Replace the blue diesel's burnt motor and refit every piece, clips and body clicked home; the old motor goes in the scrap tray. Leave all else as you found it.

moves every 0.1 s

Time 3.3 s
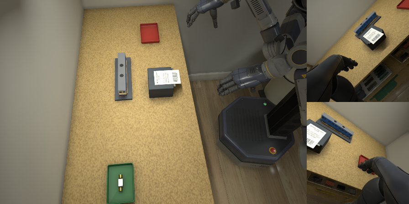C560 R551667442500600500400500509096t515488623i521606624m504606625r487607622l472604602e623662404 L574666356500600500600500491096t515512623i521394624m504394625r487393622l472396602e623659294

R501499501 L501499501
hold
R499495502499500502500
R496488503498501505500e495501504
R493480505497502508500e490502508
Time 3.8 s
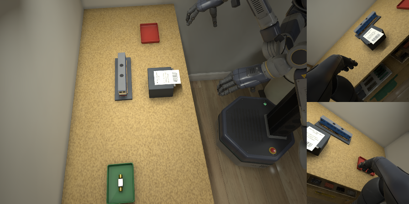C560 R550664442497600499401497510096t515488623i521606624m504606625r487607622l472604602e622662404 L574666356500600500600500491096t515512623i521394624m504394625r487393622l472396602e623659294

R491473506497502510500e487501511
R489466507497502512500e485500514
R489460507496502514500e481500519
R490455507496501516500e479501522
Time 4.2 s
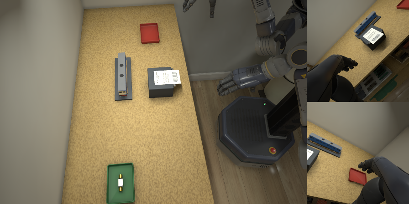C560 R544649444479598494403480514096t515488623i521606624m504606625r487607622l472604602e616662411 L574666356500600500600500491096t515512623i521394624m504394625r487393622l472396602e622659294

R491452506497500517500e478502525
R493451503498499517500e478501528
R496451500499498516500e478502532
R498454496500497515500e479501535
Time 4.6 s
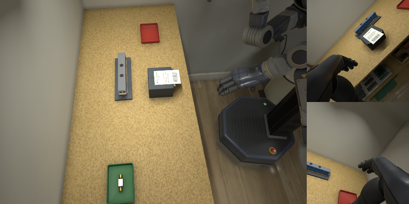C560 R540627445455589491411457514096t515488623i521606624m504606625r487607622l472604602e605662423 L574666356500600500600500491096t515512623i521394624m504394625r487393622l472396602e623659294

R500461493501496513500e480500539
R501469490503495510500e481501543
R500479488504494506500e484499545
R498491487505494502500e487498547
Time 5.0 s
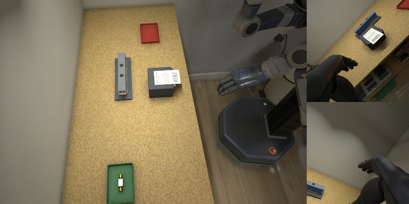C560 R539613440443582491418443505096t515488623i521606624m504606625r487607622l472604602e597662441 L574666356500600500600500491096t515512623i521394624m504394625r487393622l472396602e623659294

R496503488505494498500e491500546
R495514492505495494500e494498548
R494524497505497491500e497497546
R494532502504499488500e501499546
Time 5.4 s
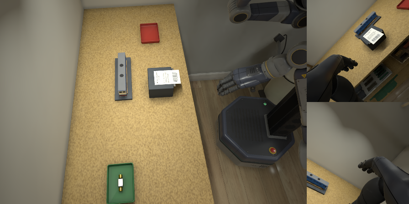C560 R536619436450587496413450495096t515488623i521606624m504606625r487607622l472604602e594661462 L574665356500600500600500491096t515512623i521394624m504394625r487393622l472396602e623659294

R494538507502500486500e503498542
R495539513501502485500e506498540
R497540517501504484500e508497537
R499539520500505484500e509497533
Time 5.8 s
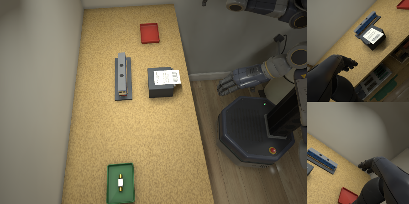C560 R534637441472596501404472496096t515488623i521606624m504606625r487607622l472604602e596659480 L574666356500600500600500491096t515512623i521394624m504394625r487393622l472396602e623659294

R501536521499505485500e509496529
R503532520498505487500e509499525
R503527518498505489500e507498518
R503521516499505490500e508498516
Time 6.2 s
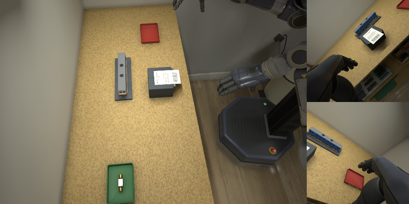C560 R535652450492600501400492505096t515488623i521606624m504606625r487607622l472604602e600659491 L574666356500600500600500491096t515512623i521394624m504394625r487393622l472396602e623659294

R504515513499504493500e505498511
R503509508499502496500e502500505
R502504504499501498500e501500502
hold
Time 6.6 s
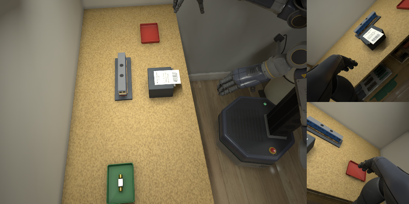C560 R536657454500600500400500509096t515488623i521606624m504606625r487607622l472604602e601658495 L574666356500600500600500491096t515512623i521394624m504394625r487393622l472396602e623659294

hold
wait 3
R502499501
hold
hold
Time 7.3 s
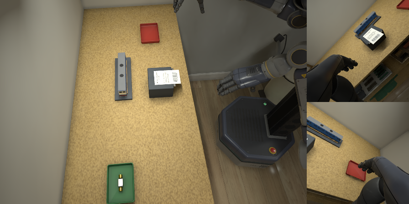C560 R536657454500600500400500509096t515488623i521606624m504606625r487607622l472604602e601658495 L574666356500600500600500491096t515512623i521394624m504394625r487393622l472396602e623659294

hold
Lm500501500
Li498500500m500515500r500508501l500501501
Li496500500m500547485r500538496l502520507
Li495500500m501555465r502563471l505552498
Lm502542453r502554450l507563471
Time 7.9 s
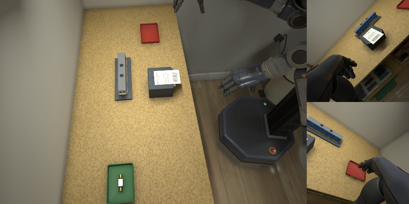C560 R536657454500600500400500509096t515488623i521606624m504606625r487607622l472604602e601658495 L574666356500600500600500491081t515512623i517394624m504439611r487433616l474420609e623659294

Li498500500m502518464r502527451l505542452
Lr501505473l502513461
Ll500499482
Lr500499497l500499496
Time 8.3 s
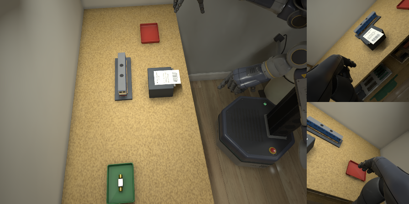C560 R536657454500600500400500509096t515488623i521606624m504606625r487607622l472604602e601658495 L574666356500600500600500491072t515512623i516395624m506457575r490460568l478461562e623659294

Rm500499500 Lr500500498l501500498
Ri498500500m500485500r500492501l500499501 Lr500500499
Ri496500500m500453485r500462496l502480507
Ri495500500m501445465r502437471l505448498
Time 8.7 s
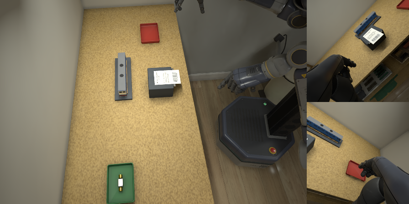C560 R536657454500600500400500509086t515488623i518605624m504573619r487581621l473592607e601658495 L574666356500600500600500491072t515512623i515394624m506457575r490460566l479461560e623659294

Rm502458453r502446450l507437471
Ri498500500m502482464r502473451l505458452
Rr501495473l502487461
Rl500501482
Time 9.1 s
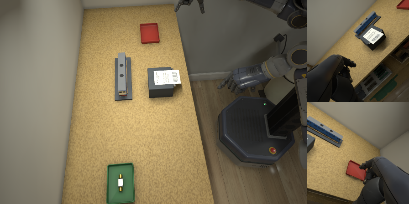C560 R536657454500600500400500509072t515488623i516605624m506544575r490540568l478539563e601658495 L574666356500600500600500491072t515512623i515394624m506457575r490460566l479461560e623659294

Rr500501497l500501496
Rr500500498l501500498 Le494505503
Rr500500499 Le485513508
Le478519513
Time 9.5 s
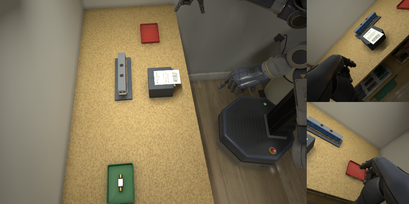C560 R536657454500600500400500509072t515488623i516605624m506543575r490540566l479539560e601658495 L574666356500600500600500491072t515512623i515394624m506457575r490460566l479461560e620662295

Le480517513
hold
hold
hold
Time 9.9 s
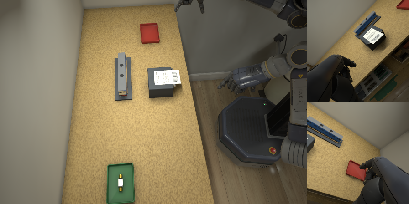C560 R536657454500600500400500509072t515488623i516606624m506543575r490540566l479539560e601658495 L574666356500600500600500491072t515512623i515394624m506457575r490460566l479461560e615666298

R502499500 B502500500
B509501501
B519503503
B529505505
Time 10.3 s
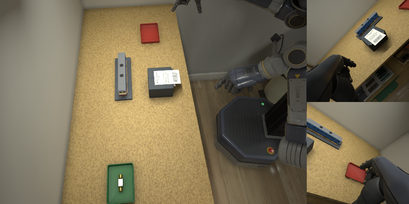C560 R531656453500600500400500508072t515488623i516605624m506543575r490540566l479539560e597658494 L569665356500600500600500492072t515512623i515394624m506457575r490460566l479461560e611666298

B537507506
B543507507
B548508507
B551509508
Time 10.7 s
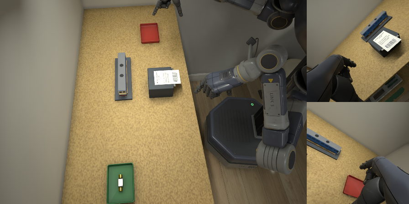C560 R509657447500600500400500506072t515488623i516605624m506543575r490540566l479539560e576658491 L550666351500600500600500494072t515512623i515394624m506457575r490460566l479461560e594667295

B552509508
B552508509
B550508508
B546508507
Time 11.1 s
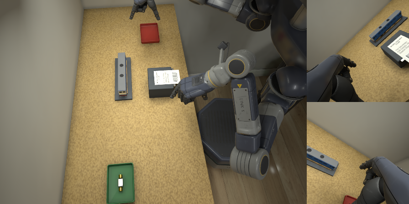C560 R485657441500600500400500504072t515488623i516606624m506543575r490540566l479539560e550658486 L528666346500600500600500496072t515512623i515394624m506457575r490460566l479461560e574666290

B540507506
B533505506
B525504504
B515503502
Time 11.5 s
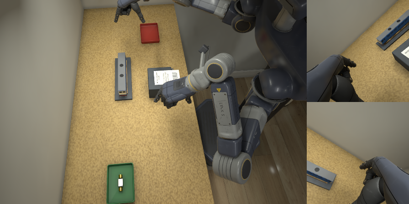C560 R471657437500600500400500502072t515488623i516606624m506543575r490540566l479539560e534658483 L516666343500600500600500498072t515512623i515394624m506457575r490460566l479461560e561666287

B506501501
hold
hold
hold
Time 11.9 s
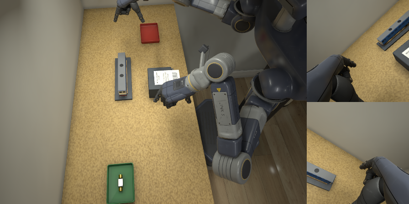C560 R471656437500600500400500502072t515488623i516606624m506543575r490540566l479539560e532658483 L515665343500600500600500498072t515512623i515394624m506457575r490460566l479461560e560666287

hold
hold
hold
R502499501
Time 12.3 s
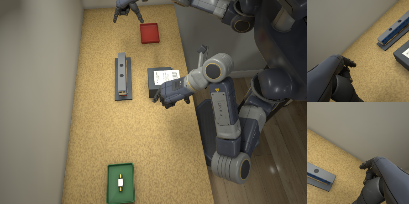C560 R470657437500600500400500502072t515488623i516606624m506543575r490540566l479539560e532658483 L515666342500600500600500498072t515512623i515394624m506457575r490460566l479461560e559666287

hold
hold
R498501506500498500500 L494502509e500493500
R494503511500496500500 L486505518500499500500e498485502
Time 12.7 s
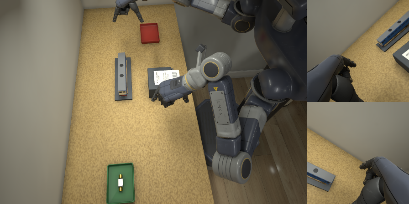C560 R470657438500600500400500501072t515488623i516606624m506543575r490540566l479539560e532658483 L513666344500600500600500498072t515512623i515394624m506457575r490460566l479461560e559665287

R492504516500494500500 L479508527500498500500e491483507
R491505517500493500500 L473510533500498500500e480486516
R493504514500494500500 L471510536500498501500e473491523
R495503510500496500500 L470511537500498501500t500496501i500504501e473492525
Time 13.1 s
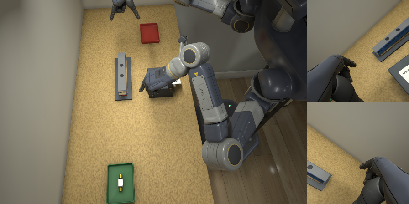C560 R465660445501600500400501491072t515488623i516606624m506543575r490540566l479539560e533660486 L500671359501600500600499501072t515512623i515395624m506457575r490460566l479461560e551658294

L470511536500498501500t500488501i500511501e476489526
R501499501 L470511536500498501500i500511501e479485527
L470511536500498501500t500487500i500514500e478489530
L470511536500498501500t500488500i500513500e477496533
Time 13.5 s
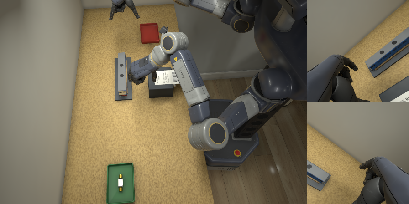C560 R465659445500600500401500490072t515488623i516606624m506543575r490540566l479539560e533660487 L485676375501600500600499504049t515498624i516410625m506457575r490460566l479461560e541653306

L470511537501498501500t500486500i500513500e477500536
L470511537501498501500t500494500i500505500m500500499e479502537
L470511536500497501500t501479498i501520498m500500497r500499498l500500498e479507542
L471511535t500497500i500504500m500500499r500499500l500500499
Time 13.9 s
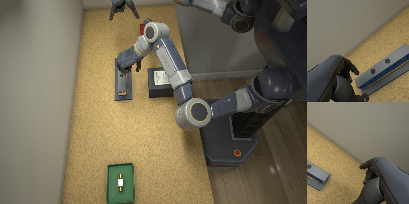C560 R465660445500600500400500490072t515488623i516606624m506543575r490540566l479539560e533661487 L471682391500600500600500508024t516481624i516428625m506457573r490460565l479461559e531654323

L474510531500498500500t499498500m500500501l500500501
L478508526t499505501i499493501r500500501l500500501
L484506520500499501500
L489504514
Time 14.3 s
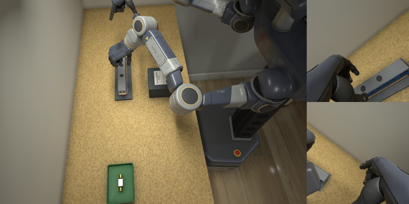C560 R465660445500600500400500490072t515488623i516606624m506543575r490540566l479539560e533660487 L462685401500600499600500510029t515484625i515423625m506457574r490459566l479461560e526655337

L495502507
hold
hold
hold
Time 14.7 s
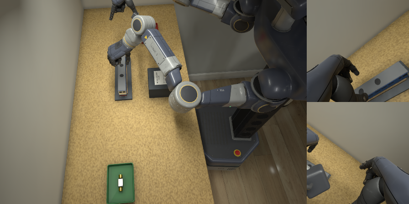C560 R465660445500600500400500490072t515488623i516606624m506543575r490540566l479539560e533660487 L461685402500600499600500510029t515484625i515423625m506457574r490459566l479461560e526656340

hold
hold
R501500499 L502499499
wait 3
L501508499
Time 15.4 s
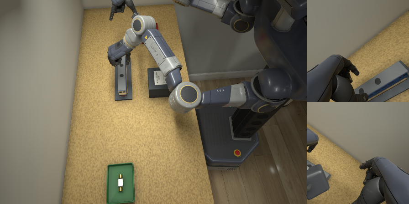C560 R465660445500600500400500490072t515488623i516606624m506543575r490540566l479539560e533661487 L461685402500600499600500510029t515484625i515423625m506457574r490459566l479461560e526656339

L501518499501500500500
R501499499 L500527498
L500530498e499513495
L501525500
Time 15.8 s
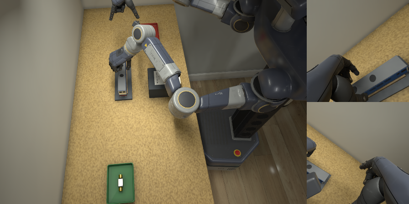C560 R465660445500600500400500490072t515488623i516606624m506543575r490540566l479539560e533661487 L460696402500600500600500510029t515484625i515423625m506457574r490459566l479461560e526661337

L502516500
L502507499
L501502499
hold
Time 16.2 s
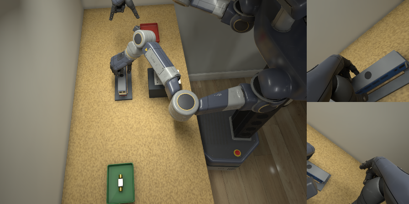C560 R465660445500600500400500490072t515488623i516606624m506543575r490540566l479539560e533661487 L461701402500600500600500510029t515484625i515423625m506457574r490459566l479461560e525664336

Lt500494500i500504500
Lt500493500i500505500
Lt500493500i500505500
Lt500495500i500505500
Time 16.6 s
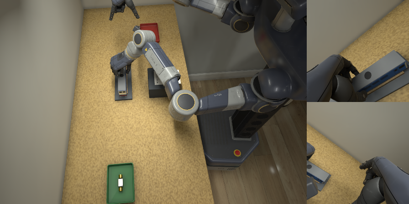C560 R465660445500600500400500490072t515488623i516606624m506543575r490540566l479539560e533661487 L461701402500600500600500510021t515478625i515427626m506457574r490459566l479461560e525664336

Lt500500499i500505500
Li500505500
Lt500497499i500502499
Lt501484497i501513497m500500498r500500498l500500499
Lt503472492i504524492m500500497r500500497l501500497
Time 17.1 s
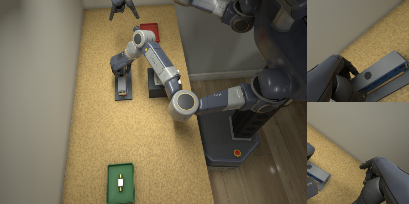C560 R465660445500600500400500490072t515488623i516606624m506543575r490540566l479539560e533661487 L461701402500600500600500510018t515477624i515431625m506457574r490459566l478461559e525664336

Lt504465487i505532487m500500497
Lm500500497r500500497l501499497
L501497500m500500497r500500497l501499497
L501495500m500500497
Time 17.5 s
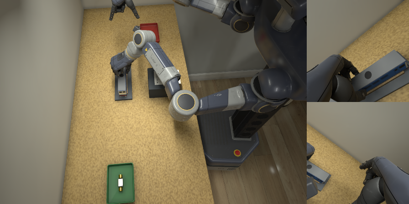C560 R465660445500600500401500490072t515488623i516606624m506543575r490540566l479539560e533661487 L461701402500600500599500510016t515475624i517431625m506456570r490460562l479460556e526664336

L500491500m500500497r500500497l500500498
L501487500
L501482500m500500497r500499497l500500498
L502486500
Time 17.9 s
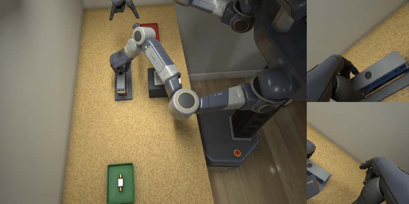C560 R465660445500600500400500490072t515488623i516606624m506543575r490540566l479539560e533660487 L461697402500600500600500510016t515475624i517431625m506456567r490459559l479460553e526662337

L501486500t504467488m500500497r500499498l500499498
L501487499
L501492499m500499498r499499498
hold
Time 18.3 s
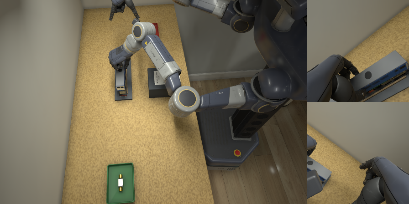C560 R465660445500600500400500490072t515488623i516606624m506543575r490540566l479539560e533661487 L461692402500600500600500510016t515475624i517431625m506456564r490458557l478459552e526659338

hold
L496494499t504469489i503530489m500499499r500499499l500499499
L489491497500499500500t504472490i503527490
L479500495t503474492i502525492
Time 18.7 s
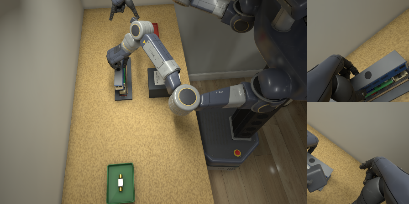C560 R465660445500600500400500490072t515488623i516606624m506543575r490540566l479539560e533661487 L458690401500600500599500510017t515475624i517431625m506455562r490457556l478458551e526658339

L469513493500499500500t503476493i502523492e498504513
L468522492499498500500t503477493i501522492
L472525493t503478493i502521493
L481526495500499501500t503478494
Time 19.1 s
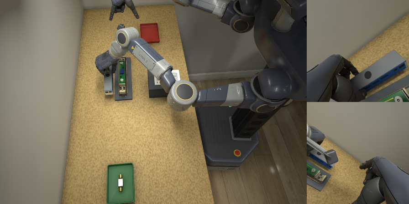C560 R465660445500600500400500490072t515488623i516606624m506543575r490540566l479539560e533661487 L446697399501600499599499512017t515475624i516431625m506455562r490457555l478458550e524662345

L490523496t502479494i502520494
L496518498
L499512499t501484496i502515496
L501506500t500495499i501505499
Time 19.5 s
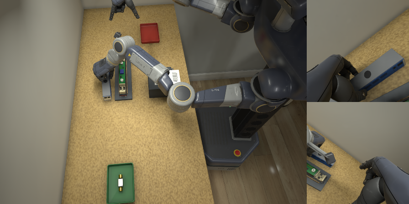C560 R465660445500600500400500490072t515488623i516606624m506543575r490540566l479539560e533661487 L441707397500600499599500513017t516475624i514431625m506455562r490457555l478458550e524666346

Lt500501500i500499500
Lt500502500i500498500
Lt500503500i500497500
Lt500504500i500496500
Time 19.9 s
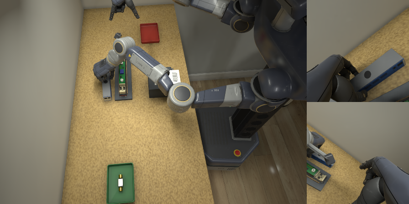C560 R465660445500600500400500490072t515488623i516606624m506543575r490540566l479539560e533661487 L441707398500600499599500513022t516478624i514428625m506455562r490457555l478458550e524667346

Lt499507500i500494500m500501505r500501504l500502504
Lt499505500i500496500m500502507l500501503
Lm500501508r500502507l501502506
Lm500500506r500501503l501501503
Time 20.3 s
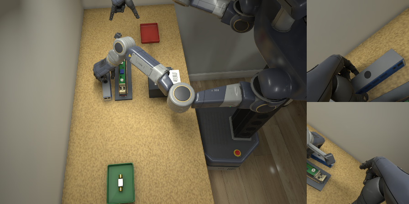C560 R465660445500600500400500490072t515488623i516606624m506543575r490540566l479539560e533661487 L441707398500600500599500513029t515484624i514423625m506456569r490459560l478460554e524667346

Li501500500m500500505r500500502l500500502
Lr500500502l500500502
hold
Lr500500502
Lr500500502l501500502
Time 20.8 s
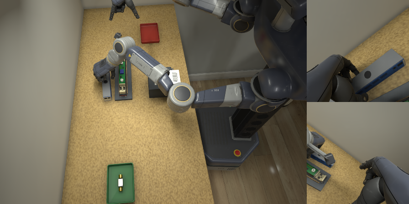C560 R465660445500600500400500490072t515488623i516606624m506543575r490540566l479539560e533661487 L441707398500600500599500513029t515484624i515423625m506457574r490459564l478461558e524667346

Lr500500502
Re504492506
Re509484512
Re511481513
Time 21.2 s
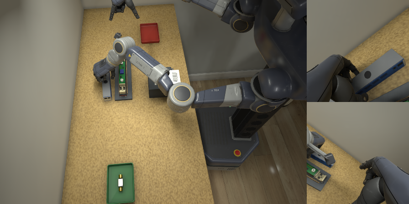C560 R465660445500600500401500490072t515488623i516606624m506543575r490540566l479539560e535657490 L441707398500600500599500513029t515484624i515423625m506457574r490459566l479461559e524667346

Re511481511
Re511480509
Re509484506
hold
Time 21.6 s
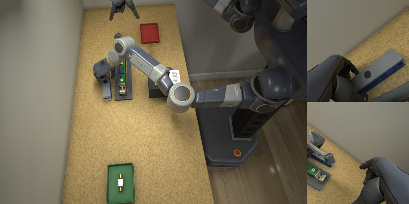C560 R465660445500600500400500490072t515488623i516606624m506543575r490540566l479539560e540648494 L441707398500600500599500513029t515484624i515423625m506457574r490459566l479461559e524667346

hold
hold
L501489499
R501500498 L502478497t500496500i500504500
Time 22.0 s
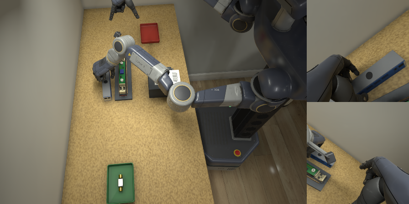C560 R465660445500600500400500490072t515488623i516606624m506543575r490540566l479539560e540648494 L441704397500600500599500513029t515484624i515423625m506457574r490459566l479461559e524666346

R501506490500498501500 L507470487t500495500
R500513479500496501500 L512468473t500495500i500504500e504483474
R499521467500494501500 L515469463t500496500i500504500
R498526459500492501500e488513486 L517472457t500496500i500504500
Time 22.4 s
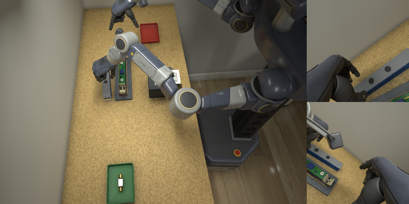C560 R464667434499600500402499483072t515488623i516606624m506543575r490540566l479539560e538652492 L446691385500600500599500513021t515478624i515429625m506457574r490459566l479461559e526659336

R498529456500492501500e488513484 L518474456500501499500t500496499i500504499
R498530457500492501500t500504501i500496501e487514481 L518475457t500498500i500502500
R498530457500491501500t500512501i500489501e487516479 L518474457t500495499i500505499
R498530456499491501500i500489501e487517477 L518474457500501500500t500500501i500500501
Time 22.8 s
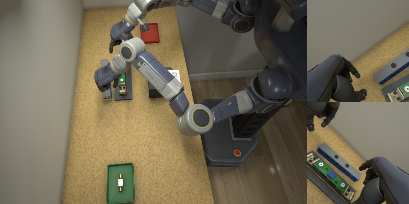C560 R463681415498600500405498470060t515496624i516597625m506543575r490540566l479539560e533658484 L455679366500600500599500512014t515474624i516433625m506457574r490459566l479461559e533655318

R498530456499492501500t500511499i500486495e489517477 L518474457501501500500t500494499i500505499m500500499r500500499l500500499
R498529458499492501500t500510494i500487488e490516476 L518474457t499502501i499498501m500500501r500501500l500501500
R498526463500493502500t500513487i500486483e492515477 L518474458t500502500m500500501
R498522468500494502500t501512484i501490487e494512479 L517475459500501500500r500500501l500500501e512505482
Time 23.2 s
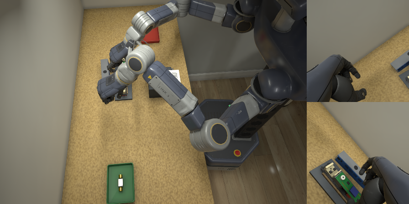C560 R462694396497600499409497459035t516511616i516579611m506543575r490540566l479539560e528664473 L463668346500600500599500511016t515475624i515431626m506457574r490460566l479461559e542652305

R499517476499495501500t501510488i501490494 L516477463t500502500i500499500e507511487
R500511484499497500500t501512494i501490499 L514481469e505508491
R501506493500498500500i501488500 L511485477e503506495
R501501498t501511499i501495500 L507489484e501503498
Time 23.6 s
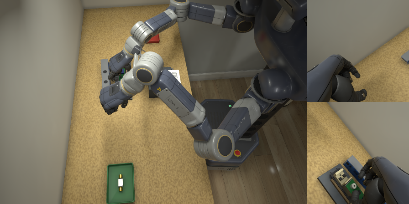C560 R462698390497600499411497455016t517524607i517566608m506543575r490540566l479539560e527667468 L468660333500600501599500510017t515476624i515431626m506457575r490460566l478461560e546656300

Ri501495500 L504494492
hold
Rt500498499i500497499
Rt500505497i502489495m500500497r500501498l500500498
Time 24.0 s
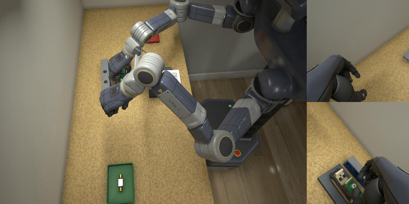C560 R462698390497600499411497455010t517528606i518563607m506543575r490540566l479539560e527667468 L468660332500600501599500510017t515476624i515431626m506457575r490460566l478461560e546656299

Rt500501500i500499500m500500499r500501500l500500499
Rt501509497i501492497m500500498r500501498l500500499
R501498502t500499502i499506503m500500502r500500501l500500501 L501499502
R501498503 L501499503
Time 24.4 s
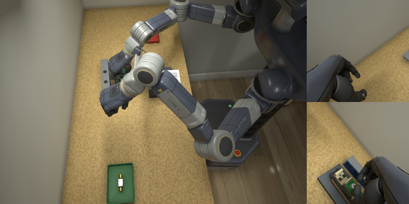C560 R462698390497600499411497455003t518534605i519559607m506543574r490540565l479539559e527667468 L468660332500600501599500510017t515476624i515431626m506457575r490460566l478461560e546656299

Ri499506502
hold
hold
R502507501
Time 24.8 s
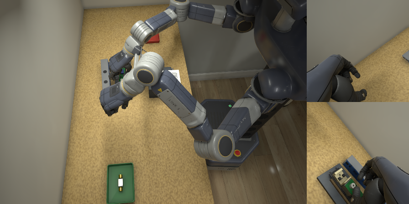C560 R462698390497600499411496455007t517531607i518563608m506543575r490540566l479539560e527667468 L468660333500600501599500510017t515476624i515431626m506457575r490460566l478461560e546656300

R502513501
R501514501
R501512501
R501506501
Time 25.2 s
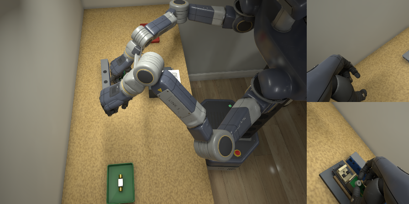C560 R462704390497600499411496455007t517531606i518563608m506543575r490540566l479539560e527670469 L468660333500600501599500510017t515476624i515431626m506457575r490460566l478461560e546656300

hold
Rt500504500i500496500
Rt500505500i500495500
hold
Ri500500501
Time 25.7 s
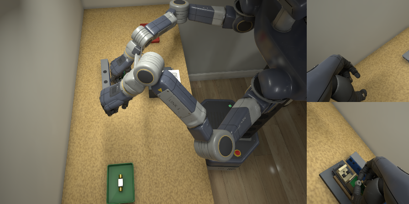C560 R462704390497600499411496455002t517535606i518560608m506543575r490540566l479539560e527671469 L468660333500600501599500510017t515476624i515431626m506457575r490460566l478461560e546656300

Rt501501498i501496498m500500499
Rt502511493i503487492m500500497r500500497l500500498
Rt503520487i505479486l501500497
Rt503522486i504478484m500500497r500500497
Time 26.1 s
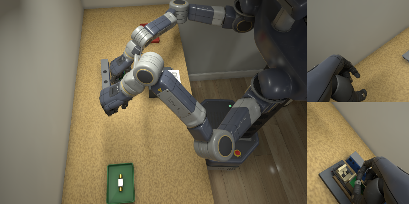C560 R462704391497600499411496455000t518536605i520558607m506543572r490540564l479539557e527671469 L468660333500600501599500510017t515476624i515431626m506457575r490460566l478461560e546656300

Rt503523485i503477484m500500497r500500497l501501497
Ri505476483m500500497r500500497
Rt503523484m500500497r500500497l500501498
Rm500500497r500500497l500500498
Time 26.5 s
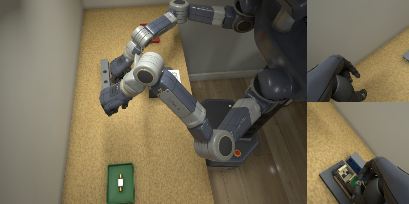C560 R462704390497600499411496455000t518536606i518558608m506543568r490540560l479540554e527671469 L468660333500600501599500510017t515476624i515431626m506457575r490460566l478461560e546656300

hold
R501498501i506476481m500500497r500501497l500501498
R501496501
R501494501
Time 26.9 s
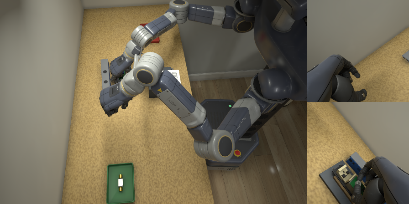C560 R462704390497600499411497455000t518536606i518558609m506543565r490541557l478541552e527670469 L468660332500600501599500510017t515476624i515431626m506457575r490460566l478461560e546656300

R501491501t504524483m500501498r500501499l500501499
R502489501
R502487501499500501500 L503498501
R502490501t503524481m500501499r499501499l500500499
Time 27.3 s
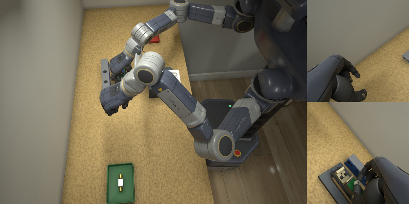C560 R462700390496600498411496455000t518536607i518557609m506544563r490542557l478542551e527669469 L469659333500600500599500510017t515476624i515431626m506457575r490460566l478461560e546656299

R501494501
R500494501
R501494501
hold
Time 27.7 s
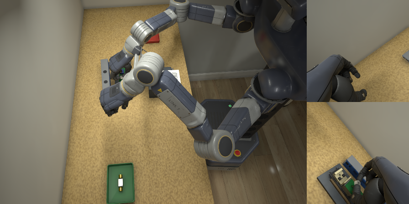C560 R462698390497600498411496455001t518536607i518557609m506545563r490543556l478542551e527668468 L468660332500600501599500510017t515476624i515431626m506457575r490460566l478461560e546656299

hold
R501499501
hold
R502499502t502522484i505478483
R507500507501503501500t501518487i504481486r500501499
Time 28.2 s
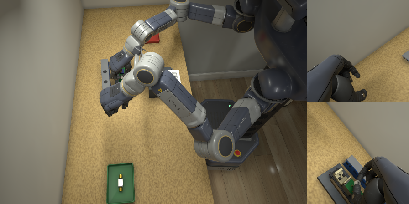C560 R462697391497600498411496455001t518536607i518557609m506545563r490543556l478542551e527668468 L468660332500600501599500510017t515476624i515431626m506457575r490460566l478461560e546656299

R514501514503505501500t501514491i503485490e503496513
R523502523505508502500t501511493i503488492e505492520
R529503531507511503500t501509494i502490493
R532505535508512503500t501508495i502491494
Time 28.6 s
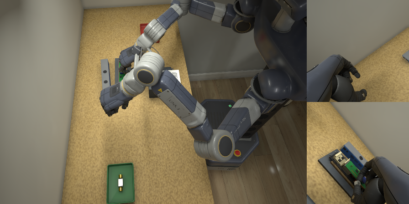C560 R472699402493599508405496468001t518535606i520557608m506545563r490543555l478542550e530665478 L469660333500600501599500510017t515476624i515431626m506457575r490460566l478461560e546656300

R533508534508512502500t501507496i502492495
R530516530508513502500i499493496
R524524525507512502500t500506497
R515528516506509502500i500494496e501505503
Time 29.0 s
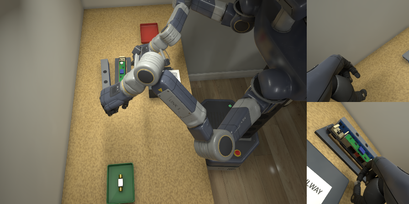C560 R483707415491598519401494485001t518535606i518557608m506545563r490543555l478542550e532666486 L469660333500600501599500510017t515476624i515431626m506457575r490460566l478461560e546656300

R507527507504506501500
R503521502502504500500t501506498
R502514500t501504499i501496498
R501507500t500501499i500498499
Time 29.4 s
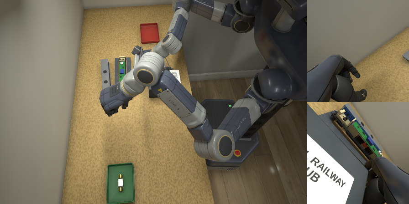C560 R484716416492597523401494490002t518534606i519557608m506545563r490543555l478542550e532669485 L468660332500600501599500510017t515476624i515431626m506457575r490460566l478461560e546656300

Rt500499500i500501500
Rt500498500i499502500
Rt500496500i500503500
R501499501t500495500i499504500
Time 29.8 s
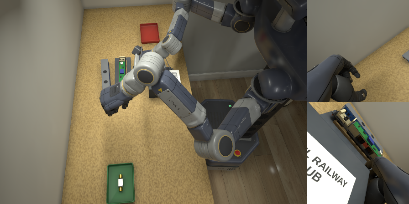C560 R484716416492597523401494489006t517532606i518560608m506545563r490543555l478542550e532669485 L468660333500600501599500510017t515476624i515431626m506457575r490460566l478461560e546656300

Rt500495500i499506500m500499505r500498504l501499504
Rm500498507r500499503l500499503
Ri500502500m500498507r500498507l501498506
Rt500501500m500500506r500499503l500499502
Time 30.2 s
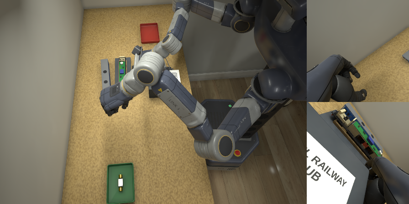C560 R484716416492597523401494489011t517527606i518565608m506543570r490541561l478540555e532669485 L469660333500600501599500510017t515476624i515431626m506457575r490460566l478461560e546656300

Rm500500505r500497504l500500502
Rr500499503l500500502
Rr500499503
R501499500
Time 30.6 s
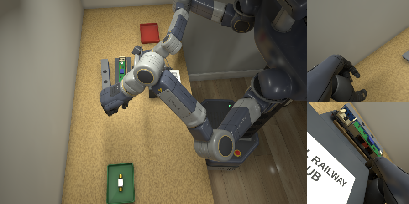C560 R484716416492597523401494489010t517529606i518564608m506543574r490539565l478540558e532669485 L468660333500600501599500510017t515476624i515431626m506457575r490460566l478461560e546656300

R501495500r500501502l501500502
R501490501
R501490501
R501492501
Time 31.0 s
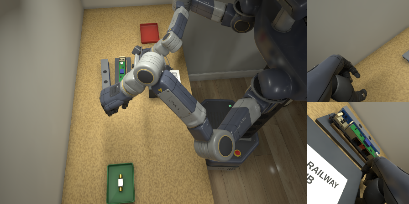C560 R484712416492597523401494489010t517529606i518564608m506543574r490540566l479540559e532668485 L469660333500600501599500510017t515476624i515431626m506457575r490460566l478461560e546656300

R501495500
Rl500499500
R501499501
hold
R501498501500499500500t500501501
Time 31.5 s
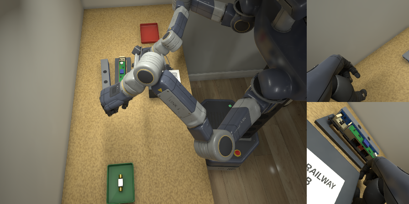C560 R484711416492597523401494489010t517529606i518564608m506543574r490540566l478539559e532667485 L468660333500600501599500510017t515476624i515431626m506457575r490460566l478461560e546656300

R498492501499497500500t500502500i500498499m500500499r500500499
R494486501497494499500t500502500i500499500m500501500r500499500e504493508
R484482501494491497500t500502499i500498499r500500499
R473479502492488497500t500499500i500500501m500500501r500500501
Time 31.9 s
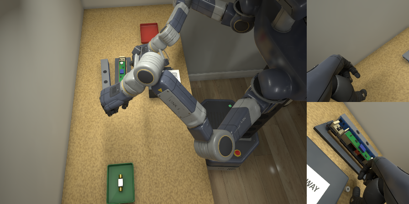C560 R481706416492598518402496481008t518531606i518563607m506544574r490540566l478539559e533666488 L469660332500600501599500510017t515476624i515431626m506457575r490460566l478461560e546656300

R466482502491486497500t500501499i500498499m499500500r500500499
R464486502491486497500t500504499i500496499m500500497r500500497l501501498
R468489502492488498500t500500501i500500501m500500501r500501500l501500500e499505497
R475491501494490499500t500499501i500501501m500500501r500500501l500500501
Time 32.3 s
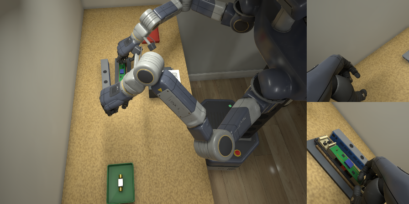C560 R465700416495600504408497462004t518533605i518561607m506544572r490540564l479539558e534668489 L468660333500600500599500510017t515476624i515431626m506457575r490460566l478461560e546656300

R482493501496493499500
R489496500497495499500i500501500
R495497500
hold
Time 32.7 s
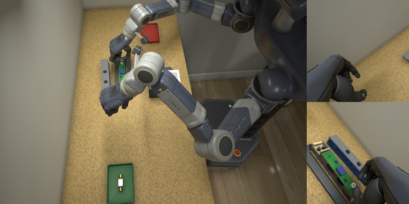C560 R459698415497600499411497455007t517531606i518563608m506544574r490540566l478539560e533669486 L468660333500600501599500510017t515476624i515431626m506457575r490460566l478461560e546656299

hold
hold
R501507501
R501514501
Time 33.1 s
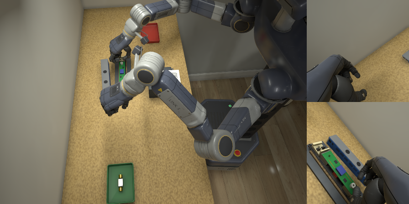C560 R459698415497600499411496455008t517531606i518563608m506544574r490540566l478539560e533670486 L469660333500600501599500510017t515476624i515431626m506457575r490460566l478461560e546656299

R501515501
R501511500
R501506500
hold
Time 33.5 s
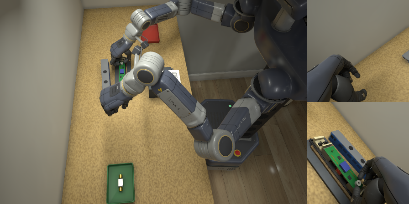C560 R459704415497600499411496455007t517531606i518563608m506544574r490540566l478539560e533673487 L468660333500600501599500510017t515476624i515431626m506457575r490460566l478461560e546656299

hold
Rt500504500i500496500
Rt500505500i500495500
hold
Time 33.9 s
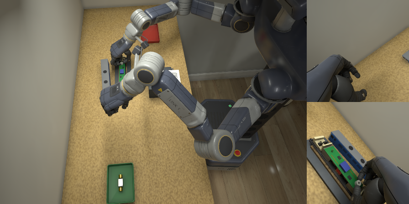C560 R459704415497600499411496455002t517534606i518560608m506544574r490540566l478539560e533673487 L469660333500600500599500510017t515476624i515431626m506457575r490460566l478461560e546656299

Ri500495500
Rt501501498i501496498
Rt502511493i503488492m500500498r500501498l501501498
Rt503520487i505481486m500500497r500500497
Rt503522486i504479485m500500497l501501497
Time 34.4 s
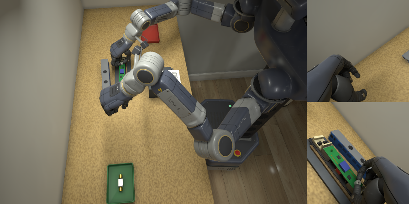C560 R459704416497600499411496455000t518535605i520558607m506544572r490540564l479540558e533673487 L468660333500600500599500510017t515476624i515431626m506457575r490460566l478461560e546656300

Rt503523485i503477484m500500497r500500497
Rt504524485m500500497r500500497l500500498
Rt503524484m500500497r500500497l500500498
Rm500500497r500500497l500500498
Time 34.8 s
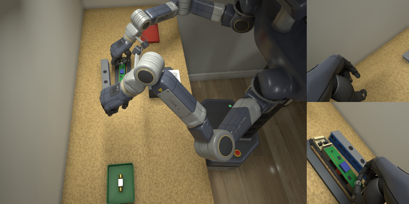C560 R459704415497600499411496455000t518536606i518558608m506544568r490540561l479540555e533673487 L469660333500600500599500510017t515476624i515431626m506457575r490460566l478461560e546656299

hold
R501498501i506477482m500500497r500501497l500501498
R501496501
R501494501m500500497l500501498
R501491501m500501498r500501498l500501498
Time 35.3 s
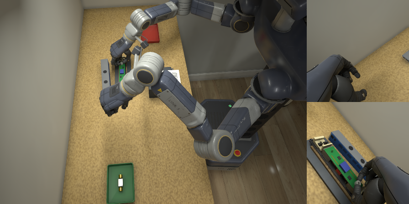C560 R459704415497600499411497455000t518536606i518558608m506544565r490541558l478541553e533673487 L468660332500600501599500510017t515476624i515431626m506457575r490460566l478461560e546656299

R501489501
R501488501499500501500
R502494500t504524482i506477481m500501499r499502499
R501495500
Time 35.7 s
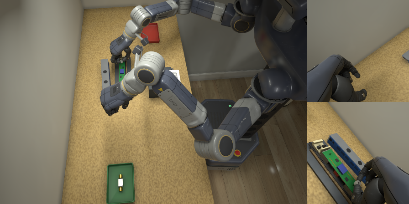C560 R459700416496600498411496455000t517536607i518558609m506545563r490542556l478542551e533671487 L469659333500600500599500510017t515476624i515431626m506457575r490460566l478461560e546656299

R500494500e499494499
R501494501
hold
R502498501
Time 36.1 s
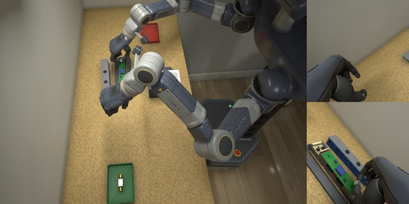C560 R459698415497600498411496455001t518536607i518558609m506545562r490543556l478542551e533669487 L468660333500600501599500510017t515476624i515431626m506457575r490460566l478461560e546656300

R501499500
hold
R502500501t503522484i505478482
R509503504500503500500t502518488i504481486
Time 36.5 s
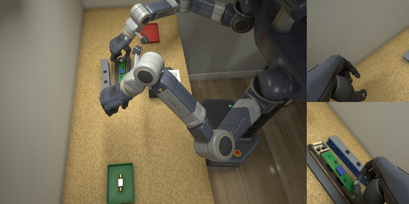C560 R460698416497600498411496455001t518536607i519558609m506545562r490543556l478542551e533669487 L468660333500600501599500510017t515476624i515431626m506457575r490460566l478461560e546656300

R518506508501506501500t502514491i504485490
R529510512501510502500t501511493i502487492
R537513515501513502500t501509494i502489493
R540517515502514501500t501508495i502491494e514503521 Le499499501
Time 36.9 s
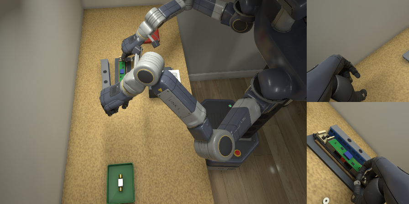C560 R473703421494600501405494471001t517535606i519557608m506545562r490543556l478542551e537671495 L469659333500600501599500510017t515476624i515431626m506457575r490460566l478461560e546656300

R537521514502514501500t501507496e512504517
R527523510501512501500t501506497i502493495e508507510
R517523507501510501500i500493496
R510519504501507500500
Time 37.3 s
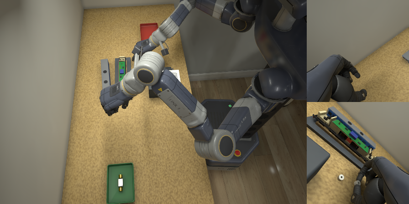C560 R483713426492600503401493488002t518535606i519557608m506545562r490543556l478542551e541674501 L469660333500600501599500510017t515476624i515431626m506457575r490460566l478461560e546655299

R504514501501504500500t500504498i500495497
R501506500t500502499i501498499
R501501500500500500500t500499500i501501500
Rt500498500i501502500
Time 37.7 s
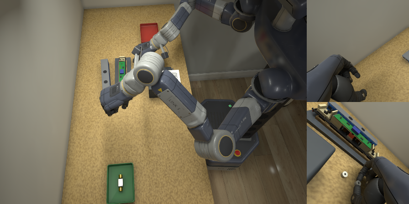C560 R483716426492600504401493490003t518534606i519558608m506545562r490543556l478542551e541676500 L468660333500600501599500510017t515476624i515431626m506457575r490460566l478461560e546656299

Rt500496501i500503500
Rt500495501i500504500
Rt500496500i499505500m500499505r500498504l501498503
Rt500498500m500499506l500499503
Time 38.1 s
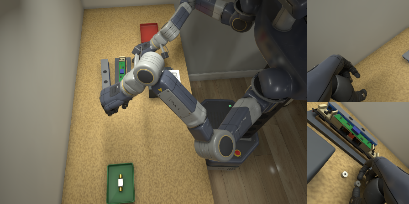C560 R483716426492600504401493490010t518529606i519563608m506545565r490542558l478541552e541676500 L468660333500600500599500510017t515476624i515431626m506457575r490460566l478461560e546656299

Ri499502500m500500506r500498507l501498505
Rm500500506r500500504l500499503
Rm500499505r500500503
Rm500499504r500500502l500500502
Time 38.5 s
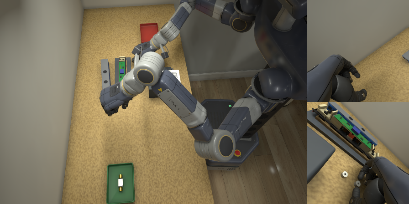C560 R483716426492600504401493490010t518529606i518564608m506544572r490541563l478539556e541676500 L469660333500600500599500510017t515476624i515431626m506457575r490460566l478461560e546656299

Rr500500502
Rm500500502r500500502
Rm500500501r500500502l501500502
R501500500
Rr500499501
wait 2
R500491499t500496501i499504500
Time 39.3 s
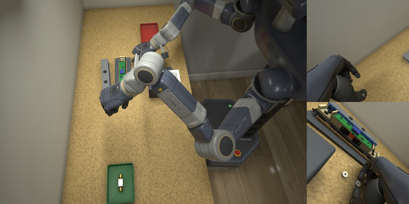C560 R483716426492600504401493490010t517529606i518564608m506543574r490540566l479539559e541676500 L469660333500600500599500510017t515476624i515431626m506457575r490460566l478461560e546656299

R497480497499500499500t500495501
R486474487499500498500t499497500
R475473476499500498500e480482472
R469476469499500498500e478482463 Le499500502
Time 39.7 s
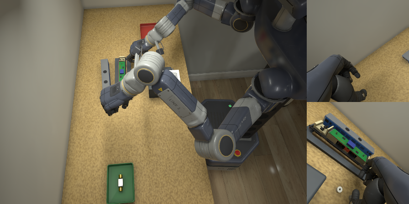C560 R477706420495600503401495490016t517525607i517568608m506543574r490540566l479539559e536670493 L469659333500600500599500510017t515476624i515431626m506457575r490460566l478461560e546656299

R467480468498500498500e480486460
R470483471498500498500
R475486476499500498500
R482490483499500499500t501500500
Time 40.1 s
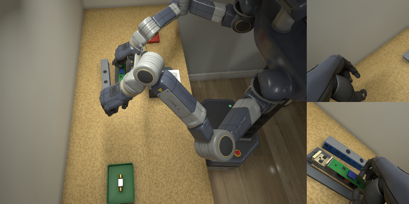C560 R464699406500600501401500490016t517525607i517568608m506543574r490540566l479539559e529665476 L468660333500600500599500510017t515476624i515431626m506457575r490460566l478461560e546656299

R488493490499500500500
R495497495
R499499499
hold
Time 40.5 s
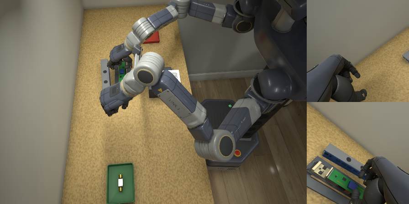C560 R460697403500600500401500490016t517525607i517568608m506543574r490540566l479539559e528664471 L469660333500600501599500510017t515476624i515431626m506457575r490460566l478461560e546656299

hold
hold
hold
R501507502
R502514502500501500500
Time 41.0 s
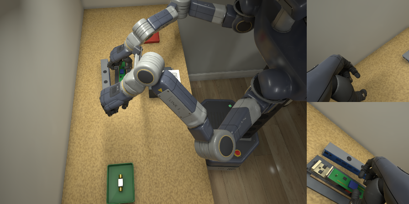C560 R461699403500600500401500490016t517525607i517568608m506543574r490540566l479539559e528665472 L469660332500600501599500510017t515476624i515431626m506457575r490460566l478461560e546656299

R501514502
R501511501
R502506500
hold
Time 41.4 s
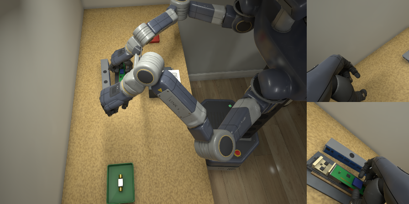C560 R461704403500600500400500491016t517525607i517568608m506543574r490540566l479539559e528668472 L468660333500600501599500510017t515476624i515431626m506457575r490460566l478461560e546656299

hold
R501500501t500504500i500495500
Rt500505500i501495500
Ri501495500
Rt500503500
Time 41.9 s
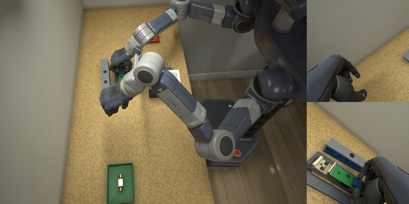C560 R461704403500600500400500491010t517529607i518565608m506543574r490540566l479539559e528668472 L468660333500600501599500510017t515476624i515431626m506457575r490460566l478461560e546656299

Ri500499500
Rt500499500i500499499
Rt500500499i500496498m500500499
Rt500501498i501495497m500500497r500501498l500500498
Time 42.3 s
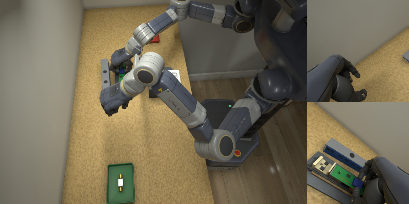C560 R461704403500600500400500491008t517530606i518563607m506543574r490540566l479539559e528668472 L469660332500600501599500510017t515476624i515431626m506457575r490460566l478461560e546656299

R501499501t500503498i501494498m500500497r500500497
R501496501t501504499i501495499m500500497r500500497l501500497
R501492501i501495499m500500497r500500497
R501491500t501505499i501494498m500500497r500500497l501501498
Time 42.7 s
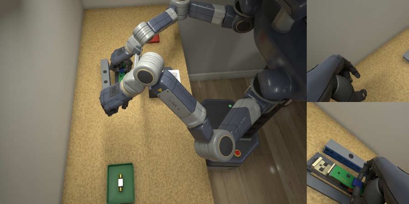C560 R461702403500600500400500491006t518531606i519561607m506544569r490540562l479540556e528667472 L468660332500600501599500510017t515476624i515431626m506457575r490460566l478461560e546656299

R501491500t500506498i501493497m500500497r500500497l500500498e501493500
R501494501t500507497i501492496m500500497r500500497l500500498
Rt500508496i501491496m500500497l500500498
Rm500500497r500501497l500501498
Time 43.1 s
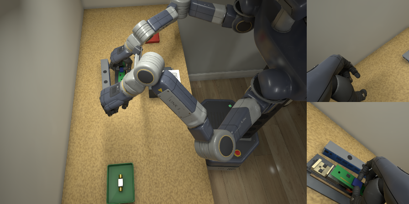C560 R461700403500600500400500491005t518532606i518561608m506544566r490540559l479540554e528665472 L469660332500600501599500510017t515476624i515431626m506457575r490460566l478461560e546656299

Rl500501498
R502499501m500501498l500501498
R505495505
R510491510m500501499r500501499l500501499
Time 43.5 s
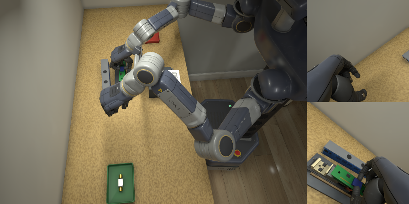C560 R462699404500600500400500491006t518532606i518561608m506544563r490541557l478541551e528665473 L468660332500600501599500510017t515476624i515431626m506457575r490460566l478461560e546656299

R520496518499499500500
R529503526499499499500
R533508531499499499500r499502499
R534510532499499499500e517511538
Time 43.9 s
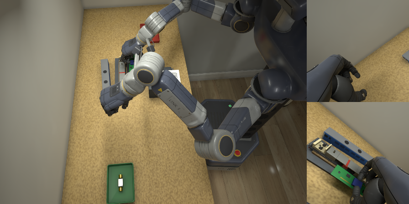C560 R474701416500600499401500489006t518532606i518561608m506545563r490543556l478542551e533668487 L469660333500600501599500510017t515476624i515431626m506457575r490460566l478461560e546656299

R534511532500499498500e521508538
R534512531500499498500
R532514529499499498500
R528516525
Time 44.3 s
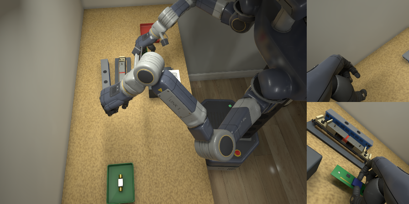C560 R488707430502600498401502488006t518532606i518561608m506545563r489543556l478542551e543673503 L469660333500600501599500510017t515476624i515431626m506457575r490460566l478461560e546656299

R520519518500499499500
R513520512500499499500
R507517506500499499500e508508506
R503512502t500505497i502493496
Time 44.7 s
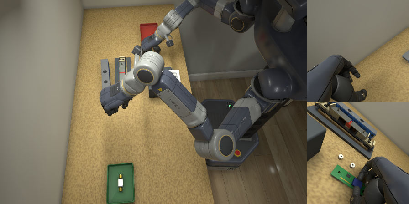C560 R493715434503600498401503486006t518532606i518561608m506545563r489543556l478542551e549679509 L468659333500600500599500510017t515476624i515431626m506457575r490460566l478461560e546655299

Rt500502499i501497499
R501501500t500499500i500501500
Rt500497500i499502500
Rt500496501i499504500
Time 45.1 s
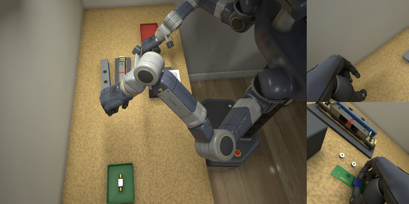C560 R493716434503600498401503486008t518530606i518562608m506545563r489543556l478542551e550679510 L469660333500600500599500510017t515476624i515431626m506457575r490460566l478461560e546655299

Rt499495500i499505500
Rt499495500i499508500m500499505r500498504l501498503
Rt499497499i499507500m500498507r500499503l500499503
Rt500499500i499506500m500498508r500498507l501498505
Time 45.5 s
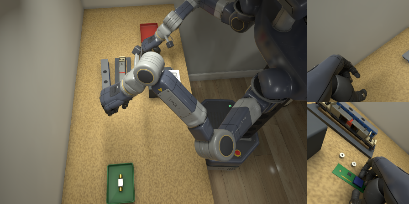C560 R493716434503600498401503486016t517525606i517569607m506543569r490542559l478541554e550679510 L469660333500600500599500510017t515476624i515431626m506457575r490460566l478461560e546655299

Rm500500506r500500504l500499503
Rm500501504r500500504l500500502
Rr500500502l500500502
Ri500500501r500500502
Ri500499501m500500501r500500502
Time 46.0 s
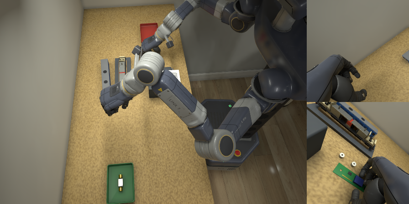C560 R493716434503600498401503486017t518525606i517571607m506544574r490541564l478540558e550679510 L469660333500600500599500510017t515476624i515431626m506457575r490460566l478461560e546655299

Rl501500501
R501498501t499497500i499502501r500499501l501500501
R501490501
R500480499i500502500r500499501l500500501
R495469490502500501500i500500499
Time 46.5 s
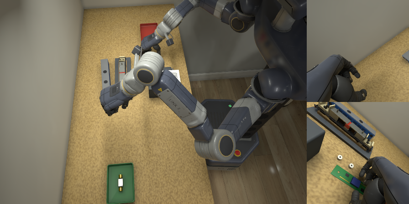C560 R492711434503600498401503487021t517522606i516573608m506544574r490540566l479540559e549677509 L468660333500600500599500510017t515476624i515431626m506457575r490460566l478461560e546655299

R489463480504500501500i500499499e475470476
R483469468505501501500e469469465 Le499501501
R478479459505501501500e468476455
R475488455505501501500e471483451
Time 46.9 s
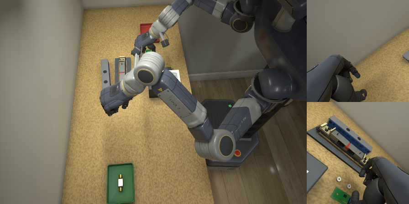C560 R485698421502600505401503488021t517522606i517572607m506544574r490540566l478540559e537665494 L469660333500600500599500510017t515476624i515431626m506457575r490460566l478461560e546656299

R475492455505501502500e475487447
R475493455505500502500e480490446
R475494455505500502500e485490444
R475496455505501502500e490493442
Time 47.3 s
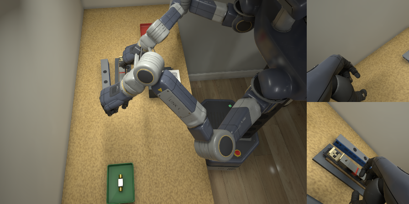C560 R474695400501599513401502489021t517522606i517572607m506544574r490540566l478540559e528659469 L468660333500600500599500510017t515476624i515431626m506457575r490460566l478461560e546656299

R475498456504501502500e494495439
R478505462504500502500e499498446
R483511471504500502500
R489515484
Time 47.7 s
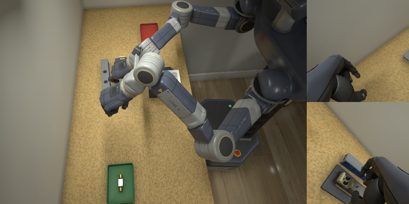C560 R464697383499598520401501490021t517522606i517572607m506544574r490540566l478540559e528658445 L468660332500600501599500510017t515476624i515431626m506457575r490460566l478461560e546656299

R495515494501500502500
R499509500
hold
hold
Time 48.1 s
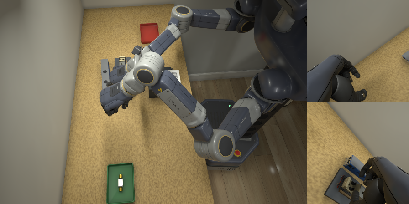C560 R463701381498598521401500490021t517522606i517572607m506544574r490540566l478540559e528660443 L468660333500600500599500510017t515476624i515431626m506457575r490460566l478461560e546656299

hold
R501508501500501500500
R501516501500502500500
R501517501
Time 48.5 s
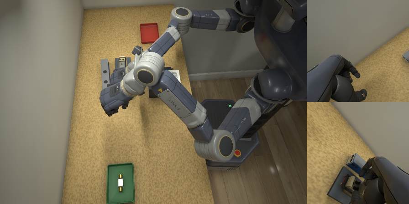C560 R463706381498598521400500491021t517522606i517572607m506544574r490540566l478540559e528662443 L468660332500600501599500510017t515476624i515431626m506457575r490460566l478461560e546656299

R501514501
R501508501
hold
hold
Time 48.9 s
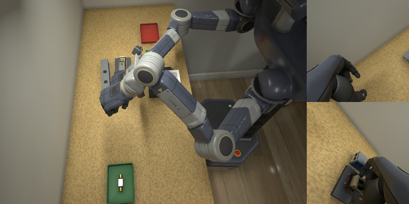C560 R463709381498598521400500491021t517522606i517572607m506544574r490540566l478540559e527664443 L469660332500600501599500510017t515476624i515431626m506457575r490460566l478461560e546656299

Rt501505500i501495500
hold
Ri501495500
Rt500499500i500495500
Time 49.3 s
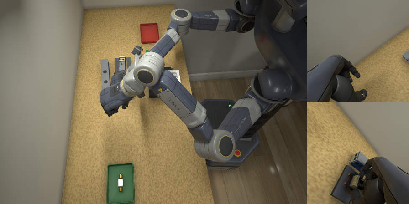C560 R463709381498598521400500491014t517526607i518566607m506544574r490540566l478540559e527664443 L469660332500600501599500510017t515476624i515431626m506457575r490460566l478461560e546656299

Rt499497500
Rt500498499i500499500
Rt500503499i500497499m500500499r500500499l501500499
Rt501507498i501495497m500500497r500500497l501500497
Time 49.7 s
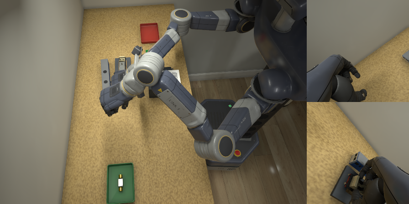C560 R462709381498598521400500491014t517526606i517565608m506544574r490540566l479540559e527664443 L468660332500600501599500510017t515476624i515431626m506457575r490460566l478461560e546656299

Rt500508498i501493497
Rm500500497r500500497
R502497501t501508498i502491497m500500497r500500497l501500498
R502494501i502490496m500500497l501501498
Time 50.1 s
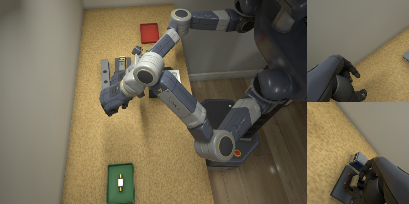C560 R463708381498598521400500491011t517527606i518564608m506544570r490540562l479540556e527664443 L468660332500600501599500510017t515476624i515431626m506457575r490460566l478461560e546656299

R502491501t501508497m500500497r500500497l500501498
R501489501m500500497r500500497l500500498
R501491501
Rm500500497r500501497l500501498
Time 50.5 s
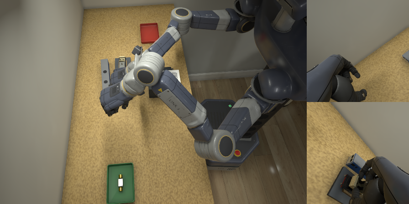C560 R463705381498598521400500492011t518528607i518564608m506544566r490540559l479540553e528663442 L469660332500600501599500510017t515476624i515431626m506457575r490460566l478461560e546656299

hold
R501499501
Rm500501498r500501499l500501499
hold
R502499500
R505495497r500501499
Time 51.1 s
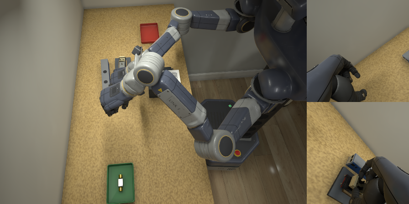C560 R463704381498598521400500492012t518528607i518564608m506545563r490542557l478542551e528663442 L468660332500600501599500510017t515476624i515431626m506457575r490460566l478461560e546656299

R511493493
R520500484499499499500e502498494
R528509477498499499500e501503490
R530513475e502506488
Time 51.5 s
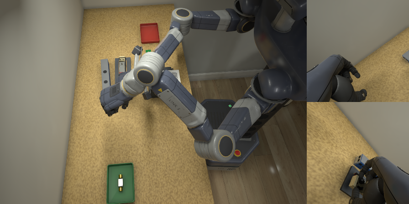C560 R471705374499598519400501490012t518528607i518564608m506545563r490542556l478542551e528662440 L469660332500600501599500510017t515476624i515431626m506457575r490460566l478461560e546656299

R529514477499500499500e502508486
R524515481499500499500e502508488
R517515486499500499500
R510515493499500499500
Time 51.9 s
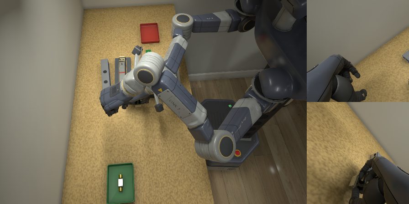C560 R481712365500598518400502490012t518528607i518564608m506545563r490542556l478542551e529665435 L469660332500600501599500510017t515476624i515431626m506457575r490460566l478461560e546655299

R504511499t500506497i501493497
R501505501t500502499i500497499
Rt500499500i500501500
Rt500497500i500502500
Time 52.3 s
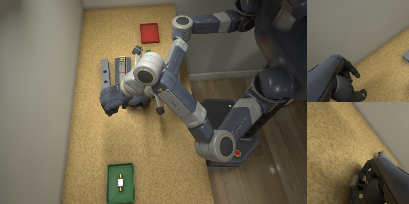C560 R482715365500598518400502491012t518528607i518565608m506545563r490542556l478542551e529667435 L469660333500600501599500510017t515476624i515431626m506457575r490460566l478461560e546655299

Rt500496500i500504500
Rt500495500i500504500
Rt499497500i499505500m500499505r500500503l501498503
Rm500498507r500499504l500499503
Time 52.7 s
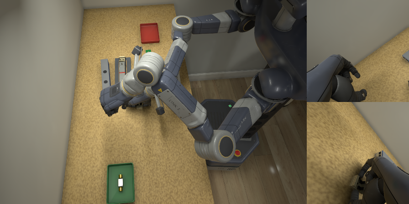C560 R482715364500598518400502490019t518522607i518569608m506544564r490542557l478542552e529667435 L468660332500600501599500510017t515476624i515431626m506457575r490460566l478461560e546655299

Rm500498508r500498507l501498505
Rm500500506l500499502
Rm500501504r500500504l500500502
Rr500500502l500500502
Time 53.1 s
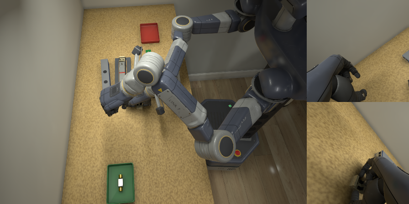C560 R482715364500598518400502490020t517522607i517571608m506543573r490540563l478540556e529667435 L468660332500600501599500510017t515476624i515431626m506457575r490460566l478461560e546655299

Rr500500502
Rm500500501l500500502
Rr500500501
R501498501l500500501
R502490501l501499501
R501478501
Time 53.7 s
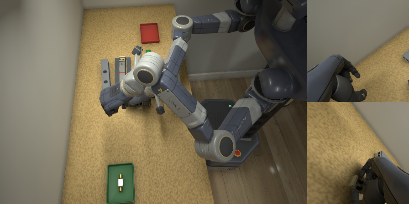C560 R482713365500598518400502490020t517522607i517571608m506543574r490540566l478540559e529666435 L468660332500600501599500510017t515476624i515431626m506457575r490460566l478461560e546655299

R500465503499500500500
R499457509498500500500
R493463524498500501500e497482522
R487473538497500500500e495486535
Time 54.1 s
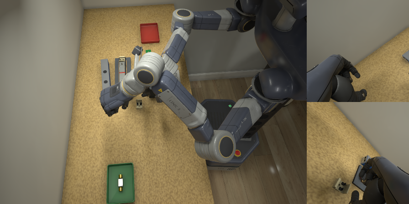C560 R480697369500599515400501490020t517522607i517571608m506543574r490540566l479539559e529659439 L469660332500600501599500510017t515476624i515431626m506457575r490460566l478461560e546655299

R484484546496500500500
R484492549496500500500
R484498550497500500500
R483500550497500500500e503506544
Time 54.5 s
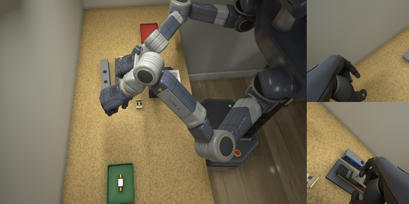C560 R472693390500600510400501490020t517522607i517571608m506543574r490540566l479539559e527659460 L468660333500600501599500510017t515476624i515431626m506457575r490460566l478461560e546655299

R483500549496500500500e505506541
R484500549496500500500e507506538
R484501549497500500500
R484503548497500500500
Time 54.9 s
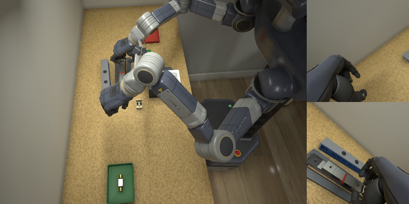C560 R464694411500600504400500490020t517522607i517571608m506543574r490540566l479539559e530662478 L468660332500600501599500510017t515476624i515431626m506457575r490460566l478461560e546655299

R486509541497500500500
R490515532498500500500
R495516519498500500500
R498514508
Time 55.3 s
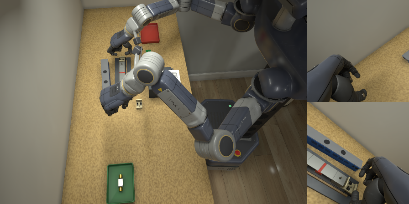C560 R458699425500600500401500490020t517522607i517571608m506543574r490540566l479539559e533668487 L468660333500600500599500510017t515476624i515431626m506457575r490460566l478461560e546655299

R500508502e501502502
hold
hold
hold
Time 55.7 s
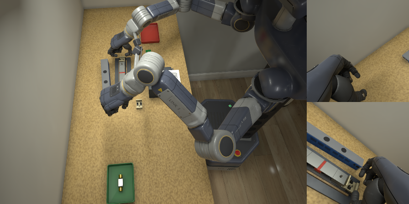C560 R458701426500600500400500490020t517522607i517571608m506543574r490540566l479539559e533669488 L469660333500600501599500510017t515476624i515431626m506457575r490460566l478461560e546655299

R501507500
R501515500
R501517501
R501514501
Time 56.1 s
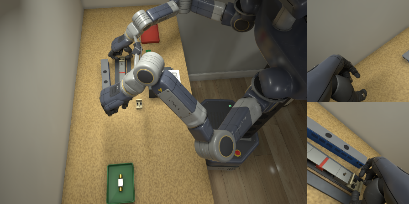C560 R458707426500600500400500490020t517522607i517571608m506543574r490540566l479539559e534672488 L468660333500600501599500510017t515476624i515431626m506457575r490460566l478461560e546655299

R502507500
hold
R501499501
Rt500505500i500495500
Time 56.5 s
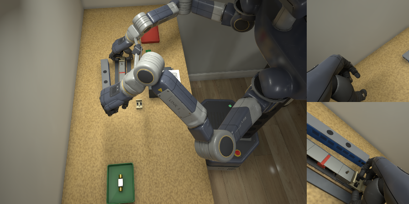C560 R458709425500600500400500490020t517522607i517571608m506543574r490540566l479539559e534673488 L469660333500600501599500510017t515476624i515431626m506457575r490460566l478461560e546655299

hold
Ri500495500
Ri501495500
Rt501501500i501494500
Rt500502499i500499499
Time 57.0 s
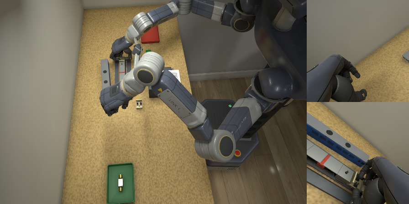C560 R458709426500600500400500490013t517527607i517566609m506543574r490540566l479539559e534673488 L468660333500600501599500510017t515476624i515431626m506457575r490460566l478461560e546655299

Rt500500499i500497498
Rt500502498i501496497m500500498r500500498l500500499
Rm500500497r500500497l500500498
R501496500t500504499i501495499m500500497l500500497
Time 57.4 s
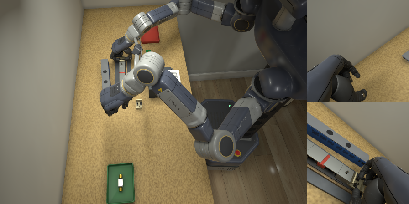C560 R458709426500600500400500490012t517527606i518565607m506544572r490540564l479539558e534673488 L469660333500600501599500510017t515476624i515431626m506457575r490460566l478461560e546655299

R501492500t500504499i501494499m500500497r500500497
R501489500t500505498i501493498m500500497l500500498
R501490501t500506498i501492497m500500497r500500497l500501498
R501494501t500507497i501491496m500500497l501501498
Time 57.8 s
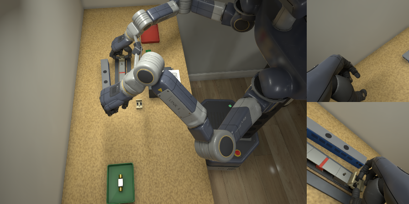C560 R458705426500600500400500490011t517528607i518564608m506544569r491540561l479539555e533671488 L469660333500600501599500510017t515476624i515431626m506457575r490460566l478461560e546655299

hold
R501499500t501509496i502490496m500500497r499501498l500501498
hold
R501499502
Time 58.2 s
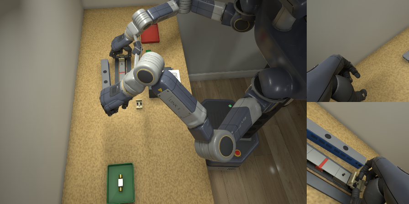C560 R458705426500600500400500490011t518528607i518564609m506544565r490541558l479541553e533671488 L468660333500600501599500510017t515476624i515431626m506457575r490460566l478461560e546655299

R500500511499500500500t500509496i501490495m500501498r500501498l500501498
R499501521e508502514
R498504535498500499500e511504519
R498507543497500498500i502490495m500501499r500501499e514508522
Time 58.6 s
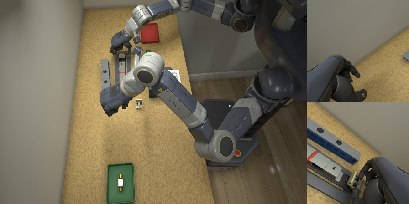C560 R457706434501600499401501490012t518528607i517564609m506545564r490542557l478542551e536672494 L468660332500600501599500510017t515476624i515431626m506457575r490460566l478461560e546655299

R498515537497499498500
R499521525498499498500
R500519513
R500514505t500507497i501492497
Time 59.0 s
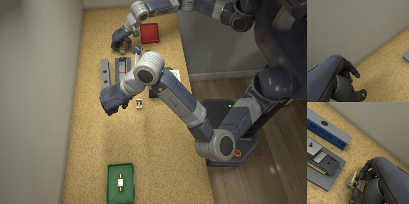C560 R456713446504600495401503489012t518528607i518564609m506545563r490542556l478542551e541678500 L468659333500600500599500510017t515476624i515431626m506457575r490460566l478461560e546655299

R501507500t500502499i500497499
Rt500499500i500501500
Rt500497500i500502500
Rt500496500i500504500
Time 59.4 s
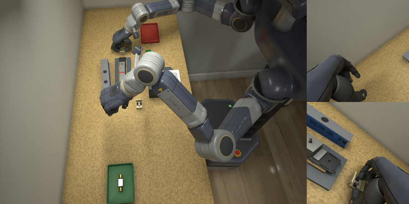C560 R456715446504600496401503489014t518527607i517565609m506545563r490542556l478542551e541679500 L469659333500600500599500510017t515476624i515431626m506457575r490460566l478461560e546655299

Rt499495500i499504500
Ri499506499m500499505r500500503l501498502
Rm500498507r500499504l500499503
Ri500502499m500498507r500500505l501498506
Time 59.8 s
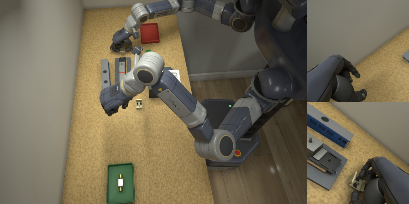C560 R456715446504600496401503489021t517522607i517571608m506544567r490542558l478540553e541679500 L468660333500600500599500510017t515476624i515431626m506457575r490460566l478461560e546655299

Rm500500506r500500504
Rm500500504r500500504l500500502
Rt500501499m500500503r500500502l500500502
Rr500500502
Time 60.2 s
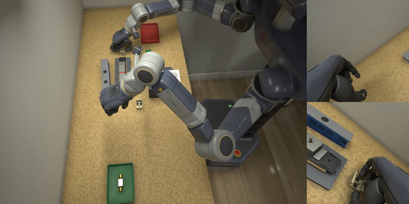C560 R456715446504600496401503489020t517522606i517572608m506543574r490542564l479540558e541679500 L468660333500600500599500510017t515476624i515431626m506457575r490460566l478461560e546655299

Rl501499502
Rr500499501l500500501
R501498500r500499501l500500501
R501490500
R501482496r500499501
R502480481
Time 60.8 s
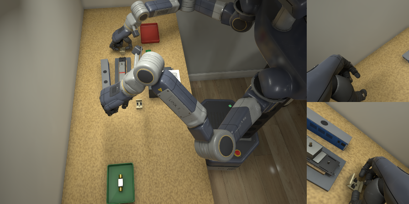C560 R456711446504600496401503489020t517523606i517572608m506543574r490541565l478539559e540677499 L468660333500600500599500510017t515476624i515431626m506457575r490460566l478461560e546655299

R504482464501500501500e486485482
R505486453e483486475
R505489450501500501500e482490470
R505491449501501501500e484490469
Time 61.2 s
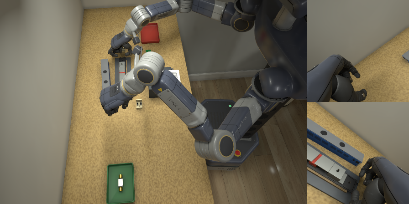C560 R458705427503600497401502489020t517523606i517572608m506543574r490540566l478539559e534671489 L469660333500600500599500510017t515476624i515431626m506457575r490460566l478461560e546655299

R506492450501501501500e484489465
R506491450501500501500
R505491451501500502500
R505493457
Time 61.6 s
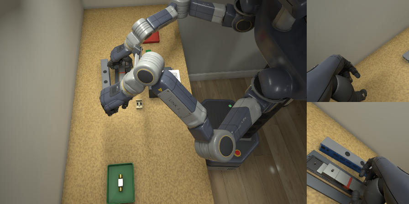C560 R460702404501600499400501490020t517523606i517572608m506543574r490540566l478539559e528667473 L469659333500600500599500510017t515476624i515431626m506457575r490460566l478461560e546655299

R504494464501500501500
R503495473e496492474
R503496482
R502498492
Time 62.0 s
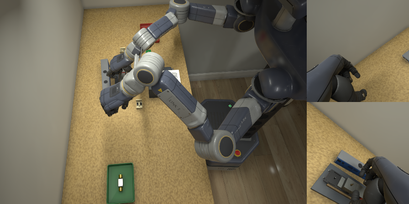C560 R462700391500600500400500490020t517523606i517572608m506543574r490540566l478539559e526664462 L468660332500600501599500510017t515476624i515431626m506457575r490460566l478461560e546655299

hold
hold
hold
hold
hold
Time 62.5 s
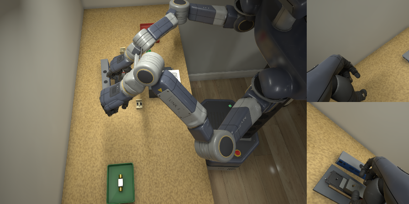C560 R462700390500600500400500490020t517523606i517572608m506543574r490540566l478539559e526664461 L468660332500600501599500510017t515476624i515431626m506457575r490460566l478461560e546655299

R501508501
R501516501
R501518502
R501514502
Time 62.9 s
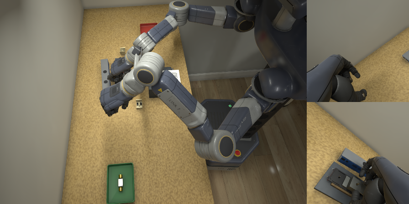C560 R462705391500600500400500490020t517523606i517572608m506543574r490540566l478539559e526668462 L468660332500600501599500510017t515476624i515431626m506457575r490460566l478461560e546655299

R501508501
hold
hold
Rt500504500i500496500
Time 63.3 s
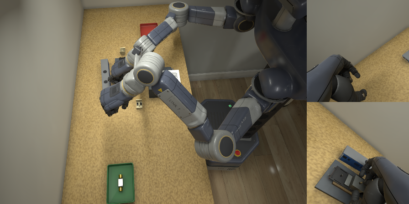C560 R462708391500600500400500490020t517523606i517572608m506543574r490540566l478539559e526669462 L469660332500600501599500510017t515476624i515431626m506457575r490460566l478461560e546655299

Ri500495500
Rt500504500
Ri500495500
Rt500497500i501495500
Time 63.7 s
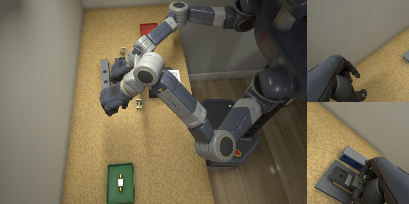C560 R462708391500600500400500490013t517527606i517566608m506543574r490540566l478539559e526669462 L469660332500600501599500510017t515476624i515431626m506457575r490460566l478461560e546655299

Ri501495500
Rt500501500i500498499
Rt501507498i501495497m500500498r500500498l500500498
Rt501511497i502492495m500500497r500500497l501500497
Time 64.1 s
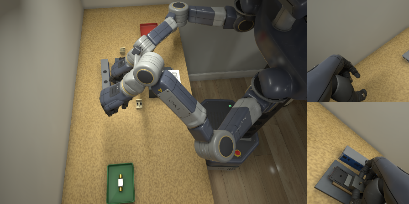C560 R462708391500600500400500490012t517526606i518564608m506543573r490540565l478539558e526669462 L468660332500600501599500510017t515476624i515431626m506457575r490460566l478461560e546655299

Rt501510496i502491495m500500497
R501498501t501511496i502489495m500500497r500500497l501501497
R501495501m500500497r500500497
R501491500m500500497l500500498
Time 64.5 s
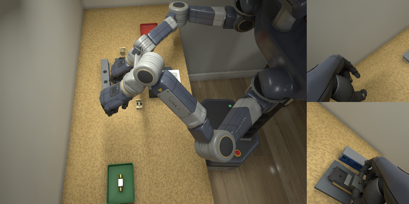C560 R462706391500600500400500490011t518528607i518564608m506543569r490540561l479540555e526669462 L468660332500600501599500510017t515476624i515431626m506457575r490460566l478461560e546655299

R501485500i501488494m500500497r500500497l500500498
R501481500
R501483501m500500497r500501497l500501498
R501487501
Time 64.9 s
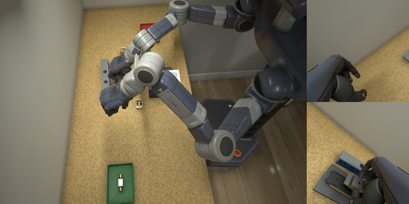C560 R462700391500600500400500490011t518528607i517564608m507543565r491541558l479541553e526666461 L469660332500600501599500510017t515476624i515431626m506457575r490460566l478461560e546655299

R501492501e500494498
Rt500510495m500501498r499501499l500501499e500495499
hold
hold
Rm500501499r500501499l500500499
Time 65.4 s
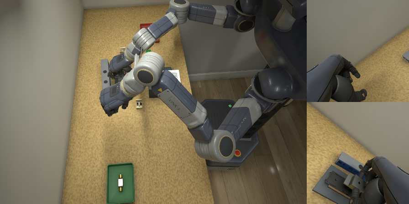C560 R462699390500600500400500490012t518528607i517564608m506545563r490542556l478542551e526664461 L468660332500600501599500510017t515476624i515431626m506457575r490460566l478461560e546655299

hold
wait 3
R504494508500499500500
R507490517
R510495531500499501500
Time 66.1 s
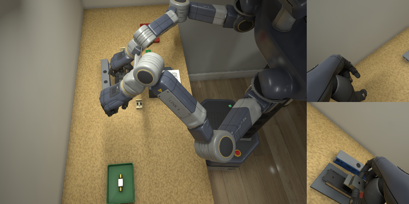C560 R463697394500600500401500489012t518528607i517564608m506545562r490542556l478542551e527664465 L468660332500600501599500510017t515476624i515431626m506457575r490460566l478461560e546655299

R514503542
R516508548499499500500e513510547
R517509548e517509547
R517509548500498499500e520511544 Le499499501
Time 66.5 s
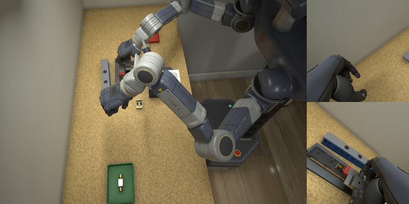C560 R469700414499600499401499488012t518528607i517564608m506545562r490542556l478542551e532668485 L468660333500600501599500510017t515476624i515431626m506457575r490460566l478461560e546656299

R517509548e523514541
R516511546500499500500t499510495r500501500e526515539
R515514542499499500500e526516533
R511519533500499499500e521516523
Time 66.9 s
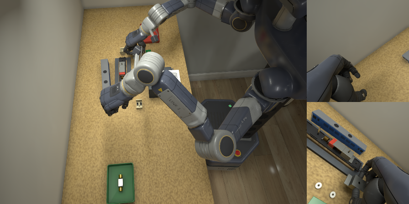C560 R475705434499600498401499486012t518528607i517564608m506545562r490543556l478542551e543674503 L469660333500600501599500510017t515476624i515431626m506457575r490460566l478461560e546655299

R507521522500499499500e515514514
R505518511e509511507
R503513503t500508497i502491496e505508504
R501507500t500503499i501497499
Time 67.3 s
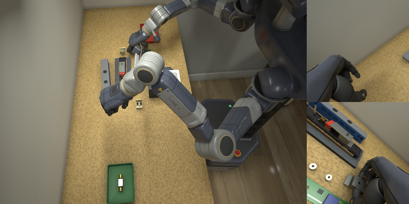C560 R477714440500600498401500485012t517528607i517564608m506545562r490543556l478542551e549679508 L468660333500600500599500510017t515476624i515431626m506457575r490460566l478461560e546655299

Rt500499500i500501500
Rt500498500i499502500
Rt500496500i499503500
Rt499495500i499504500
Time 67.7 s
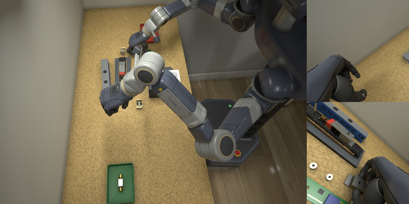C560 R477714440500600499401500485015t517526607i517567608m506545562r490543556l478542551e548680508 L468660333500600500599500510017t515476624i515431626m506457575r490460566l478461560e546655299

Rt499495500i499506500m500499505r500498503l500499504
Rt500498499i500504499m500498507r500497504l500499503
Rm500499508r500498507l501498506
Rt500501500m500500506l500500503
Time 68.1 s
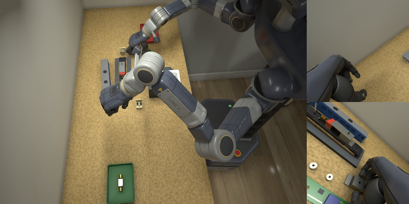C560 R477714440500600499401500485021t517522606i517572608m506543569r490540560l478540554e548680508 L469660333500600500599500510017t515476624i515431626m506457575r490460566l478461560e546655299

Rm500500505r500500504l500500503
Rr500500502l500500502
Rr500500502
Rr500500502
Rl501500501
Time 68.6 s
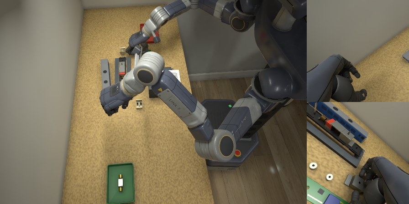C560 R477714440500600499401500485020t516522607i517572607m506543574r490540566l479540559e548680508 L468660333500600500599500510017t515476624i515431626m506457575r490460566l478461560e546655299

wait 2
Rl500499501
hold
R501499499
hold
R501499500
hold
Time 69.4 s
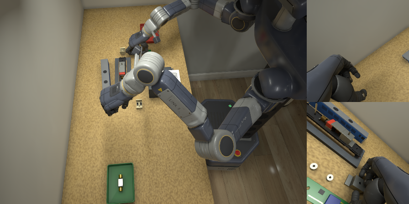C560 R477714440500600499401500485020t516522607i517572607m506543574r490540566l479539560e548679508 L468660333500600500599500510017t515476624i515431626m506457575r490460566l478461560e546655299

R501495501
R501486500
R495480492
R485479479501501500500
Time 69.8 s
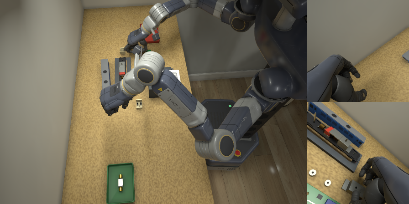C560 R475708438500600499401500485020t516522607i517572607m506543574r490540566l479539560e546677506 L469659333500600500599500510017t515476624i515431626m506457575r490460566l478461560e546655299

R477481468501502500500
R474484463501502500500e472484463
R475487465500502501500e476485463
R479490470500502501500e481488467
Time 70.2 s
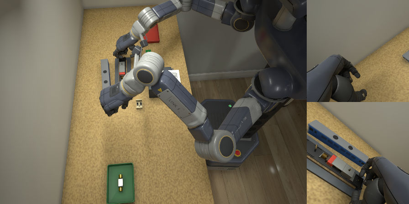C560 R464701422500600500401500488020t516522607i517572607m506543574r490540566l479539560e535670491 L468660332500600500599500510017t515476624i515431626m506457575r490460566l478461560e546655299

R484492478
R489494485500501501500
R494496491500501501500
hold
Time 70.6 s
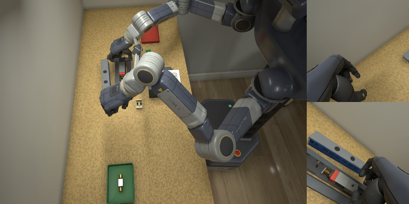C560 R459700415500600500401500490020t516522607i517572607m506543574r490540566l479539560e531667481 L468660333500600501599500510017t515476624i515431626m506457575r490460566l478461560e546655299

R501499500
R501499501
hold
R501504501
R501513501
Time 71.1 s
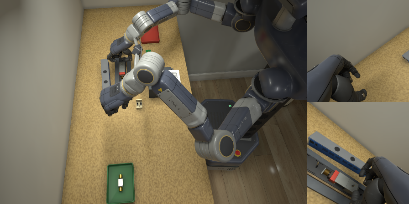C560 R459700415500600500401500490020t516522607i517572607m506543574r490540566l479539560e531667481 L469660333500600501599500510017t515476624i515431626m506457575r490460566l478461560e546655299

R501518501
R501516501
R501511501
hold
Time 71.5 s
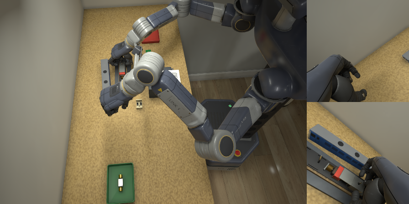C560 R459707415500600500401500490020t516522607i517572607m506543574r490540566l479539560e531671482 L468660333500600501599500510017t515476624i515431626m506457575r490460566l478461560e546655299

hold
R501500500t501504500i500496500
Rt501505500i500495500
hold
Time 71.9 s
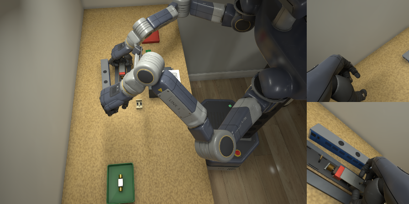C560 R459708415500600500401500490016t517525607i517569608m506543574r490540566l479539560e531672482 L469660333500600501599500510017t515476624i515431626m506457575r490460566l478461560e546655299

R501499501i500495500
Rt500497499i501495500
R501499501i501495500
Rt500501499i500499499
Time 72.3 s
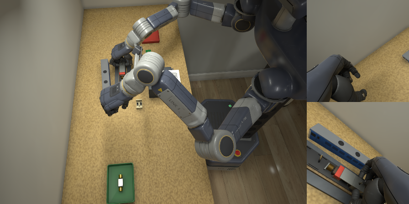C560 R459707415500600500401500490014t517524606i518564608m507543574r490540566l479539560e531672482 L468660333500600501599500510017t515476624i515431626m506457575r490460566l478461560e546655299

Rt500507498i500496497m500500498r500500498l500501498
Rt500511497i501492495m500500497r500500497l501500497
Rt501510497i502491496m500500497l501501497
Rt501510497i502489496m500500497r500500497l501501497
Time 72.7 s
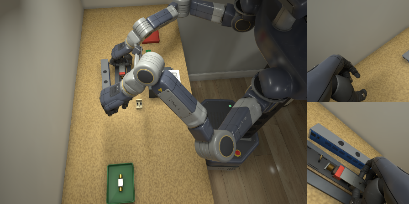C560 R459707415500600500401500490012t517527606i518564607m507543571r490540564l479539557e531672482 L469660333500600501599500510017t515476624i515431626m506457575r490460566l478461560e546655299

R501495501i502489495m500500497r500500497
R501491501m500500497r500500497l500500498
R501486500m500500497r500500497l500500498e498490497
R501482500
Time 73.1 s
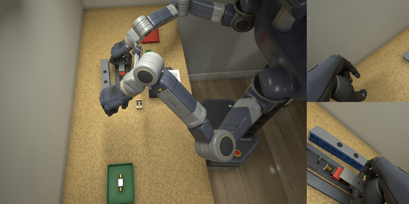C560 R459704416500600500401500490011t518528607i518564608m507543568r490540560l479540554e531669482 L468660333500600500599500510017t515476624i515431626m506457575r490460566l478461560e546655299

R501482500t500510495m500500497r500501497l500501498
R501486500
R501492501
R501497501m500501498r499501498l500501498
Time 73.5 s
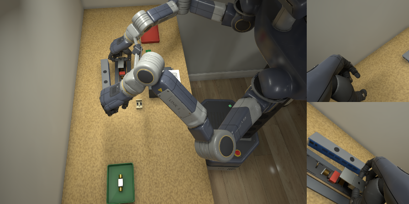C560 R459699415500600500401500490011t518528607i518564608m507543565r490541558l479541552e531667481 L468660333500600501599500510017t515476624i515431626m506457575r490460566l478461560e546655299

hold
hold
R497495505m500501499r500502499
R492492512
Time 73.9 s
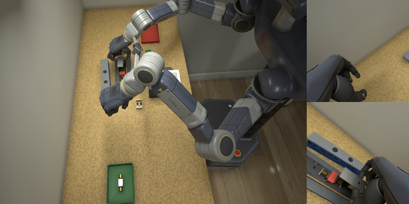C560 R458697417500600500401500490012t518528607i518564608m507545563r490543556l478542551e531666481 L468660332500600501599500510017t515476624i515431626m506457575r490460566l478461560e546655299

R484497522499499500500
R477505531
R474511537e502507506
R473513537499499500500e501506503
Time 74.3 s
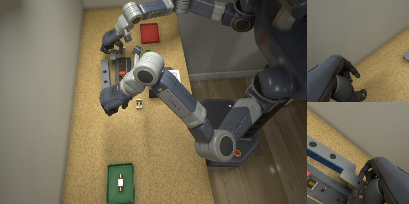C560 R447701431500600499401500488012t518528607i518564608m507545563r490543556l478542551e531668483 L468660333500600501599500510017t515476624i515431626m506457575r490460566l478461560e546655299

R475515534e499507499
R478517531e499509497
R484520523500499501500e500510498
R490521515
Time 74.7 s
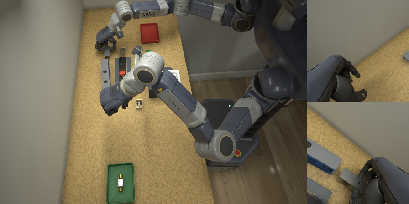C560 R437709442500600498401500487012t518528607i518564608m507545563r490543556l478542551e531672483 L468660333500600500599500510017t515476624i515431626m506457575r490460566l478461560e546655299

R495517508
R500512502t499508496i501491496
R501505500t500503499i501497499
R501500500500500500500t500499500i500501500
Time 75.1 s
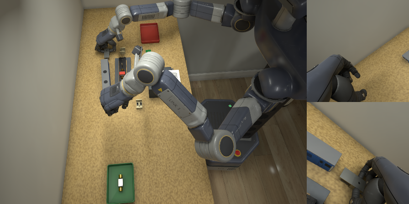C560 R436714443500600499401500487012t518528607i518565608m507545563r490543556l478542551e532675483 L469659333500600501599500510017t515476624i515431626m506457575r490460566l478461560e546655299

Rt500497500i500502500
Rt500496501i500503500
Rt500495501i500504500
Rt499497500i499505500m500499505r500498504l500498504
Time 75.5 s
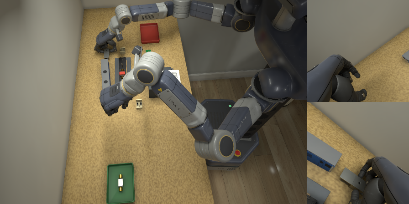C560 R436714443500600498401500487019t518523608i518569608m507545563r490543556l478542551e532675483 L468660333500600500599500510017t515476624i515431626m506457575r490460566l478461560e546655299

Rm500498507l500499503
Rt499500499i499502499m500498507r500498507l501498506
Rm500500506l501499503
Rm500500505r500500502l500500502
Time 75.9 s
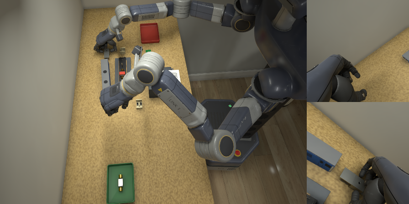C560 R436714443500600498401500487020t517522607i517571607m507543572r490541563l479539556e532675483 L468660333500600500599500510017t515476624i515431626m506457575r490460566l478461560e546655299

Rr500500502l500500502
Rr500499503l501499502
Rl501499503
Rr500500502
R502498501r500500501
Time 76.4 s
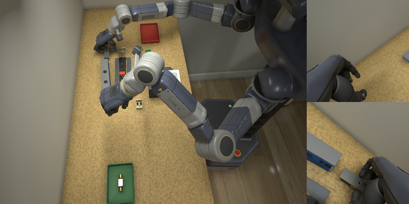C560 R436714443500600498401500487020t517522607i517572607m507543574r490540566l479539559e532675483 L468660333500600500599500510017t515476624i515431626m506457575r490460566l478461560e546655299

R502492501
R503484498
R509481486
R516481474
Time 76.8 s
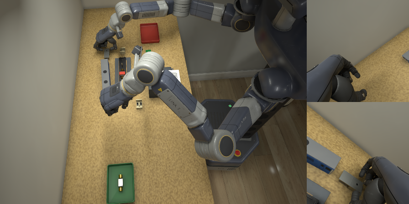C560 R438708441500600498401500487020t517522607i517572607m507543574r490540566l479539560e531672483 L468660333500600500599500510017t515476624i515431626m506457575r490460566l478461560e546655299

R521485466500501500500e498492496
R523489461e497493493
R524492460501501500500e497494491
R524492461e495494487
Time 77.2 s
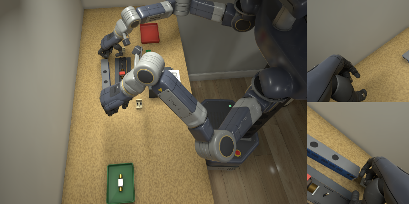C560 R448703424500600499401500488020t517522607i517572607m507543574r490540566l479539560e531669481 L469660333500600500599500510017t515476624i515431626m506457575r490460566l478461560e546655299

R523492462500501500500e494494485
R522492463500501500500
R520494468
R516496475
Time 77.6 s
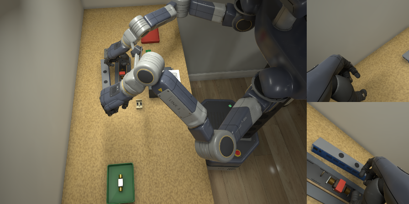C560 R457700408500600500401499489020t517522607i517572607m507543574r490540566l479539560e529667475 L469660333500600501599500510017t515476624i515431626m506457575r490460566l478461560e546655299

R511499484500501500500
R507503491
hold
R502501500
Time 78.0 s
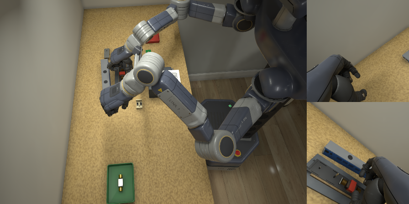C560 R460701403500600500400499490020t517522607i517572607m507543574r490540566l479539560e528667472 L468660332500600501599500510017t515476624i515431626m506457575r490460566l478461560e546655299

hold
hold
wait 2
R501507500
R501515500
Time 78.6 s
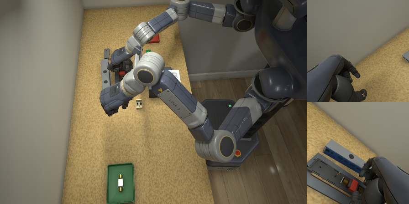C560 R461703403500600500400500490020t517522607i517572607m507543574r490540566l479539560e528668472 L469660332500600501599500510017t515476624i515431626m506457575r490460566l478461560e546655299

R501516501e500506501
R501512501
R501506501500500500500
hold
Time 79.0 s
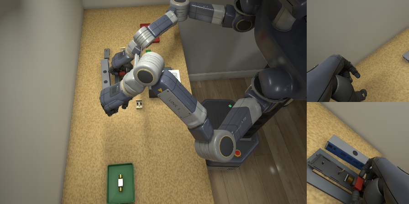C560 R460708403500600500401500490020t517522607i517572607m507543574r490540566l479539560e528670473 L468660333500600501599500510017t515476624i515431626m506457575r490460566l478461560e546655299

hold
Rt501504500i501496500
Rt501505500i501495500
hold
Ri500495501
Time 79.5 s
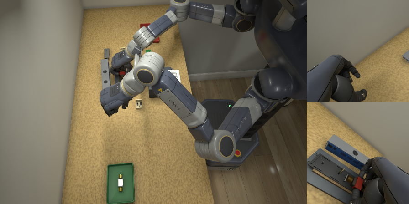C560 R460708403500600500400500490014t517526607i518567607m507543574r490540566l479539560e528670473 L468660333500600501599500510017t515476624i515431626m506457575r490460566l478461560e546655299

Rt499497500i500495501
Ri500495500
Rt500506497i501493496m500500499r500500499l500501499
Rt502517493i503486491m500500497r500500497l500500498
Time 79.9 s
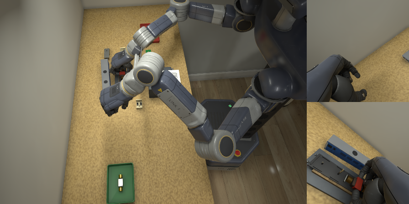C560 R460708403500600500400500490013t517525606i518564608m507543574r490540566l479539559e528670473 L468660332500600501599500510017t515476624i515431626m506457575r490460566l478461560e546655299

Rt503523490i505481487l501500497
Rm500500497r500500497l501500497
Rt503523489i505478486m500500497r500500497
Rm500500497r500500497l500500498
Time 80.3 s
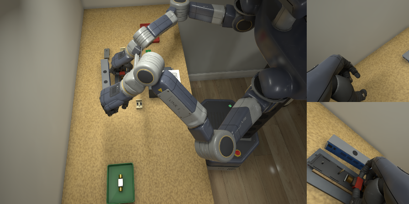C560 R460708403500600500401500490011t517528606i517564608m507543570r490540562l479539556e528670473 L469660333500600501599500510017t515476624i515431626m506457575r490460566l478461560e546655299

R501499501500500500500m500500497r500500497l500500498
R501496501m500500497r500500497l500500498
R501492501
R501489501m500500497r500501498l500501498
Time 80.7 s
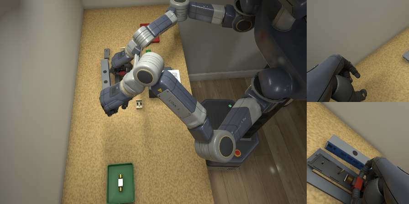C560 R460707403500600500401500490011t517528607i517564609m507543566r490540559l479539554e528670472 L468660332500600501599500510017t515476624i515431626m506457575r490460566l478461560e546655299

R502486501
R501488500
R500489500m500501498r499501498l500501499
R501493500
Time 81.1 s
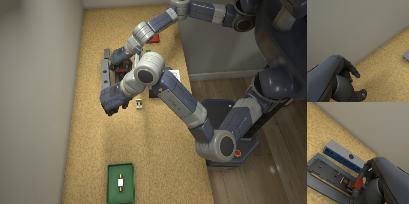C560 R460702403500600500401500490011t518528607i517564609m507544564r490541557l479540552e528667472 L469660332500600501599500510017t515476624i515431626m506457575r490460566l478461560e546655299

hold
Rt501522488m500501500r500502499l500501499
hold
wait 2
R501499502
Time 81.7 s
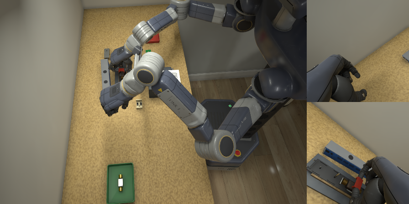C560 R460701403500600500401500490012t518528607i517564609m507545563r490543556l478542551e528667472 L468660332500600501599500510017t515476624i515431626m506457575r490460566l478461560e546655299

hold
hold
R501500501
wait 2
R500500511t500518490i504481488
R499502523500499500500t499514493i503485491m500500499
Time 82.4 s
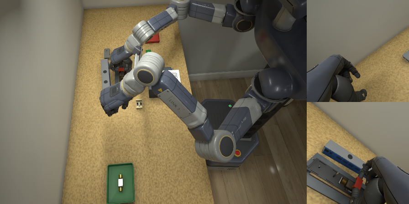C560 R460701405500600500401500490012t518528607i518564609m507545563r490543556l478542551e528667473 L468660332500600501599500510017t515476624i515431626m506457575r490460566l478461560e546655299

R498503537t499511494i502487493e508504527
R498504546500499500500t500509495i502488494e512504533
R497504551500498500500t500508496i502490495e513506532
R497504552t500507496e515509531
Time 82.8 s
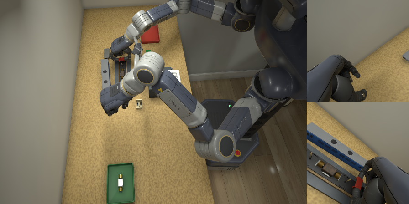C560 R458703424500600500401500488012t517528607i518564609m507545562r490543556l478542551e533670487 L468659333500600501599500510017t515476624i515431626m506457575r490460566l478461560e546655299

R497505552500499499500t499506497i501491496e516509528
R497506551t499505497e516509525
R497507550500499500500i501492496e515508522
R497511546500498500500i502492496e515510519
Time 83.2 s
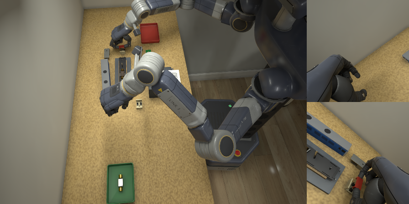C560 R456707446501600500401501486012t516528607i517565609m507545562r490543556l478542551e540674500 L469660333500600501599500510017t515476624i515431626m506457575r490460566l478461560e546655299

R498515536m500500501e513512514
R499520524t500504498e508511508
R500518513e504511503
R501513504t500503498i500494497e501508500
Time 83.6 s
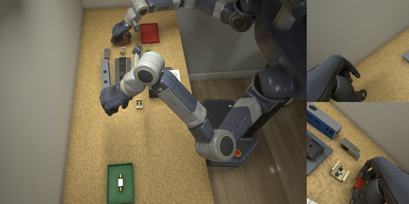C560 R455714458501600500401501485012t516528607i518565609m507545563r490543556l478542551e545679504 L468660333500600500599500510017t515476624i515431626m506457575r490460566l478461560e546655299

R501506500t500501499i500498499
R501501500500499500500t500499500i500501500
R501500500t499498500i500502500
Rt499496500i500503500
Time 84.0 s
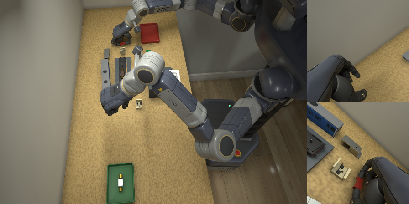C560 R455716458501600500401501484014t516527607i518566608m507545563r490543556l478542551e545679505 L469659333500600500599500510017t515476624i515431626m506457575r490460566l478461560e546655299

Rt499495501i500505500
Rt500495500i499507500m500499505r500498504l500498504
Rt501498500i499507500m500499506r500499504l500499503
Rm500500506r500498507l501498506
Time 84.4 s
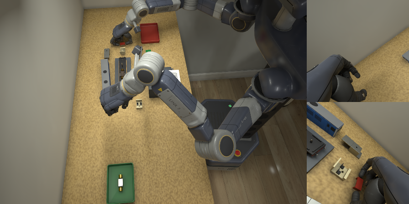C560 R455716458501600500401501484021t516522607i517572608m507544567r490541559l478540553e545679505 L469659333500600500599500510017t515476624i515431626m506457575r490460566l478461560e546655299

Ri499503500m500500506
Rm500499505r500500504l500500503
Ri499500500r500500502l500500502
Rr500500502l500500502
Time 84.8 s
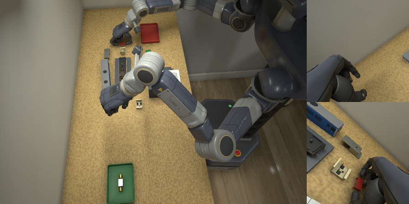C560 R455716458501600500401501484022t517522607i516574608m507543573r490541564l478540558e545679505 L469660333500600500599500510017t515476624i515431626m506457575r490460566l478461560e546655299

Ri499499500m500500501
Ri500498500
Rr500500501
hold
Ri500499500
hold
Ri500499500
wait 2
R501492500 L500505511
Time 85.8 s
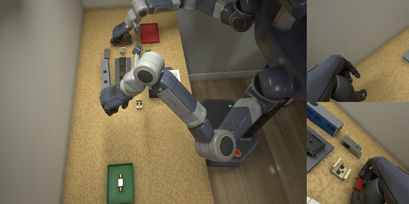C560 R455716458501600500401501484020t516522607i517571608m507543574r490541566l478540559e545679505 L468660333500600501599500511017t515476624i515431626m506457575r490460566l478461560e546655299

R502483503 L499512523
R505477514500501500500 L498517535
R508475527 L498521543
R511477535500501501500 L498524547e484508519
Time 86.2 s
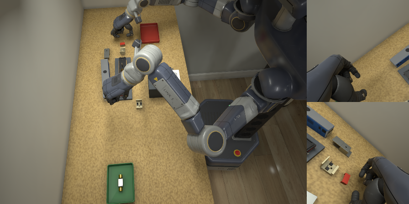C560 R457706466501600500401501485020t516522607i517571608m507543574r490541566l478540559e547676507 L467669350500600500599500510017t515476624i515431626m506457575r490460566l478461560e541659304

R513479540500502501500 L497524548e483507523
R513480541e517491516 L497524547e482508526
R513480541500501500500e516491514 L497524547e483508527
R513480540500502500500e515492512 L497524546e485507527
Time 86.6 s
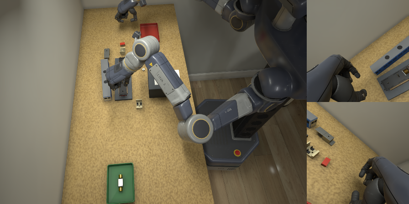C560 R462697485500600500401500488020t516522607i517571608m507543574r490541566l478540559e555673515 L464680371500600500599500510017t515476624i515431626m506457575r490460566l478461560e534662314

R512482539e513495510 L497524546e485508530
R510484534500501500500e510494507 L497524546e486507533
R509487527e507494505 L497524545
R507490519500501500500e504495503 L497521540
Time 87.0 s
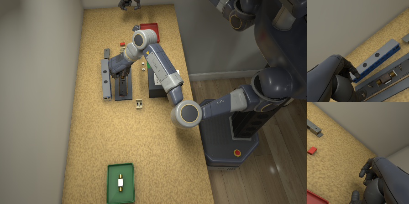C560 R466691499500600500401500489020t516522607i517571608m507543574r490541566l478540559e561670519 L462691392500600500599500510017t515476624i515431626m506457575r490460566l478461560e527665328

R505492513 L498518534
L499513526
R502498501 L500509518
L500505509
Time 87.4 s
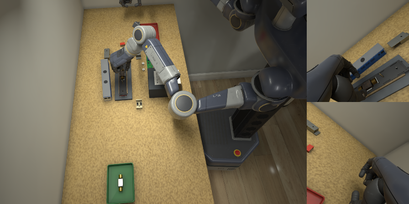C560 R466690502500600500401500490020t516522607i517571608m507543574r490541566l478540559e562669520 L461696402500600500599500511017t515476624i515431626m506457575r490460566l478461560e525667338

hold
hold
hold
hold
hold
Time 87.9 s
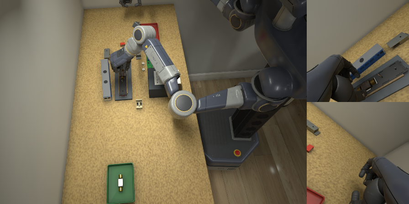C560 R466690502500600500401500490020t516522607i517571608m507543574r490541566l478540559e562669520 L461696403500600500599500511017t515476624i515431626m506457575r490460566l478461560e525667339

R501499497 L501499497
L501499496
hold
hold
hold
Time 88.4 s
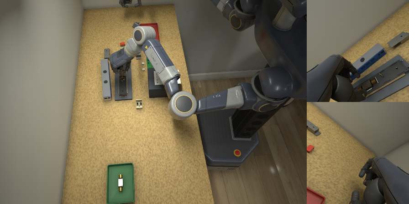C560 R466690501500600500401500490020t516522607i517571608m507543574r490541566l478540559e562669520 L461696402500600500599500511017t515476624i515431626m506457575r490460566l478461560e525668338

L501508500500501500500
L501516499
L501517499500501500500
L501514499
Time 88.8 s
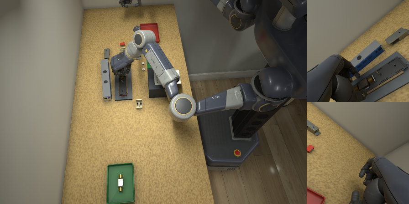C560 R466690501500600500401500490020t516522607i517571608m507543574r490541566l478540559e562669520 L461702402500600500600500509017t515476624i515431626m506457575r490460566l478461560e525671337

L501508499
hold
hold
Lt500495500i500505500
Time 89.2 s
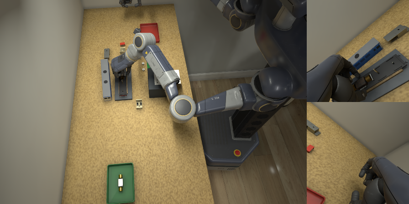C560 R466690501500600500401500490020t516522607i517571608m507543574r490541566l478540559e562669520 L461704402500600500600500509017t515476624i515431626m506457575r490460566l478461560e525672337

hold
Lt500495500i500506500
Lt500495500i500506500
Lt500496500i500502500
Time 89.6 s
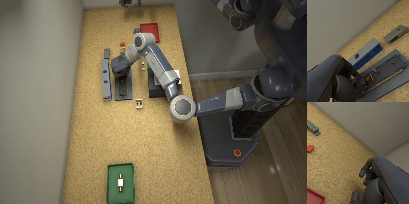C560 R466690501500600500401500490020t516522607i517571608m507543574r490541566l478540559e562669520 L461704402500600500600500509009t515470625i515436626m506457575r490460566l478461560e525672337

Lt500498500
Lt500496499i501508498m500500499r500500499l500500499
Lt501494498i502510497m500500497r500500497l501500497
L501499499t501493498i502511497
L502497499t500492497m500500497r500500497l501500497
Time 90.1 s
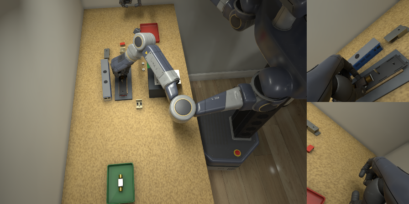C560 R466690501500600500401500490020t516522607i517571608m507543574r490541566l478540559e562669520 L461704402500600500600500509007t515469624i516438625m507456572r490460564l479461558e525672337

L502494499t500490497i501511497m500500497r500500497l500500498
L501492499t500489497i501512497m500500497l500500498
L501491499t501489497i502513496m500500497r500500497l500500498
Lt501487497i502514496m500500497l501499498
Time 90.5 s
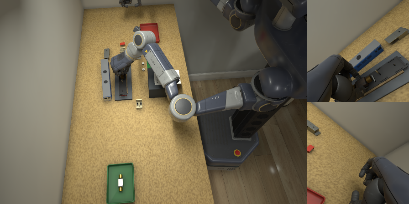C560 R466690501500600500401500490020t516522607i517571608m507543574r490541566l478540559e562669520 L461701402500600500600500509006t515469624i515439626m507456569r490460561l479461555e525671337

Lt501486496i502514495m500500497r500499497l501499498
L501499499
Lt502485495i503514495m500500497r500499498l500499498
L502497500
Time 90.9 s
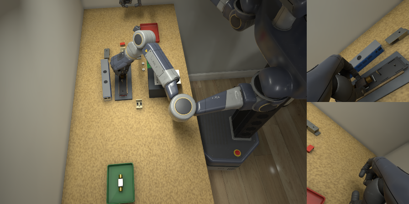C560 R466690501500600500401500490020t516522607i517571608m507543574r490541566l478540559e562669520 L461701402500600500600500509006t515469624i515439626m507456566r490459558l479460553e525671337

L504489504500503500500e499492503
L507482510500507500500m500499498r499499499l500499499e499490504
L513484524500510500500e499492512
L521491538501513500500e498496518
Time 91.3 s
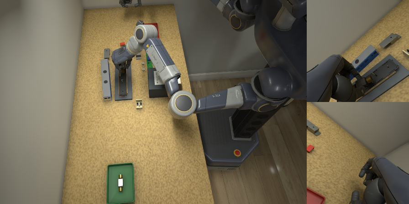C560 R466690501500600500401500490020t516522607i517571608m507543574r490541566l478540559e562669520 L464695408500600500600500500006t515468624i517439626m507455563r490458557l479458551e525667340

L525498544501514500500t502486496i501515495r500499499e498502522
L525503546501515501500e498504523
L525506546501515500500e499503524
L525506545501515500500e500503526
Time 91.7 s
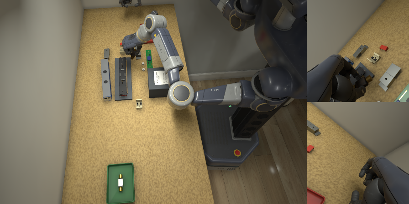C560 R466689501500600500401500490020t516522607i517571608m507543574r490541566l478540559e562669520 L474696429500600501597500477007t516469624i515439626m507455563r490457556l478458551e524668350

L525506546501515500500e501503528
L526505546501515500500
L525505546501515500500
L525505545501514500500
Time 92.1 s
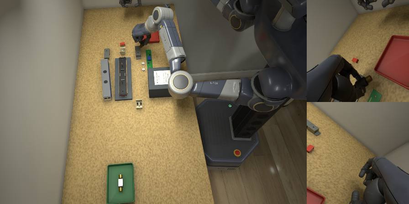C560 R466690501500600500401500490020t516522607i517571608m507543574r490541566l478540559e562669520 L485699451501600502589500455007t516469624i515439626m507455563r490457556l478458551e525669363

L523505540501513501500
L520504534501512501500e506499523
L515502526501509500500
L510501517501505500500
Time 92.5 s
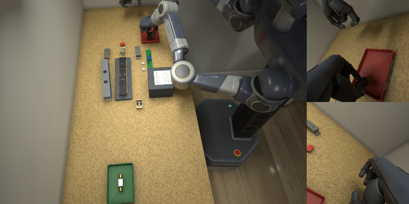C560 R466690502500600500401500490020t516522607i517571608m507543574r490541566l478540559e562670520 L493702467501600502580500440007t516469624i515439626m507455563r490457556l478458551e527670374

L505500508501503500500
L502499501
hold
hold
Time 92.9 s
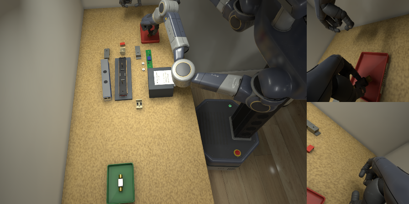C560 R466690501500600500401500490020t516522607i517571608m507543574r490541566l478540559e562670520 L494702469501600503578501438007t516469624i515439626m507455563r490457556l478458551e528670375

R501499499 L501508501
L502516504
L502517503500499500500
L501513501t501489497i502511497
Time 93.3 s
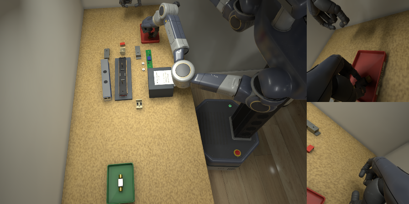C560 R466690501500600500401500490020t516522607i517571608m507543574r490541566l478540559e562670520 L494707470501600503579501438007t516469624i515439626m507455563r490457556l478458551e528673376

L501507499t500496499i500504499
Lt500501500i500499500
Lt500502500i500498500
Lt500503500i500497500
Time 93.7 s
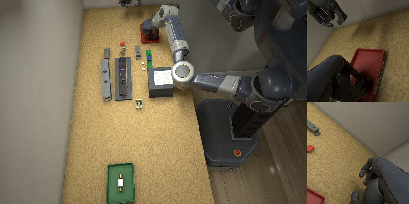C560 R466689501500600500401500490020t516522607i517571608m507543574r490541566l478540559e562670520 L494710471501600503579501438009t515470624i515437626m507455563r490457556l478458551e528674376

Lt500504500i499496500
Lt500505500i500494500m500501505r500501502l501502502
Lm500501504r500502506l501503503
Lt500502500m500501508r500501504l500502505
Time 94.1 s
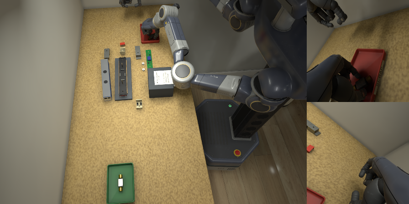C560 R466690501500600500401500490020t516522607i517571608m507543574r490541566l478540559e562670520 L494709471501600503579501438017t515475624i515431626m507456566r490459558l479460553e528674376

Lm499500506r500501503
Lm499500506r500500502l500500502
Lm500500502l500500502
Lm500500502r500500502
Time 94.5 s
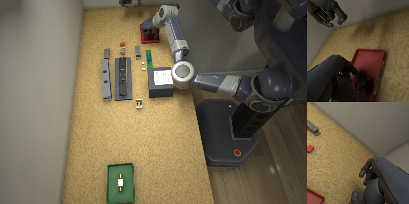C560 R466690501500600500401500490020t516522607i517571608m507543574r490541566l478540559e562670520 L494709471501600503579501438018t515476624i515430626m506457572r490459562l478461556e528674376

Lr500500502l500500502
Lr500500502
L501497499m500500501r500500502l501500502
L501489499
L501478499r500500501
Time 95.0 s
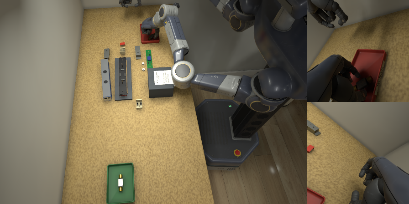C560 R466690501500600500401500490020t516522607i517571608m507543574r490541566l478540559e562670520 L494707471501600503579501438018t515476624i515430626m506457574r490459565l479461559e528673377

L502464499
L501455496500499500500e502474504
L499457484500497500500
L496466469500495500500r500501501
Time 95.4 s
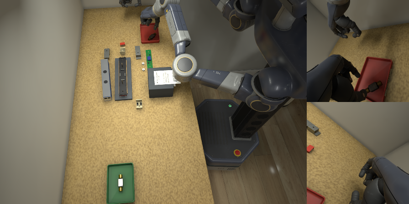C560 R466689502500600500401500490020t516522607i517571608m507543574r490541566l478540559e562669520 L494690468501600503580501440018t515476624i515430626m506457574r490459565l479461560e528664376

L494480457500494500500
L494491450500494500500e489499461
L494499448500495500500e491504456
L494503448499495500500e494509458
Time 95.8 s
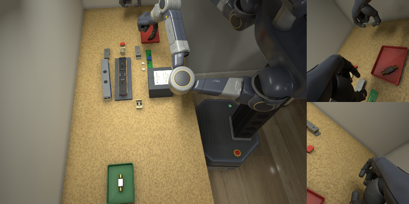C560 R466690501500600500401500490020t516522607i517571608m507543574r490541566l478540559e562669520 L491685447500600503585502447018t515476624i515430626m506457574r490460566l479461560e524663359

L493504448499494499500e497509459
L493503448500494499500e500507458
L494504448499494500500e503507458
L493503448499494500500
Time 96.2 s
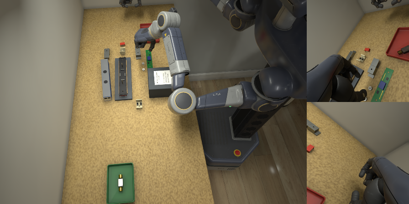C560 R466690501500600500401500490020t516522607i517571608m507543574r490541566l478540559e562669520 L488687424500600502590501456018t515476624i515430626m506457574r490460566l479461560e525667339

L493502449500495500500
L494504449500495500500
L494504448499494500500e513507462
L493504448499494499500e515506464
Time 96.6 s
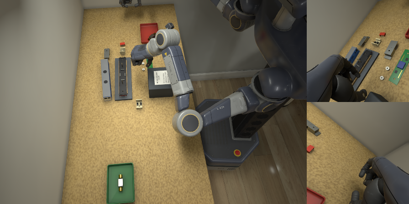C560 R466689501500600500401500490020t516522607i517571608m507543574r490541566l478540559e562669520 L485689401500600502593501464018t515476624i515430626m506457574r490460566l479461560e530671322

L493504449499494499500e516509467
L493504449500494500500e518511468
L493503448500495500500e520508469
L494503448499495500500
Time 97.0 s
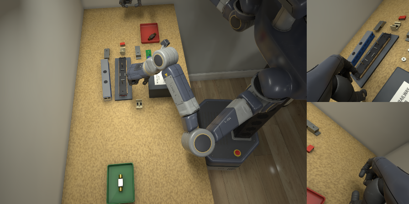C560 R466690501500600500401500490020t516522607i517571608m507543574r490541566l478540559e562669520 L482690378500600502596500472018t515476624i515430626m506457574r490460566l479461560e539675307

L494503449499494500500
L493503449500494500500
L493504449500494500500e522507479
L493504449499494500500e521505481
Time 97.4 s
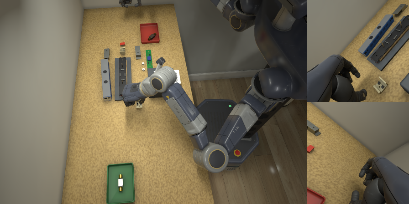C560 R466689501500600500401500490020t516522607i517571608m507543574r490541566l478540559e562669520 L479692355500600502598500481018t515476624i515430626m506457574r490460566l479461560e549680296

L493504449499494500500e520506484
L493504449500494500500e519506486
L493503449500494500500e518503487
L494503449499494500500
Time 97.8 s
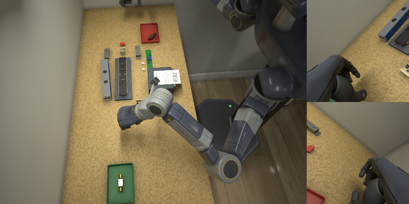C560 R466690501500600500401500490020t516522607i517571608m507543574r490541566l478540559e562669520 L476694332500600501600500490018t515476624i515430626m506457574r490460566l479461560e558682289

L494503449499494500500
L493504449500494500500
L493504449500494500500e511501494
L493503450499495501500e509496494
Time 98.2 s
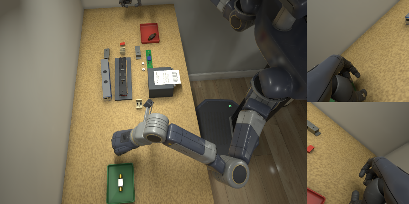C560 R466689501500600500401500490020t516522607i517571608m507543574r490541566l478540559e562669520 L473696309501600501600499499018t515476624i515430626m506457574r490460566l479461560e564683286

L494503450499495501500
L494503451499494500500
L495503457499494500500
L495503465499496501500
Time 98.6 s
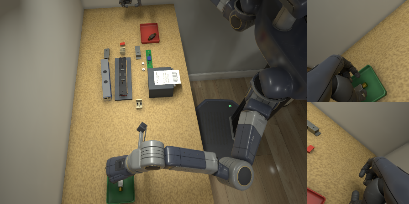C560 R466689501500600500401500490020t516522607i517571608m507543574r490541566l478540559e562669520 L471698289501600500600499507018t515476624i515430626m506457574r490460566l479461560e566682285

L497504476500497501500
L499505487500498500500
L500504495
hold
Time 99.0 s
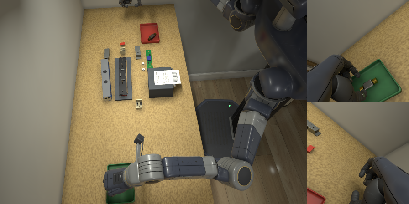C560 R466689501500600500401500490020t516522607i517571608m507543574r490541566l478540559e562669520 L470700280500600500599500510018t515476624i515430626m506457574r490460566l479461560e566682285

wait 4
L501499501
hold
L501499501
hold
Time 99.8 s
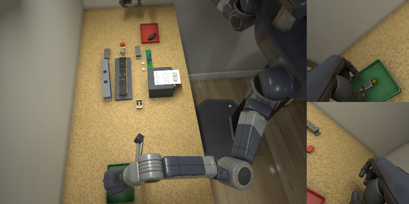C560 R466689501500600500401500490020t516522607i517571608m507543574r490541566l478540559e562669520 L470700280500600500599500510018t515476624i515430626m506457574r490460566l479461560e566682285

hold
L500505501e501501500
L499512501e501503500
L499517500
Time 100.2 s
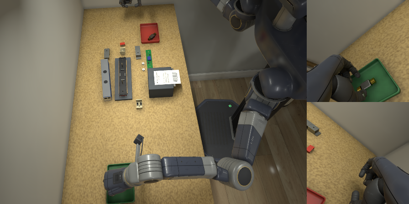C560 R466689501500600500401500490020t516522607i517571608m507543574r490541566l478540559e562669520 L469704280500600500599500510018t515476624i515430626m506457574r490460566l479461560e566683285

L500519500
L501515500
L501510500
L501504501
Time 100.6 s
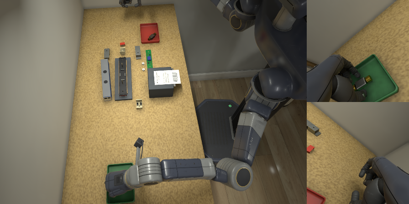C560 R466689501500600500401500490020t516522607i517571608m507543574r490541566l478540559e562669520 L469710280500600500599500510018t515476624i515430626m506457574r490460566l479461560e567687285

L501501501
hold
Lt500496500i500506499
Lt500495500i500507499
hold
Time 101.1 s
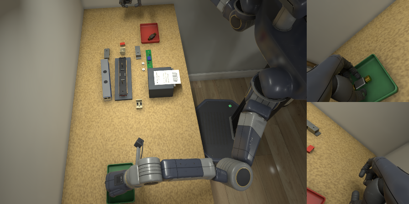C560 R466689501500600500401500490020t516522607i517571608m507543574r490541566l478540559e562669520 L469710280500600500599500510013t515473624i516434625m506457574r490460566l479461560e567687285

Lt500496500i500504500
Lt500496500i500504500
Lt500496500
Lt500498499i500502499
Lt500493498i501507498m500500498r500499498l500500498
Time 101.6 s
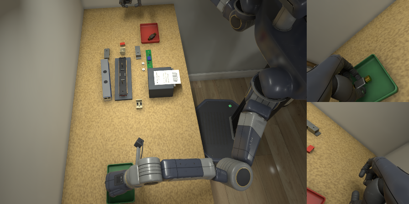C560 R466689501500600500401500490020t516522607i517571608m507543574r490541566l478540559e562669520 L469710280500600500599500510008t515470625i515437625m506457574r490460566l479461560e567687285

Lt501488496i502512496m500500497r500500497
Lt501486496i502513496m500500497r500500497l501500497
Li502513496m500500497r500500497
Lm500500497r500500497l501499497
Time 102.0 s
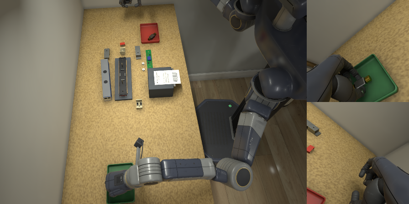C560 R466689501500600500401500490020t516522607i517571608m507543574r490541566l478540559e562669520 L469710280500600500599500510006t515469624i516439625m506456571r490460563l479461557e567687285

Lm500500497r500500497
Lm500500497r500500497l500500498
Lm500500497r500500497l500500498
L501497500
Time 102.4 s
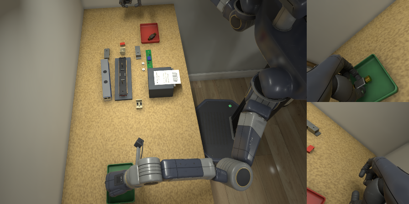C560 R466689501500600500401500490020t516522607i517571608m507543574r490541566l478540559e562669520 L469710280500600500599500510006t515469624i516439625m507456567r490460560l479460554e567687285

L501490502m500500497r500499498l500499498
L501483508
L500480523
L499482538m500499498r499499499l500499499
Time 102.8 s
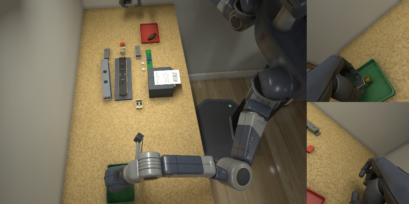C560 R466689501500600500401500490020t516522607i517571608m507543574r490541566l478540559e562669520 L469704285500600500599500510006t515469624i516439625m507456564r491459558l479459552e566685285

L499487548e489495505
L499492551e488495506
L498493552r500499499e484496509
L498493551e483496510
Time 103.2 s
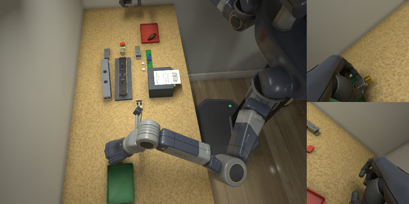C560 R466689501500600500401500490020t516522607i517571608m507543574r490541566l478540559e562669520 L467700307500600500599500510007t515469624i516439625m507455563r490458557l478458551e560683288

L499493551e481495512
L499494551e480494514
L498494551e477492517
L499494551e477494519
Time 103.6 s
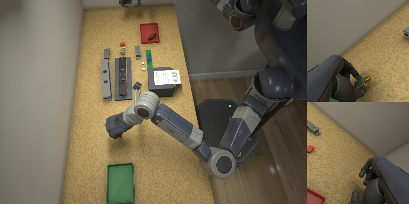C560 R466689501500600500401500490020t516522607i517571608m507543574r490541566l478540559e562669520 L466698330500600500599500511007t515469624i516439625m507455563r490458556l478458551e551680294

L499493551e476493522
L498493551e476491524
L498493551500500501500e476491527
L499494551e477491529
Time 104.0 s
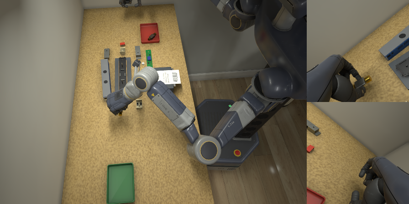C560 R466689501500600500401500490020t516522607i517571608m507543574r490541566l478540559e562669520 L464695353500600500599500510007t515469624i516439625m507455563r490458556l478458551e541676304

L499494551e478489531
L499494550e479489534
L498493550e480490538
L498494551e483491539
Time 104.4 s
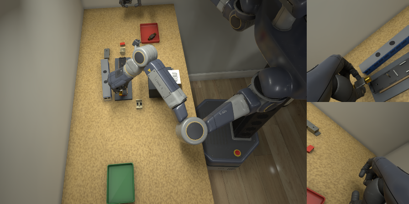C560 R466689501500600500401500490020t516522607i517571608m507543574r490541566l478540559e562669520 L462693376500600500599500510007t515469624i516439625m507455563r490458556l478458551e531672319

L499498550501499501500e485491540
L499501548
L499509540
L500516530
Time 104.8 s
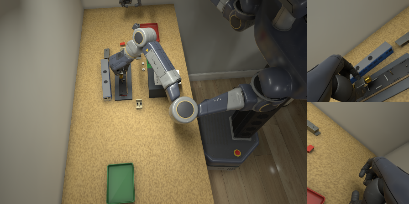C560 R466690502500600500401500490020t516522607i517571608m507543574r490541566l478540559e562669520 L461694398499600500599501511007t515469624i516439625m507455563r490458556l478458551e525669336

L500518516
L500515506
L501508501
L502502499
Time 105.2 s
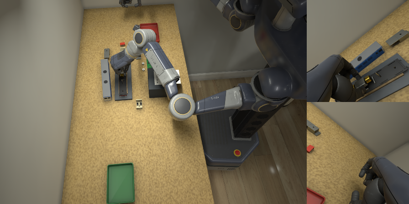C560 R466690501500600500401500490020t516522607i517571608m507543574r490541566l478540559e562669520 L461701403499600500599501511007t515469624i516439625m507455563r490458556l478458551e525673339

hold
hold
Lt503486496r500499499
hold
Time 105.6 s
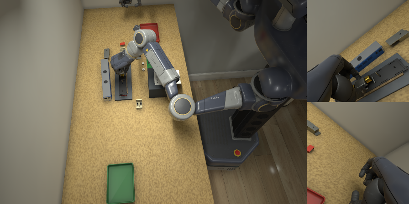C560 R466690501500600500401500490020t516522607i517571608m507543574r490541566l478540559e562669520 L461701403499600501599501511007t516469624i516439625m507455563r490457556l478458551e525673339

L501499498
hold
L501499498
hold
Lt500487496
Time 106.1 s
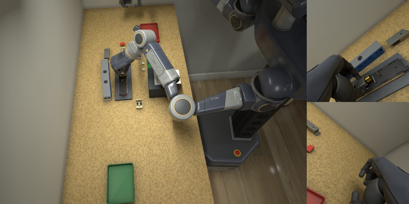C560 R466690501500600500401500490020t516522607i517571608m507543574r490541566l478540559e562669520 L461701402499600501599501511007t517469624i516439625m507455563r490457556l478458551e525673339

hold
L501500499501501503500
L502502499502504508500
L503503499503504511500e504509483
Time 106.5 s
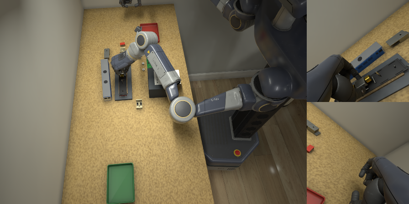C560 R466690502500600500401500490020t516522607i517571608m507543574r490541566l478540559e562669520 L461701402493600502599507509007t516469624i516439625m507455563r490457556l478458551e526675336

L503504498503502509500
L502503499502501505500
L502503500
L502501498
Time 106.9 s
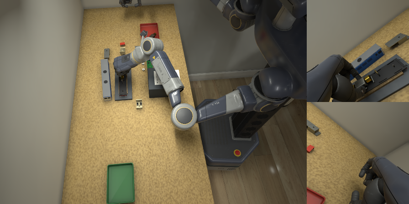C560 R466689501500600500401500490020t516522607i517571608m507543574r490541566l478540559e562669520 L461703402484599505599515507007t516469624i516439625m507455563r490457556l478458551e527677332

L503500496
L504499496
hold
L501500499499500498500
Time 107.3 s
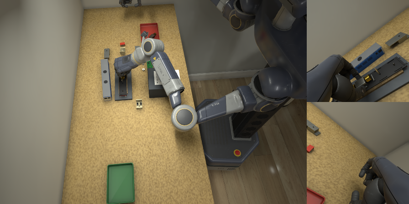C560 R466690502500600500401500490020t516522607i517571608m507543574r490541566l478540559e562669520 L461703402484599505599515507006t516468624i516438625m507455563r490457556l478458551e527678331

L500501500498500494500
L499502500497500490500
L498502500497500489500
L499501501497500492500
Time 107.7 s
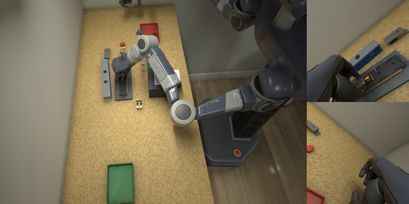C560 R466690501500600500401500490020t516522607i517571608m507543574r490541566l478540559e562669520 L461704402497600501600503507006t516468624i516438625m507455563r490457556l478458551e526675336

L500500500499500496500
L501500499500500499500
hold
hold
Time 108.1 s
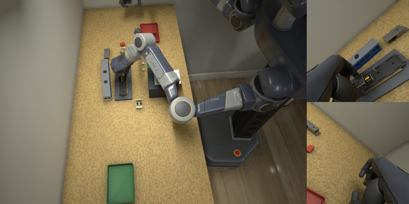C560 R466690501500600500401500490020t516522607i517571608m507543574r490541566l478540559e562669520 L461704402500600500600500507006t516468624i516438625m507455563r490457556l478458551e525675337

Lt500494498i501507498
Lt501500500i500501500
Lt500501500i500498500
Lt500503500i500497500
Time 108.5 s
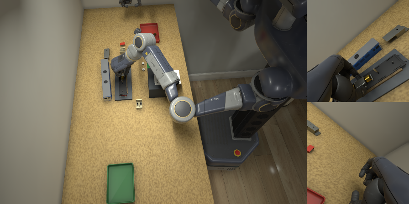C560 R466690501500600500401500490020t516522607i517571608m507543574r490541566l478540559e562669520 L461704402500600500600500507009t516470624i515437625m507455563r490457556l478458551e525675337

L501500499t500503500i500496500
Lt500505500i500494500m500500502r500501502l500501501
Lt499504500i499494500m500501506r500503503l500502504
Li499497500r500502506l500501503
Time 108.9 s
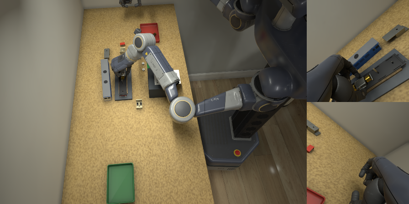C560 R466690501500600500401500490020t516522607i517571608m507543574r490541566l478540559e562669520 L461704402500600500600500507016t516475624i515430625m507456567r490459558l478460553e525675337

Lm500500506r500501504l501501505
Li500501500m500500502
Lm500500502r500499504l501501504
Lm500500502l500500502
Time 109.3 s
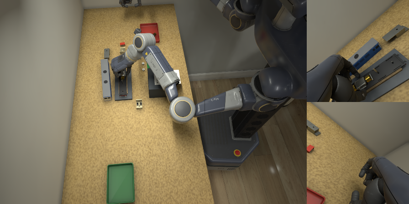C560 R466690501500600500401500490020t516522607i517571608m507543574r490541566l478540559e562669520 L461704402500600500600500507017t515475624i515430625m507456570r490459563l479461558e525675337

Lr500500502l500500502
Lm500500502r500500502
Lm499500502r500501501
R500501494 L501495499t500509500i500492500r500501501
R497505486500499500500 L501486497m500500502
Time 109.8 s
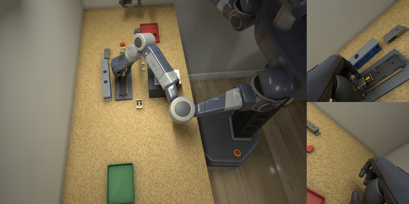C560 R466690501500600500401500490020t516522607i517571608m507543574r490541566l478540559e562669520 L461703402500600500600500507019t515477624i515429626m506456573r490460566l479461559e525674337

R494510475500498500500 L502478488t500507500i500494500
R491515465500498500500 L503473473500499500500m500500501e503486481
R489517458501497500500e485507489 L504472462
R488517455501497501500e483506487 L505473456
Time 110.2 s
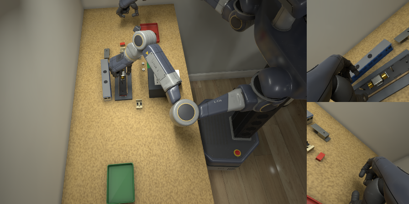C560 R462696487500600500401500486020t516522607i517571608m507543574r490541566l478540559e556672516 L462693392500600500600500508029t515484624i515423626m506457574r490460566l479461559e527669330

R488518456500497501500e481506485 L505474455
R489520457500497500500e482508484 L505476455500499500500
R490517461500498500500e483506484 L505476455
R491514466500498500500 L505474455
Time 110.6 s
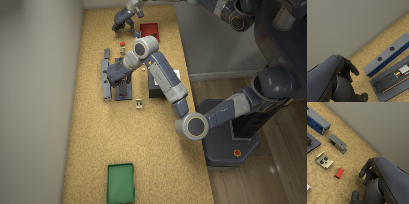C560 R457705468500600500402500482020t516522607i517571608m507543574r490541566l478540559e549675509 L464682372500600500600500508029t515484624i515423626m506457574r490460566l479461559e532665317

R493511473 L505474455
R496508480500499500500 L505475455
R498504488 L505475456500499500500
L505475456
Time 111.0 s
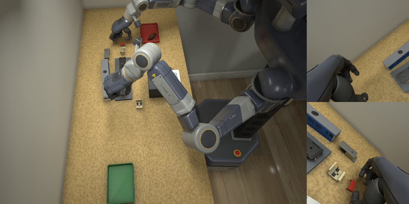C560 R455709458501600501402501480020t516522607i517571608m507543574r490541566l478540559e545676504 L466670352500600500600500509029t515484624i515423626m506457574r490460566l479461559e538662307

R501500500 L505477459e513488484
L505480464
L504483471499499500500
L503488479
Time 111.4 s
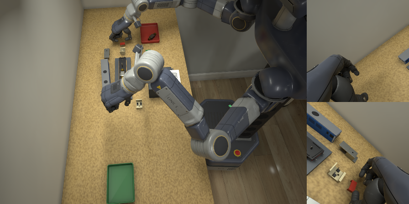C560 R455709458500600500402501480020t516522607i517571608m507543574r490541566l478540559e545676504 L468661336500600500600500510029t515484624i515423626m506457574r490460566l479461559e544658301

L502492487
hold
R501499500
hold
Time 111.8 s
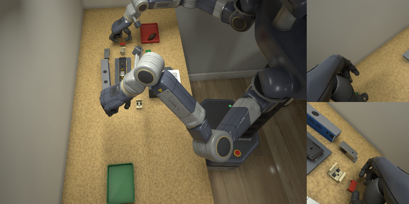C560 R455709458500600500402501480020t516522607i517571608m507543574r490541566l478540559e545676504 L469660332500600500600500510029t515484624i515423626m506457574r490460566l479461559e545657300

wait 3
R501499501 L501500501
hold
hold
L501499501
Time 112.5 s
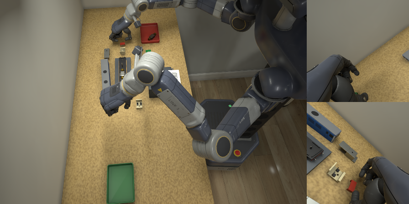C560 R455709458500600500402501480020t516522607i517571608m507543574r490541566l478540559e545676505 L468660332500600500600500510029t515484624i515423626m506457574r490460566l479461559e545657300

hold
R501501500
R501508500500499501500
R501514500
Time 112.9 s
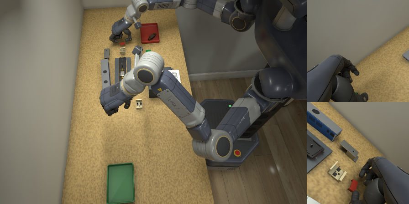C560 R454711459500600500402500480020t516522607i517571608m507543574r490541566l478540559e545677505 L468660333500600500600500510029t515484624i515423626m506457574r490460566l479461559e545657300

R501515500
R502513500
R502507500
R501501500
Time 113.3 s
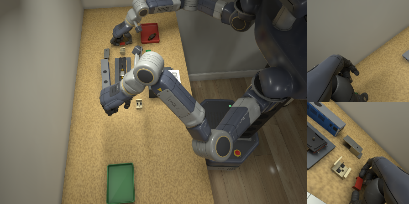C560 R455716459500600500402500479020t516522607i517571608m507543574r490541566l478540559e546681505 L468660333500600500600500510029t515484624i515423626m506457574r490460566l479461559e545657300

hold
Rt501505499i501495500
hold
Rt501504500i501495500
Rt500502500i500495500
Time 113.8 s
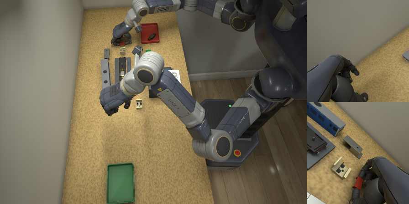C560 R455716458500600500402500479013t517527606i518566608m507543574r490541566l478540559e546681505 L468660333500600500600500510029t515484624i515423626m506457574r490460566l479461559e545657300

Ri500495500
Rt500498499i500499499
Rt500501499i500498498m500500498r500500498l501500499
R501500500t500504499i500497498m500500497r500500497l501500497
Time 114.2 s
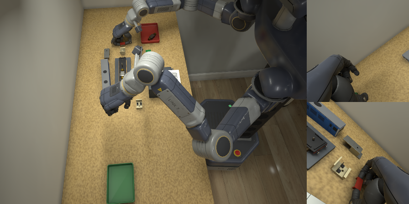C560 R455716458500600500402500479013t517526606i518564607m507543573r490541565l479540559e546681505 L468660333500600500600500510029t515484624i515423626m506457574r490460566l479461559e545657300

Rt500504499m500500497
Rt501505499i501495499m500500497r500500497
Ri501494498m500500497r500500497l501500498
Rm500500497l501501498
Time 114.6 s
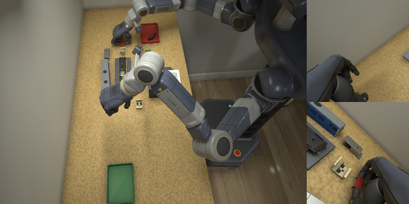C560 R455716458500600500402500479011t518528606i518565608m507543569r490541561l479540555e546681505 L468660333500600500600500510029t515484624i515423626m506457574r490460566l479461559e545657300

Rt500504498m500500497r500500497l500501498
R501495499m500500497l500500498
R501486497499501500500e497491499
R502480486m500500497r500501497l500501498e492485495
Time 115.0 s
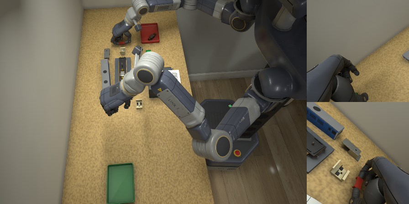C560 R455712457500600500402500481011t518528606i518565608m507543566r490540559l479540553e545679505 L468660333500600500600500510029t515484624i515423626m506457574r490460566l479461559e545657300

R504480469500502500500
R505483456
R505488450501502500500m500501499r499501499l500501499
R505491449501503500500e481490473
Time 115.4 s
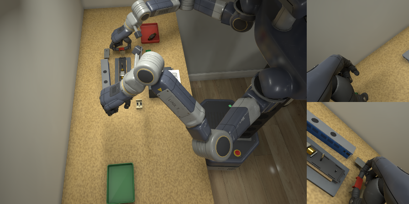C560 R456706440500600500401500483011t518528606i518565608m507544564r490542557l478541552e539674497 L468660333500600500600500510029t515484624i515423626m506457574r490460566l479461559e545657300

R505492449500503500500e482490471
R505491449e483490469
R506492450500502501500e484489467
R505493454500502501500
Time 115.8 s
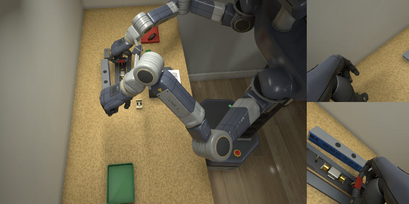C560 R459703415499600500401499487012t518528606i518565608m507544563r490542556l478542551e531669483 L468660332500600500600500510029t515484624i515423626m506457574r490460566l479461559e545658300

R504495460500502500500
R504500470
R503506483500501500500
R502507493
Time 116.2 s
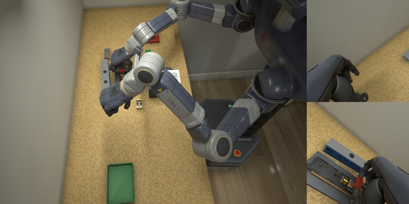C560 R460704403500600501401500489012t518528606i518565608m507544563r490542556l478542551e528668472 L468660332500600500600500510029t515484624i515423626m506457574r490460566l479461559e545657300

hold
R501500501
hold
hold
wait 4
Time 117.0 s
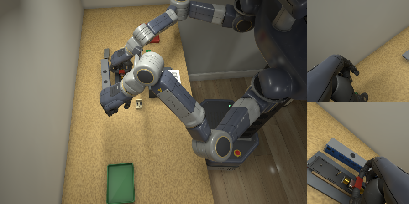C560 R460704403500600500401500489012t518528606i518565608m507544563r490542556l478542551e528668472 L468660332500600500600500510029t515484624i515423626m506457574r490460566l479461559e545657300

R500500502500499494500
R498502502500498489500
R499503501500498490500
R501503500501499493500
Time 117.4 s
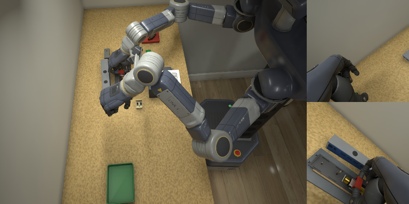C560 R460705403513599501402513487012t518528606i518565608m507544563r490542556l478542551e527668468 L468660332500600500600500510029t515484624i515423626m506457574r490460566l479461559e545657300

R501501501
R502501501
R503500502
R503500501
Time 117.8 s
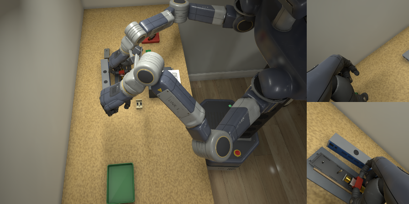C560 R461706403514599502402515487012t518528606i518565608m507544563r490542556l478542551e527668467 L468660332500600500600500510029t515484624i515423626m506457574r490460566l479461559e545657300

R503500501
hold
R502501501499500505500t498504498i501493497m500501499r500501499
R502502501499500510500e503503514
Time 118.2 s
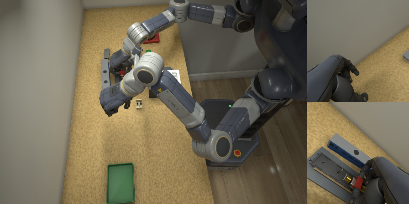C560 R461707403509600501401509487012t517528606i517565608m507545563r490542556l478542551e527669469 L468660332500600500600500510029t515484624i515423626m506457574r490460566l479461559e545657300

R501503502499500510500
R501503501499500508500
R501502500499500505500
hold
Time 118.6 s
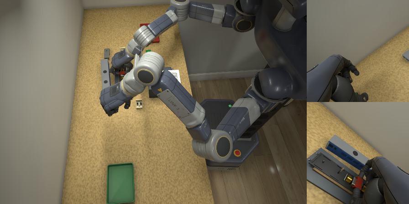C560 R460708403499600500401499487012t516528606i517565608m507545562r490543556l478542551e528670474 L469660332500600500600500510029t515484624i515423626m506457574r490460566l479461559e545657300

hold
R501496501
R501492501
R501491501
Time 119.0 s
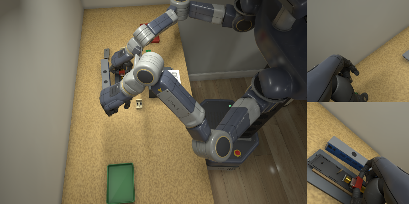C560 R460706403499600500401499487012t516528606i517565608m507545562r490543556l478542551e528670474 L468660332500600500600500510029t515484624i515423626m506457574r490460566l479461559e545657300

R501492501
R501495500
hold
R501499501
hold
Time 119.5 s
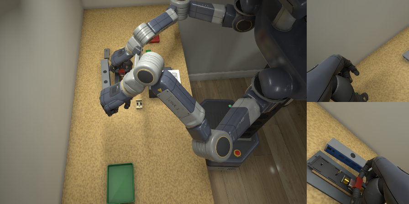C560 R460704403499600500401499487012t516528606i517565608m507545562r490543556l478542551e528669473 L468660332500600500600500510029t515484624i515423626m506457574r490460566l479461559e545657300

R501499501501501499500
R500500500505503495500
R498502500508504491500
R499503499505503491500
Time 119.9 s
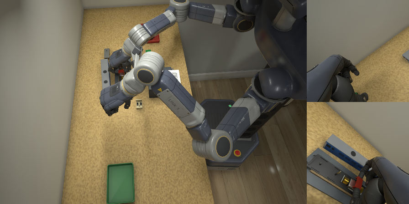C560 R460705403508599507401509491012t516528606i517565608m507545562r490543556l478542551e527666467 L468660332500600500600500510029t515484624i515423626m506457574r490460566l479461559e545657300

R501503500502501493500
Rt501504498
R502500501
R503500501
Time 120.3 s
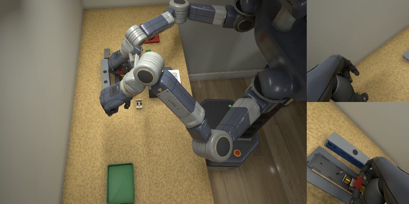C560 R460706403513599508401514492012t517528606i517565608m507545562r490543556l478542551e527666464 L468660333500600500600500510029t515484624i515423626m506457574r490460566l479461559e545657300

R503500501
R503500501
R502500501500500501500
R502501501500500505500
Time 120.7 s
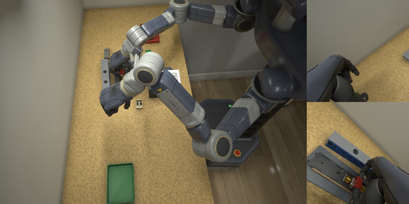C560 R461706403511599508401512492012t517528606i517565608m507545562r490543556l478542551e527666465 L468660332500600500600500510029t515484624i515423626m506457574r490460566l479461559e545657300

R502503501499500509500e502501513
R502503502499500510500
R501503502499500509500
hold
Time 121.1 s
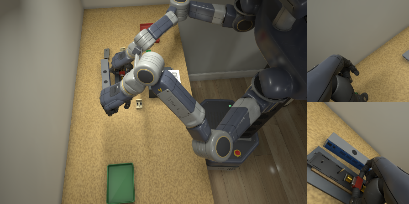C560 R461708404498600507400498491012t518528606i517565608m507545562r490543556l478542551e528667470 L469660332500600500600500510029t515484624i515423626m506457574r490460566l479461559e545657300

hold
hold
Rt500502499i501496499
Rt500501500i500499500
Rt500498500i500502500
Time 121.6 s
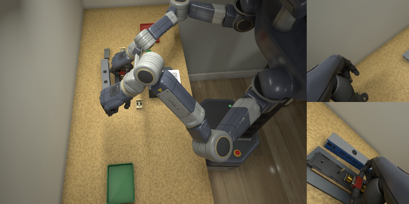C560 R460708404498600507400498491012t518528606i518565608m507545562r490543556l478542551e528667471 L468660332500600500600500510029t515484624i515423626m506457574r490460566l479461559e545657300

Rt500497501i500503500
Rt500497500i500502500
hold
R501495500498500500500i500501500m500499505r500499502l500500502
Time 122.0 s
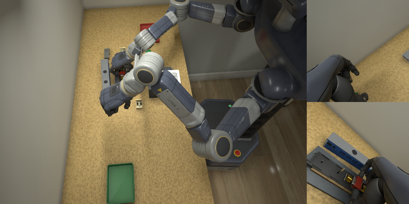C560 R460708404498600507400498492017t518525607i517568608m507545562r490543556l478542551e528668471 L468660332500600500600500510029t515484624i515423626m506457574r490460566l479461559e545657300

R501488500494500499500m500499506r500498506l501498505
R501488500493500498500t500505500i500495500m499499511r500498510l501497508
hold
Ri501495500
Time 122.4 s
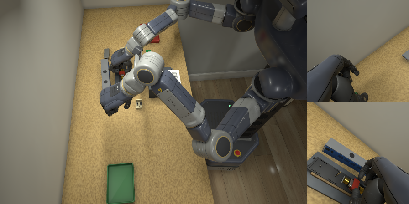C560 R460704403500600500400500492011t518528607i517565608m506544573r490540565l479539558e528667472 L468660333500600500600500510029t515484624i515423626m506457574r490460566l479461559e545657300

Rt500503500i501494500
R501503501
R501509501t500502500i500494500
R501516501t500502500i500494500
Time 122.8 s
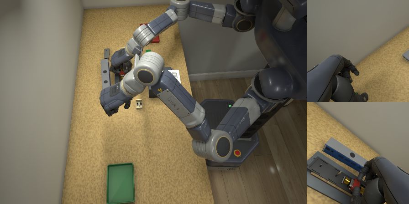C560 R460705403499600500400499492004t517532606i519558607m506544574r490540566l479539559e528668472 L469660332500600500600500510029t515484624i515423626m506457574r490460566l479461559e545657300

R502526501t500502501
R502530502t500503501
R502530502t500503502
R501520502t500503503i500497502
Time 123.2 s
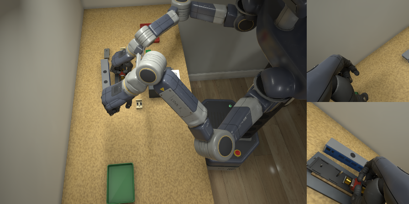C560 R460706403497600498400496492001t517535603i519557605m506544574r490540566l479539559e528670472 L470659333499600500600501510029t515484624i515423626m506457574r490460566l479461559e544657300

R502502502e499495498
R503490502t500488503i498514502e500489499
R503484502t499482502i497520501
R503483501t500487501i498517500
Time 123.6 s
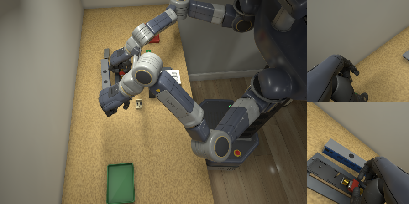C560 R460703403500600500400500492014t517526607i517568608m506544574r490540566l479539559e528667472 L468660332500600500600500510029t515484624i515423626m506457574r490460566l479461559e544657300

Rt500496500i500505500
Rt500501499i500498500
hold
hold
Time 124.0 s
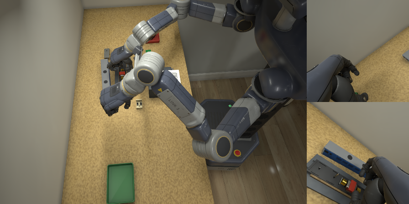C560 R460701403500600500400500492021t517522607i517572608m506544574r490540566l479539559e528666472 L468660332500600500600500510029t515484624i515423626m506457574r490460566l479461559e545657300

hold
R497499510
R491500520
R484502530500499500500
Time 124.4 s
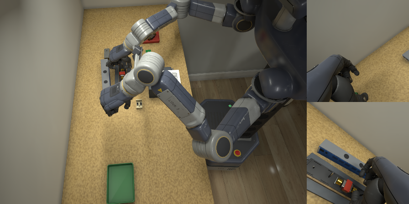C560 R459701406500600500400500492021t517522606i517572608m506544574r490540566l479539559e528666474 L469660332500600500600500510029t515484624i515423626m506457574r490460566l479461559e545657300

R479503538
R477504543e504504515
R477504544e504503513
R477503543500499501500e503503510
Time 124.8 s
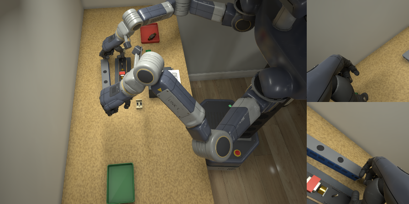C560 R447703425500600500400500491021t517522606i517572608m506544574r490540566l479539559e530668480 L468660333500600500600500510029t515484624i515423626m506457574r490460566l479461559e545657300

R477503541e502502506
R480502536500499500500
R485502529
R491505519
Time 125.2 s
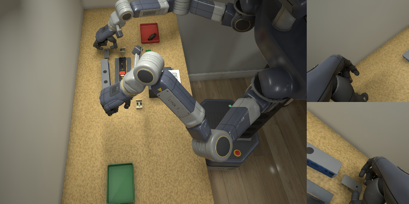C560 R438704440501600500401501489021t517522606i517572608m506544574r490540566l479539559e531669482 L468660333500600500600500510029t515484624i515423626m506457574r490460566l479461559e545657300

R495506511500500501500
R498504505
R501501502
hold
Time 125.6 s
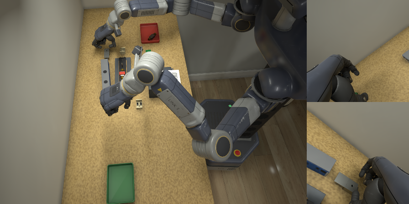C560 R436706443500600500401500489021t517522606i517572608m506544574r490540566l479539559e531670482 L468660333500600500600500510029t515484624i515423626m506457574r490460566l479461559e545657300

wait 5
R501499500
hold
hold
R501508500
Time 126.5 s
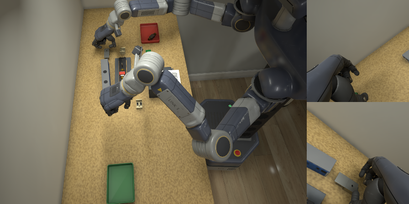C560 R436706443500600500401500489021t517522606i517572608m506544574r490540566l479539559e531670482 L468660333500600500600500510029t515484624i515423626m506457574r490460566l479461559e545657300

R501517500
R501519500
R501515501
R501508501
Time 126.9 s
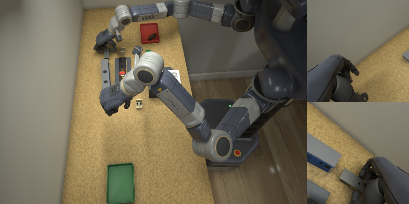C560 R436714443500600500401500489021t517522606i517572608m506544574r490540566l479539559e531674482 L468660333500600500600500510029t515484624i515423626m506457574r490460566l479461559e545657300

hold
R502499500
Rt501503500i501496500
Rt501504500i501495500
Ri501495500
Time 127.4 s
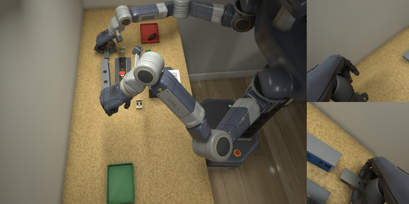C560 R436714443500600500401500489016t517525606i517568608m506544574r490540566l479539559e531674483 L468660333500600500600500510029t515484624i515423626m506457574r490460566l479461559e545657300

Rt500503500i500495500
Ri500495500
Rt499497500i500495500
Rt500500499i501498498
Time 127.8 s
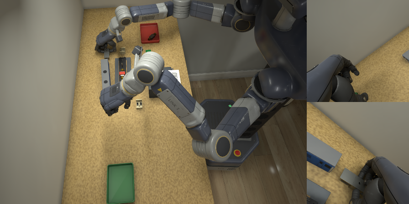C560 R436714443500600500401500489014t517525607i517564609m506544574r490540566l479539559e531674483 L468660333500600500600500510029t515484624i515423626m506457574r490460566l479461559e545657300

Rt500505498i501495497m501500498r500500498l500500498
Rt501511496i501492495m501500497r500500497l501500497
Rt501510497i501491496m500500497
Rt501511496i502489495m500500497r500500497l501501497
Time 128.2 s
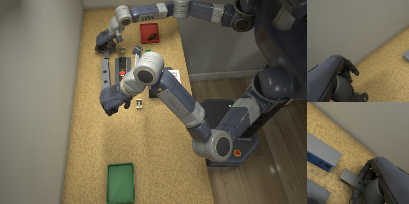C560 R436714443500600500401500489012t517527606i518564608m506544571r490540563l479539557e531674483 L468660333500600500600500510029t515484624i515423626m506457574r490460566l479461559e545657300

Rm500500497r500500497
Rm500500497l500500498
Rm500500497r500500497l500500498
hold
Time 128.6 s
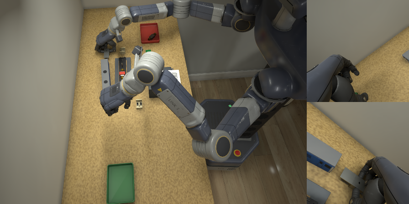C560 R436714443500600500401500489011t518528607i518564608m506544567r490540560l479540554e531674483 L468660333500600500600500510029t515484624i515423626m506457574r490460566l479461559e545657300

R501499500m500500497r500501497l500501498
R502492499
R505485496m500500497r500501498l500501498
R513480486
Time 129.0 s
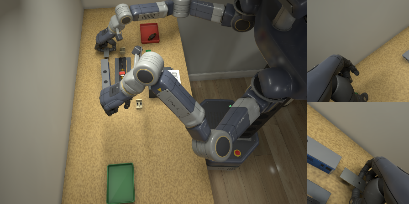C560 R437710442500600500401500489011t518528607i518564608m506544564r490541557l478541552e531673483 L468660333500600500600500510029t515484624i515423626m506457574r490460566l479461559e545657300

R521479476e502489504 L502499500
R526481470m500501499r500501499l500501499
R528483467
R527484467500499499500
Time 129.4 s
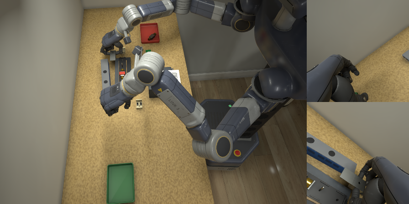C560 R449702428500600500401500489012t518528607i518564608m506545563r490542556l478542551e532669484 L469660332500600500600500510029t515484624i515423626m506457574r490460566l479461559e545657300

R526485469
R523487473
R519490478e498492494
R513495485
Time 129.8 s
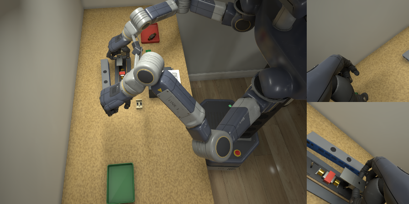C560 R458697417500600500401500488012t518528607i518564608m506545563r490542556l478542551e531666482 L468660332500600500600500510029t515484624i515423626m506457574r490460566l479461559e545657300

R508500492
R504502497
hold
hold
hold
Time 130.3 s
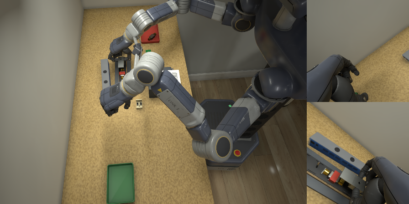C560 R459698415500600500401500488012t518528607i518564608m506545563r490542556l478542551e531666481 L468660332500600500600500510029t515484624i515423626m506457574r490460566l479461559e545657300

R502500500499500500500
R502502501498500501500
R501505501
R501508501
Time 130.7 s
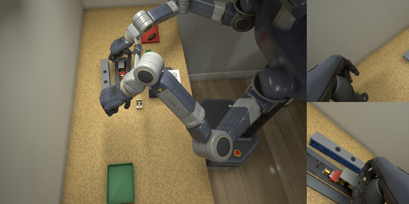C560 R459700415500600498401500488012t518528607i518564608m506545563r490542556l478542551e531667482 L468660332500600500600500510029t515484624i515423626m506457574r490460566l479461559e545657300

R501513501
R501515501
R501513500
R502510501
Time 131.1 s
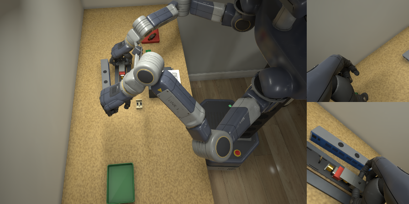C560 R459706415500600499401500488012t518528607i518564608m506545563r490542556l478542551e531671483 L468660332500600500600500510029t515484624i515423626m506457574r490460566l479461559e545657300

hold
R501501500
hold
hold
Rt500508496i502491496r500501500
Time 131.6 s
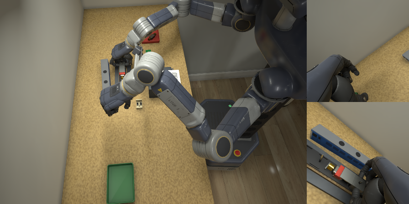C560 R459707415500600499401499488012t518528607i517565608m506545563r490542556l478542551e531672483 L469660332500600500600500510029t515484624i515423626m506457574r490460566l479461559e545657300

Rt500503499i501497499
Rt500499500i500501500r500499500
Rt500497500i499502500r500499500
Rt500496500i499503500
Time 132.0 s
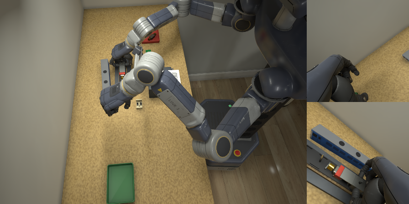C560 R459707415500600498401499488014t518527607i517566608m506545563r490542556l478542551e531672483 L469660332500600500600500510029t515484624i515423626m506457574r490460566l479461559e545657300

R501499501t499495500i499504500
Ri499505500m500499505r500500503l500498504
Rm500499506r500499503l500499503
Rm500500506r500499507l501498506
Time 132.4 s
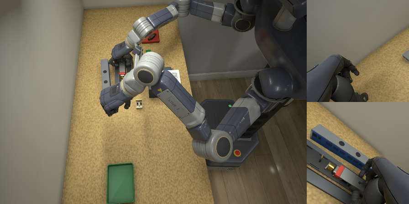C560 R459707415500600498401500488021t517522607i517571608m506544567r490541558l478540553e531672483 L468660332500600500600500510029t515484624i515423626m506457574r490460566l479461559e545657300

Ri500500499m500500506l501499502
Rm500500505l500500502
Rm500499504r500500502l500500502
Rr500500502
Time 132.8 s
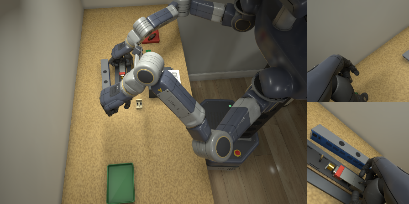C560 R459707415500600499401499488021t517522607i517571607m506544573r490541563l478540556e531672483 L468660332500600500600500510029t515484624i515423626m506457574r490460566l479461559e545657300

Rm500500501
Rr500500502l500500502
R501498500
R501491501
R503484503
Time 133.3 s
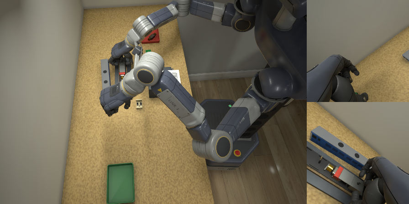C560 R459705415500600498401499488021t517522607i517571607m506544574r490541566l478540559e531671483 L468660332500600500600500510029t515484624i515423626m506457574r490460566l479461559e545657300

R512487516500499500500l501499500e506493515
R522493529e514498530
R527501537500499500500e519505535
R528506537e523508536
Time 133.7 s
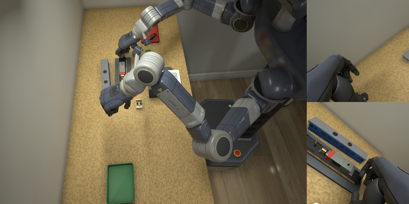C560 R468703428499600499401499487021t517522607i517571607m506544574r490540566l479539559e537670494 L469660333500600500600500510029t515484624i515423626m506457574r490460566l479461559e545657300

R525507533501499499500e522510530
R521506527e519509523
R515504519e515504517
R510502512e510502511
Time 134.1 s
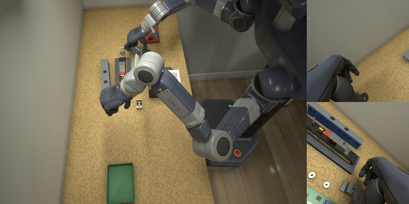C560 R476706439500600500401500486021t517522607i517571607m506544574r491540566l479539559e546673506 L469660333500600500600500510029t515484624i515423626m506457574r490460566l479461559e545657300

R505501506e504503504
R502500502
hold
hold
R501508501
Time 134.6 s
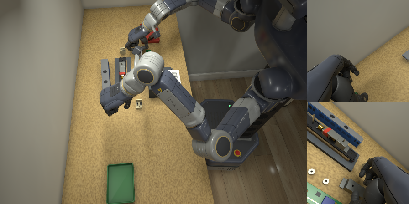C560 R477706440500600500401500486021t517522607i517571607m506544574r490540566l479539559e547674507 L468660333500600500600500510029t515484624i515423626m506457574r490460566l479461559e545657300

R501517501
R501518501
R501515501
R501508500
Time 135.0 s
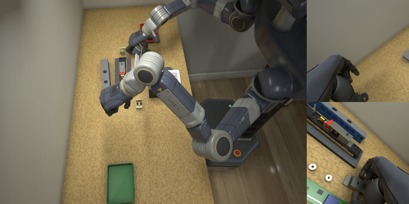C560 R477713440500600500401500486021t517522607i517571607m506544574r491540566l479539559e548679508 L468660333500600500600500510029t515484624i515423626m506457574r490460566l479461559e545657300

hold
hold
Rt500505499i500496500
Ri501495500
Rt501505500
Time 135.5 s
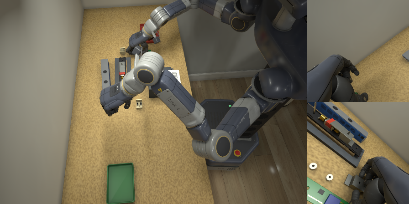C560 R477714440500600500401500486016t517525606i517568607m506544574r490540566l479539559e548679508 L469660333500600500600500510029t515484624i515423626m506457574r490460566l479461559e545657300

Ri501495500
Ri500495500
Rt500497500i499500500
Rt500502498i501497498m500500499r500500498l500501499
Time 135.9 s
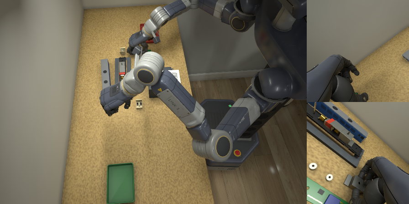C560 R477714440500600500401500486013t517526607i517565608m506544574r490540566l479539559e548679508 L469660333500600500600500510029t515484624i515423626m506457574r490460566l479461559e545657300

Rt500507497i501494497m500500497r500500497l500500498
Rt501510496i502491495l501500497
Ri501491496m500500497r499500497l501500497
Rt501510497i502489496m500500497r499500497
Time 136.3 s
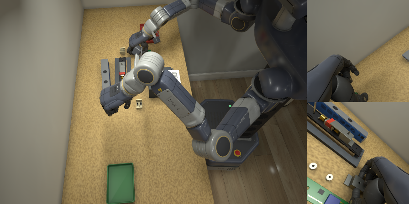C560 R477714440500600500401500486012t518527606i518565607m506544571r490540563l479539556e548679508 L469660333500600500600500510029t515484624i515423626m506457574r490460566l479461559e545657300

Rm500500497l500500498
Rt500510496i502488495m500500497r500500497l500500498
R501499500m500500497l500500498
R500492499
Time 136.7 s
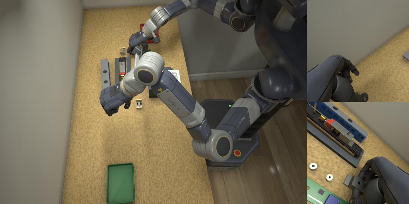C560 R477714440500600500401500486011t518528607i518564608m506544567r490540560l479539554e548679508 L469660332500600500600500510029t515484624i515423626m506457574r490460566l479461559e545657300

R499482496m500500497r500501497l500501498e494488496
R495475483500500501500e486481488
R491474469
R488480459m500501498r500501499l500501499
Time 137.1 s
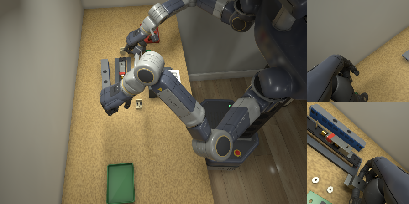C560 R475706435500600500401500486011t518528607i518564608m506544565r490541557l478540552e542672502 L469660333500600499600500510029t515484624i515423626m506457574r490460566l479461559e545657300

R486486454
R486489453e475489459
R486490453r500501499l500501499e479488457
R487491454e482489456
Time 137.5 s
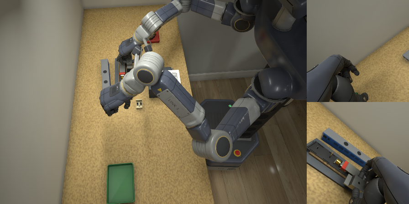C560 R468700412500600500401500486012t518528607i518564608m506545563r490542557l478541551e531667483 L468660332500600500600500510029t515484624i515423626m506457574r490460566l479461559e545657300

R487492456e486491456
R488493462
R491495469
R494497479
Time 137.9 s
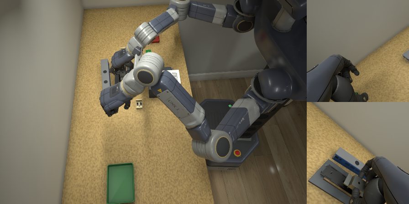C560 R463697394500600500401500486012t518528607i518564608m506545563r490542556l478542550e527664465 L468660332500600500600500510029t515484624i515423626m506457574r490460566l479461559e545658300

R497502488
R499503496
hold
hold
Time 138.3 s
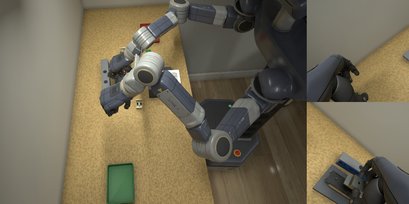C560 R462698391500600500401500486012t518528607i518564608m506545563r490542556l478542550e527664462 L468660332500600500600500510029t515484624i515423626m506457574r490460566l479461559e545658300

R502498501
hold
R501500501499500501500
R501501502
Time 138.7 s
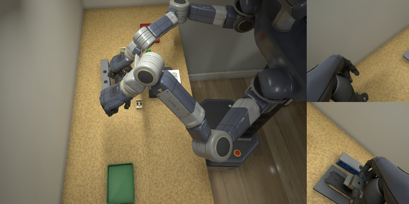C560 R462699391499600499401499486012t518528607i518564608m506545563r490542556l478542550e527664462 L469660332500600500600500510029t515484624i515423626m506457574r490460566l479461559e545658300

R501504502499500500500
R501508500
R501513500
R501515501
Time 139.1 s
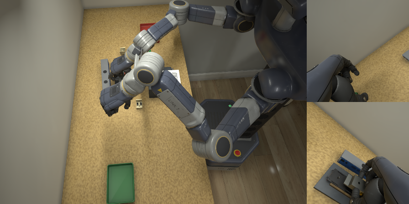C560 R462703391499600499401499486012t518528607i518564608m506545563r490542556l478542550e527667463 L469660332500600500600500510029t515484624i515423626m506457574r490460566l479461559e545658300

R501513501e500505502
R501510501
R502505501
hold
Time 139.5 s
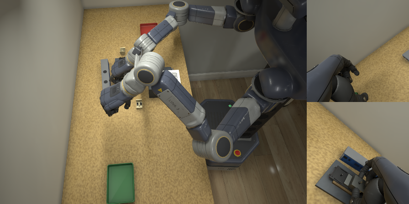C560 R462707391499600499401499486012t518528607i517564608m506545563r490542556l478542550e527669464 L469660332500600500600500510029t515484624i515423626m506457574r490460566l479461559e545657300

hold
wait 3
R501499502
hold
hold
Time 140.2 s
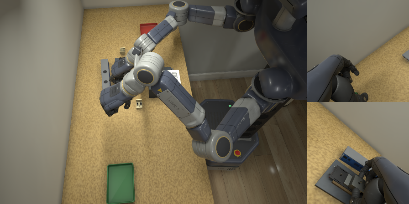C560 R462707391499600499401499486012t518528607i517564608m506545563r490542556l478542550e527669464 L468660332500600500600500510029t515484624i515423626m506457574r490460566l479461559e545657300

hold
Rt499505498i501494497
Rt500500501i500499500
Rt500498500i500501500
Rt500497500i500503500
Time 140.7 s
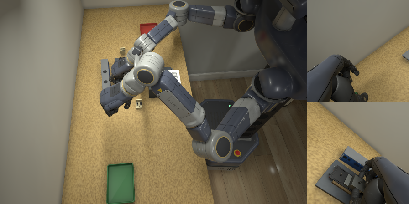C560 R462707391499600499401499486014t518527607i517566608m506545563r490542556l478542550e527669464 L469660332500600500600500510029t515484624i515423626m506457574r490460566l479461559e545657300

Rt500496500i500504500
Rt499495499i499506499m500499503r500499502l500499501
R501499501t499497499m500499506r500497503l501498505
Rr500498506l500499504
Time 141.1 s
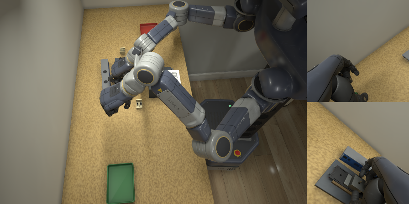C560 R462707391499600499401499486021t517522606i517572608m506544567r490540558l478540553e527669464 L468660332500600500600500510029t515484624i515423626m506457574r490460566l479461559e545657300

Rm500500506l501499506
Rm500500506r500500503
Ri500499500r500500502l501499504
Rr500500502
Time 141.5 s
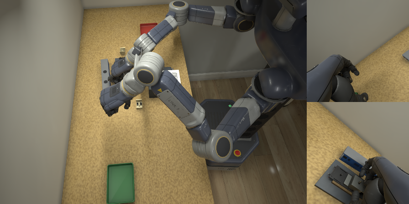C560 R462707391499600499401499486021t517522606i517572607m506544574r490540563l479539558e527669464 L468660332500600500600500510029t515484624i515423626m506457574r490460566l479461559e545657300

Rr500500502
R501494501r500500502
R501486502r500500502
R500484512
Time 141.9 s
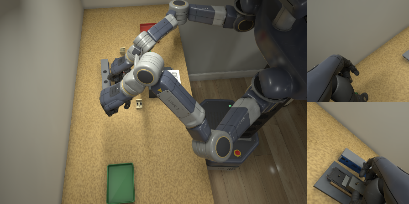C560 R462703391499600499401499486021t517522606i517571607m506544574r490540565l479539559e527668464 L468660332500600500600500510029t515484624i515423626m506457574r490460566l479461559e545657300

R499489530500501500500
R498496545e506501532
R497503551500501500500e510503538 L501499502500500500500
R497507551500501500500e512507536
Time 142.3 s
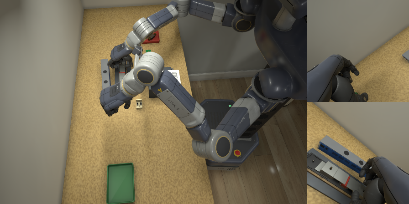C560 R460703411499600499401499488021t517522606i517571607m506544574r490540566l479539559e529668477 L468660333500600500600500510029t515484624i515423626m506457574r490460566l479461559e545657300

R498507550500501499500e512508532
R498506550501501500500e515508532
R497506550501502500500e515509528
R497505547e514506524
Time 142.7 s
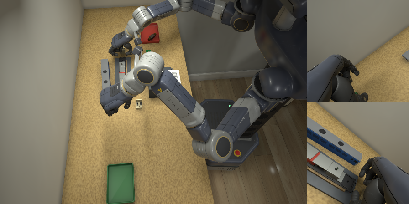C560 R458705430499600500401499490021t517522606i517571607m506544574r490540566l479539559e535671492 L469660332500600500600500510029t515484624i515423626m506457574r490460566l479461559e545657300

R498505541500501500500
R499504532
R499502523
R500501514
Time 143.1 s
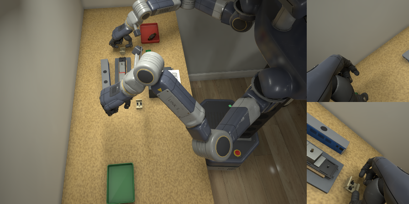C560 R456708446500600499400499490021t517522606i517571607m506544574r490540566l479539559e541674500 L468660333500600500600500510029t515484624i515423626m506457574r490460566l479461559e545657300

hold
hold
hold
hold
R501499500500501500500
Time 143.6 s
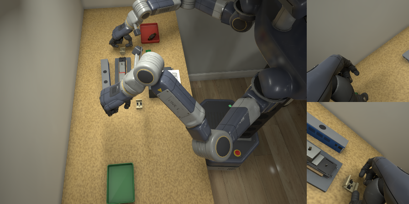C560 R456708447500600500400500490021t517522606i517571607m506544574r490540566l479539559e541674500 L468660332500600500600500510029t515484624i515423626m506457574r490460566l479461559e545657300

hold
hold
R500508500
R500516499
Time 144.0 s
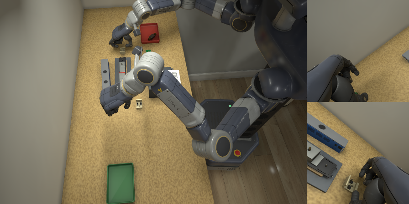C560 R456709446500600500400500491021t517522606i517571607m506544574r490540566l479539559e541675500 L469660332500600500600500510029t515484624i515423626m506457574r490460566l479461559e545657300

R501517499
R501513500e500505499
R501508501
hold
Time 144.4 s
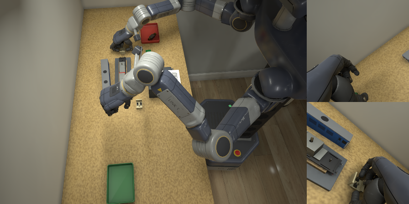C560 R456715446500600500400500491021t517522606i517571607m506544574r490540566l479539559e541677500 L468660333500600500600500510029t515484624i515423626m506457574r490460566l479461559e545657300

hold
Rt500504500i500496500
Rt500505500i500495500
hold
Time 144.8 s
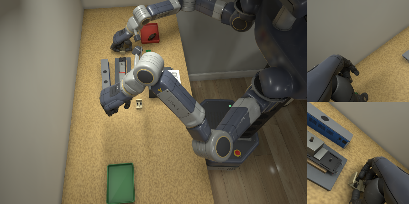C560 R456715446500600500400500491015t517525606i517567608m506544574r490540566l479539559e541678500 L468660332500600500600500510029t515484624i515423626m506457574r490460566l479461559e545657300

Ri501495500
Rt501502500i501495500
Ri501495500
Rt500500499i500499499
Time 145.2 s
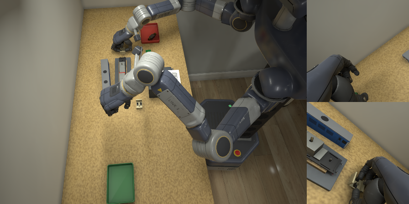C560 R456715446500600500400500491012t518526606i518564608m506544574r490540566l479539559e541678500 L469660333500600500600500510029t515484624i515423626m506457574r490460566l479461559e545657300

Rt500503499i500497498m500500498r500501498l500500499
Rt500507497i501494496m500500497r500500497l500500497
Ri501493497m500500497
Rt500508497i502490496m500500497r500500497
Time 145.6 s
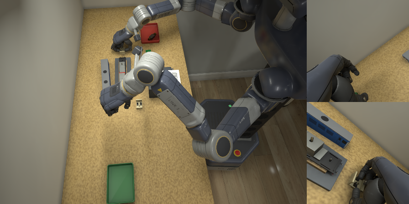C560 R456715446500600500400500491011t518528606i518565608m507544571r490540563l479539557e541677500 L469660333500600500600500510029t515484624i515423626m506457574r490460566l479461559e545657300

Rm500500497r500500497l501501498
Rm500500497l501501498
Rm500500497r500500497l501501498
Rm500500497l500500498
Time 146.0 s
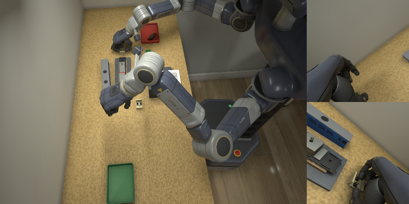C560 R456715446500600500400500491011t518528606i518565608m507544567r491540560l479540554e541677500 L469660332500600500600500510029t515484624i515423626m506457574r490460566l479461559e545657300

R501498500
R502491498m500500497r499501498l500500498
R502482493
R502477479
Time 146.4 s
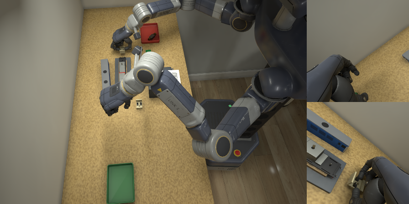C560 R456711445500600500400500491011t518528607i518564608m507544564r490541558l479540552e541676500 L468660333500600500600500510029t515484624i515423626m506457574r490460566l479461559e545657300

R503476466m500501499r500501499l500501499e485482481
R504481462501499500500
R504488466
R503495476r500501499l500501499
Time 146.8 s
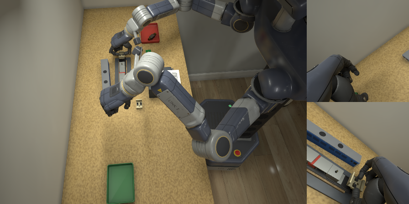C560 R458703428500600500400500490012t517528607i518564608m507545563r490542557l478541551e535670491 L468660332500600500600500510029t515484624i515423626m506457574r490460566l479461559e545658300

R502500486
R502502494
R501501499499500500500
hold
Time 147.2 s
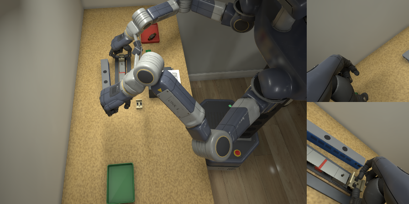C560 R458704426500600500400500490012t517528607i518564608m507545563r490542556l478542551e534670488 L468660332500600500600500510029t515484624i515423626m506457574r490460566l479461559e545658300

hold
R501499501497500499500
R501499501495500499500
R501499502493500499500
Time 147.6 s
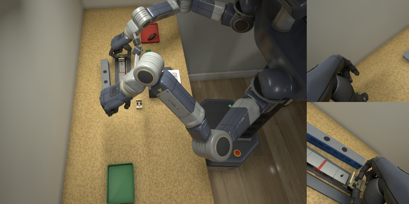C560 R458704426501600496400501490012t517528607i518564608m507545563r490542556l478542551e534671489 L468660332500600500600500510029t515484624i515423626m506457574r490460566l479461559e545658300

R501499502491500498500
R501499501493500498500
R501499501495500499500
hold
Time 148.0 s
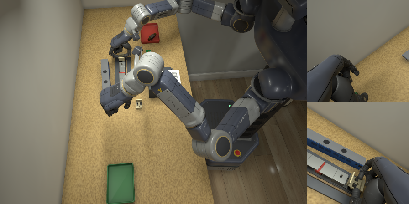C560 R458703426504599485400502490012t517528607i518564608m507545563r490542556l478542551e535674491 L468660332500600500600500510029t515484624i515423626m506457574r490460566l479461559e545658300

hold
hold
R501501500
R501503500
R501505500
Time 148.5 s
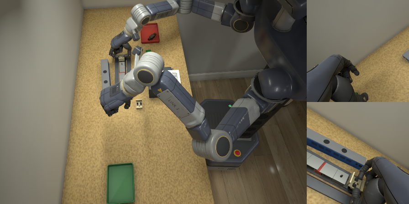C560 R458704425504599485400502490012t517528607i518564608m507545563r490542556l478542551e535675491 L468660332500600500600500510029t515484624i515423626m506457574r490460566l479461559e545658300

R501507500
R501508500e500503499
R501508500e500500500
R501505501e500501500
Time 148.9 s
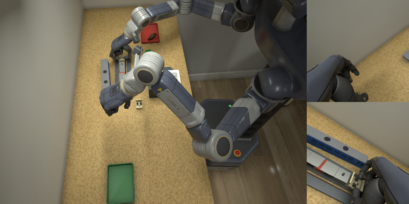C560 R458708425504599485400502490012t517528607i518564608m507545563r490542556l478542551e536675492 L469660333500600500600500510029t515484624i515423626m506457574r490460566l479461559e545657300

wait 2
Rt500504498i501495498
Rt500501500i500499500
Rt500498500i500502500
Rt500497500i500503500
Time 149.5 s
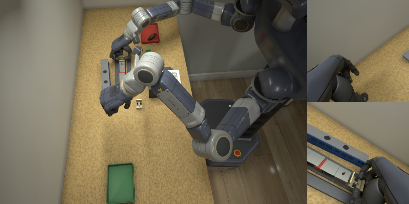C560 R458708425504599485400502490012t518528607i518565608m507545563r490542556l478542551e536676492 L469660332500600500600500510029t515484624i515423626m506457574r490460566l479461559e545657300

Rt499495501i499504500
Rt499495500i499506500m500499503r500499502l500499502
Rt499497499m500499507r500499504l500499503
Rt500499499m500498507l501498506
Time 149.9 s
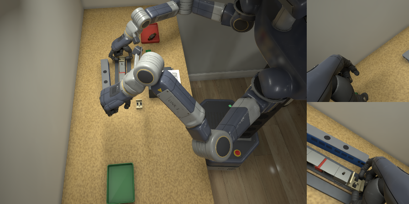C560 R458708425504599485400502490021t517522607i517571608m507544568r490541559l478541553e536676492 L468660332500600500600500510029t515484624i515423626m506457574r490460566l479461559e545657300

Rm500500506r500499506l501499503
Rm500500505
Rr500499505l500500502
Rr500500502
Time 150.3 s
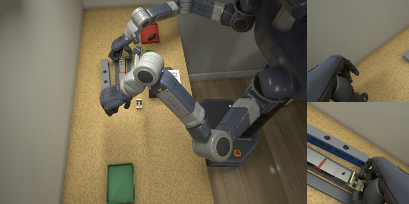C560 R458708425504599485400502490021t517522606i517572608m507543574r490540565l478540557e536676492 L468660332500600500600500510029t515484624i515423626m506457574r490460566l479461559e545657300

Rr500500502
Rl500500502
hold
R502494500
R502485499l501499501
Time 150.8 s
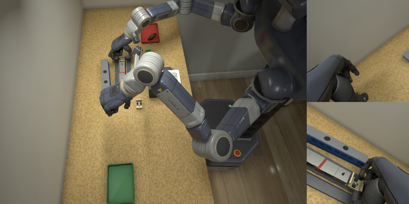C560 R458706425504599485400502490021t517522606i517572608m507543574r490540566l478540559e536675492 L468660332500600500600500510029t515484624i515423626m506457574r490460566l479461559e545657300

R505480490502500500500
R511480474505500500500
R515483460507500501500e485481472
R518487454508501501500e485480465
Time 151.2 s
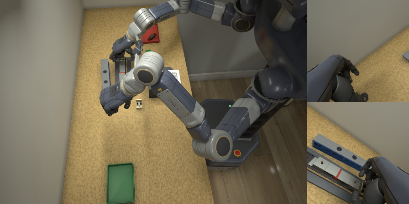C560 R463699413503600493400502491021t517522606i517572608m507543574r490540566l479539560e532669484 L468660333500600500600500510029t515484624i515423626m506457574r490460566l479461559e545657300

R519489452507501501500e487482462
R518490452507500501500e489482458
R518490453508500501500
R519490453507500501500
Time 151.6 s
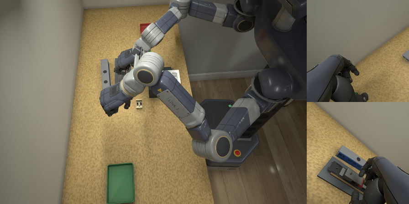C560 R471694391501600504400501491021t517522606i517572608m507543574r490540566l479539560e527660466 L468660332500600500600500510029t515484624i515423626m506457574r490460566l479461559e545657300

R519491452507500501500
R519493452507500501500
R518501454507500501500e506491449
R517512458507500501500
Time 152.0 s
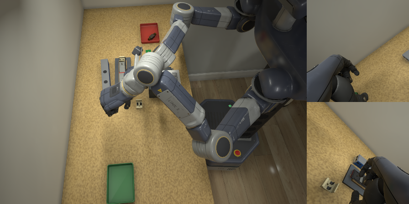C560 R479694371500599515400501492021t517522606i517572608m507543574r490540566l479539560e528656443 L469660332500600500600500510029t515484624i515423626m506457574r490460566l479461559e545657300

R513521469506500502500
R507530485504500501500
R502529497
R501521501500499500500
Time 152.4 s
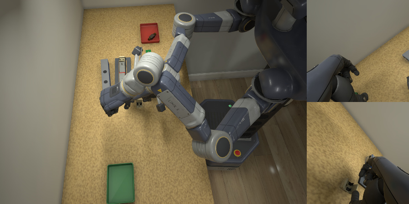C560 R482706364499598521400500492021t517522606i517572608m507543574r490540566l479539560e530661432 L468660332500600500600500510029t515484624i515423626m506457574r490460566l479461559e545657300

R501512501
hold
hold
hold
hold
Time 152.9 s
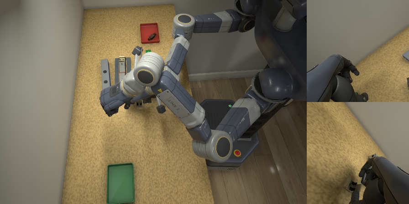C560 R482708364499598521400500491021t517522606i517572608m507543574r490540566l479539560e530663433 L468660332500600500600500510029t515484624i515423626m506457574r490460566l479461559e545657300

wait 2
R501499502
hold
R501499502
hold
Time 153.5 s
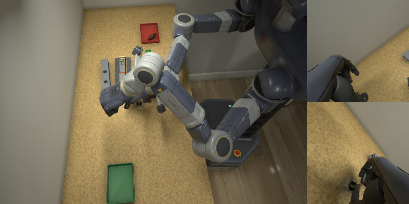C560 R482708365499598521400500491021t517522606i517572608m507543574r490540566l479539560e530663433 L468660332500600500600500510029t515484624i515423626m506457574r490460566l479461559e545657300

hold
R501507501
R501515501
R501517501
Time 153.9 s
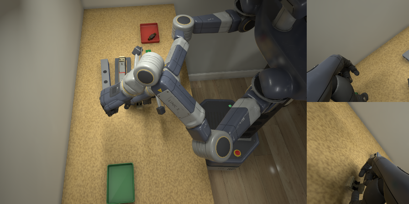C560 R482712365499598521400500491021t517522606i517572608m507543574r490540566l479539560e530665433 L468660332500600500600500510029t515484624i515423626m506457574r490460566l479461559e545657300

R501514501
R501508501500500501500e500501499
hold
hold
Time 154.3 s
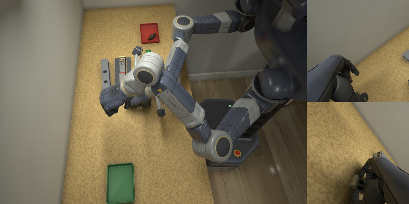C560 R482715365498598521400500491021t517522606i517572608m507543574r490540566l479539560e530666433 L469660332500600500600500510029t515484624i515423626m506457574r490460566l479461559e545657300

Rt500504500i500495500
Rt500505500
Ri500494500
Ri501494500
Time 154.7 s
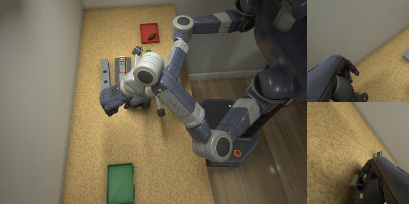C560 R482715365498598521400500491013t517526607i517566608m507543574r490540566l479539560e530666433 L468660332500600500600500510029t515484624i515423626m506457574r490460566l479461559e545657300

Ri501494500
Rt500498500i500499499
Rt500501499i500497498m500500499r500500499l500500499
Rt501506498i501495497m500500497r500500497l500500497
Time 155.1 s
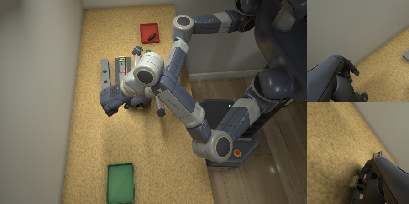C560 R482715365498598521400500491013t517526606i518563608m507543573r490540566l479539559e530666433 L468660332500600500600500510029t515484624i515423626m506457574r490460566l479461559e545657300

Rt501508497i501493497
Rm500500497r500500497l501500497
Rt501509497i502490496m500500497r500500497l501501498
Rm500500497r500500497l501501498
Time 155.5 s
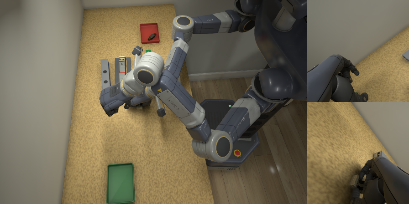C560 R482715365498598521400500491011t517528607i518564608m507543569r491540562l479540556e530666433 L469660332500600500600500510029t515484624i515423626m506457574r490460566l479461559e545657300

Rm500500497r500500497l500500498
R501499502m500500497r500500497l500500498
R500493502
R497486504t500508496m500500497r500501498l500501498
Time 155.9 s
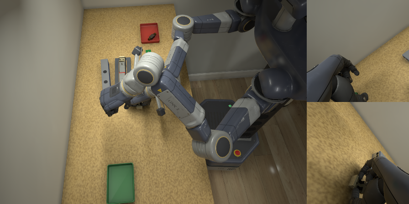C560 R481713365498598521400500491011t518528607i518564608m507543566r491540559l479540553e530665434 L468660332500600500600500510029t515484624i515423626m506457574r490460566l479461559e545657300

R488481513500500499500
R479481522
R473483526500499499500m500501498r499501499l500501499
R472486526
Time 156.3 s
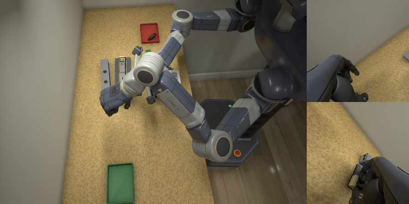C560 R471705374500598521400502490011t518528607i518564608m507544563r490541557l479541552e528662438 L468660332500600500600500510029t515484624i515423626m506457574r490460566l479461559e545657300

R476488523500499500500
R481491519m500501500r500501499
R487497513500499500500
R493502508e499499501
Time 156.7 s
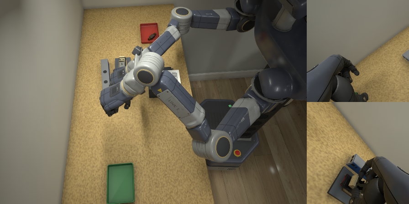C560 R463703381500598521401502489012t518528607i518564608m507545563r490542556l478542551e528662442 L468660332500600500600500510029t515484624i515423626m506457574r490460566l479461559e545657300

R498502504500500500500
hold
hold
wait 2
R501501502499500499500
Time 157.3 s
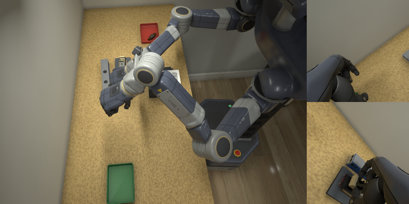C560 R463704381500598521401502489012t518528607i518564608m507545563r490542556l478542551e528661442 L468660332500600500600500510029t515484624i515423626m506457574r490460566l479461559e545657300

R501502502498501498500
R500505502498501499500
R501507501
R501508501
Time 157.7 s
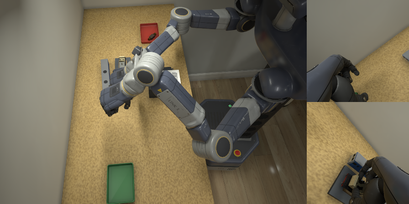C560 R463707382502598519401504490012t518528607i518564608m507545563r490542556l478542551e527663443 L468660332500600500600500510029t515484624i515423626m506457574r490460566l479461559e545657300

R501507501
R501504501
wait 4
R502500500
hold
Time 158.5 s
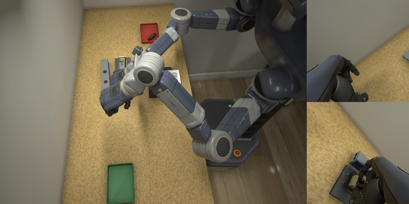C560 R463708381502598519401504490012t518528607i518564608m507545563r490542556l478542551e527664443 L468660332500600500600500510029t515484624i515423626m506457574r490460566l479461559e545657300

hold
R501501501
hold
Rt500506497i501492497r500501499
R501500501t500502499i500497499r500501500
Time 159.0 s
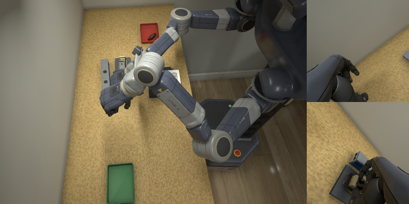C560 R462708381501598519401503490012t518528607i518564608m507545563r490542556l478542551e527664443 L469660332500600500600500510029t515484624i515423626m506457574r490460566l479461559e545657300

Rt500499500i500501500r500499500
Rt500498500i500502500r500499500
Rt499496500i500504500
Rt499495500i499505500
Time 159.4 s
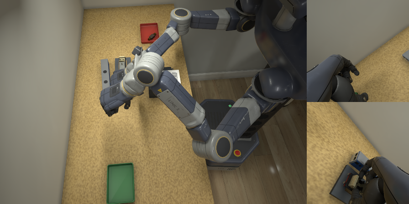C560 R463708381502598519401504490015t518525607i518565608m507545563r490542556l478542551e527664443 L468660332500600500600500510029t515484624i515423626m506457574r490460566l479461559e545657300

Rt499495499i499508500m500499505r500499502l500499501
Rt499498499i499505500m500499506r500499506l500498505
Rm500500506r500499505l500499504
Rt500501500m500500506l500499503
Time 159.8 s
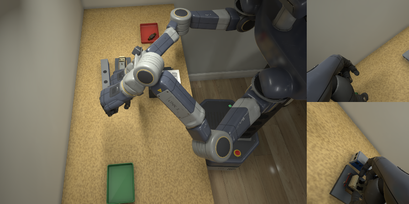C560 R462709381502598519401504490022t517521606i517572608m507544569r490540561l478540555e527664443 L468660332500600500600500510029t515484624i515423626m506457574r490460566l479461559e545657300

Ri500499500m500499505r500500502l500500502
Rr500500502
Rm500500502l501500502
Rr500500502
Rr500500502l500500502
R502498501t500503500i500497500r500500503l500499502
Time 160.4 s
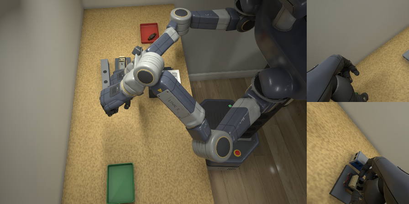C560 R462708381502598519401504490020t517522606i517571608m507544574r490540564l479540558e527664443 L468660332500600500600500510029t515484624i515423626m506457574r490460566l479461559e545657300

R502490501t500502499i500497499r500500501
R502481503499500500500t500503500i500498500r500500501
R508474513498500500500t500502499i500497499
R515472526497500500500t500501500i500500501e499486535
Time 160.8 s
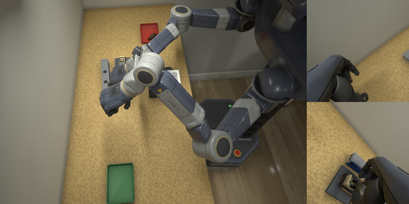C560 R464701384502598518401503490016t517525606i517568608m507544574r490540566l478539560e527661446 L468660332500600500600500510029t515484624i515423626m506457574r490460566l479461559e545657300

R521481538496500500500t500502499i500497499m500500499r500500499
R525492544496500500500t500500501i500501500m499500500r499500500
R526499546495500500500
R526504545495500500500m500500501r500500501e512509556
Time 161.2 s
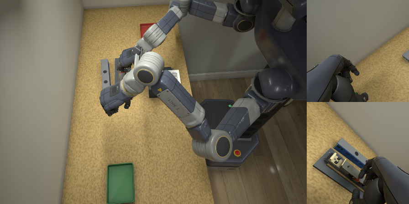C560 R473696402501599511401502489015t517526606i517568607m506544574r490540566l478539560e528660471 L468660333500600500600500510029t515484624i515423626m506457574r490460566l479461559e545657300

R526506545496500500500t500499500e516509552
R526506546496500500500e521510551
R526508546496500500500
R525510543496500499500
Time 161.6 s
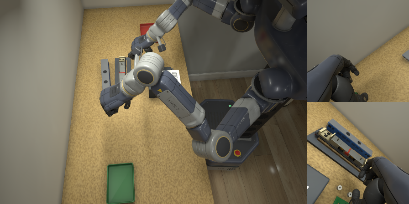C560 R484699422500600505401500489016t517525606i517568607m506544574r490540566l478539560e537665495 L469660332500600500600500510029t515484624i515423626m506457574r490460566l479461559e545658300

R521514535497500499500
R516518526498500500500
R509518516498500500500e516513517
R504514507
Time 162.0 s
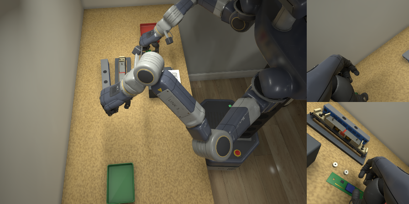C560 R491707434500600501401500489016t517525606i517568607m506544574r490540566l478539560e547672508 L469660333500600500600500510029t515484624i515423626m506457574r490460566l479461559e545658300

R502508502
hold
hold
hold
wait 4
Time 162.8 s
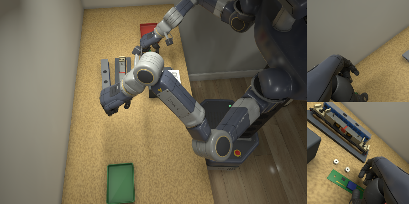C560 R491709434500600501401500489016t517525606i517568607m506544574r490540566l478539560e548673508 L468660333500600500600500510029t515484624i515423626m506457574r490460566l479461559e544658300

R501507500
R501514500
R501514500499500500500
R501511500
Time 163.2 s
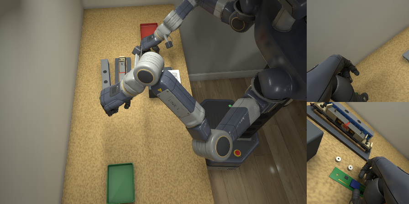C560 R491713434500600500401500489016t517525606i517568607m506544574r490540566l478539560e548676508 L468660333500600500600500510029t515484624i515423626m506457574r490460566l479461559e544658300

R501506500
hold
hold
Rt501505500i501495500
R501500500
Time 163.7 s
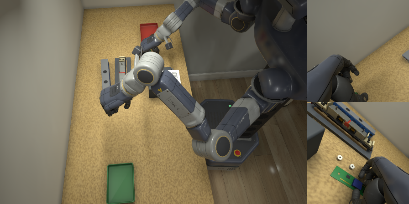C560 R491715434500600500401500489016t517525606i517568607m506544574r490540566l478539560e548678509 L468660332500600500600500510029t515484624i515423626m506457574r490460566l479461559e544658300

Ri500495500
Rt500502500i500495500
Ri500495500
Rt500502500i501495500
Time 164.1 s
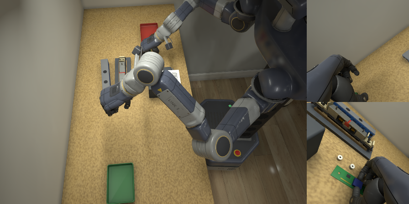C560 R491715434500600500401500489007t518530607i518561608m506544574r490540566l478539560e548678508 L468660333500600500600500510029t515484624i515423626m506457574r490460566l479461559e544658300

Rt500499499i500499499
Rt500503498i500497498m500500498r500500498l501501498
Rt501506497i501495497m500500497r500500497
Rt501507497m500500497l501500497
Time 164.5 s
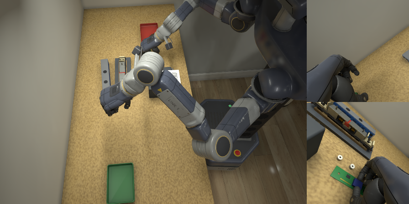C560 R491715434500600500401500489006t518531606i518560607m506544573r490540565l479539558e548678508 L468660333500600500600500510029t515484624i515423626m506457574r490460566l479461559e544658300

Rt500507497i501492496m500500497r500500497l501500497
Rt500507497m500500497r500500497
Rm500500497r500500497l500500498
Ri502491496m500500497r500500497l500500498
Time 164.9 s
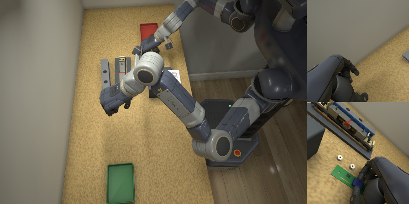C560 R491715434500600500401500489006t518532606i518561608m507544569r490540561l479539555e548678508 L469660333500600500600500510029t515484624i515423626m506457574r490460566l479461559e544658300

hold
R500494500m500500497r500501497l500501498
R499486498
R492480491m500500497l500501498e488486489
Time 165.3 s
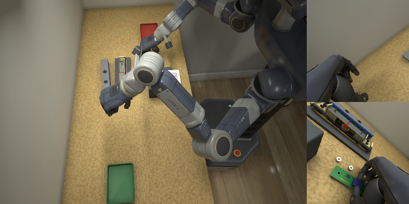C560 R490712433500600500401500489005t518532606i519560608m507544566r491541558l479540553e548676508 L468660333500600500600500510029t515484624i515423626m506457574r490460566l479461559e544658300

R480478480m500500497r499501498e479483479
R471480471500499501500e474485470
R466484466e473489464
R465487465m500501500r500502499l500501499e474490461
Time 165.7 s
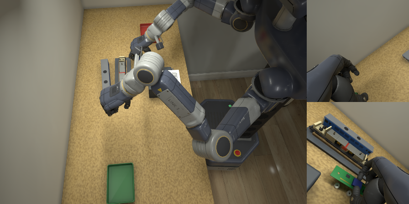C560 R478704421500600500401500489005t518532606i519560608m507544563r490541556l479541551e537669495 L468660332500600500600500510029t515484624i515423626m506457574r490460566l479461559e545657300

R466488465499500500500e478490459
R469488469
R473490474
R479495480499499501500
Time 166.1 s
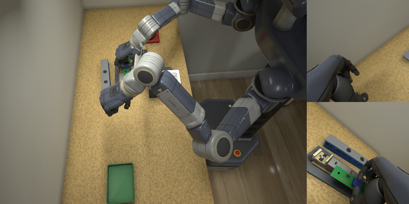C560 R465699407501600499401501489006t518532606i519560608m507545563r490543556l478542551e529665478 L468660332500600500600500510029t515484624i515423626m506457574r490460566l479461559e545657300

R487500487
R494502495500500501500
R498501499
hold
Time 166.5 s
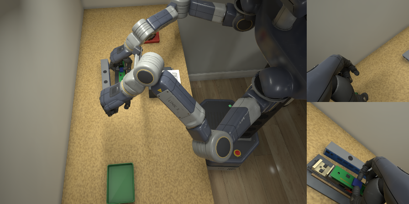C560 R460700403500600499401500488006t518532606i519560608m507545563r490543556l478542551e528665472 L468660332500600500600500510029t515484624i515423626m506457574r490460566l479461559e545657300

hold
R501501501499501501500
R501502501498502501500
R501504501
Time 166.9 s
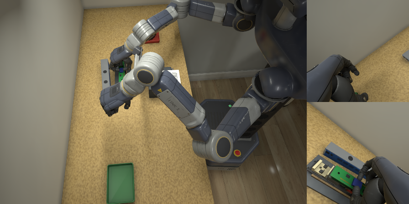C560 R460700403499600497401499489006t518532606i519560608m507545563r490543556l478542551e528666473 L468660332500600500600500510029t515484624i515423626m506457574r490460566l479461559e545657300

R501506502
R501507502
R501506500
R501503500
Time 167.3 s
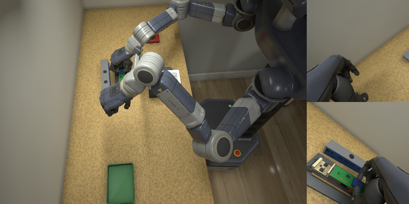C560 R460703403499600497401499490006t518532607i519560608m507545563r490543556l478542551e528668473 L468660332500600500600500510029t515484624i515423626m506457574r490460566l479461559e545657300

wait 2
Rt500503499i500495498
Rt500499500i500499500
Rt500498500i500501500
R501500501t500497500i500503500
Rt500496500i500504500
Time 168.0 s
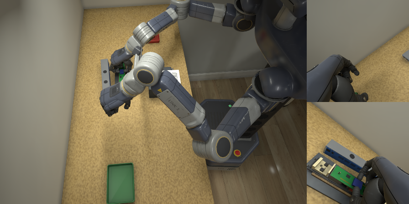C560 R460704403500600497401499490008t518530606i518562608m507545563r490543556l478542551e528668473 L468660332500600500600500510029t515484624i515423626m506457574r490460566l479461559e545657300

Rt499494501i499507500m500499503r500499502l500499501
Rt499496500m500499506r500497503l501498505
Rr500498506l500499504
Rm500500506r500499504l501498504
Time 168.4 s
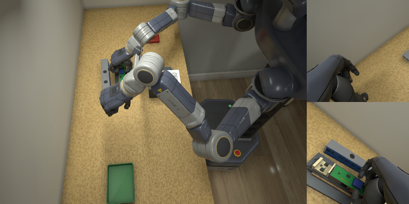C560 R460704403499600497401499490016t517525607i517569608m507544568r490541559l478540554e528668473 L468660332500600500600500510029t515484624i515423626m506457574r490460566l479461559e545657300

Rm500500505l500499504
Ri500500499m500500504r500500502l501499504
Rm500500503r500500502l500501503
Rr500500502l501500502
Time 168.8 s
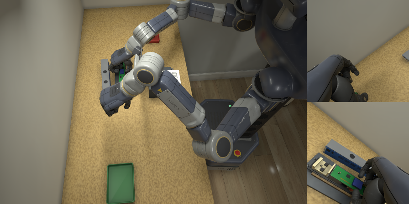C560 R460704403499600497401499490016t517525606i517569607m507544574r490541563l479539559e528668473 L468660332500600500600500510029t515484624i515423626m506457574r490460566l479461559e545657300

Rr500500502l500500501
Rr500500502
R502494501t500501500r500500502
R503486503t500503499i500497499m500500499r500500501l500500499
R511487510t500503500i500497500m499500500r500500501l501500500e504492512
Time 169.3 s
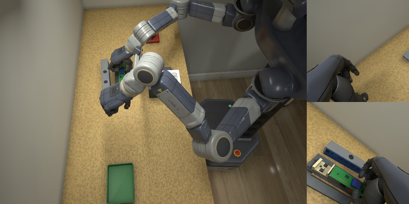C560 R461701403499600497401499490015t517526606i517568607m507544574r490540566l478539559e528667474 L468660332500600500600500510029t515484624i515423626m506457574r490460566l479461559e545657300

R525497522501500500500t500502500i500499500
R533508531
R535514533501500500500t500499500
R533517530i500499500
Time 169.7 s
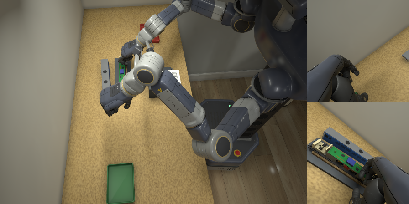C560 R473703415499600499401499490013t517527606i518567607m506544574r490540566l479539560e534669489 L469660333500600500600500510029t515484624i515423626m506457574r490460566l479461559e545657300

R529516525501500499500t500502499i500497499m501500499r500500499l500500499e517510528
R522512520t500501500i500499500m501500500r499500500l500501500e514505521
R516508514t500504499i500497499m500500499r500500499l500500499
R510505509t500500501i500500501m500500501r500500501l500500501
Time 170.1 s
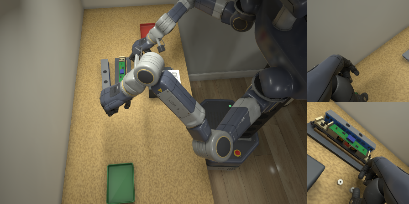C560 R483709424499600499401499489011t517529606i518565607m506544574r490540566l479539559e540672499 L469660332500600500600500510029t515484624i515423626m506457574r490460566l479461559e545658300

R504501504t500503499i500497499m500500499r500500499l500500499
Rt500499500i500499500m500500501r500500501l500500501
Rt501503499i501496499m500500499r500500499l500500499
Rt500499501i500501501m500500501r500500501l500500501
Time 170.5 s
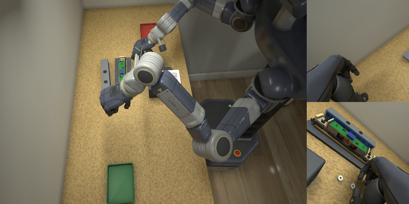C560 R484709425500600499401500490007t518531605i518562607m506543573r490540565l478539559e541673500 L468660332500600500600500510029t515484624i515423626m506457574r490460566l479461559e545657300

R501504500
R501511500501501500500
R501514501
R501514501500500500500
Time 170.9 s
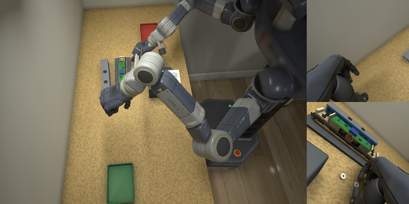C560 R484714425500600500400500490010t517529606i518564608m506543574r490540566l478539560e541675500 L468660332500600500600500510029t515484624i515423626m506457574r490460566l479461559e545657300

R501509500
R501503500
hold
Rt500504500i500496500
Rt500505500i500495500
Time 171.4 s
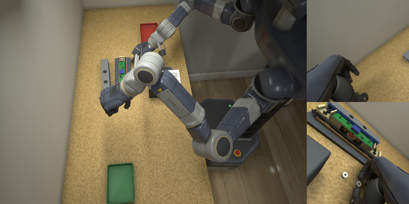C560 R484716425500600500400500490009t517530606i518564608m506543574r490540566l478539560e541676500 L469660332500600500600500510029t515484624i515423626m506457574r490460566l479461559e545657300

hold
Ri500495500
Ri500495500
Rt500499500i500499500
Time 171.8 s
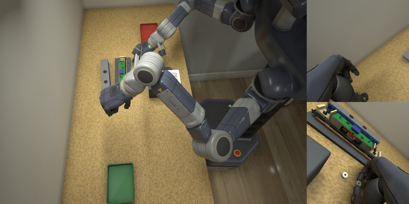C560 R484716425500600500400500490002t517534607i518558608m506543574r490540566l478539560e541676500 L468660332500600500600500510029t515484624i515423626m506457574r490460566l479461559e545657300

R501500500t500500499i500499499m500500499r500500499l501500499
Rt501503497i501497497m500500497r500500497l501500497
Rt501505497i501495497
Rm500500497r500500497l501500497
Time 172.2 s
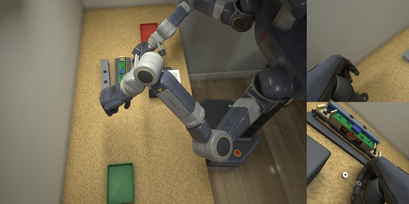C560 R484716425500600500400500490001t518534605i519558607m506544572r490540564l479539558e541676500 L468660332500600500600500510029t515484624i515423626m506457574r490460566l479461559e545657300

Rt500505498i501494498m500500497r500500497l501500497
Rm500500497
Rm500500497r500500497l500500498
R501498501m500500497r500500497l500500498
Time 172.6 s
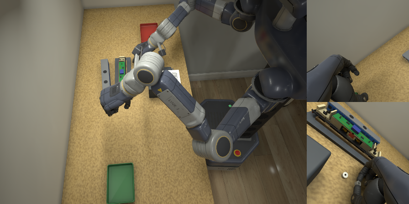C560 R484716425500600500400500490001t518534605i519557608m507544568r490540561l479539555e541676500 L469660332500600500600500510029t515484624i515423626m506457574r490460566l479461559e545657300

R500491500
R498481499501500501500m500500497r500501497l500501498
R489472496502500502500e491481490
R479468492503500503500e486476482
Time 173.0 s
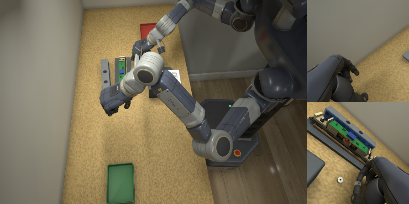C560 R481709425498600502400499490001t518535606i519557608m507544565r490541557l479540552e539672498 L469660333500600500600500510029t515484624i515423626m506457574r490460566l479461559e545657300

R469474487503500503500t501505498m500501498r499501499l500501499e483482474
R462483484503500503500e483487470
R464490486503500503500
R470494489503500502500i501494497r500502499l500501499
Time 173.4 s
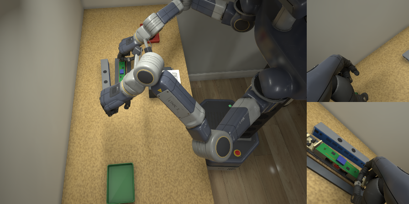C560 R466700418495600507401495490001t518534606i519557608m507545563r490542557l478541551e532665486 L468660332500600500600500510029t515484624i515423626m506457574r490460566l479461559e545658300

R480498493502500502500
R489503496
R495503499
R499501500500500501500
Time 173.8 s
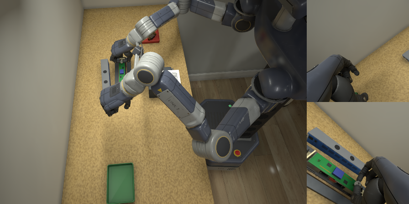C560 R459701416493599509401494490002t518534606i519557608m507545563r490543556l478542551e530665480 L469660332500600500600500510029t515484624i515423626m506457574r490460566l479461559e545657300

hold
hold
R501501501499500502500
R501502501
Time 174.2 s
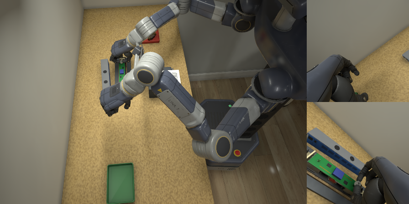C560 R459701415492599508401492490002t518534606i519557608m507545563r490543556l478542551e530666481 L468660332500600500600500510029t515484624i515423626m506457574r490460566l479461559e545657300

R501503502500500501500
R501504501
R501504500
R501504500
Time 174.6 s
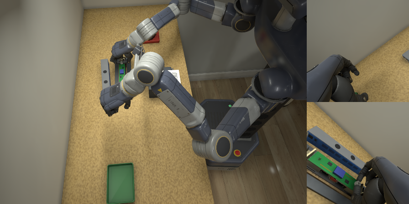C560 R459703416491599508401492490002t518534606i519557608m507545563r490543556l478542551e531667481 L469660332500600500600500510029t515484624i515423626m506457574r490460566l479461559e545657300

hold
hold
R501500501
hold
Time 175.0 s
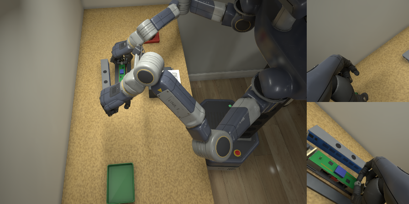C560 R459703416491599508401492490002t518534606i519557608m507545563r490543556l478542551e531667481 L469660332500600500600500510029t515484624i515423626m506457574r490460566l479461559e545657300

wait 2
Rt500503499i500497498
Rt500500501i500499500
Rt500498500i500501500
Rt500497501i500503500
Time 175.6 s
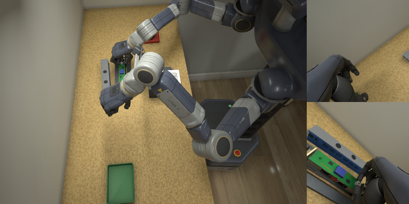C560 R459703416491599508401492490002t518534606i518557608m507545563r490543556l478542551e531667481 L469660332500600500600500510029t515484624i515423626m506457574r490460566l479461559e545657300

Rt500497500
Ri500502500
hold
Rt500499500
R501498500499500499500
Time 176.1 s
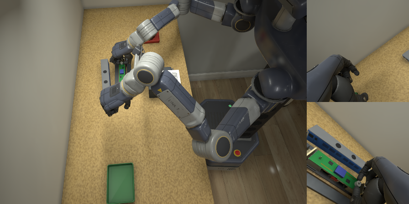C560 R459704416491599508401492490007t518531606i518560608m507545563r490543556l478542551e531667481 L468660332500600500600500510029t515484624i515423626m506457574r490460566l479461559e545657300

R501495501496499497500
R501493501495499495500t500501500i500502500m500499504r500499502l500499501
R501493501495500494500m500500506r500498506l501498505
R501494501496500496500t500505500i500495500m500499511r500497510l501497509
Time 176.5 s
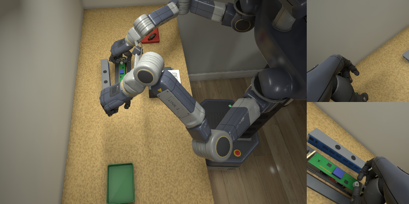C560 R459701415498600502401498490007t518531606i518562608m507544566r490542558l478541552e531667481 L468660332500600500600500510029t515484624i515423626m506457574r490460566l479461559e545657300

R501497501498500498500i500495500
R501500501t499504500i500495500
Rt500503500i501495500
R501503501t500502500i501495500e500500500
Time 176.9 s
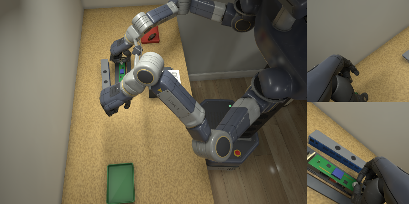C560 R459701416500600500401500490000t517536606i519556608m507543574r490540566l479539560e531667481 L468660332500600500600500510029t515484624i515423626m506457574r490460566l479461559e545657300

R501509501t500502500i501495500e501502502
R501516501t500502500i500497500
R502525501t500497501i499501501
R502529501t501503498i501496498m500500498r500500499l500501499
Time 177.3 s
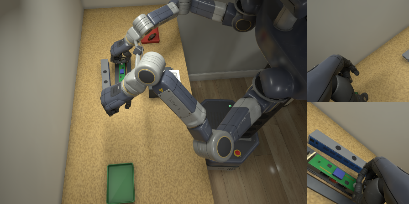C560 R459703415498600499401498489000t517538603i520551605m507543575r490540566l479539560e531668482 L469659332500600500600500510029t515484624i515423626m506457574r490460566l479461559e545657300

R502528502t502510496i502490496m500500497r500500497l501500497
R502517502t503515495i503485494m500500497
R503499501m500500497r500500497l501500497
R503488502t503512496i502488496l500501499e500490499
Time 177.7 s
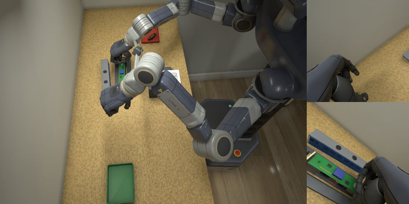C560 R459702415500600500401500490000t516540604i520550605m507543571r490540563l479539557e530668481 L468660332500600500600500510029t515484624i515423626m506457574r490460566l479461559e544658300

R503483502t502503499i500499499m500500501r500500501l500500501
R503483501t501494501i498511501r500500502
R503491500t501490502i498515502m500499503r500501503l500500502
Rm499500502r500500502l500500502
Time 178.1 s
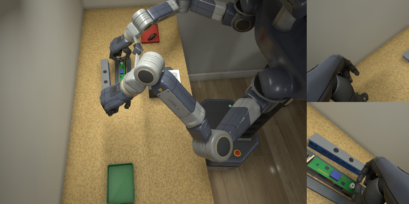C560 R459697416500600500401500490001t517535605i518558607m507543572r490540564l479539558e531665481 L469660332500600500600500510029t515484624i515423626m506457574r490460566l479461559e545657300

Rm499500502r500500502
hold
R506501501
R516504500
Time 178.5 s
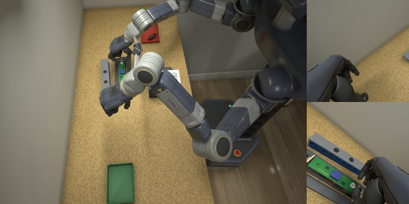C560 R460698415500600500401500490009t517529607i518565608m506543574r490540566l479539559e531665481 L468660332500600500600500510029t515484624i515423626m506457574r490460566l479461559e545657300

R528508500
R539512500e508508519
R542513500e509506519
R539513500e507505515
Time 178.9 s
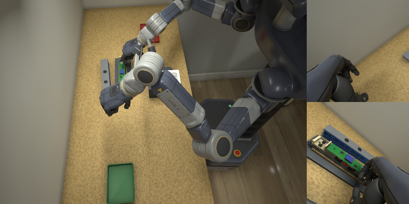C560 R475702415499600500401499490009t517529607i518565608m506543574r490540566l479539559e534668489 L469660332500600500600500510029t515484624i515423626m506457574r490460566l479461559e545657300

R530512500
R518510500
R509508500
hold
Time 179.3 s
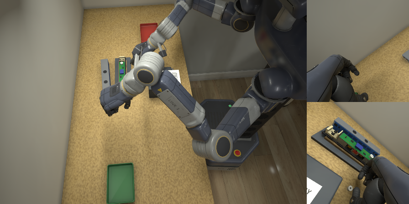C560 R484707415500600500401500490009t517529607i518565608m506543574r490540566l479539559e536670492 L468660332500600500600500510029t515484624i515423626m506457574r490460566l479461559e545657300

hold
hold
R502504501
R503510502
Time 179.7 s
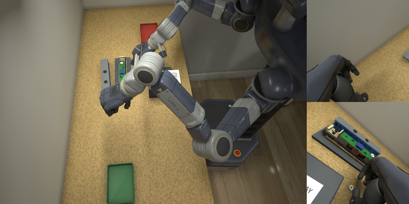C560 R484708415500600500401500490009t517529607i518565608m506543574r490540566l479539559e536671492 L468660332500600500600500510029t515484624i515423626m506457574r490460566l479461559e545657300

R502515502
R501517501
R501514500
R501509500
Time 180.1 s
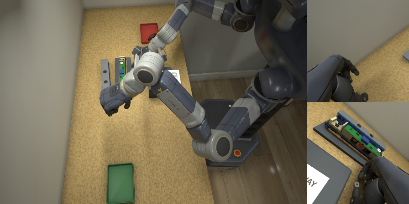C560 R484715416500600500401500490009t517529607i518565608m506543574r490540566l479539559e536675493 L468660332500600500600500510029t515484624i515423626m506457574r490460566l479461559e545657300

R501504501
R501501501
hold
Rt500504500i500496500
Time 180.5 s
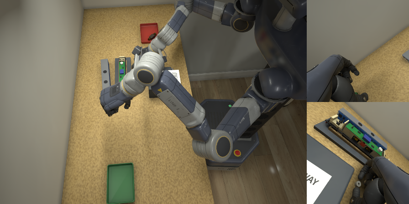C560 R484716416500600500401500490009t517529607i518564608m506543574r490540566l479539559e536676493 L469660332500600500600500510029t515484624i515423626m506457574r490460566l479461559e545657300

Rt500505500i500495500
hold
Ri500495500
Rt500501500i500495500
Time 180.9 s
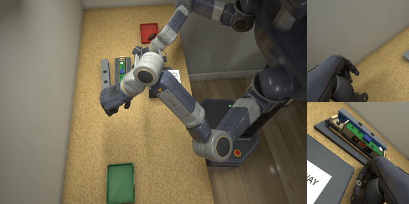C560 R484716416500600500401500490002t517534607i518559608m506543574r490540566l479539559e536676493 L468660332500600500600500510029t515484624i515423626m506457574r490460566l479461559e545657300

Rt500502500
Rt500499499i500499499
Rt501502497i501498498m500501498r500500498l500500498
Rt501504496i501496497m501500497r500500497l501500497
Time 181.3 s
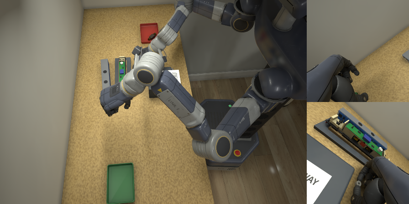C560 R484716416500600500401500490002t518534606i519558607m506543573r490540565l479539558e536676493 L468660332500600500600500510029t515484624i515423626m506457574r490460566l479461559e545657300

hold
Rt501505498i501495498m500500497r500500497l501501497
Rm500500497r500500497
Rt500505499m500500497l500500498
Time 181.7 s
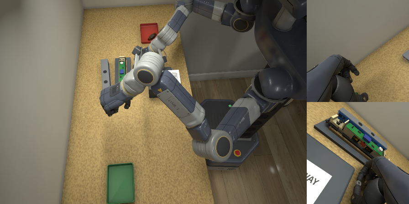C560 R484716416500600500401500490001t518535605i519558607m506543569r490540561l479540555e536676493 L468660332500600500600500510029t515484624i515423626m506457574r490460566l479461559e545657300

R501498501i500494498m500500497r500500497l500500498
R501489501e499493499
R500478500m500500497r500501497l500501498e498485499
R498466496500501501500e495480494
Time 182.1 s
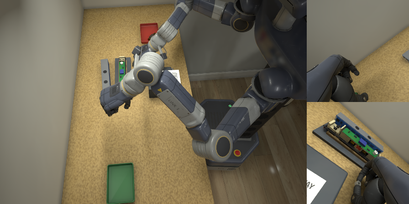C560 R484710416500600500401500490001t517535606i518557608m507543566r490540558l479540553e536672493 L469660332500600500600500510029t515484624i515423626m506457574r490460566l479461559e545657300

R493458491500501502500e493479487
R483464481500500502500i501494497m500501498r499501498l500501499e488479476
R473476470500500502500
R467488464501499503500
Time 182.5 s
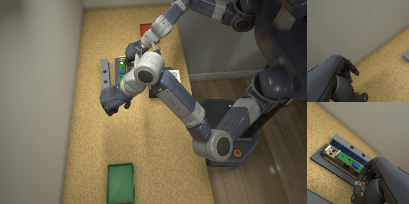C560 R475696405497600500401497490001t517535606i518557608m507544563r490541556l478541551e531663482 L469660332500600500600500510029t515484624i515423626m506457574r490460566l479461559e545657300

R466496464501500503500m500501499r500502499
R471503469500500503500
R477508475500500503500
R486512485
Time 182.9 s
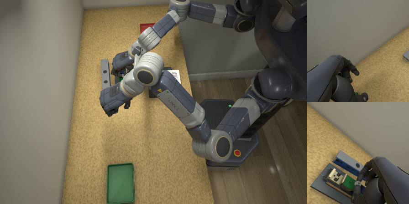C560 R463697393494600501401494490002t517535606i518557608m507545563r490543556l478541551e527663465 L468660332500600500600500510029t515484624i515423626m506457574r490460566l479461559e545657300

R494513493500500502500e499504493
R498508499
hold
hold
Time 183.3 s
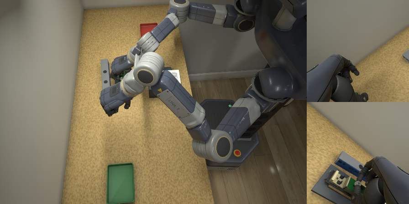C560 R462701391493600501401493490002t517535606i518557608m507545563r490543556l478541551e527664463 L469660332500600500600500510029t515484624i515423626m506457574r490460566l479461559e545657300

R501500501
hold
hold
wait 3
R501500502500500501500
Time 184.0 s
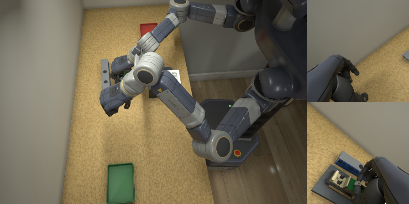C560 R461701391492600501401492490002t517535606i518557608m507545563r490543556l478541551e527664463 L468660332500600500600500510029t515484624i515423626m506457574r490460566l479461559e545657300

R501501502501500501500
R501503501
R501504501
R501504501
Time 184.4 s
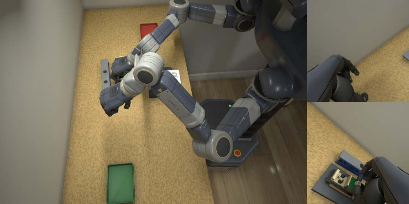C560 R461703391492600502401492490002t517535606i518557608m507545563r490543556l478541551e527665463 L468660332500600500600500510029t515484624i515423626m506457574r490460566l479461559e545657300

R501503501
R501502501
hold
hold
Rt501503499i501497498
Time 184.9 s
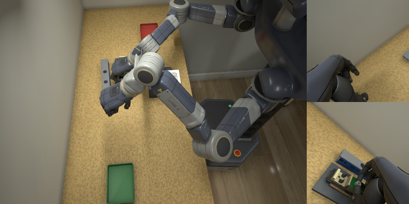C560 R461704391492600502401492490002t517535606i518557608m507545563r490543556l478541551e527666463 L469660332500600500600500510029t515484624i515423626m506457574r490460566l479461559e545657300

Rt500500501i500499500
Rt500498500i500502500
Rt500497500i500503500
Ri500503500
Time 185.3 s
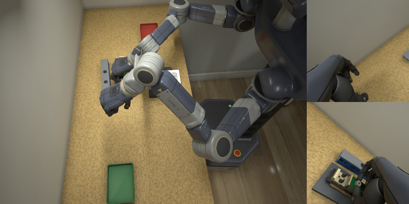C560 R461704391492600502401492490004t518533606i518559608m507545563r490543556l478541551e527666463 L468660332500600500600500510029t515484624i515423626m506457574r490460566l479461559e545657300

Rt500498500
R501496501499500498500
R501490501498500494500
R501489501498500493500t500504500i500495500m500499512r500497510l501498508
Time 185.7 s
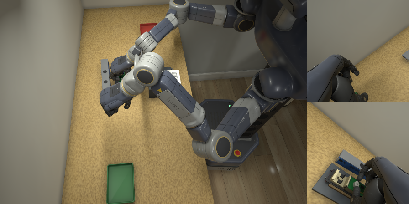C560 R462701391498600501401498490007t517531606i518561608m507545563r490543556l478541551e526665463 L468660332500600500600500510029t515484624i515423626m506457574r490460566l479461559e545657300

R501495501499500496500
R501499501499500499500t500504500i500495500
Rt500503500i501495500
R501503501i501495499l500500501
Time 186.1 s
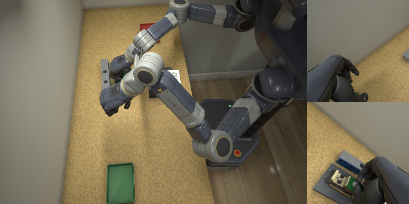C560 R462701391500600500401500490000t518536606i519554608m507544574r490540566l479539559e526665462 L468660332500600500600500510029t515484624i515423626m506457574r490460566l479461559e545657300

R501509501t500502500
R501517501t500503500i500498500
R502526501
R501530502
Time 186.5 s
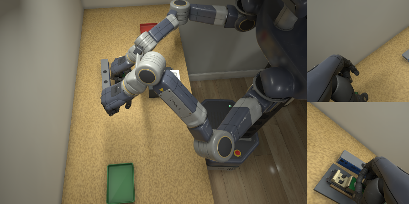C560 R462703390498600498401497490000t517539603i520551604m507544574r490540566l479539560e526667462 L469659332500600500600500510029t515484624i515423626m506457574r490460566l479461559e545657300

R501529503
R501519503e500504501
R501501503e500495498
R501489503t500489504i497516504e500490497
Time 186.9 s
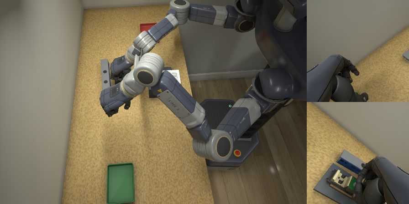C560 R461702390500600499401500490000t517539605i519551606m507544575r490540566l479539560e526666462 L468661332500600500600500510029t515484624i515423626m506457574r490460566l479461559e544658300

R502483502t500486504i497517503
R503483501t500491501i498512501
R503491501t501498500i500502500
Rt500502499
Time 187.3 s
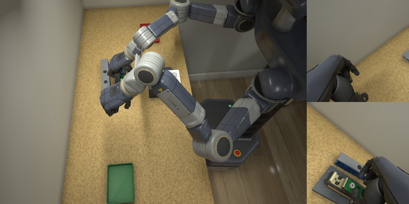C560 R462697391500600500401500490012t518528607i517566608m507544575r490540566l479539560e527662461 L469660332500600500600500510029t515484624i515423626m506457574r490460566l479461559e545657300

hold
hold
hold
R509498508 L498505511
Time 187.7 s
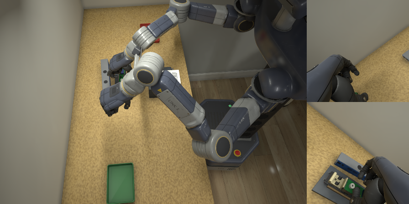C560 R462697391500600500401500490010t517529607i518565608m507544575r490540566l479539560e527662461 L468660333500600500599500510029t515484624i515423626m506457574r490460566l479461559e545657300

R517496516 L493512523500499500500
R524495524 L488518535e486504516
R530495530 L485522542500498500500
R534494533 L484524544
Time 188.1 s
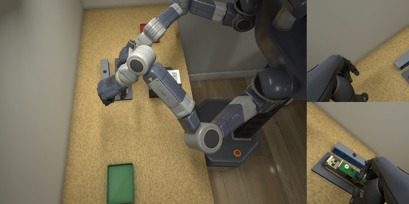C560 R473695402499600500400499490010t517530607i518565608m507544575r490540566l479539560e529663474 L462669348501600500599499512029t515484624i515423626m506457574r490460566l479461559e539659307

R535493534e514499539 L484525544500498500500
R535492534 L484525545
R536493534 L484525545500499501500e485506530
R535493533 L484524544500498501500
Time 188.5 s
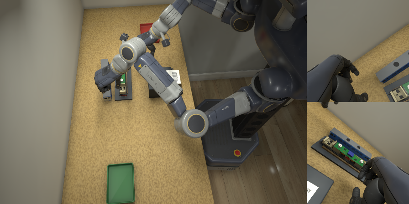C560 R486693416499600499400499490010t517529607i518565608m507544575r490540566l479539560e535663492 L455679366501600500599499514029t515484624i515423626m506457574r490460566l479461559e531663320

R534494532 L484524544
R530494528 L484525544500498501500
R525495523e518500522 L484524543
R519496517 L486522539500499500500
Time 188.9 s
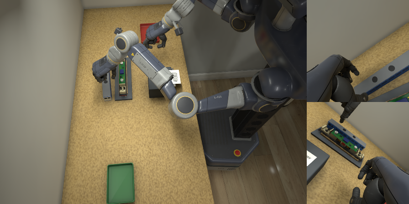C560 R500690430499600499400499490010t517529607i518565608m507544575r490540566l479539560e544664504 L445692387501600500599499517029t515484624i515423626m506457574r490460566l479461559e525666337

R513497512 L488519533501499500500
R507498506 L491514525501499501500e499500526
L494510517500499501500
L497504508
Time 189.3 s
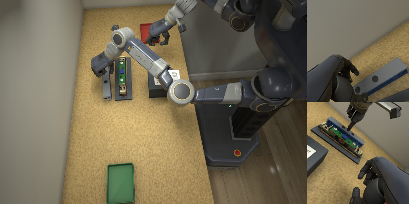C560 R502690432500600499400500490010t517529607i518565608m507544575r490540566l479539560e547664508 L441698398501600500598499518029t515484624i515423626m506457574r490460566l479461559e524666350

hold
hold
hold
hold
R501499499
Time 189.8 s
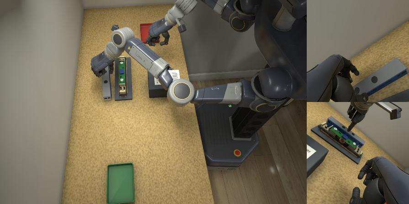C560 R502690432500600500401500490010t517529607i518565608m507544575r490540566l479539560e547664507 L441698398500600500598500518029t515484624i515423626m506457574r490460566l479461559e524666350

R501499498 L501499498
hold
hold
hold
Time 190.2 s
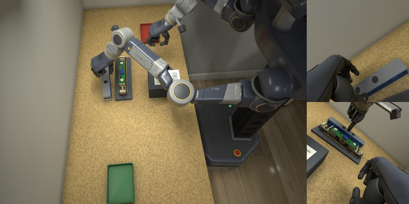C560 R502690432500600500400500490010t517529607i518565608m507544575r490540566l479539560e547664507 L441698397500600500598500518029t515484624i515423626m506457574r490460566l479461559e524666350

L502505500
L502512499
L501517499
L501519499
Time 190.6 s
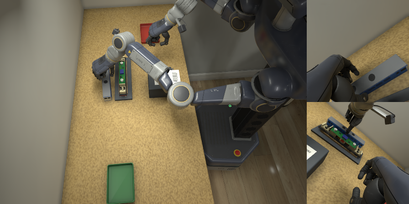C560 R502690432500600500400500490010t517529607i518565608m507544575r490540566l479539560e547664507 L441704398500600500598500518029t515484624i515423626m506457574r490460566l479461559e524669349

L502515499
L502510499
L501505499
hold
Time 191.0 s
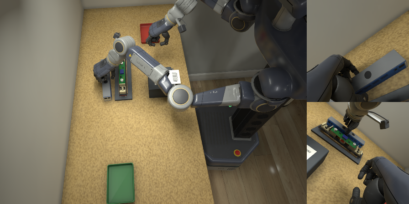C560 R502690432500600500400500490010t517529607i518565608m507544575r490540566l479539560e547664507 L441708397500600500598500518029t515484624i515423626m506457574r490460566l479461559e524672348

hold
Lt500495500i500505500
hold
Lt500495500i500506500
Lt500496500i500506500
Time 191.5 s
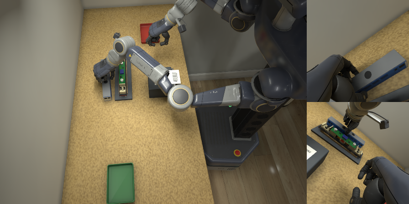C560 R502690432500600500400500490010t517529607i518565608m507544575r490540566l479539560e547664507 L441708397500600500598500518022t515479624i515428626m506457574r490460566l479461559e524672348

Lt500497500i500506500
Lt500497500i500506500
Li500505499
Lt501489498i502511497m500500497r500499498l500500498
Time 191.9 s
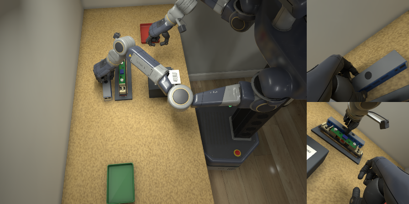C560 R502690432500600500400500490010t517529607i518565608m507544575r490540566l479539560e547664507 L441708397500600500598500518019t515478624i515431626m506457574r490460566l479461559e524672348

Lt501481495i502518494r500500497
Lt502479494i503518494m500500497l501500497
Lt502478494i503519494m500500497r500500497
Lm500500497r500500497l501499498
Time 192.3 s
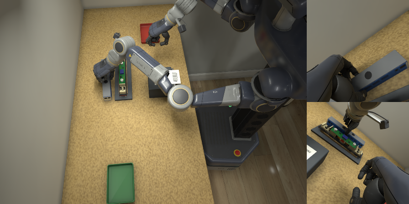C560 R502690432500600500400500490010t517529607i518565608m507544575r490540566l479539560e547664507 L441708397500600500598500518017t515476624i516432625m506456571r490460563l479461557e524672348

Lt501480495i502520494m500500497r500500497l500500498
Lm500500497r500500497l500500498
hold
L501498500t502480495m500500497r500499497l500499498
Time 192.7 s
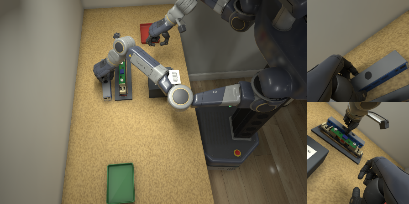C560 R502690432500600500400500490010t517529607i518565608m507544575r490540566l479539560e547664507 L441708397500600500598500518017t515477624i515432625m506456567r491460559l479460554e524672348

L501491500
L502482500m500500497l500499498
L506470500500501500500
L512463501500502500500m500499498r499499499l500499499e500480498
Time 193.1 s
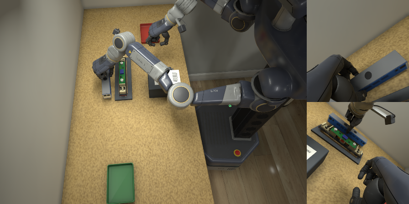C560 R502690432500600500400500490010t517530607i518565608m507544575r490540566l479539560e547664507 L442700398500600500598500518017t515477624i515432625m506456564r491459557l479459552e524669349

L524468504500502500500
L534479506500502499500
L535489506500502499500r500498499l500500499
L530495505500502499500
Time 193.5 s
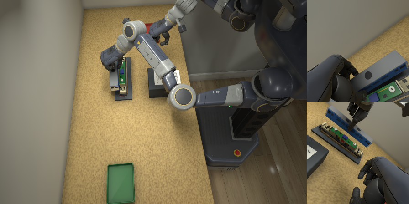C560 R502690432500600500401500490010t517530607i518565608m507544575r490540566l479539560e547664507 L454690400500600500599500514018t515477624i515432625m506455563r490458556l478458551e524665344

L522501503
L513505502
L506503501
hold
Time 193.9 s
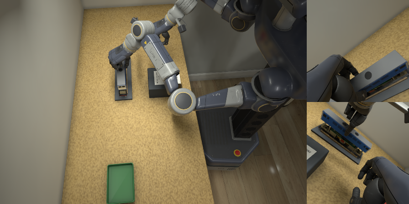C560 R502690432500600500400500490010t517529607i518565608m507544575r490540566l479539560e547664507 L461691402501600500599499513018t515477624i515432625m506455563r490457556l478459551e524667341

hold
L501501499500502500500
L502503499
L502506499500501500500
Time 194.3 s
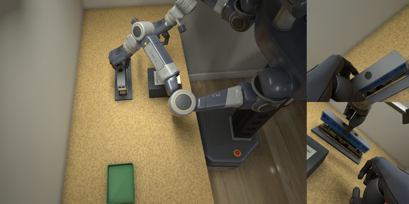C560 R502690432500600500400500490010t517529607i518565608m507544575r490540566l479539560e547664507 L461692402501600500599499512018t515477624i515432625m506455563r490457556l478459551e524668341

L501509500
L501513500
L501516500e501507496
L501515499
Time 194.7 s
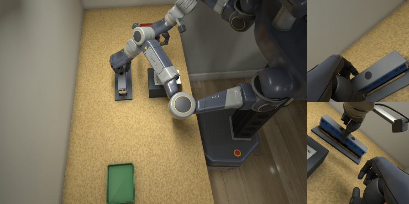C560 R502690432500600500400500490010t517529607i518565608m507544575r490540566l479539560e547664507 L461699402501600500599499511018t515477624i515432625m506455563r490457556l478459551e525670340

L501510499
L501504500
L501501500
hold
hold
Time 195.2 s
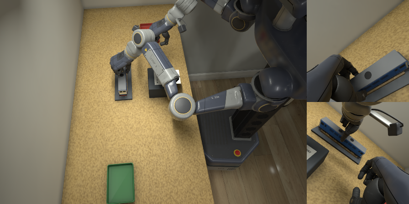C560 R502690432500600500401500490010t517529607i518565608m507544575r490540566l479539560e547664507 L461701402501600500599499511018t515476624i515432625m506455563r490457556l478459551e525672339

L502504500t504472491i505528490
L502508500t504470490i505529489
L501513500t503469489i503530488
L502517502i497531487
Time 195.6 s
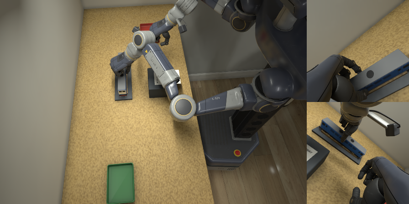C560 R503689431500600500401500490010t517529607i518565608m507544575r490540566l479539560e546664507 L461702401500600500599500512017t518476624i522432626m506455563r490457556l478459551e525673339

L502521504
L501524501
L501524499499501498500
hold
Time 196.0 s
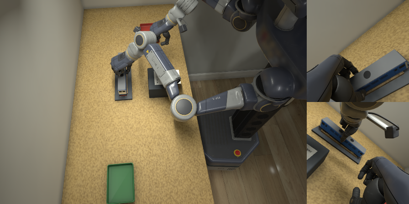C560 R503689432500600500400500490010t517530607i518565608m507544575r490540566l479539560e547664507 L461702402498600500599502511016t514475623i517432625m506455563r490457556l478459551e525674339

L501517499
L501510499
L501505499
L502501499
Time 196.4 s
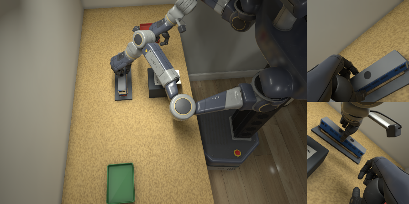C560 R502690432500600500400500490010t517529607i518565608m507544575r490540566l479539560e547664507 L461702402500600500599500511017t514476624i517433625m506455563r490457556l478459551e525673339

L502501499
L502501499
hold
hold
L502499499
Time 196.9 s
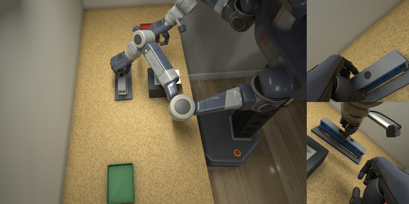C560 R502689432500600500400500490010t517529607i518565608m507544575r490540566l479539560e547664507 L461702402501600500599500511017t515476624i517432625m506455563r490457556l478459551e525673339

L501497499
L501496500
hold
hold
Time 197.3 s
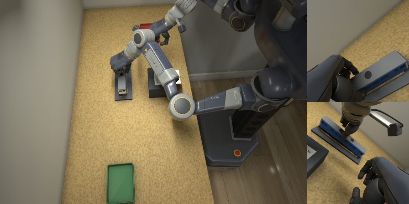C560 R502689432500600500400500490010t517530607i518565608m507544575r490540566l479539560e547664507 L461701402501600500599499511017t515476624i517432625m506455563r490457556l478459551e525673340

hold
L501504499e500500499
L502509499e500503499
L502513499t503470490e500505499
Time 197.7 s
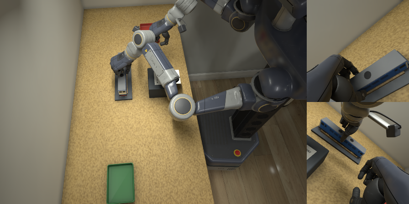C560 R502689432500600500401500490010t517529607i518565608m507544575r490540566l479539560e547664507 L461702402500600500599500511017t515476624i517432625m506455563r490457556l478459551e525673339

L501520499
L501525499
L501528499
L501529499
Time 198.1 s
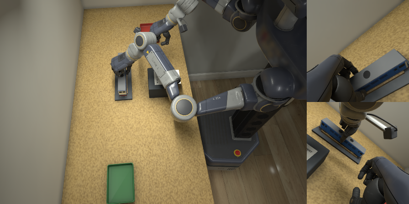C560 R503689432500600500401500490010t517529607i518565608m507544575r490540566l479539560e547664507 L461704402498600500599502511017t514475623i517432625m506455563r490457556l478459551e525674338

L501524499
L502511499
L502503499
L502496499
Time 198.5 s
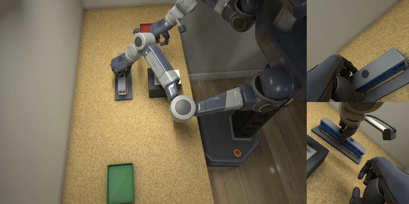C560 R502690432500600500400500490010t517529607i518565608m507544575r490540566l479539560e546664507 L460704402500600500599500511017t514476624i517433625m506455563r490457556l478459551e525674339

L502491499
L502491499
hold
hold
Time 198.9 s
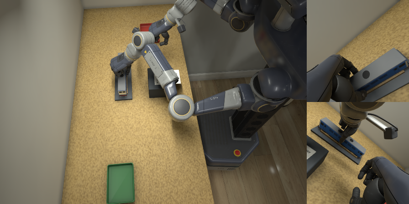C560 R502690432500600500401500490010t517530607i518565608m507544575r490540566l479539560e547664507 L460704402501600499599499511017t515476624i517433625m506455563r490457556l478459551e525674339

L502492500
hold
L502494500
L502496500
hold
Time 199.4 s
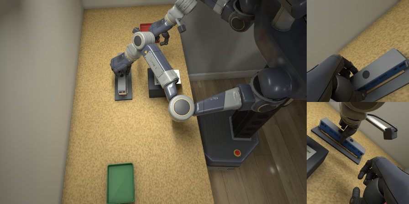C560 R502689432500600500401500490010t517529607i518565608m507544575r490540566l479539560e547663507 L460704402501600499599499511017t515476624i517433625m506455563r490457556l478459551e525674339

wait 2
L502497499
L502499499t502476493i502523492
Lt500492498i500508498
Lt500501500i500499500
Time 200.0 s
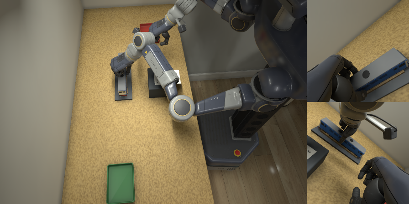C560 R502690432500600500400500490010t517529607i518565608m507544575r490540566l479539560e547664507 L460704402500600500599500511018t515477624i517432626m506455563r490457556l478459551e525674339

Lt500502500i500498500
Lt500503500i500497500
Lt500504500i500497500
Lt500507500i499492500m500501505r500502504l500501504
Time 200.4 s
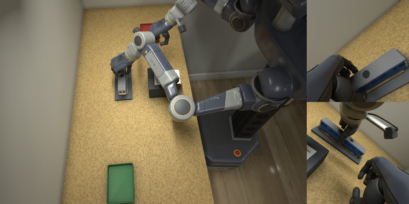C560 R502690432500600500400500490010t517529607i518565608m507544575r490540566l479539560e547664507 L461703402501600500599499511024t514481624i517428626m506455563r490457556l478459551e525674339

Lt501505500i499494500m500502507r500501503l500501503
Lt501502500i499496500m500502508r500502507l501502506
Li499500500m500500506r500501504l501500503
Lm500499504r500500504l500500503
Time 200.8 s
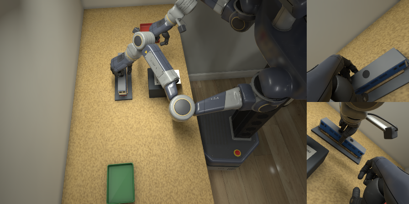C560 R502690432500600500400500490010t517529607i518565608m507544575r490540566l479539560e547664507 L461704402501600500599499511029t515484624i516423626m506457572r490459562l479460556e525674339

Lm500499503r500500502l500500502
Lr500500502
Lr500500502
Lr500500502l501500501
L501498500t500503500i500496499r500501501
L501490500t500507500i500493499r500501501
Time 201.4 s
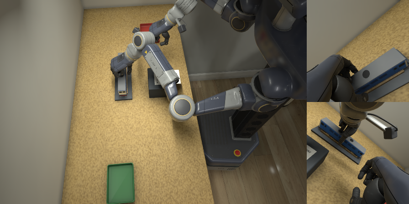C560 R502690432500600500400500490010t517529607i518565608m507544575r490540566l479539560e547664507 L461704402501600500599499511030t515484624i515423626m506457574r490459566l479460559e525674339

L503479498i500493500l500501501
L508469489e500483493
L515464479e502483484
L520465471e505485475
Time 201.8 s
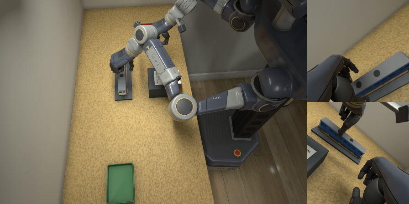C560 R502690432500600500400500490010t517529607i518565608m507544575r490540566l479539560e547664507 L463693399501600499599499511040t515490624i515416626m506457574r490460566l479461560e525668335

L522468468
L521473470
L518478475
L513483482
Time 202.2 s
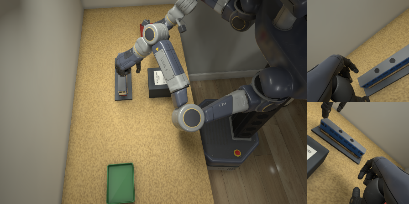C560 R502690432500600500401500490010t517530607i518565608m507544575r490540566l479539560e547663507 L473679385500600500599500511040t515491624i515415626m506457574r490460566l479461560e529664324

L509489488
L505494493
hold
hold
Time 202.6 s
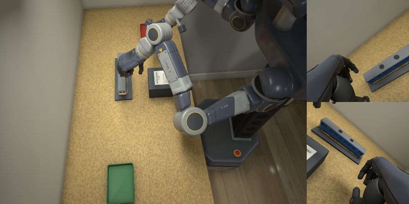C560 R502690432500600500400500490010t517530607i518565608m507544575r490540566l479539560e547663507 L475676381501600500599499511040t515491624i515415626m506457574r490460566l479461560e530663322

hold
hold
hold
hold
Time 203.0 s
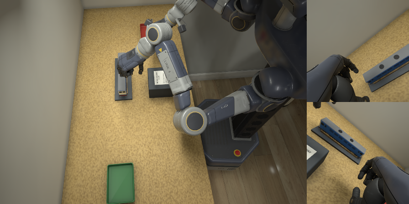C560 R502690432500600500400500490010t517529607i518565608m507544575r490540566l479539560e547663507 L475676381501600500599499511040t515491624i515415626m506457574r490460566l479461560e530663322

hold
hold
hold
hold
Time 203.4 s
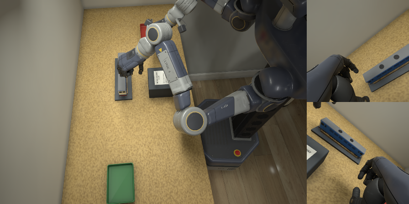C560 R502690432500600500400500490010t517530607i518565608m507544575r490540566l479539560e547663507 L475676381501600500599499511040t515491624i515415626m506457574r490460566l479461560e530663322

done
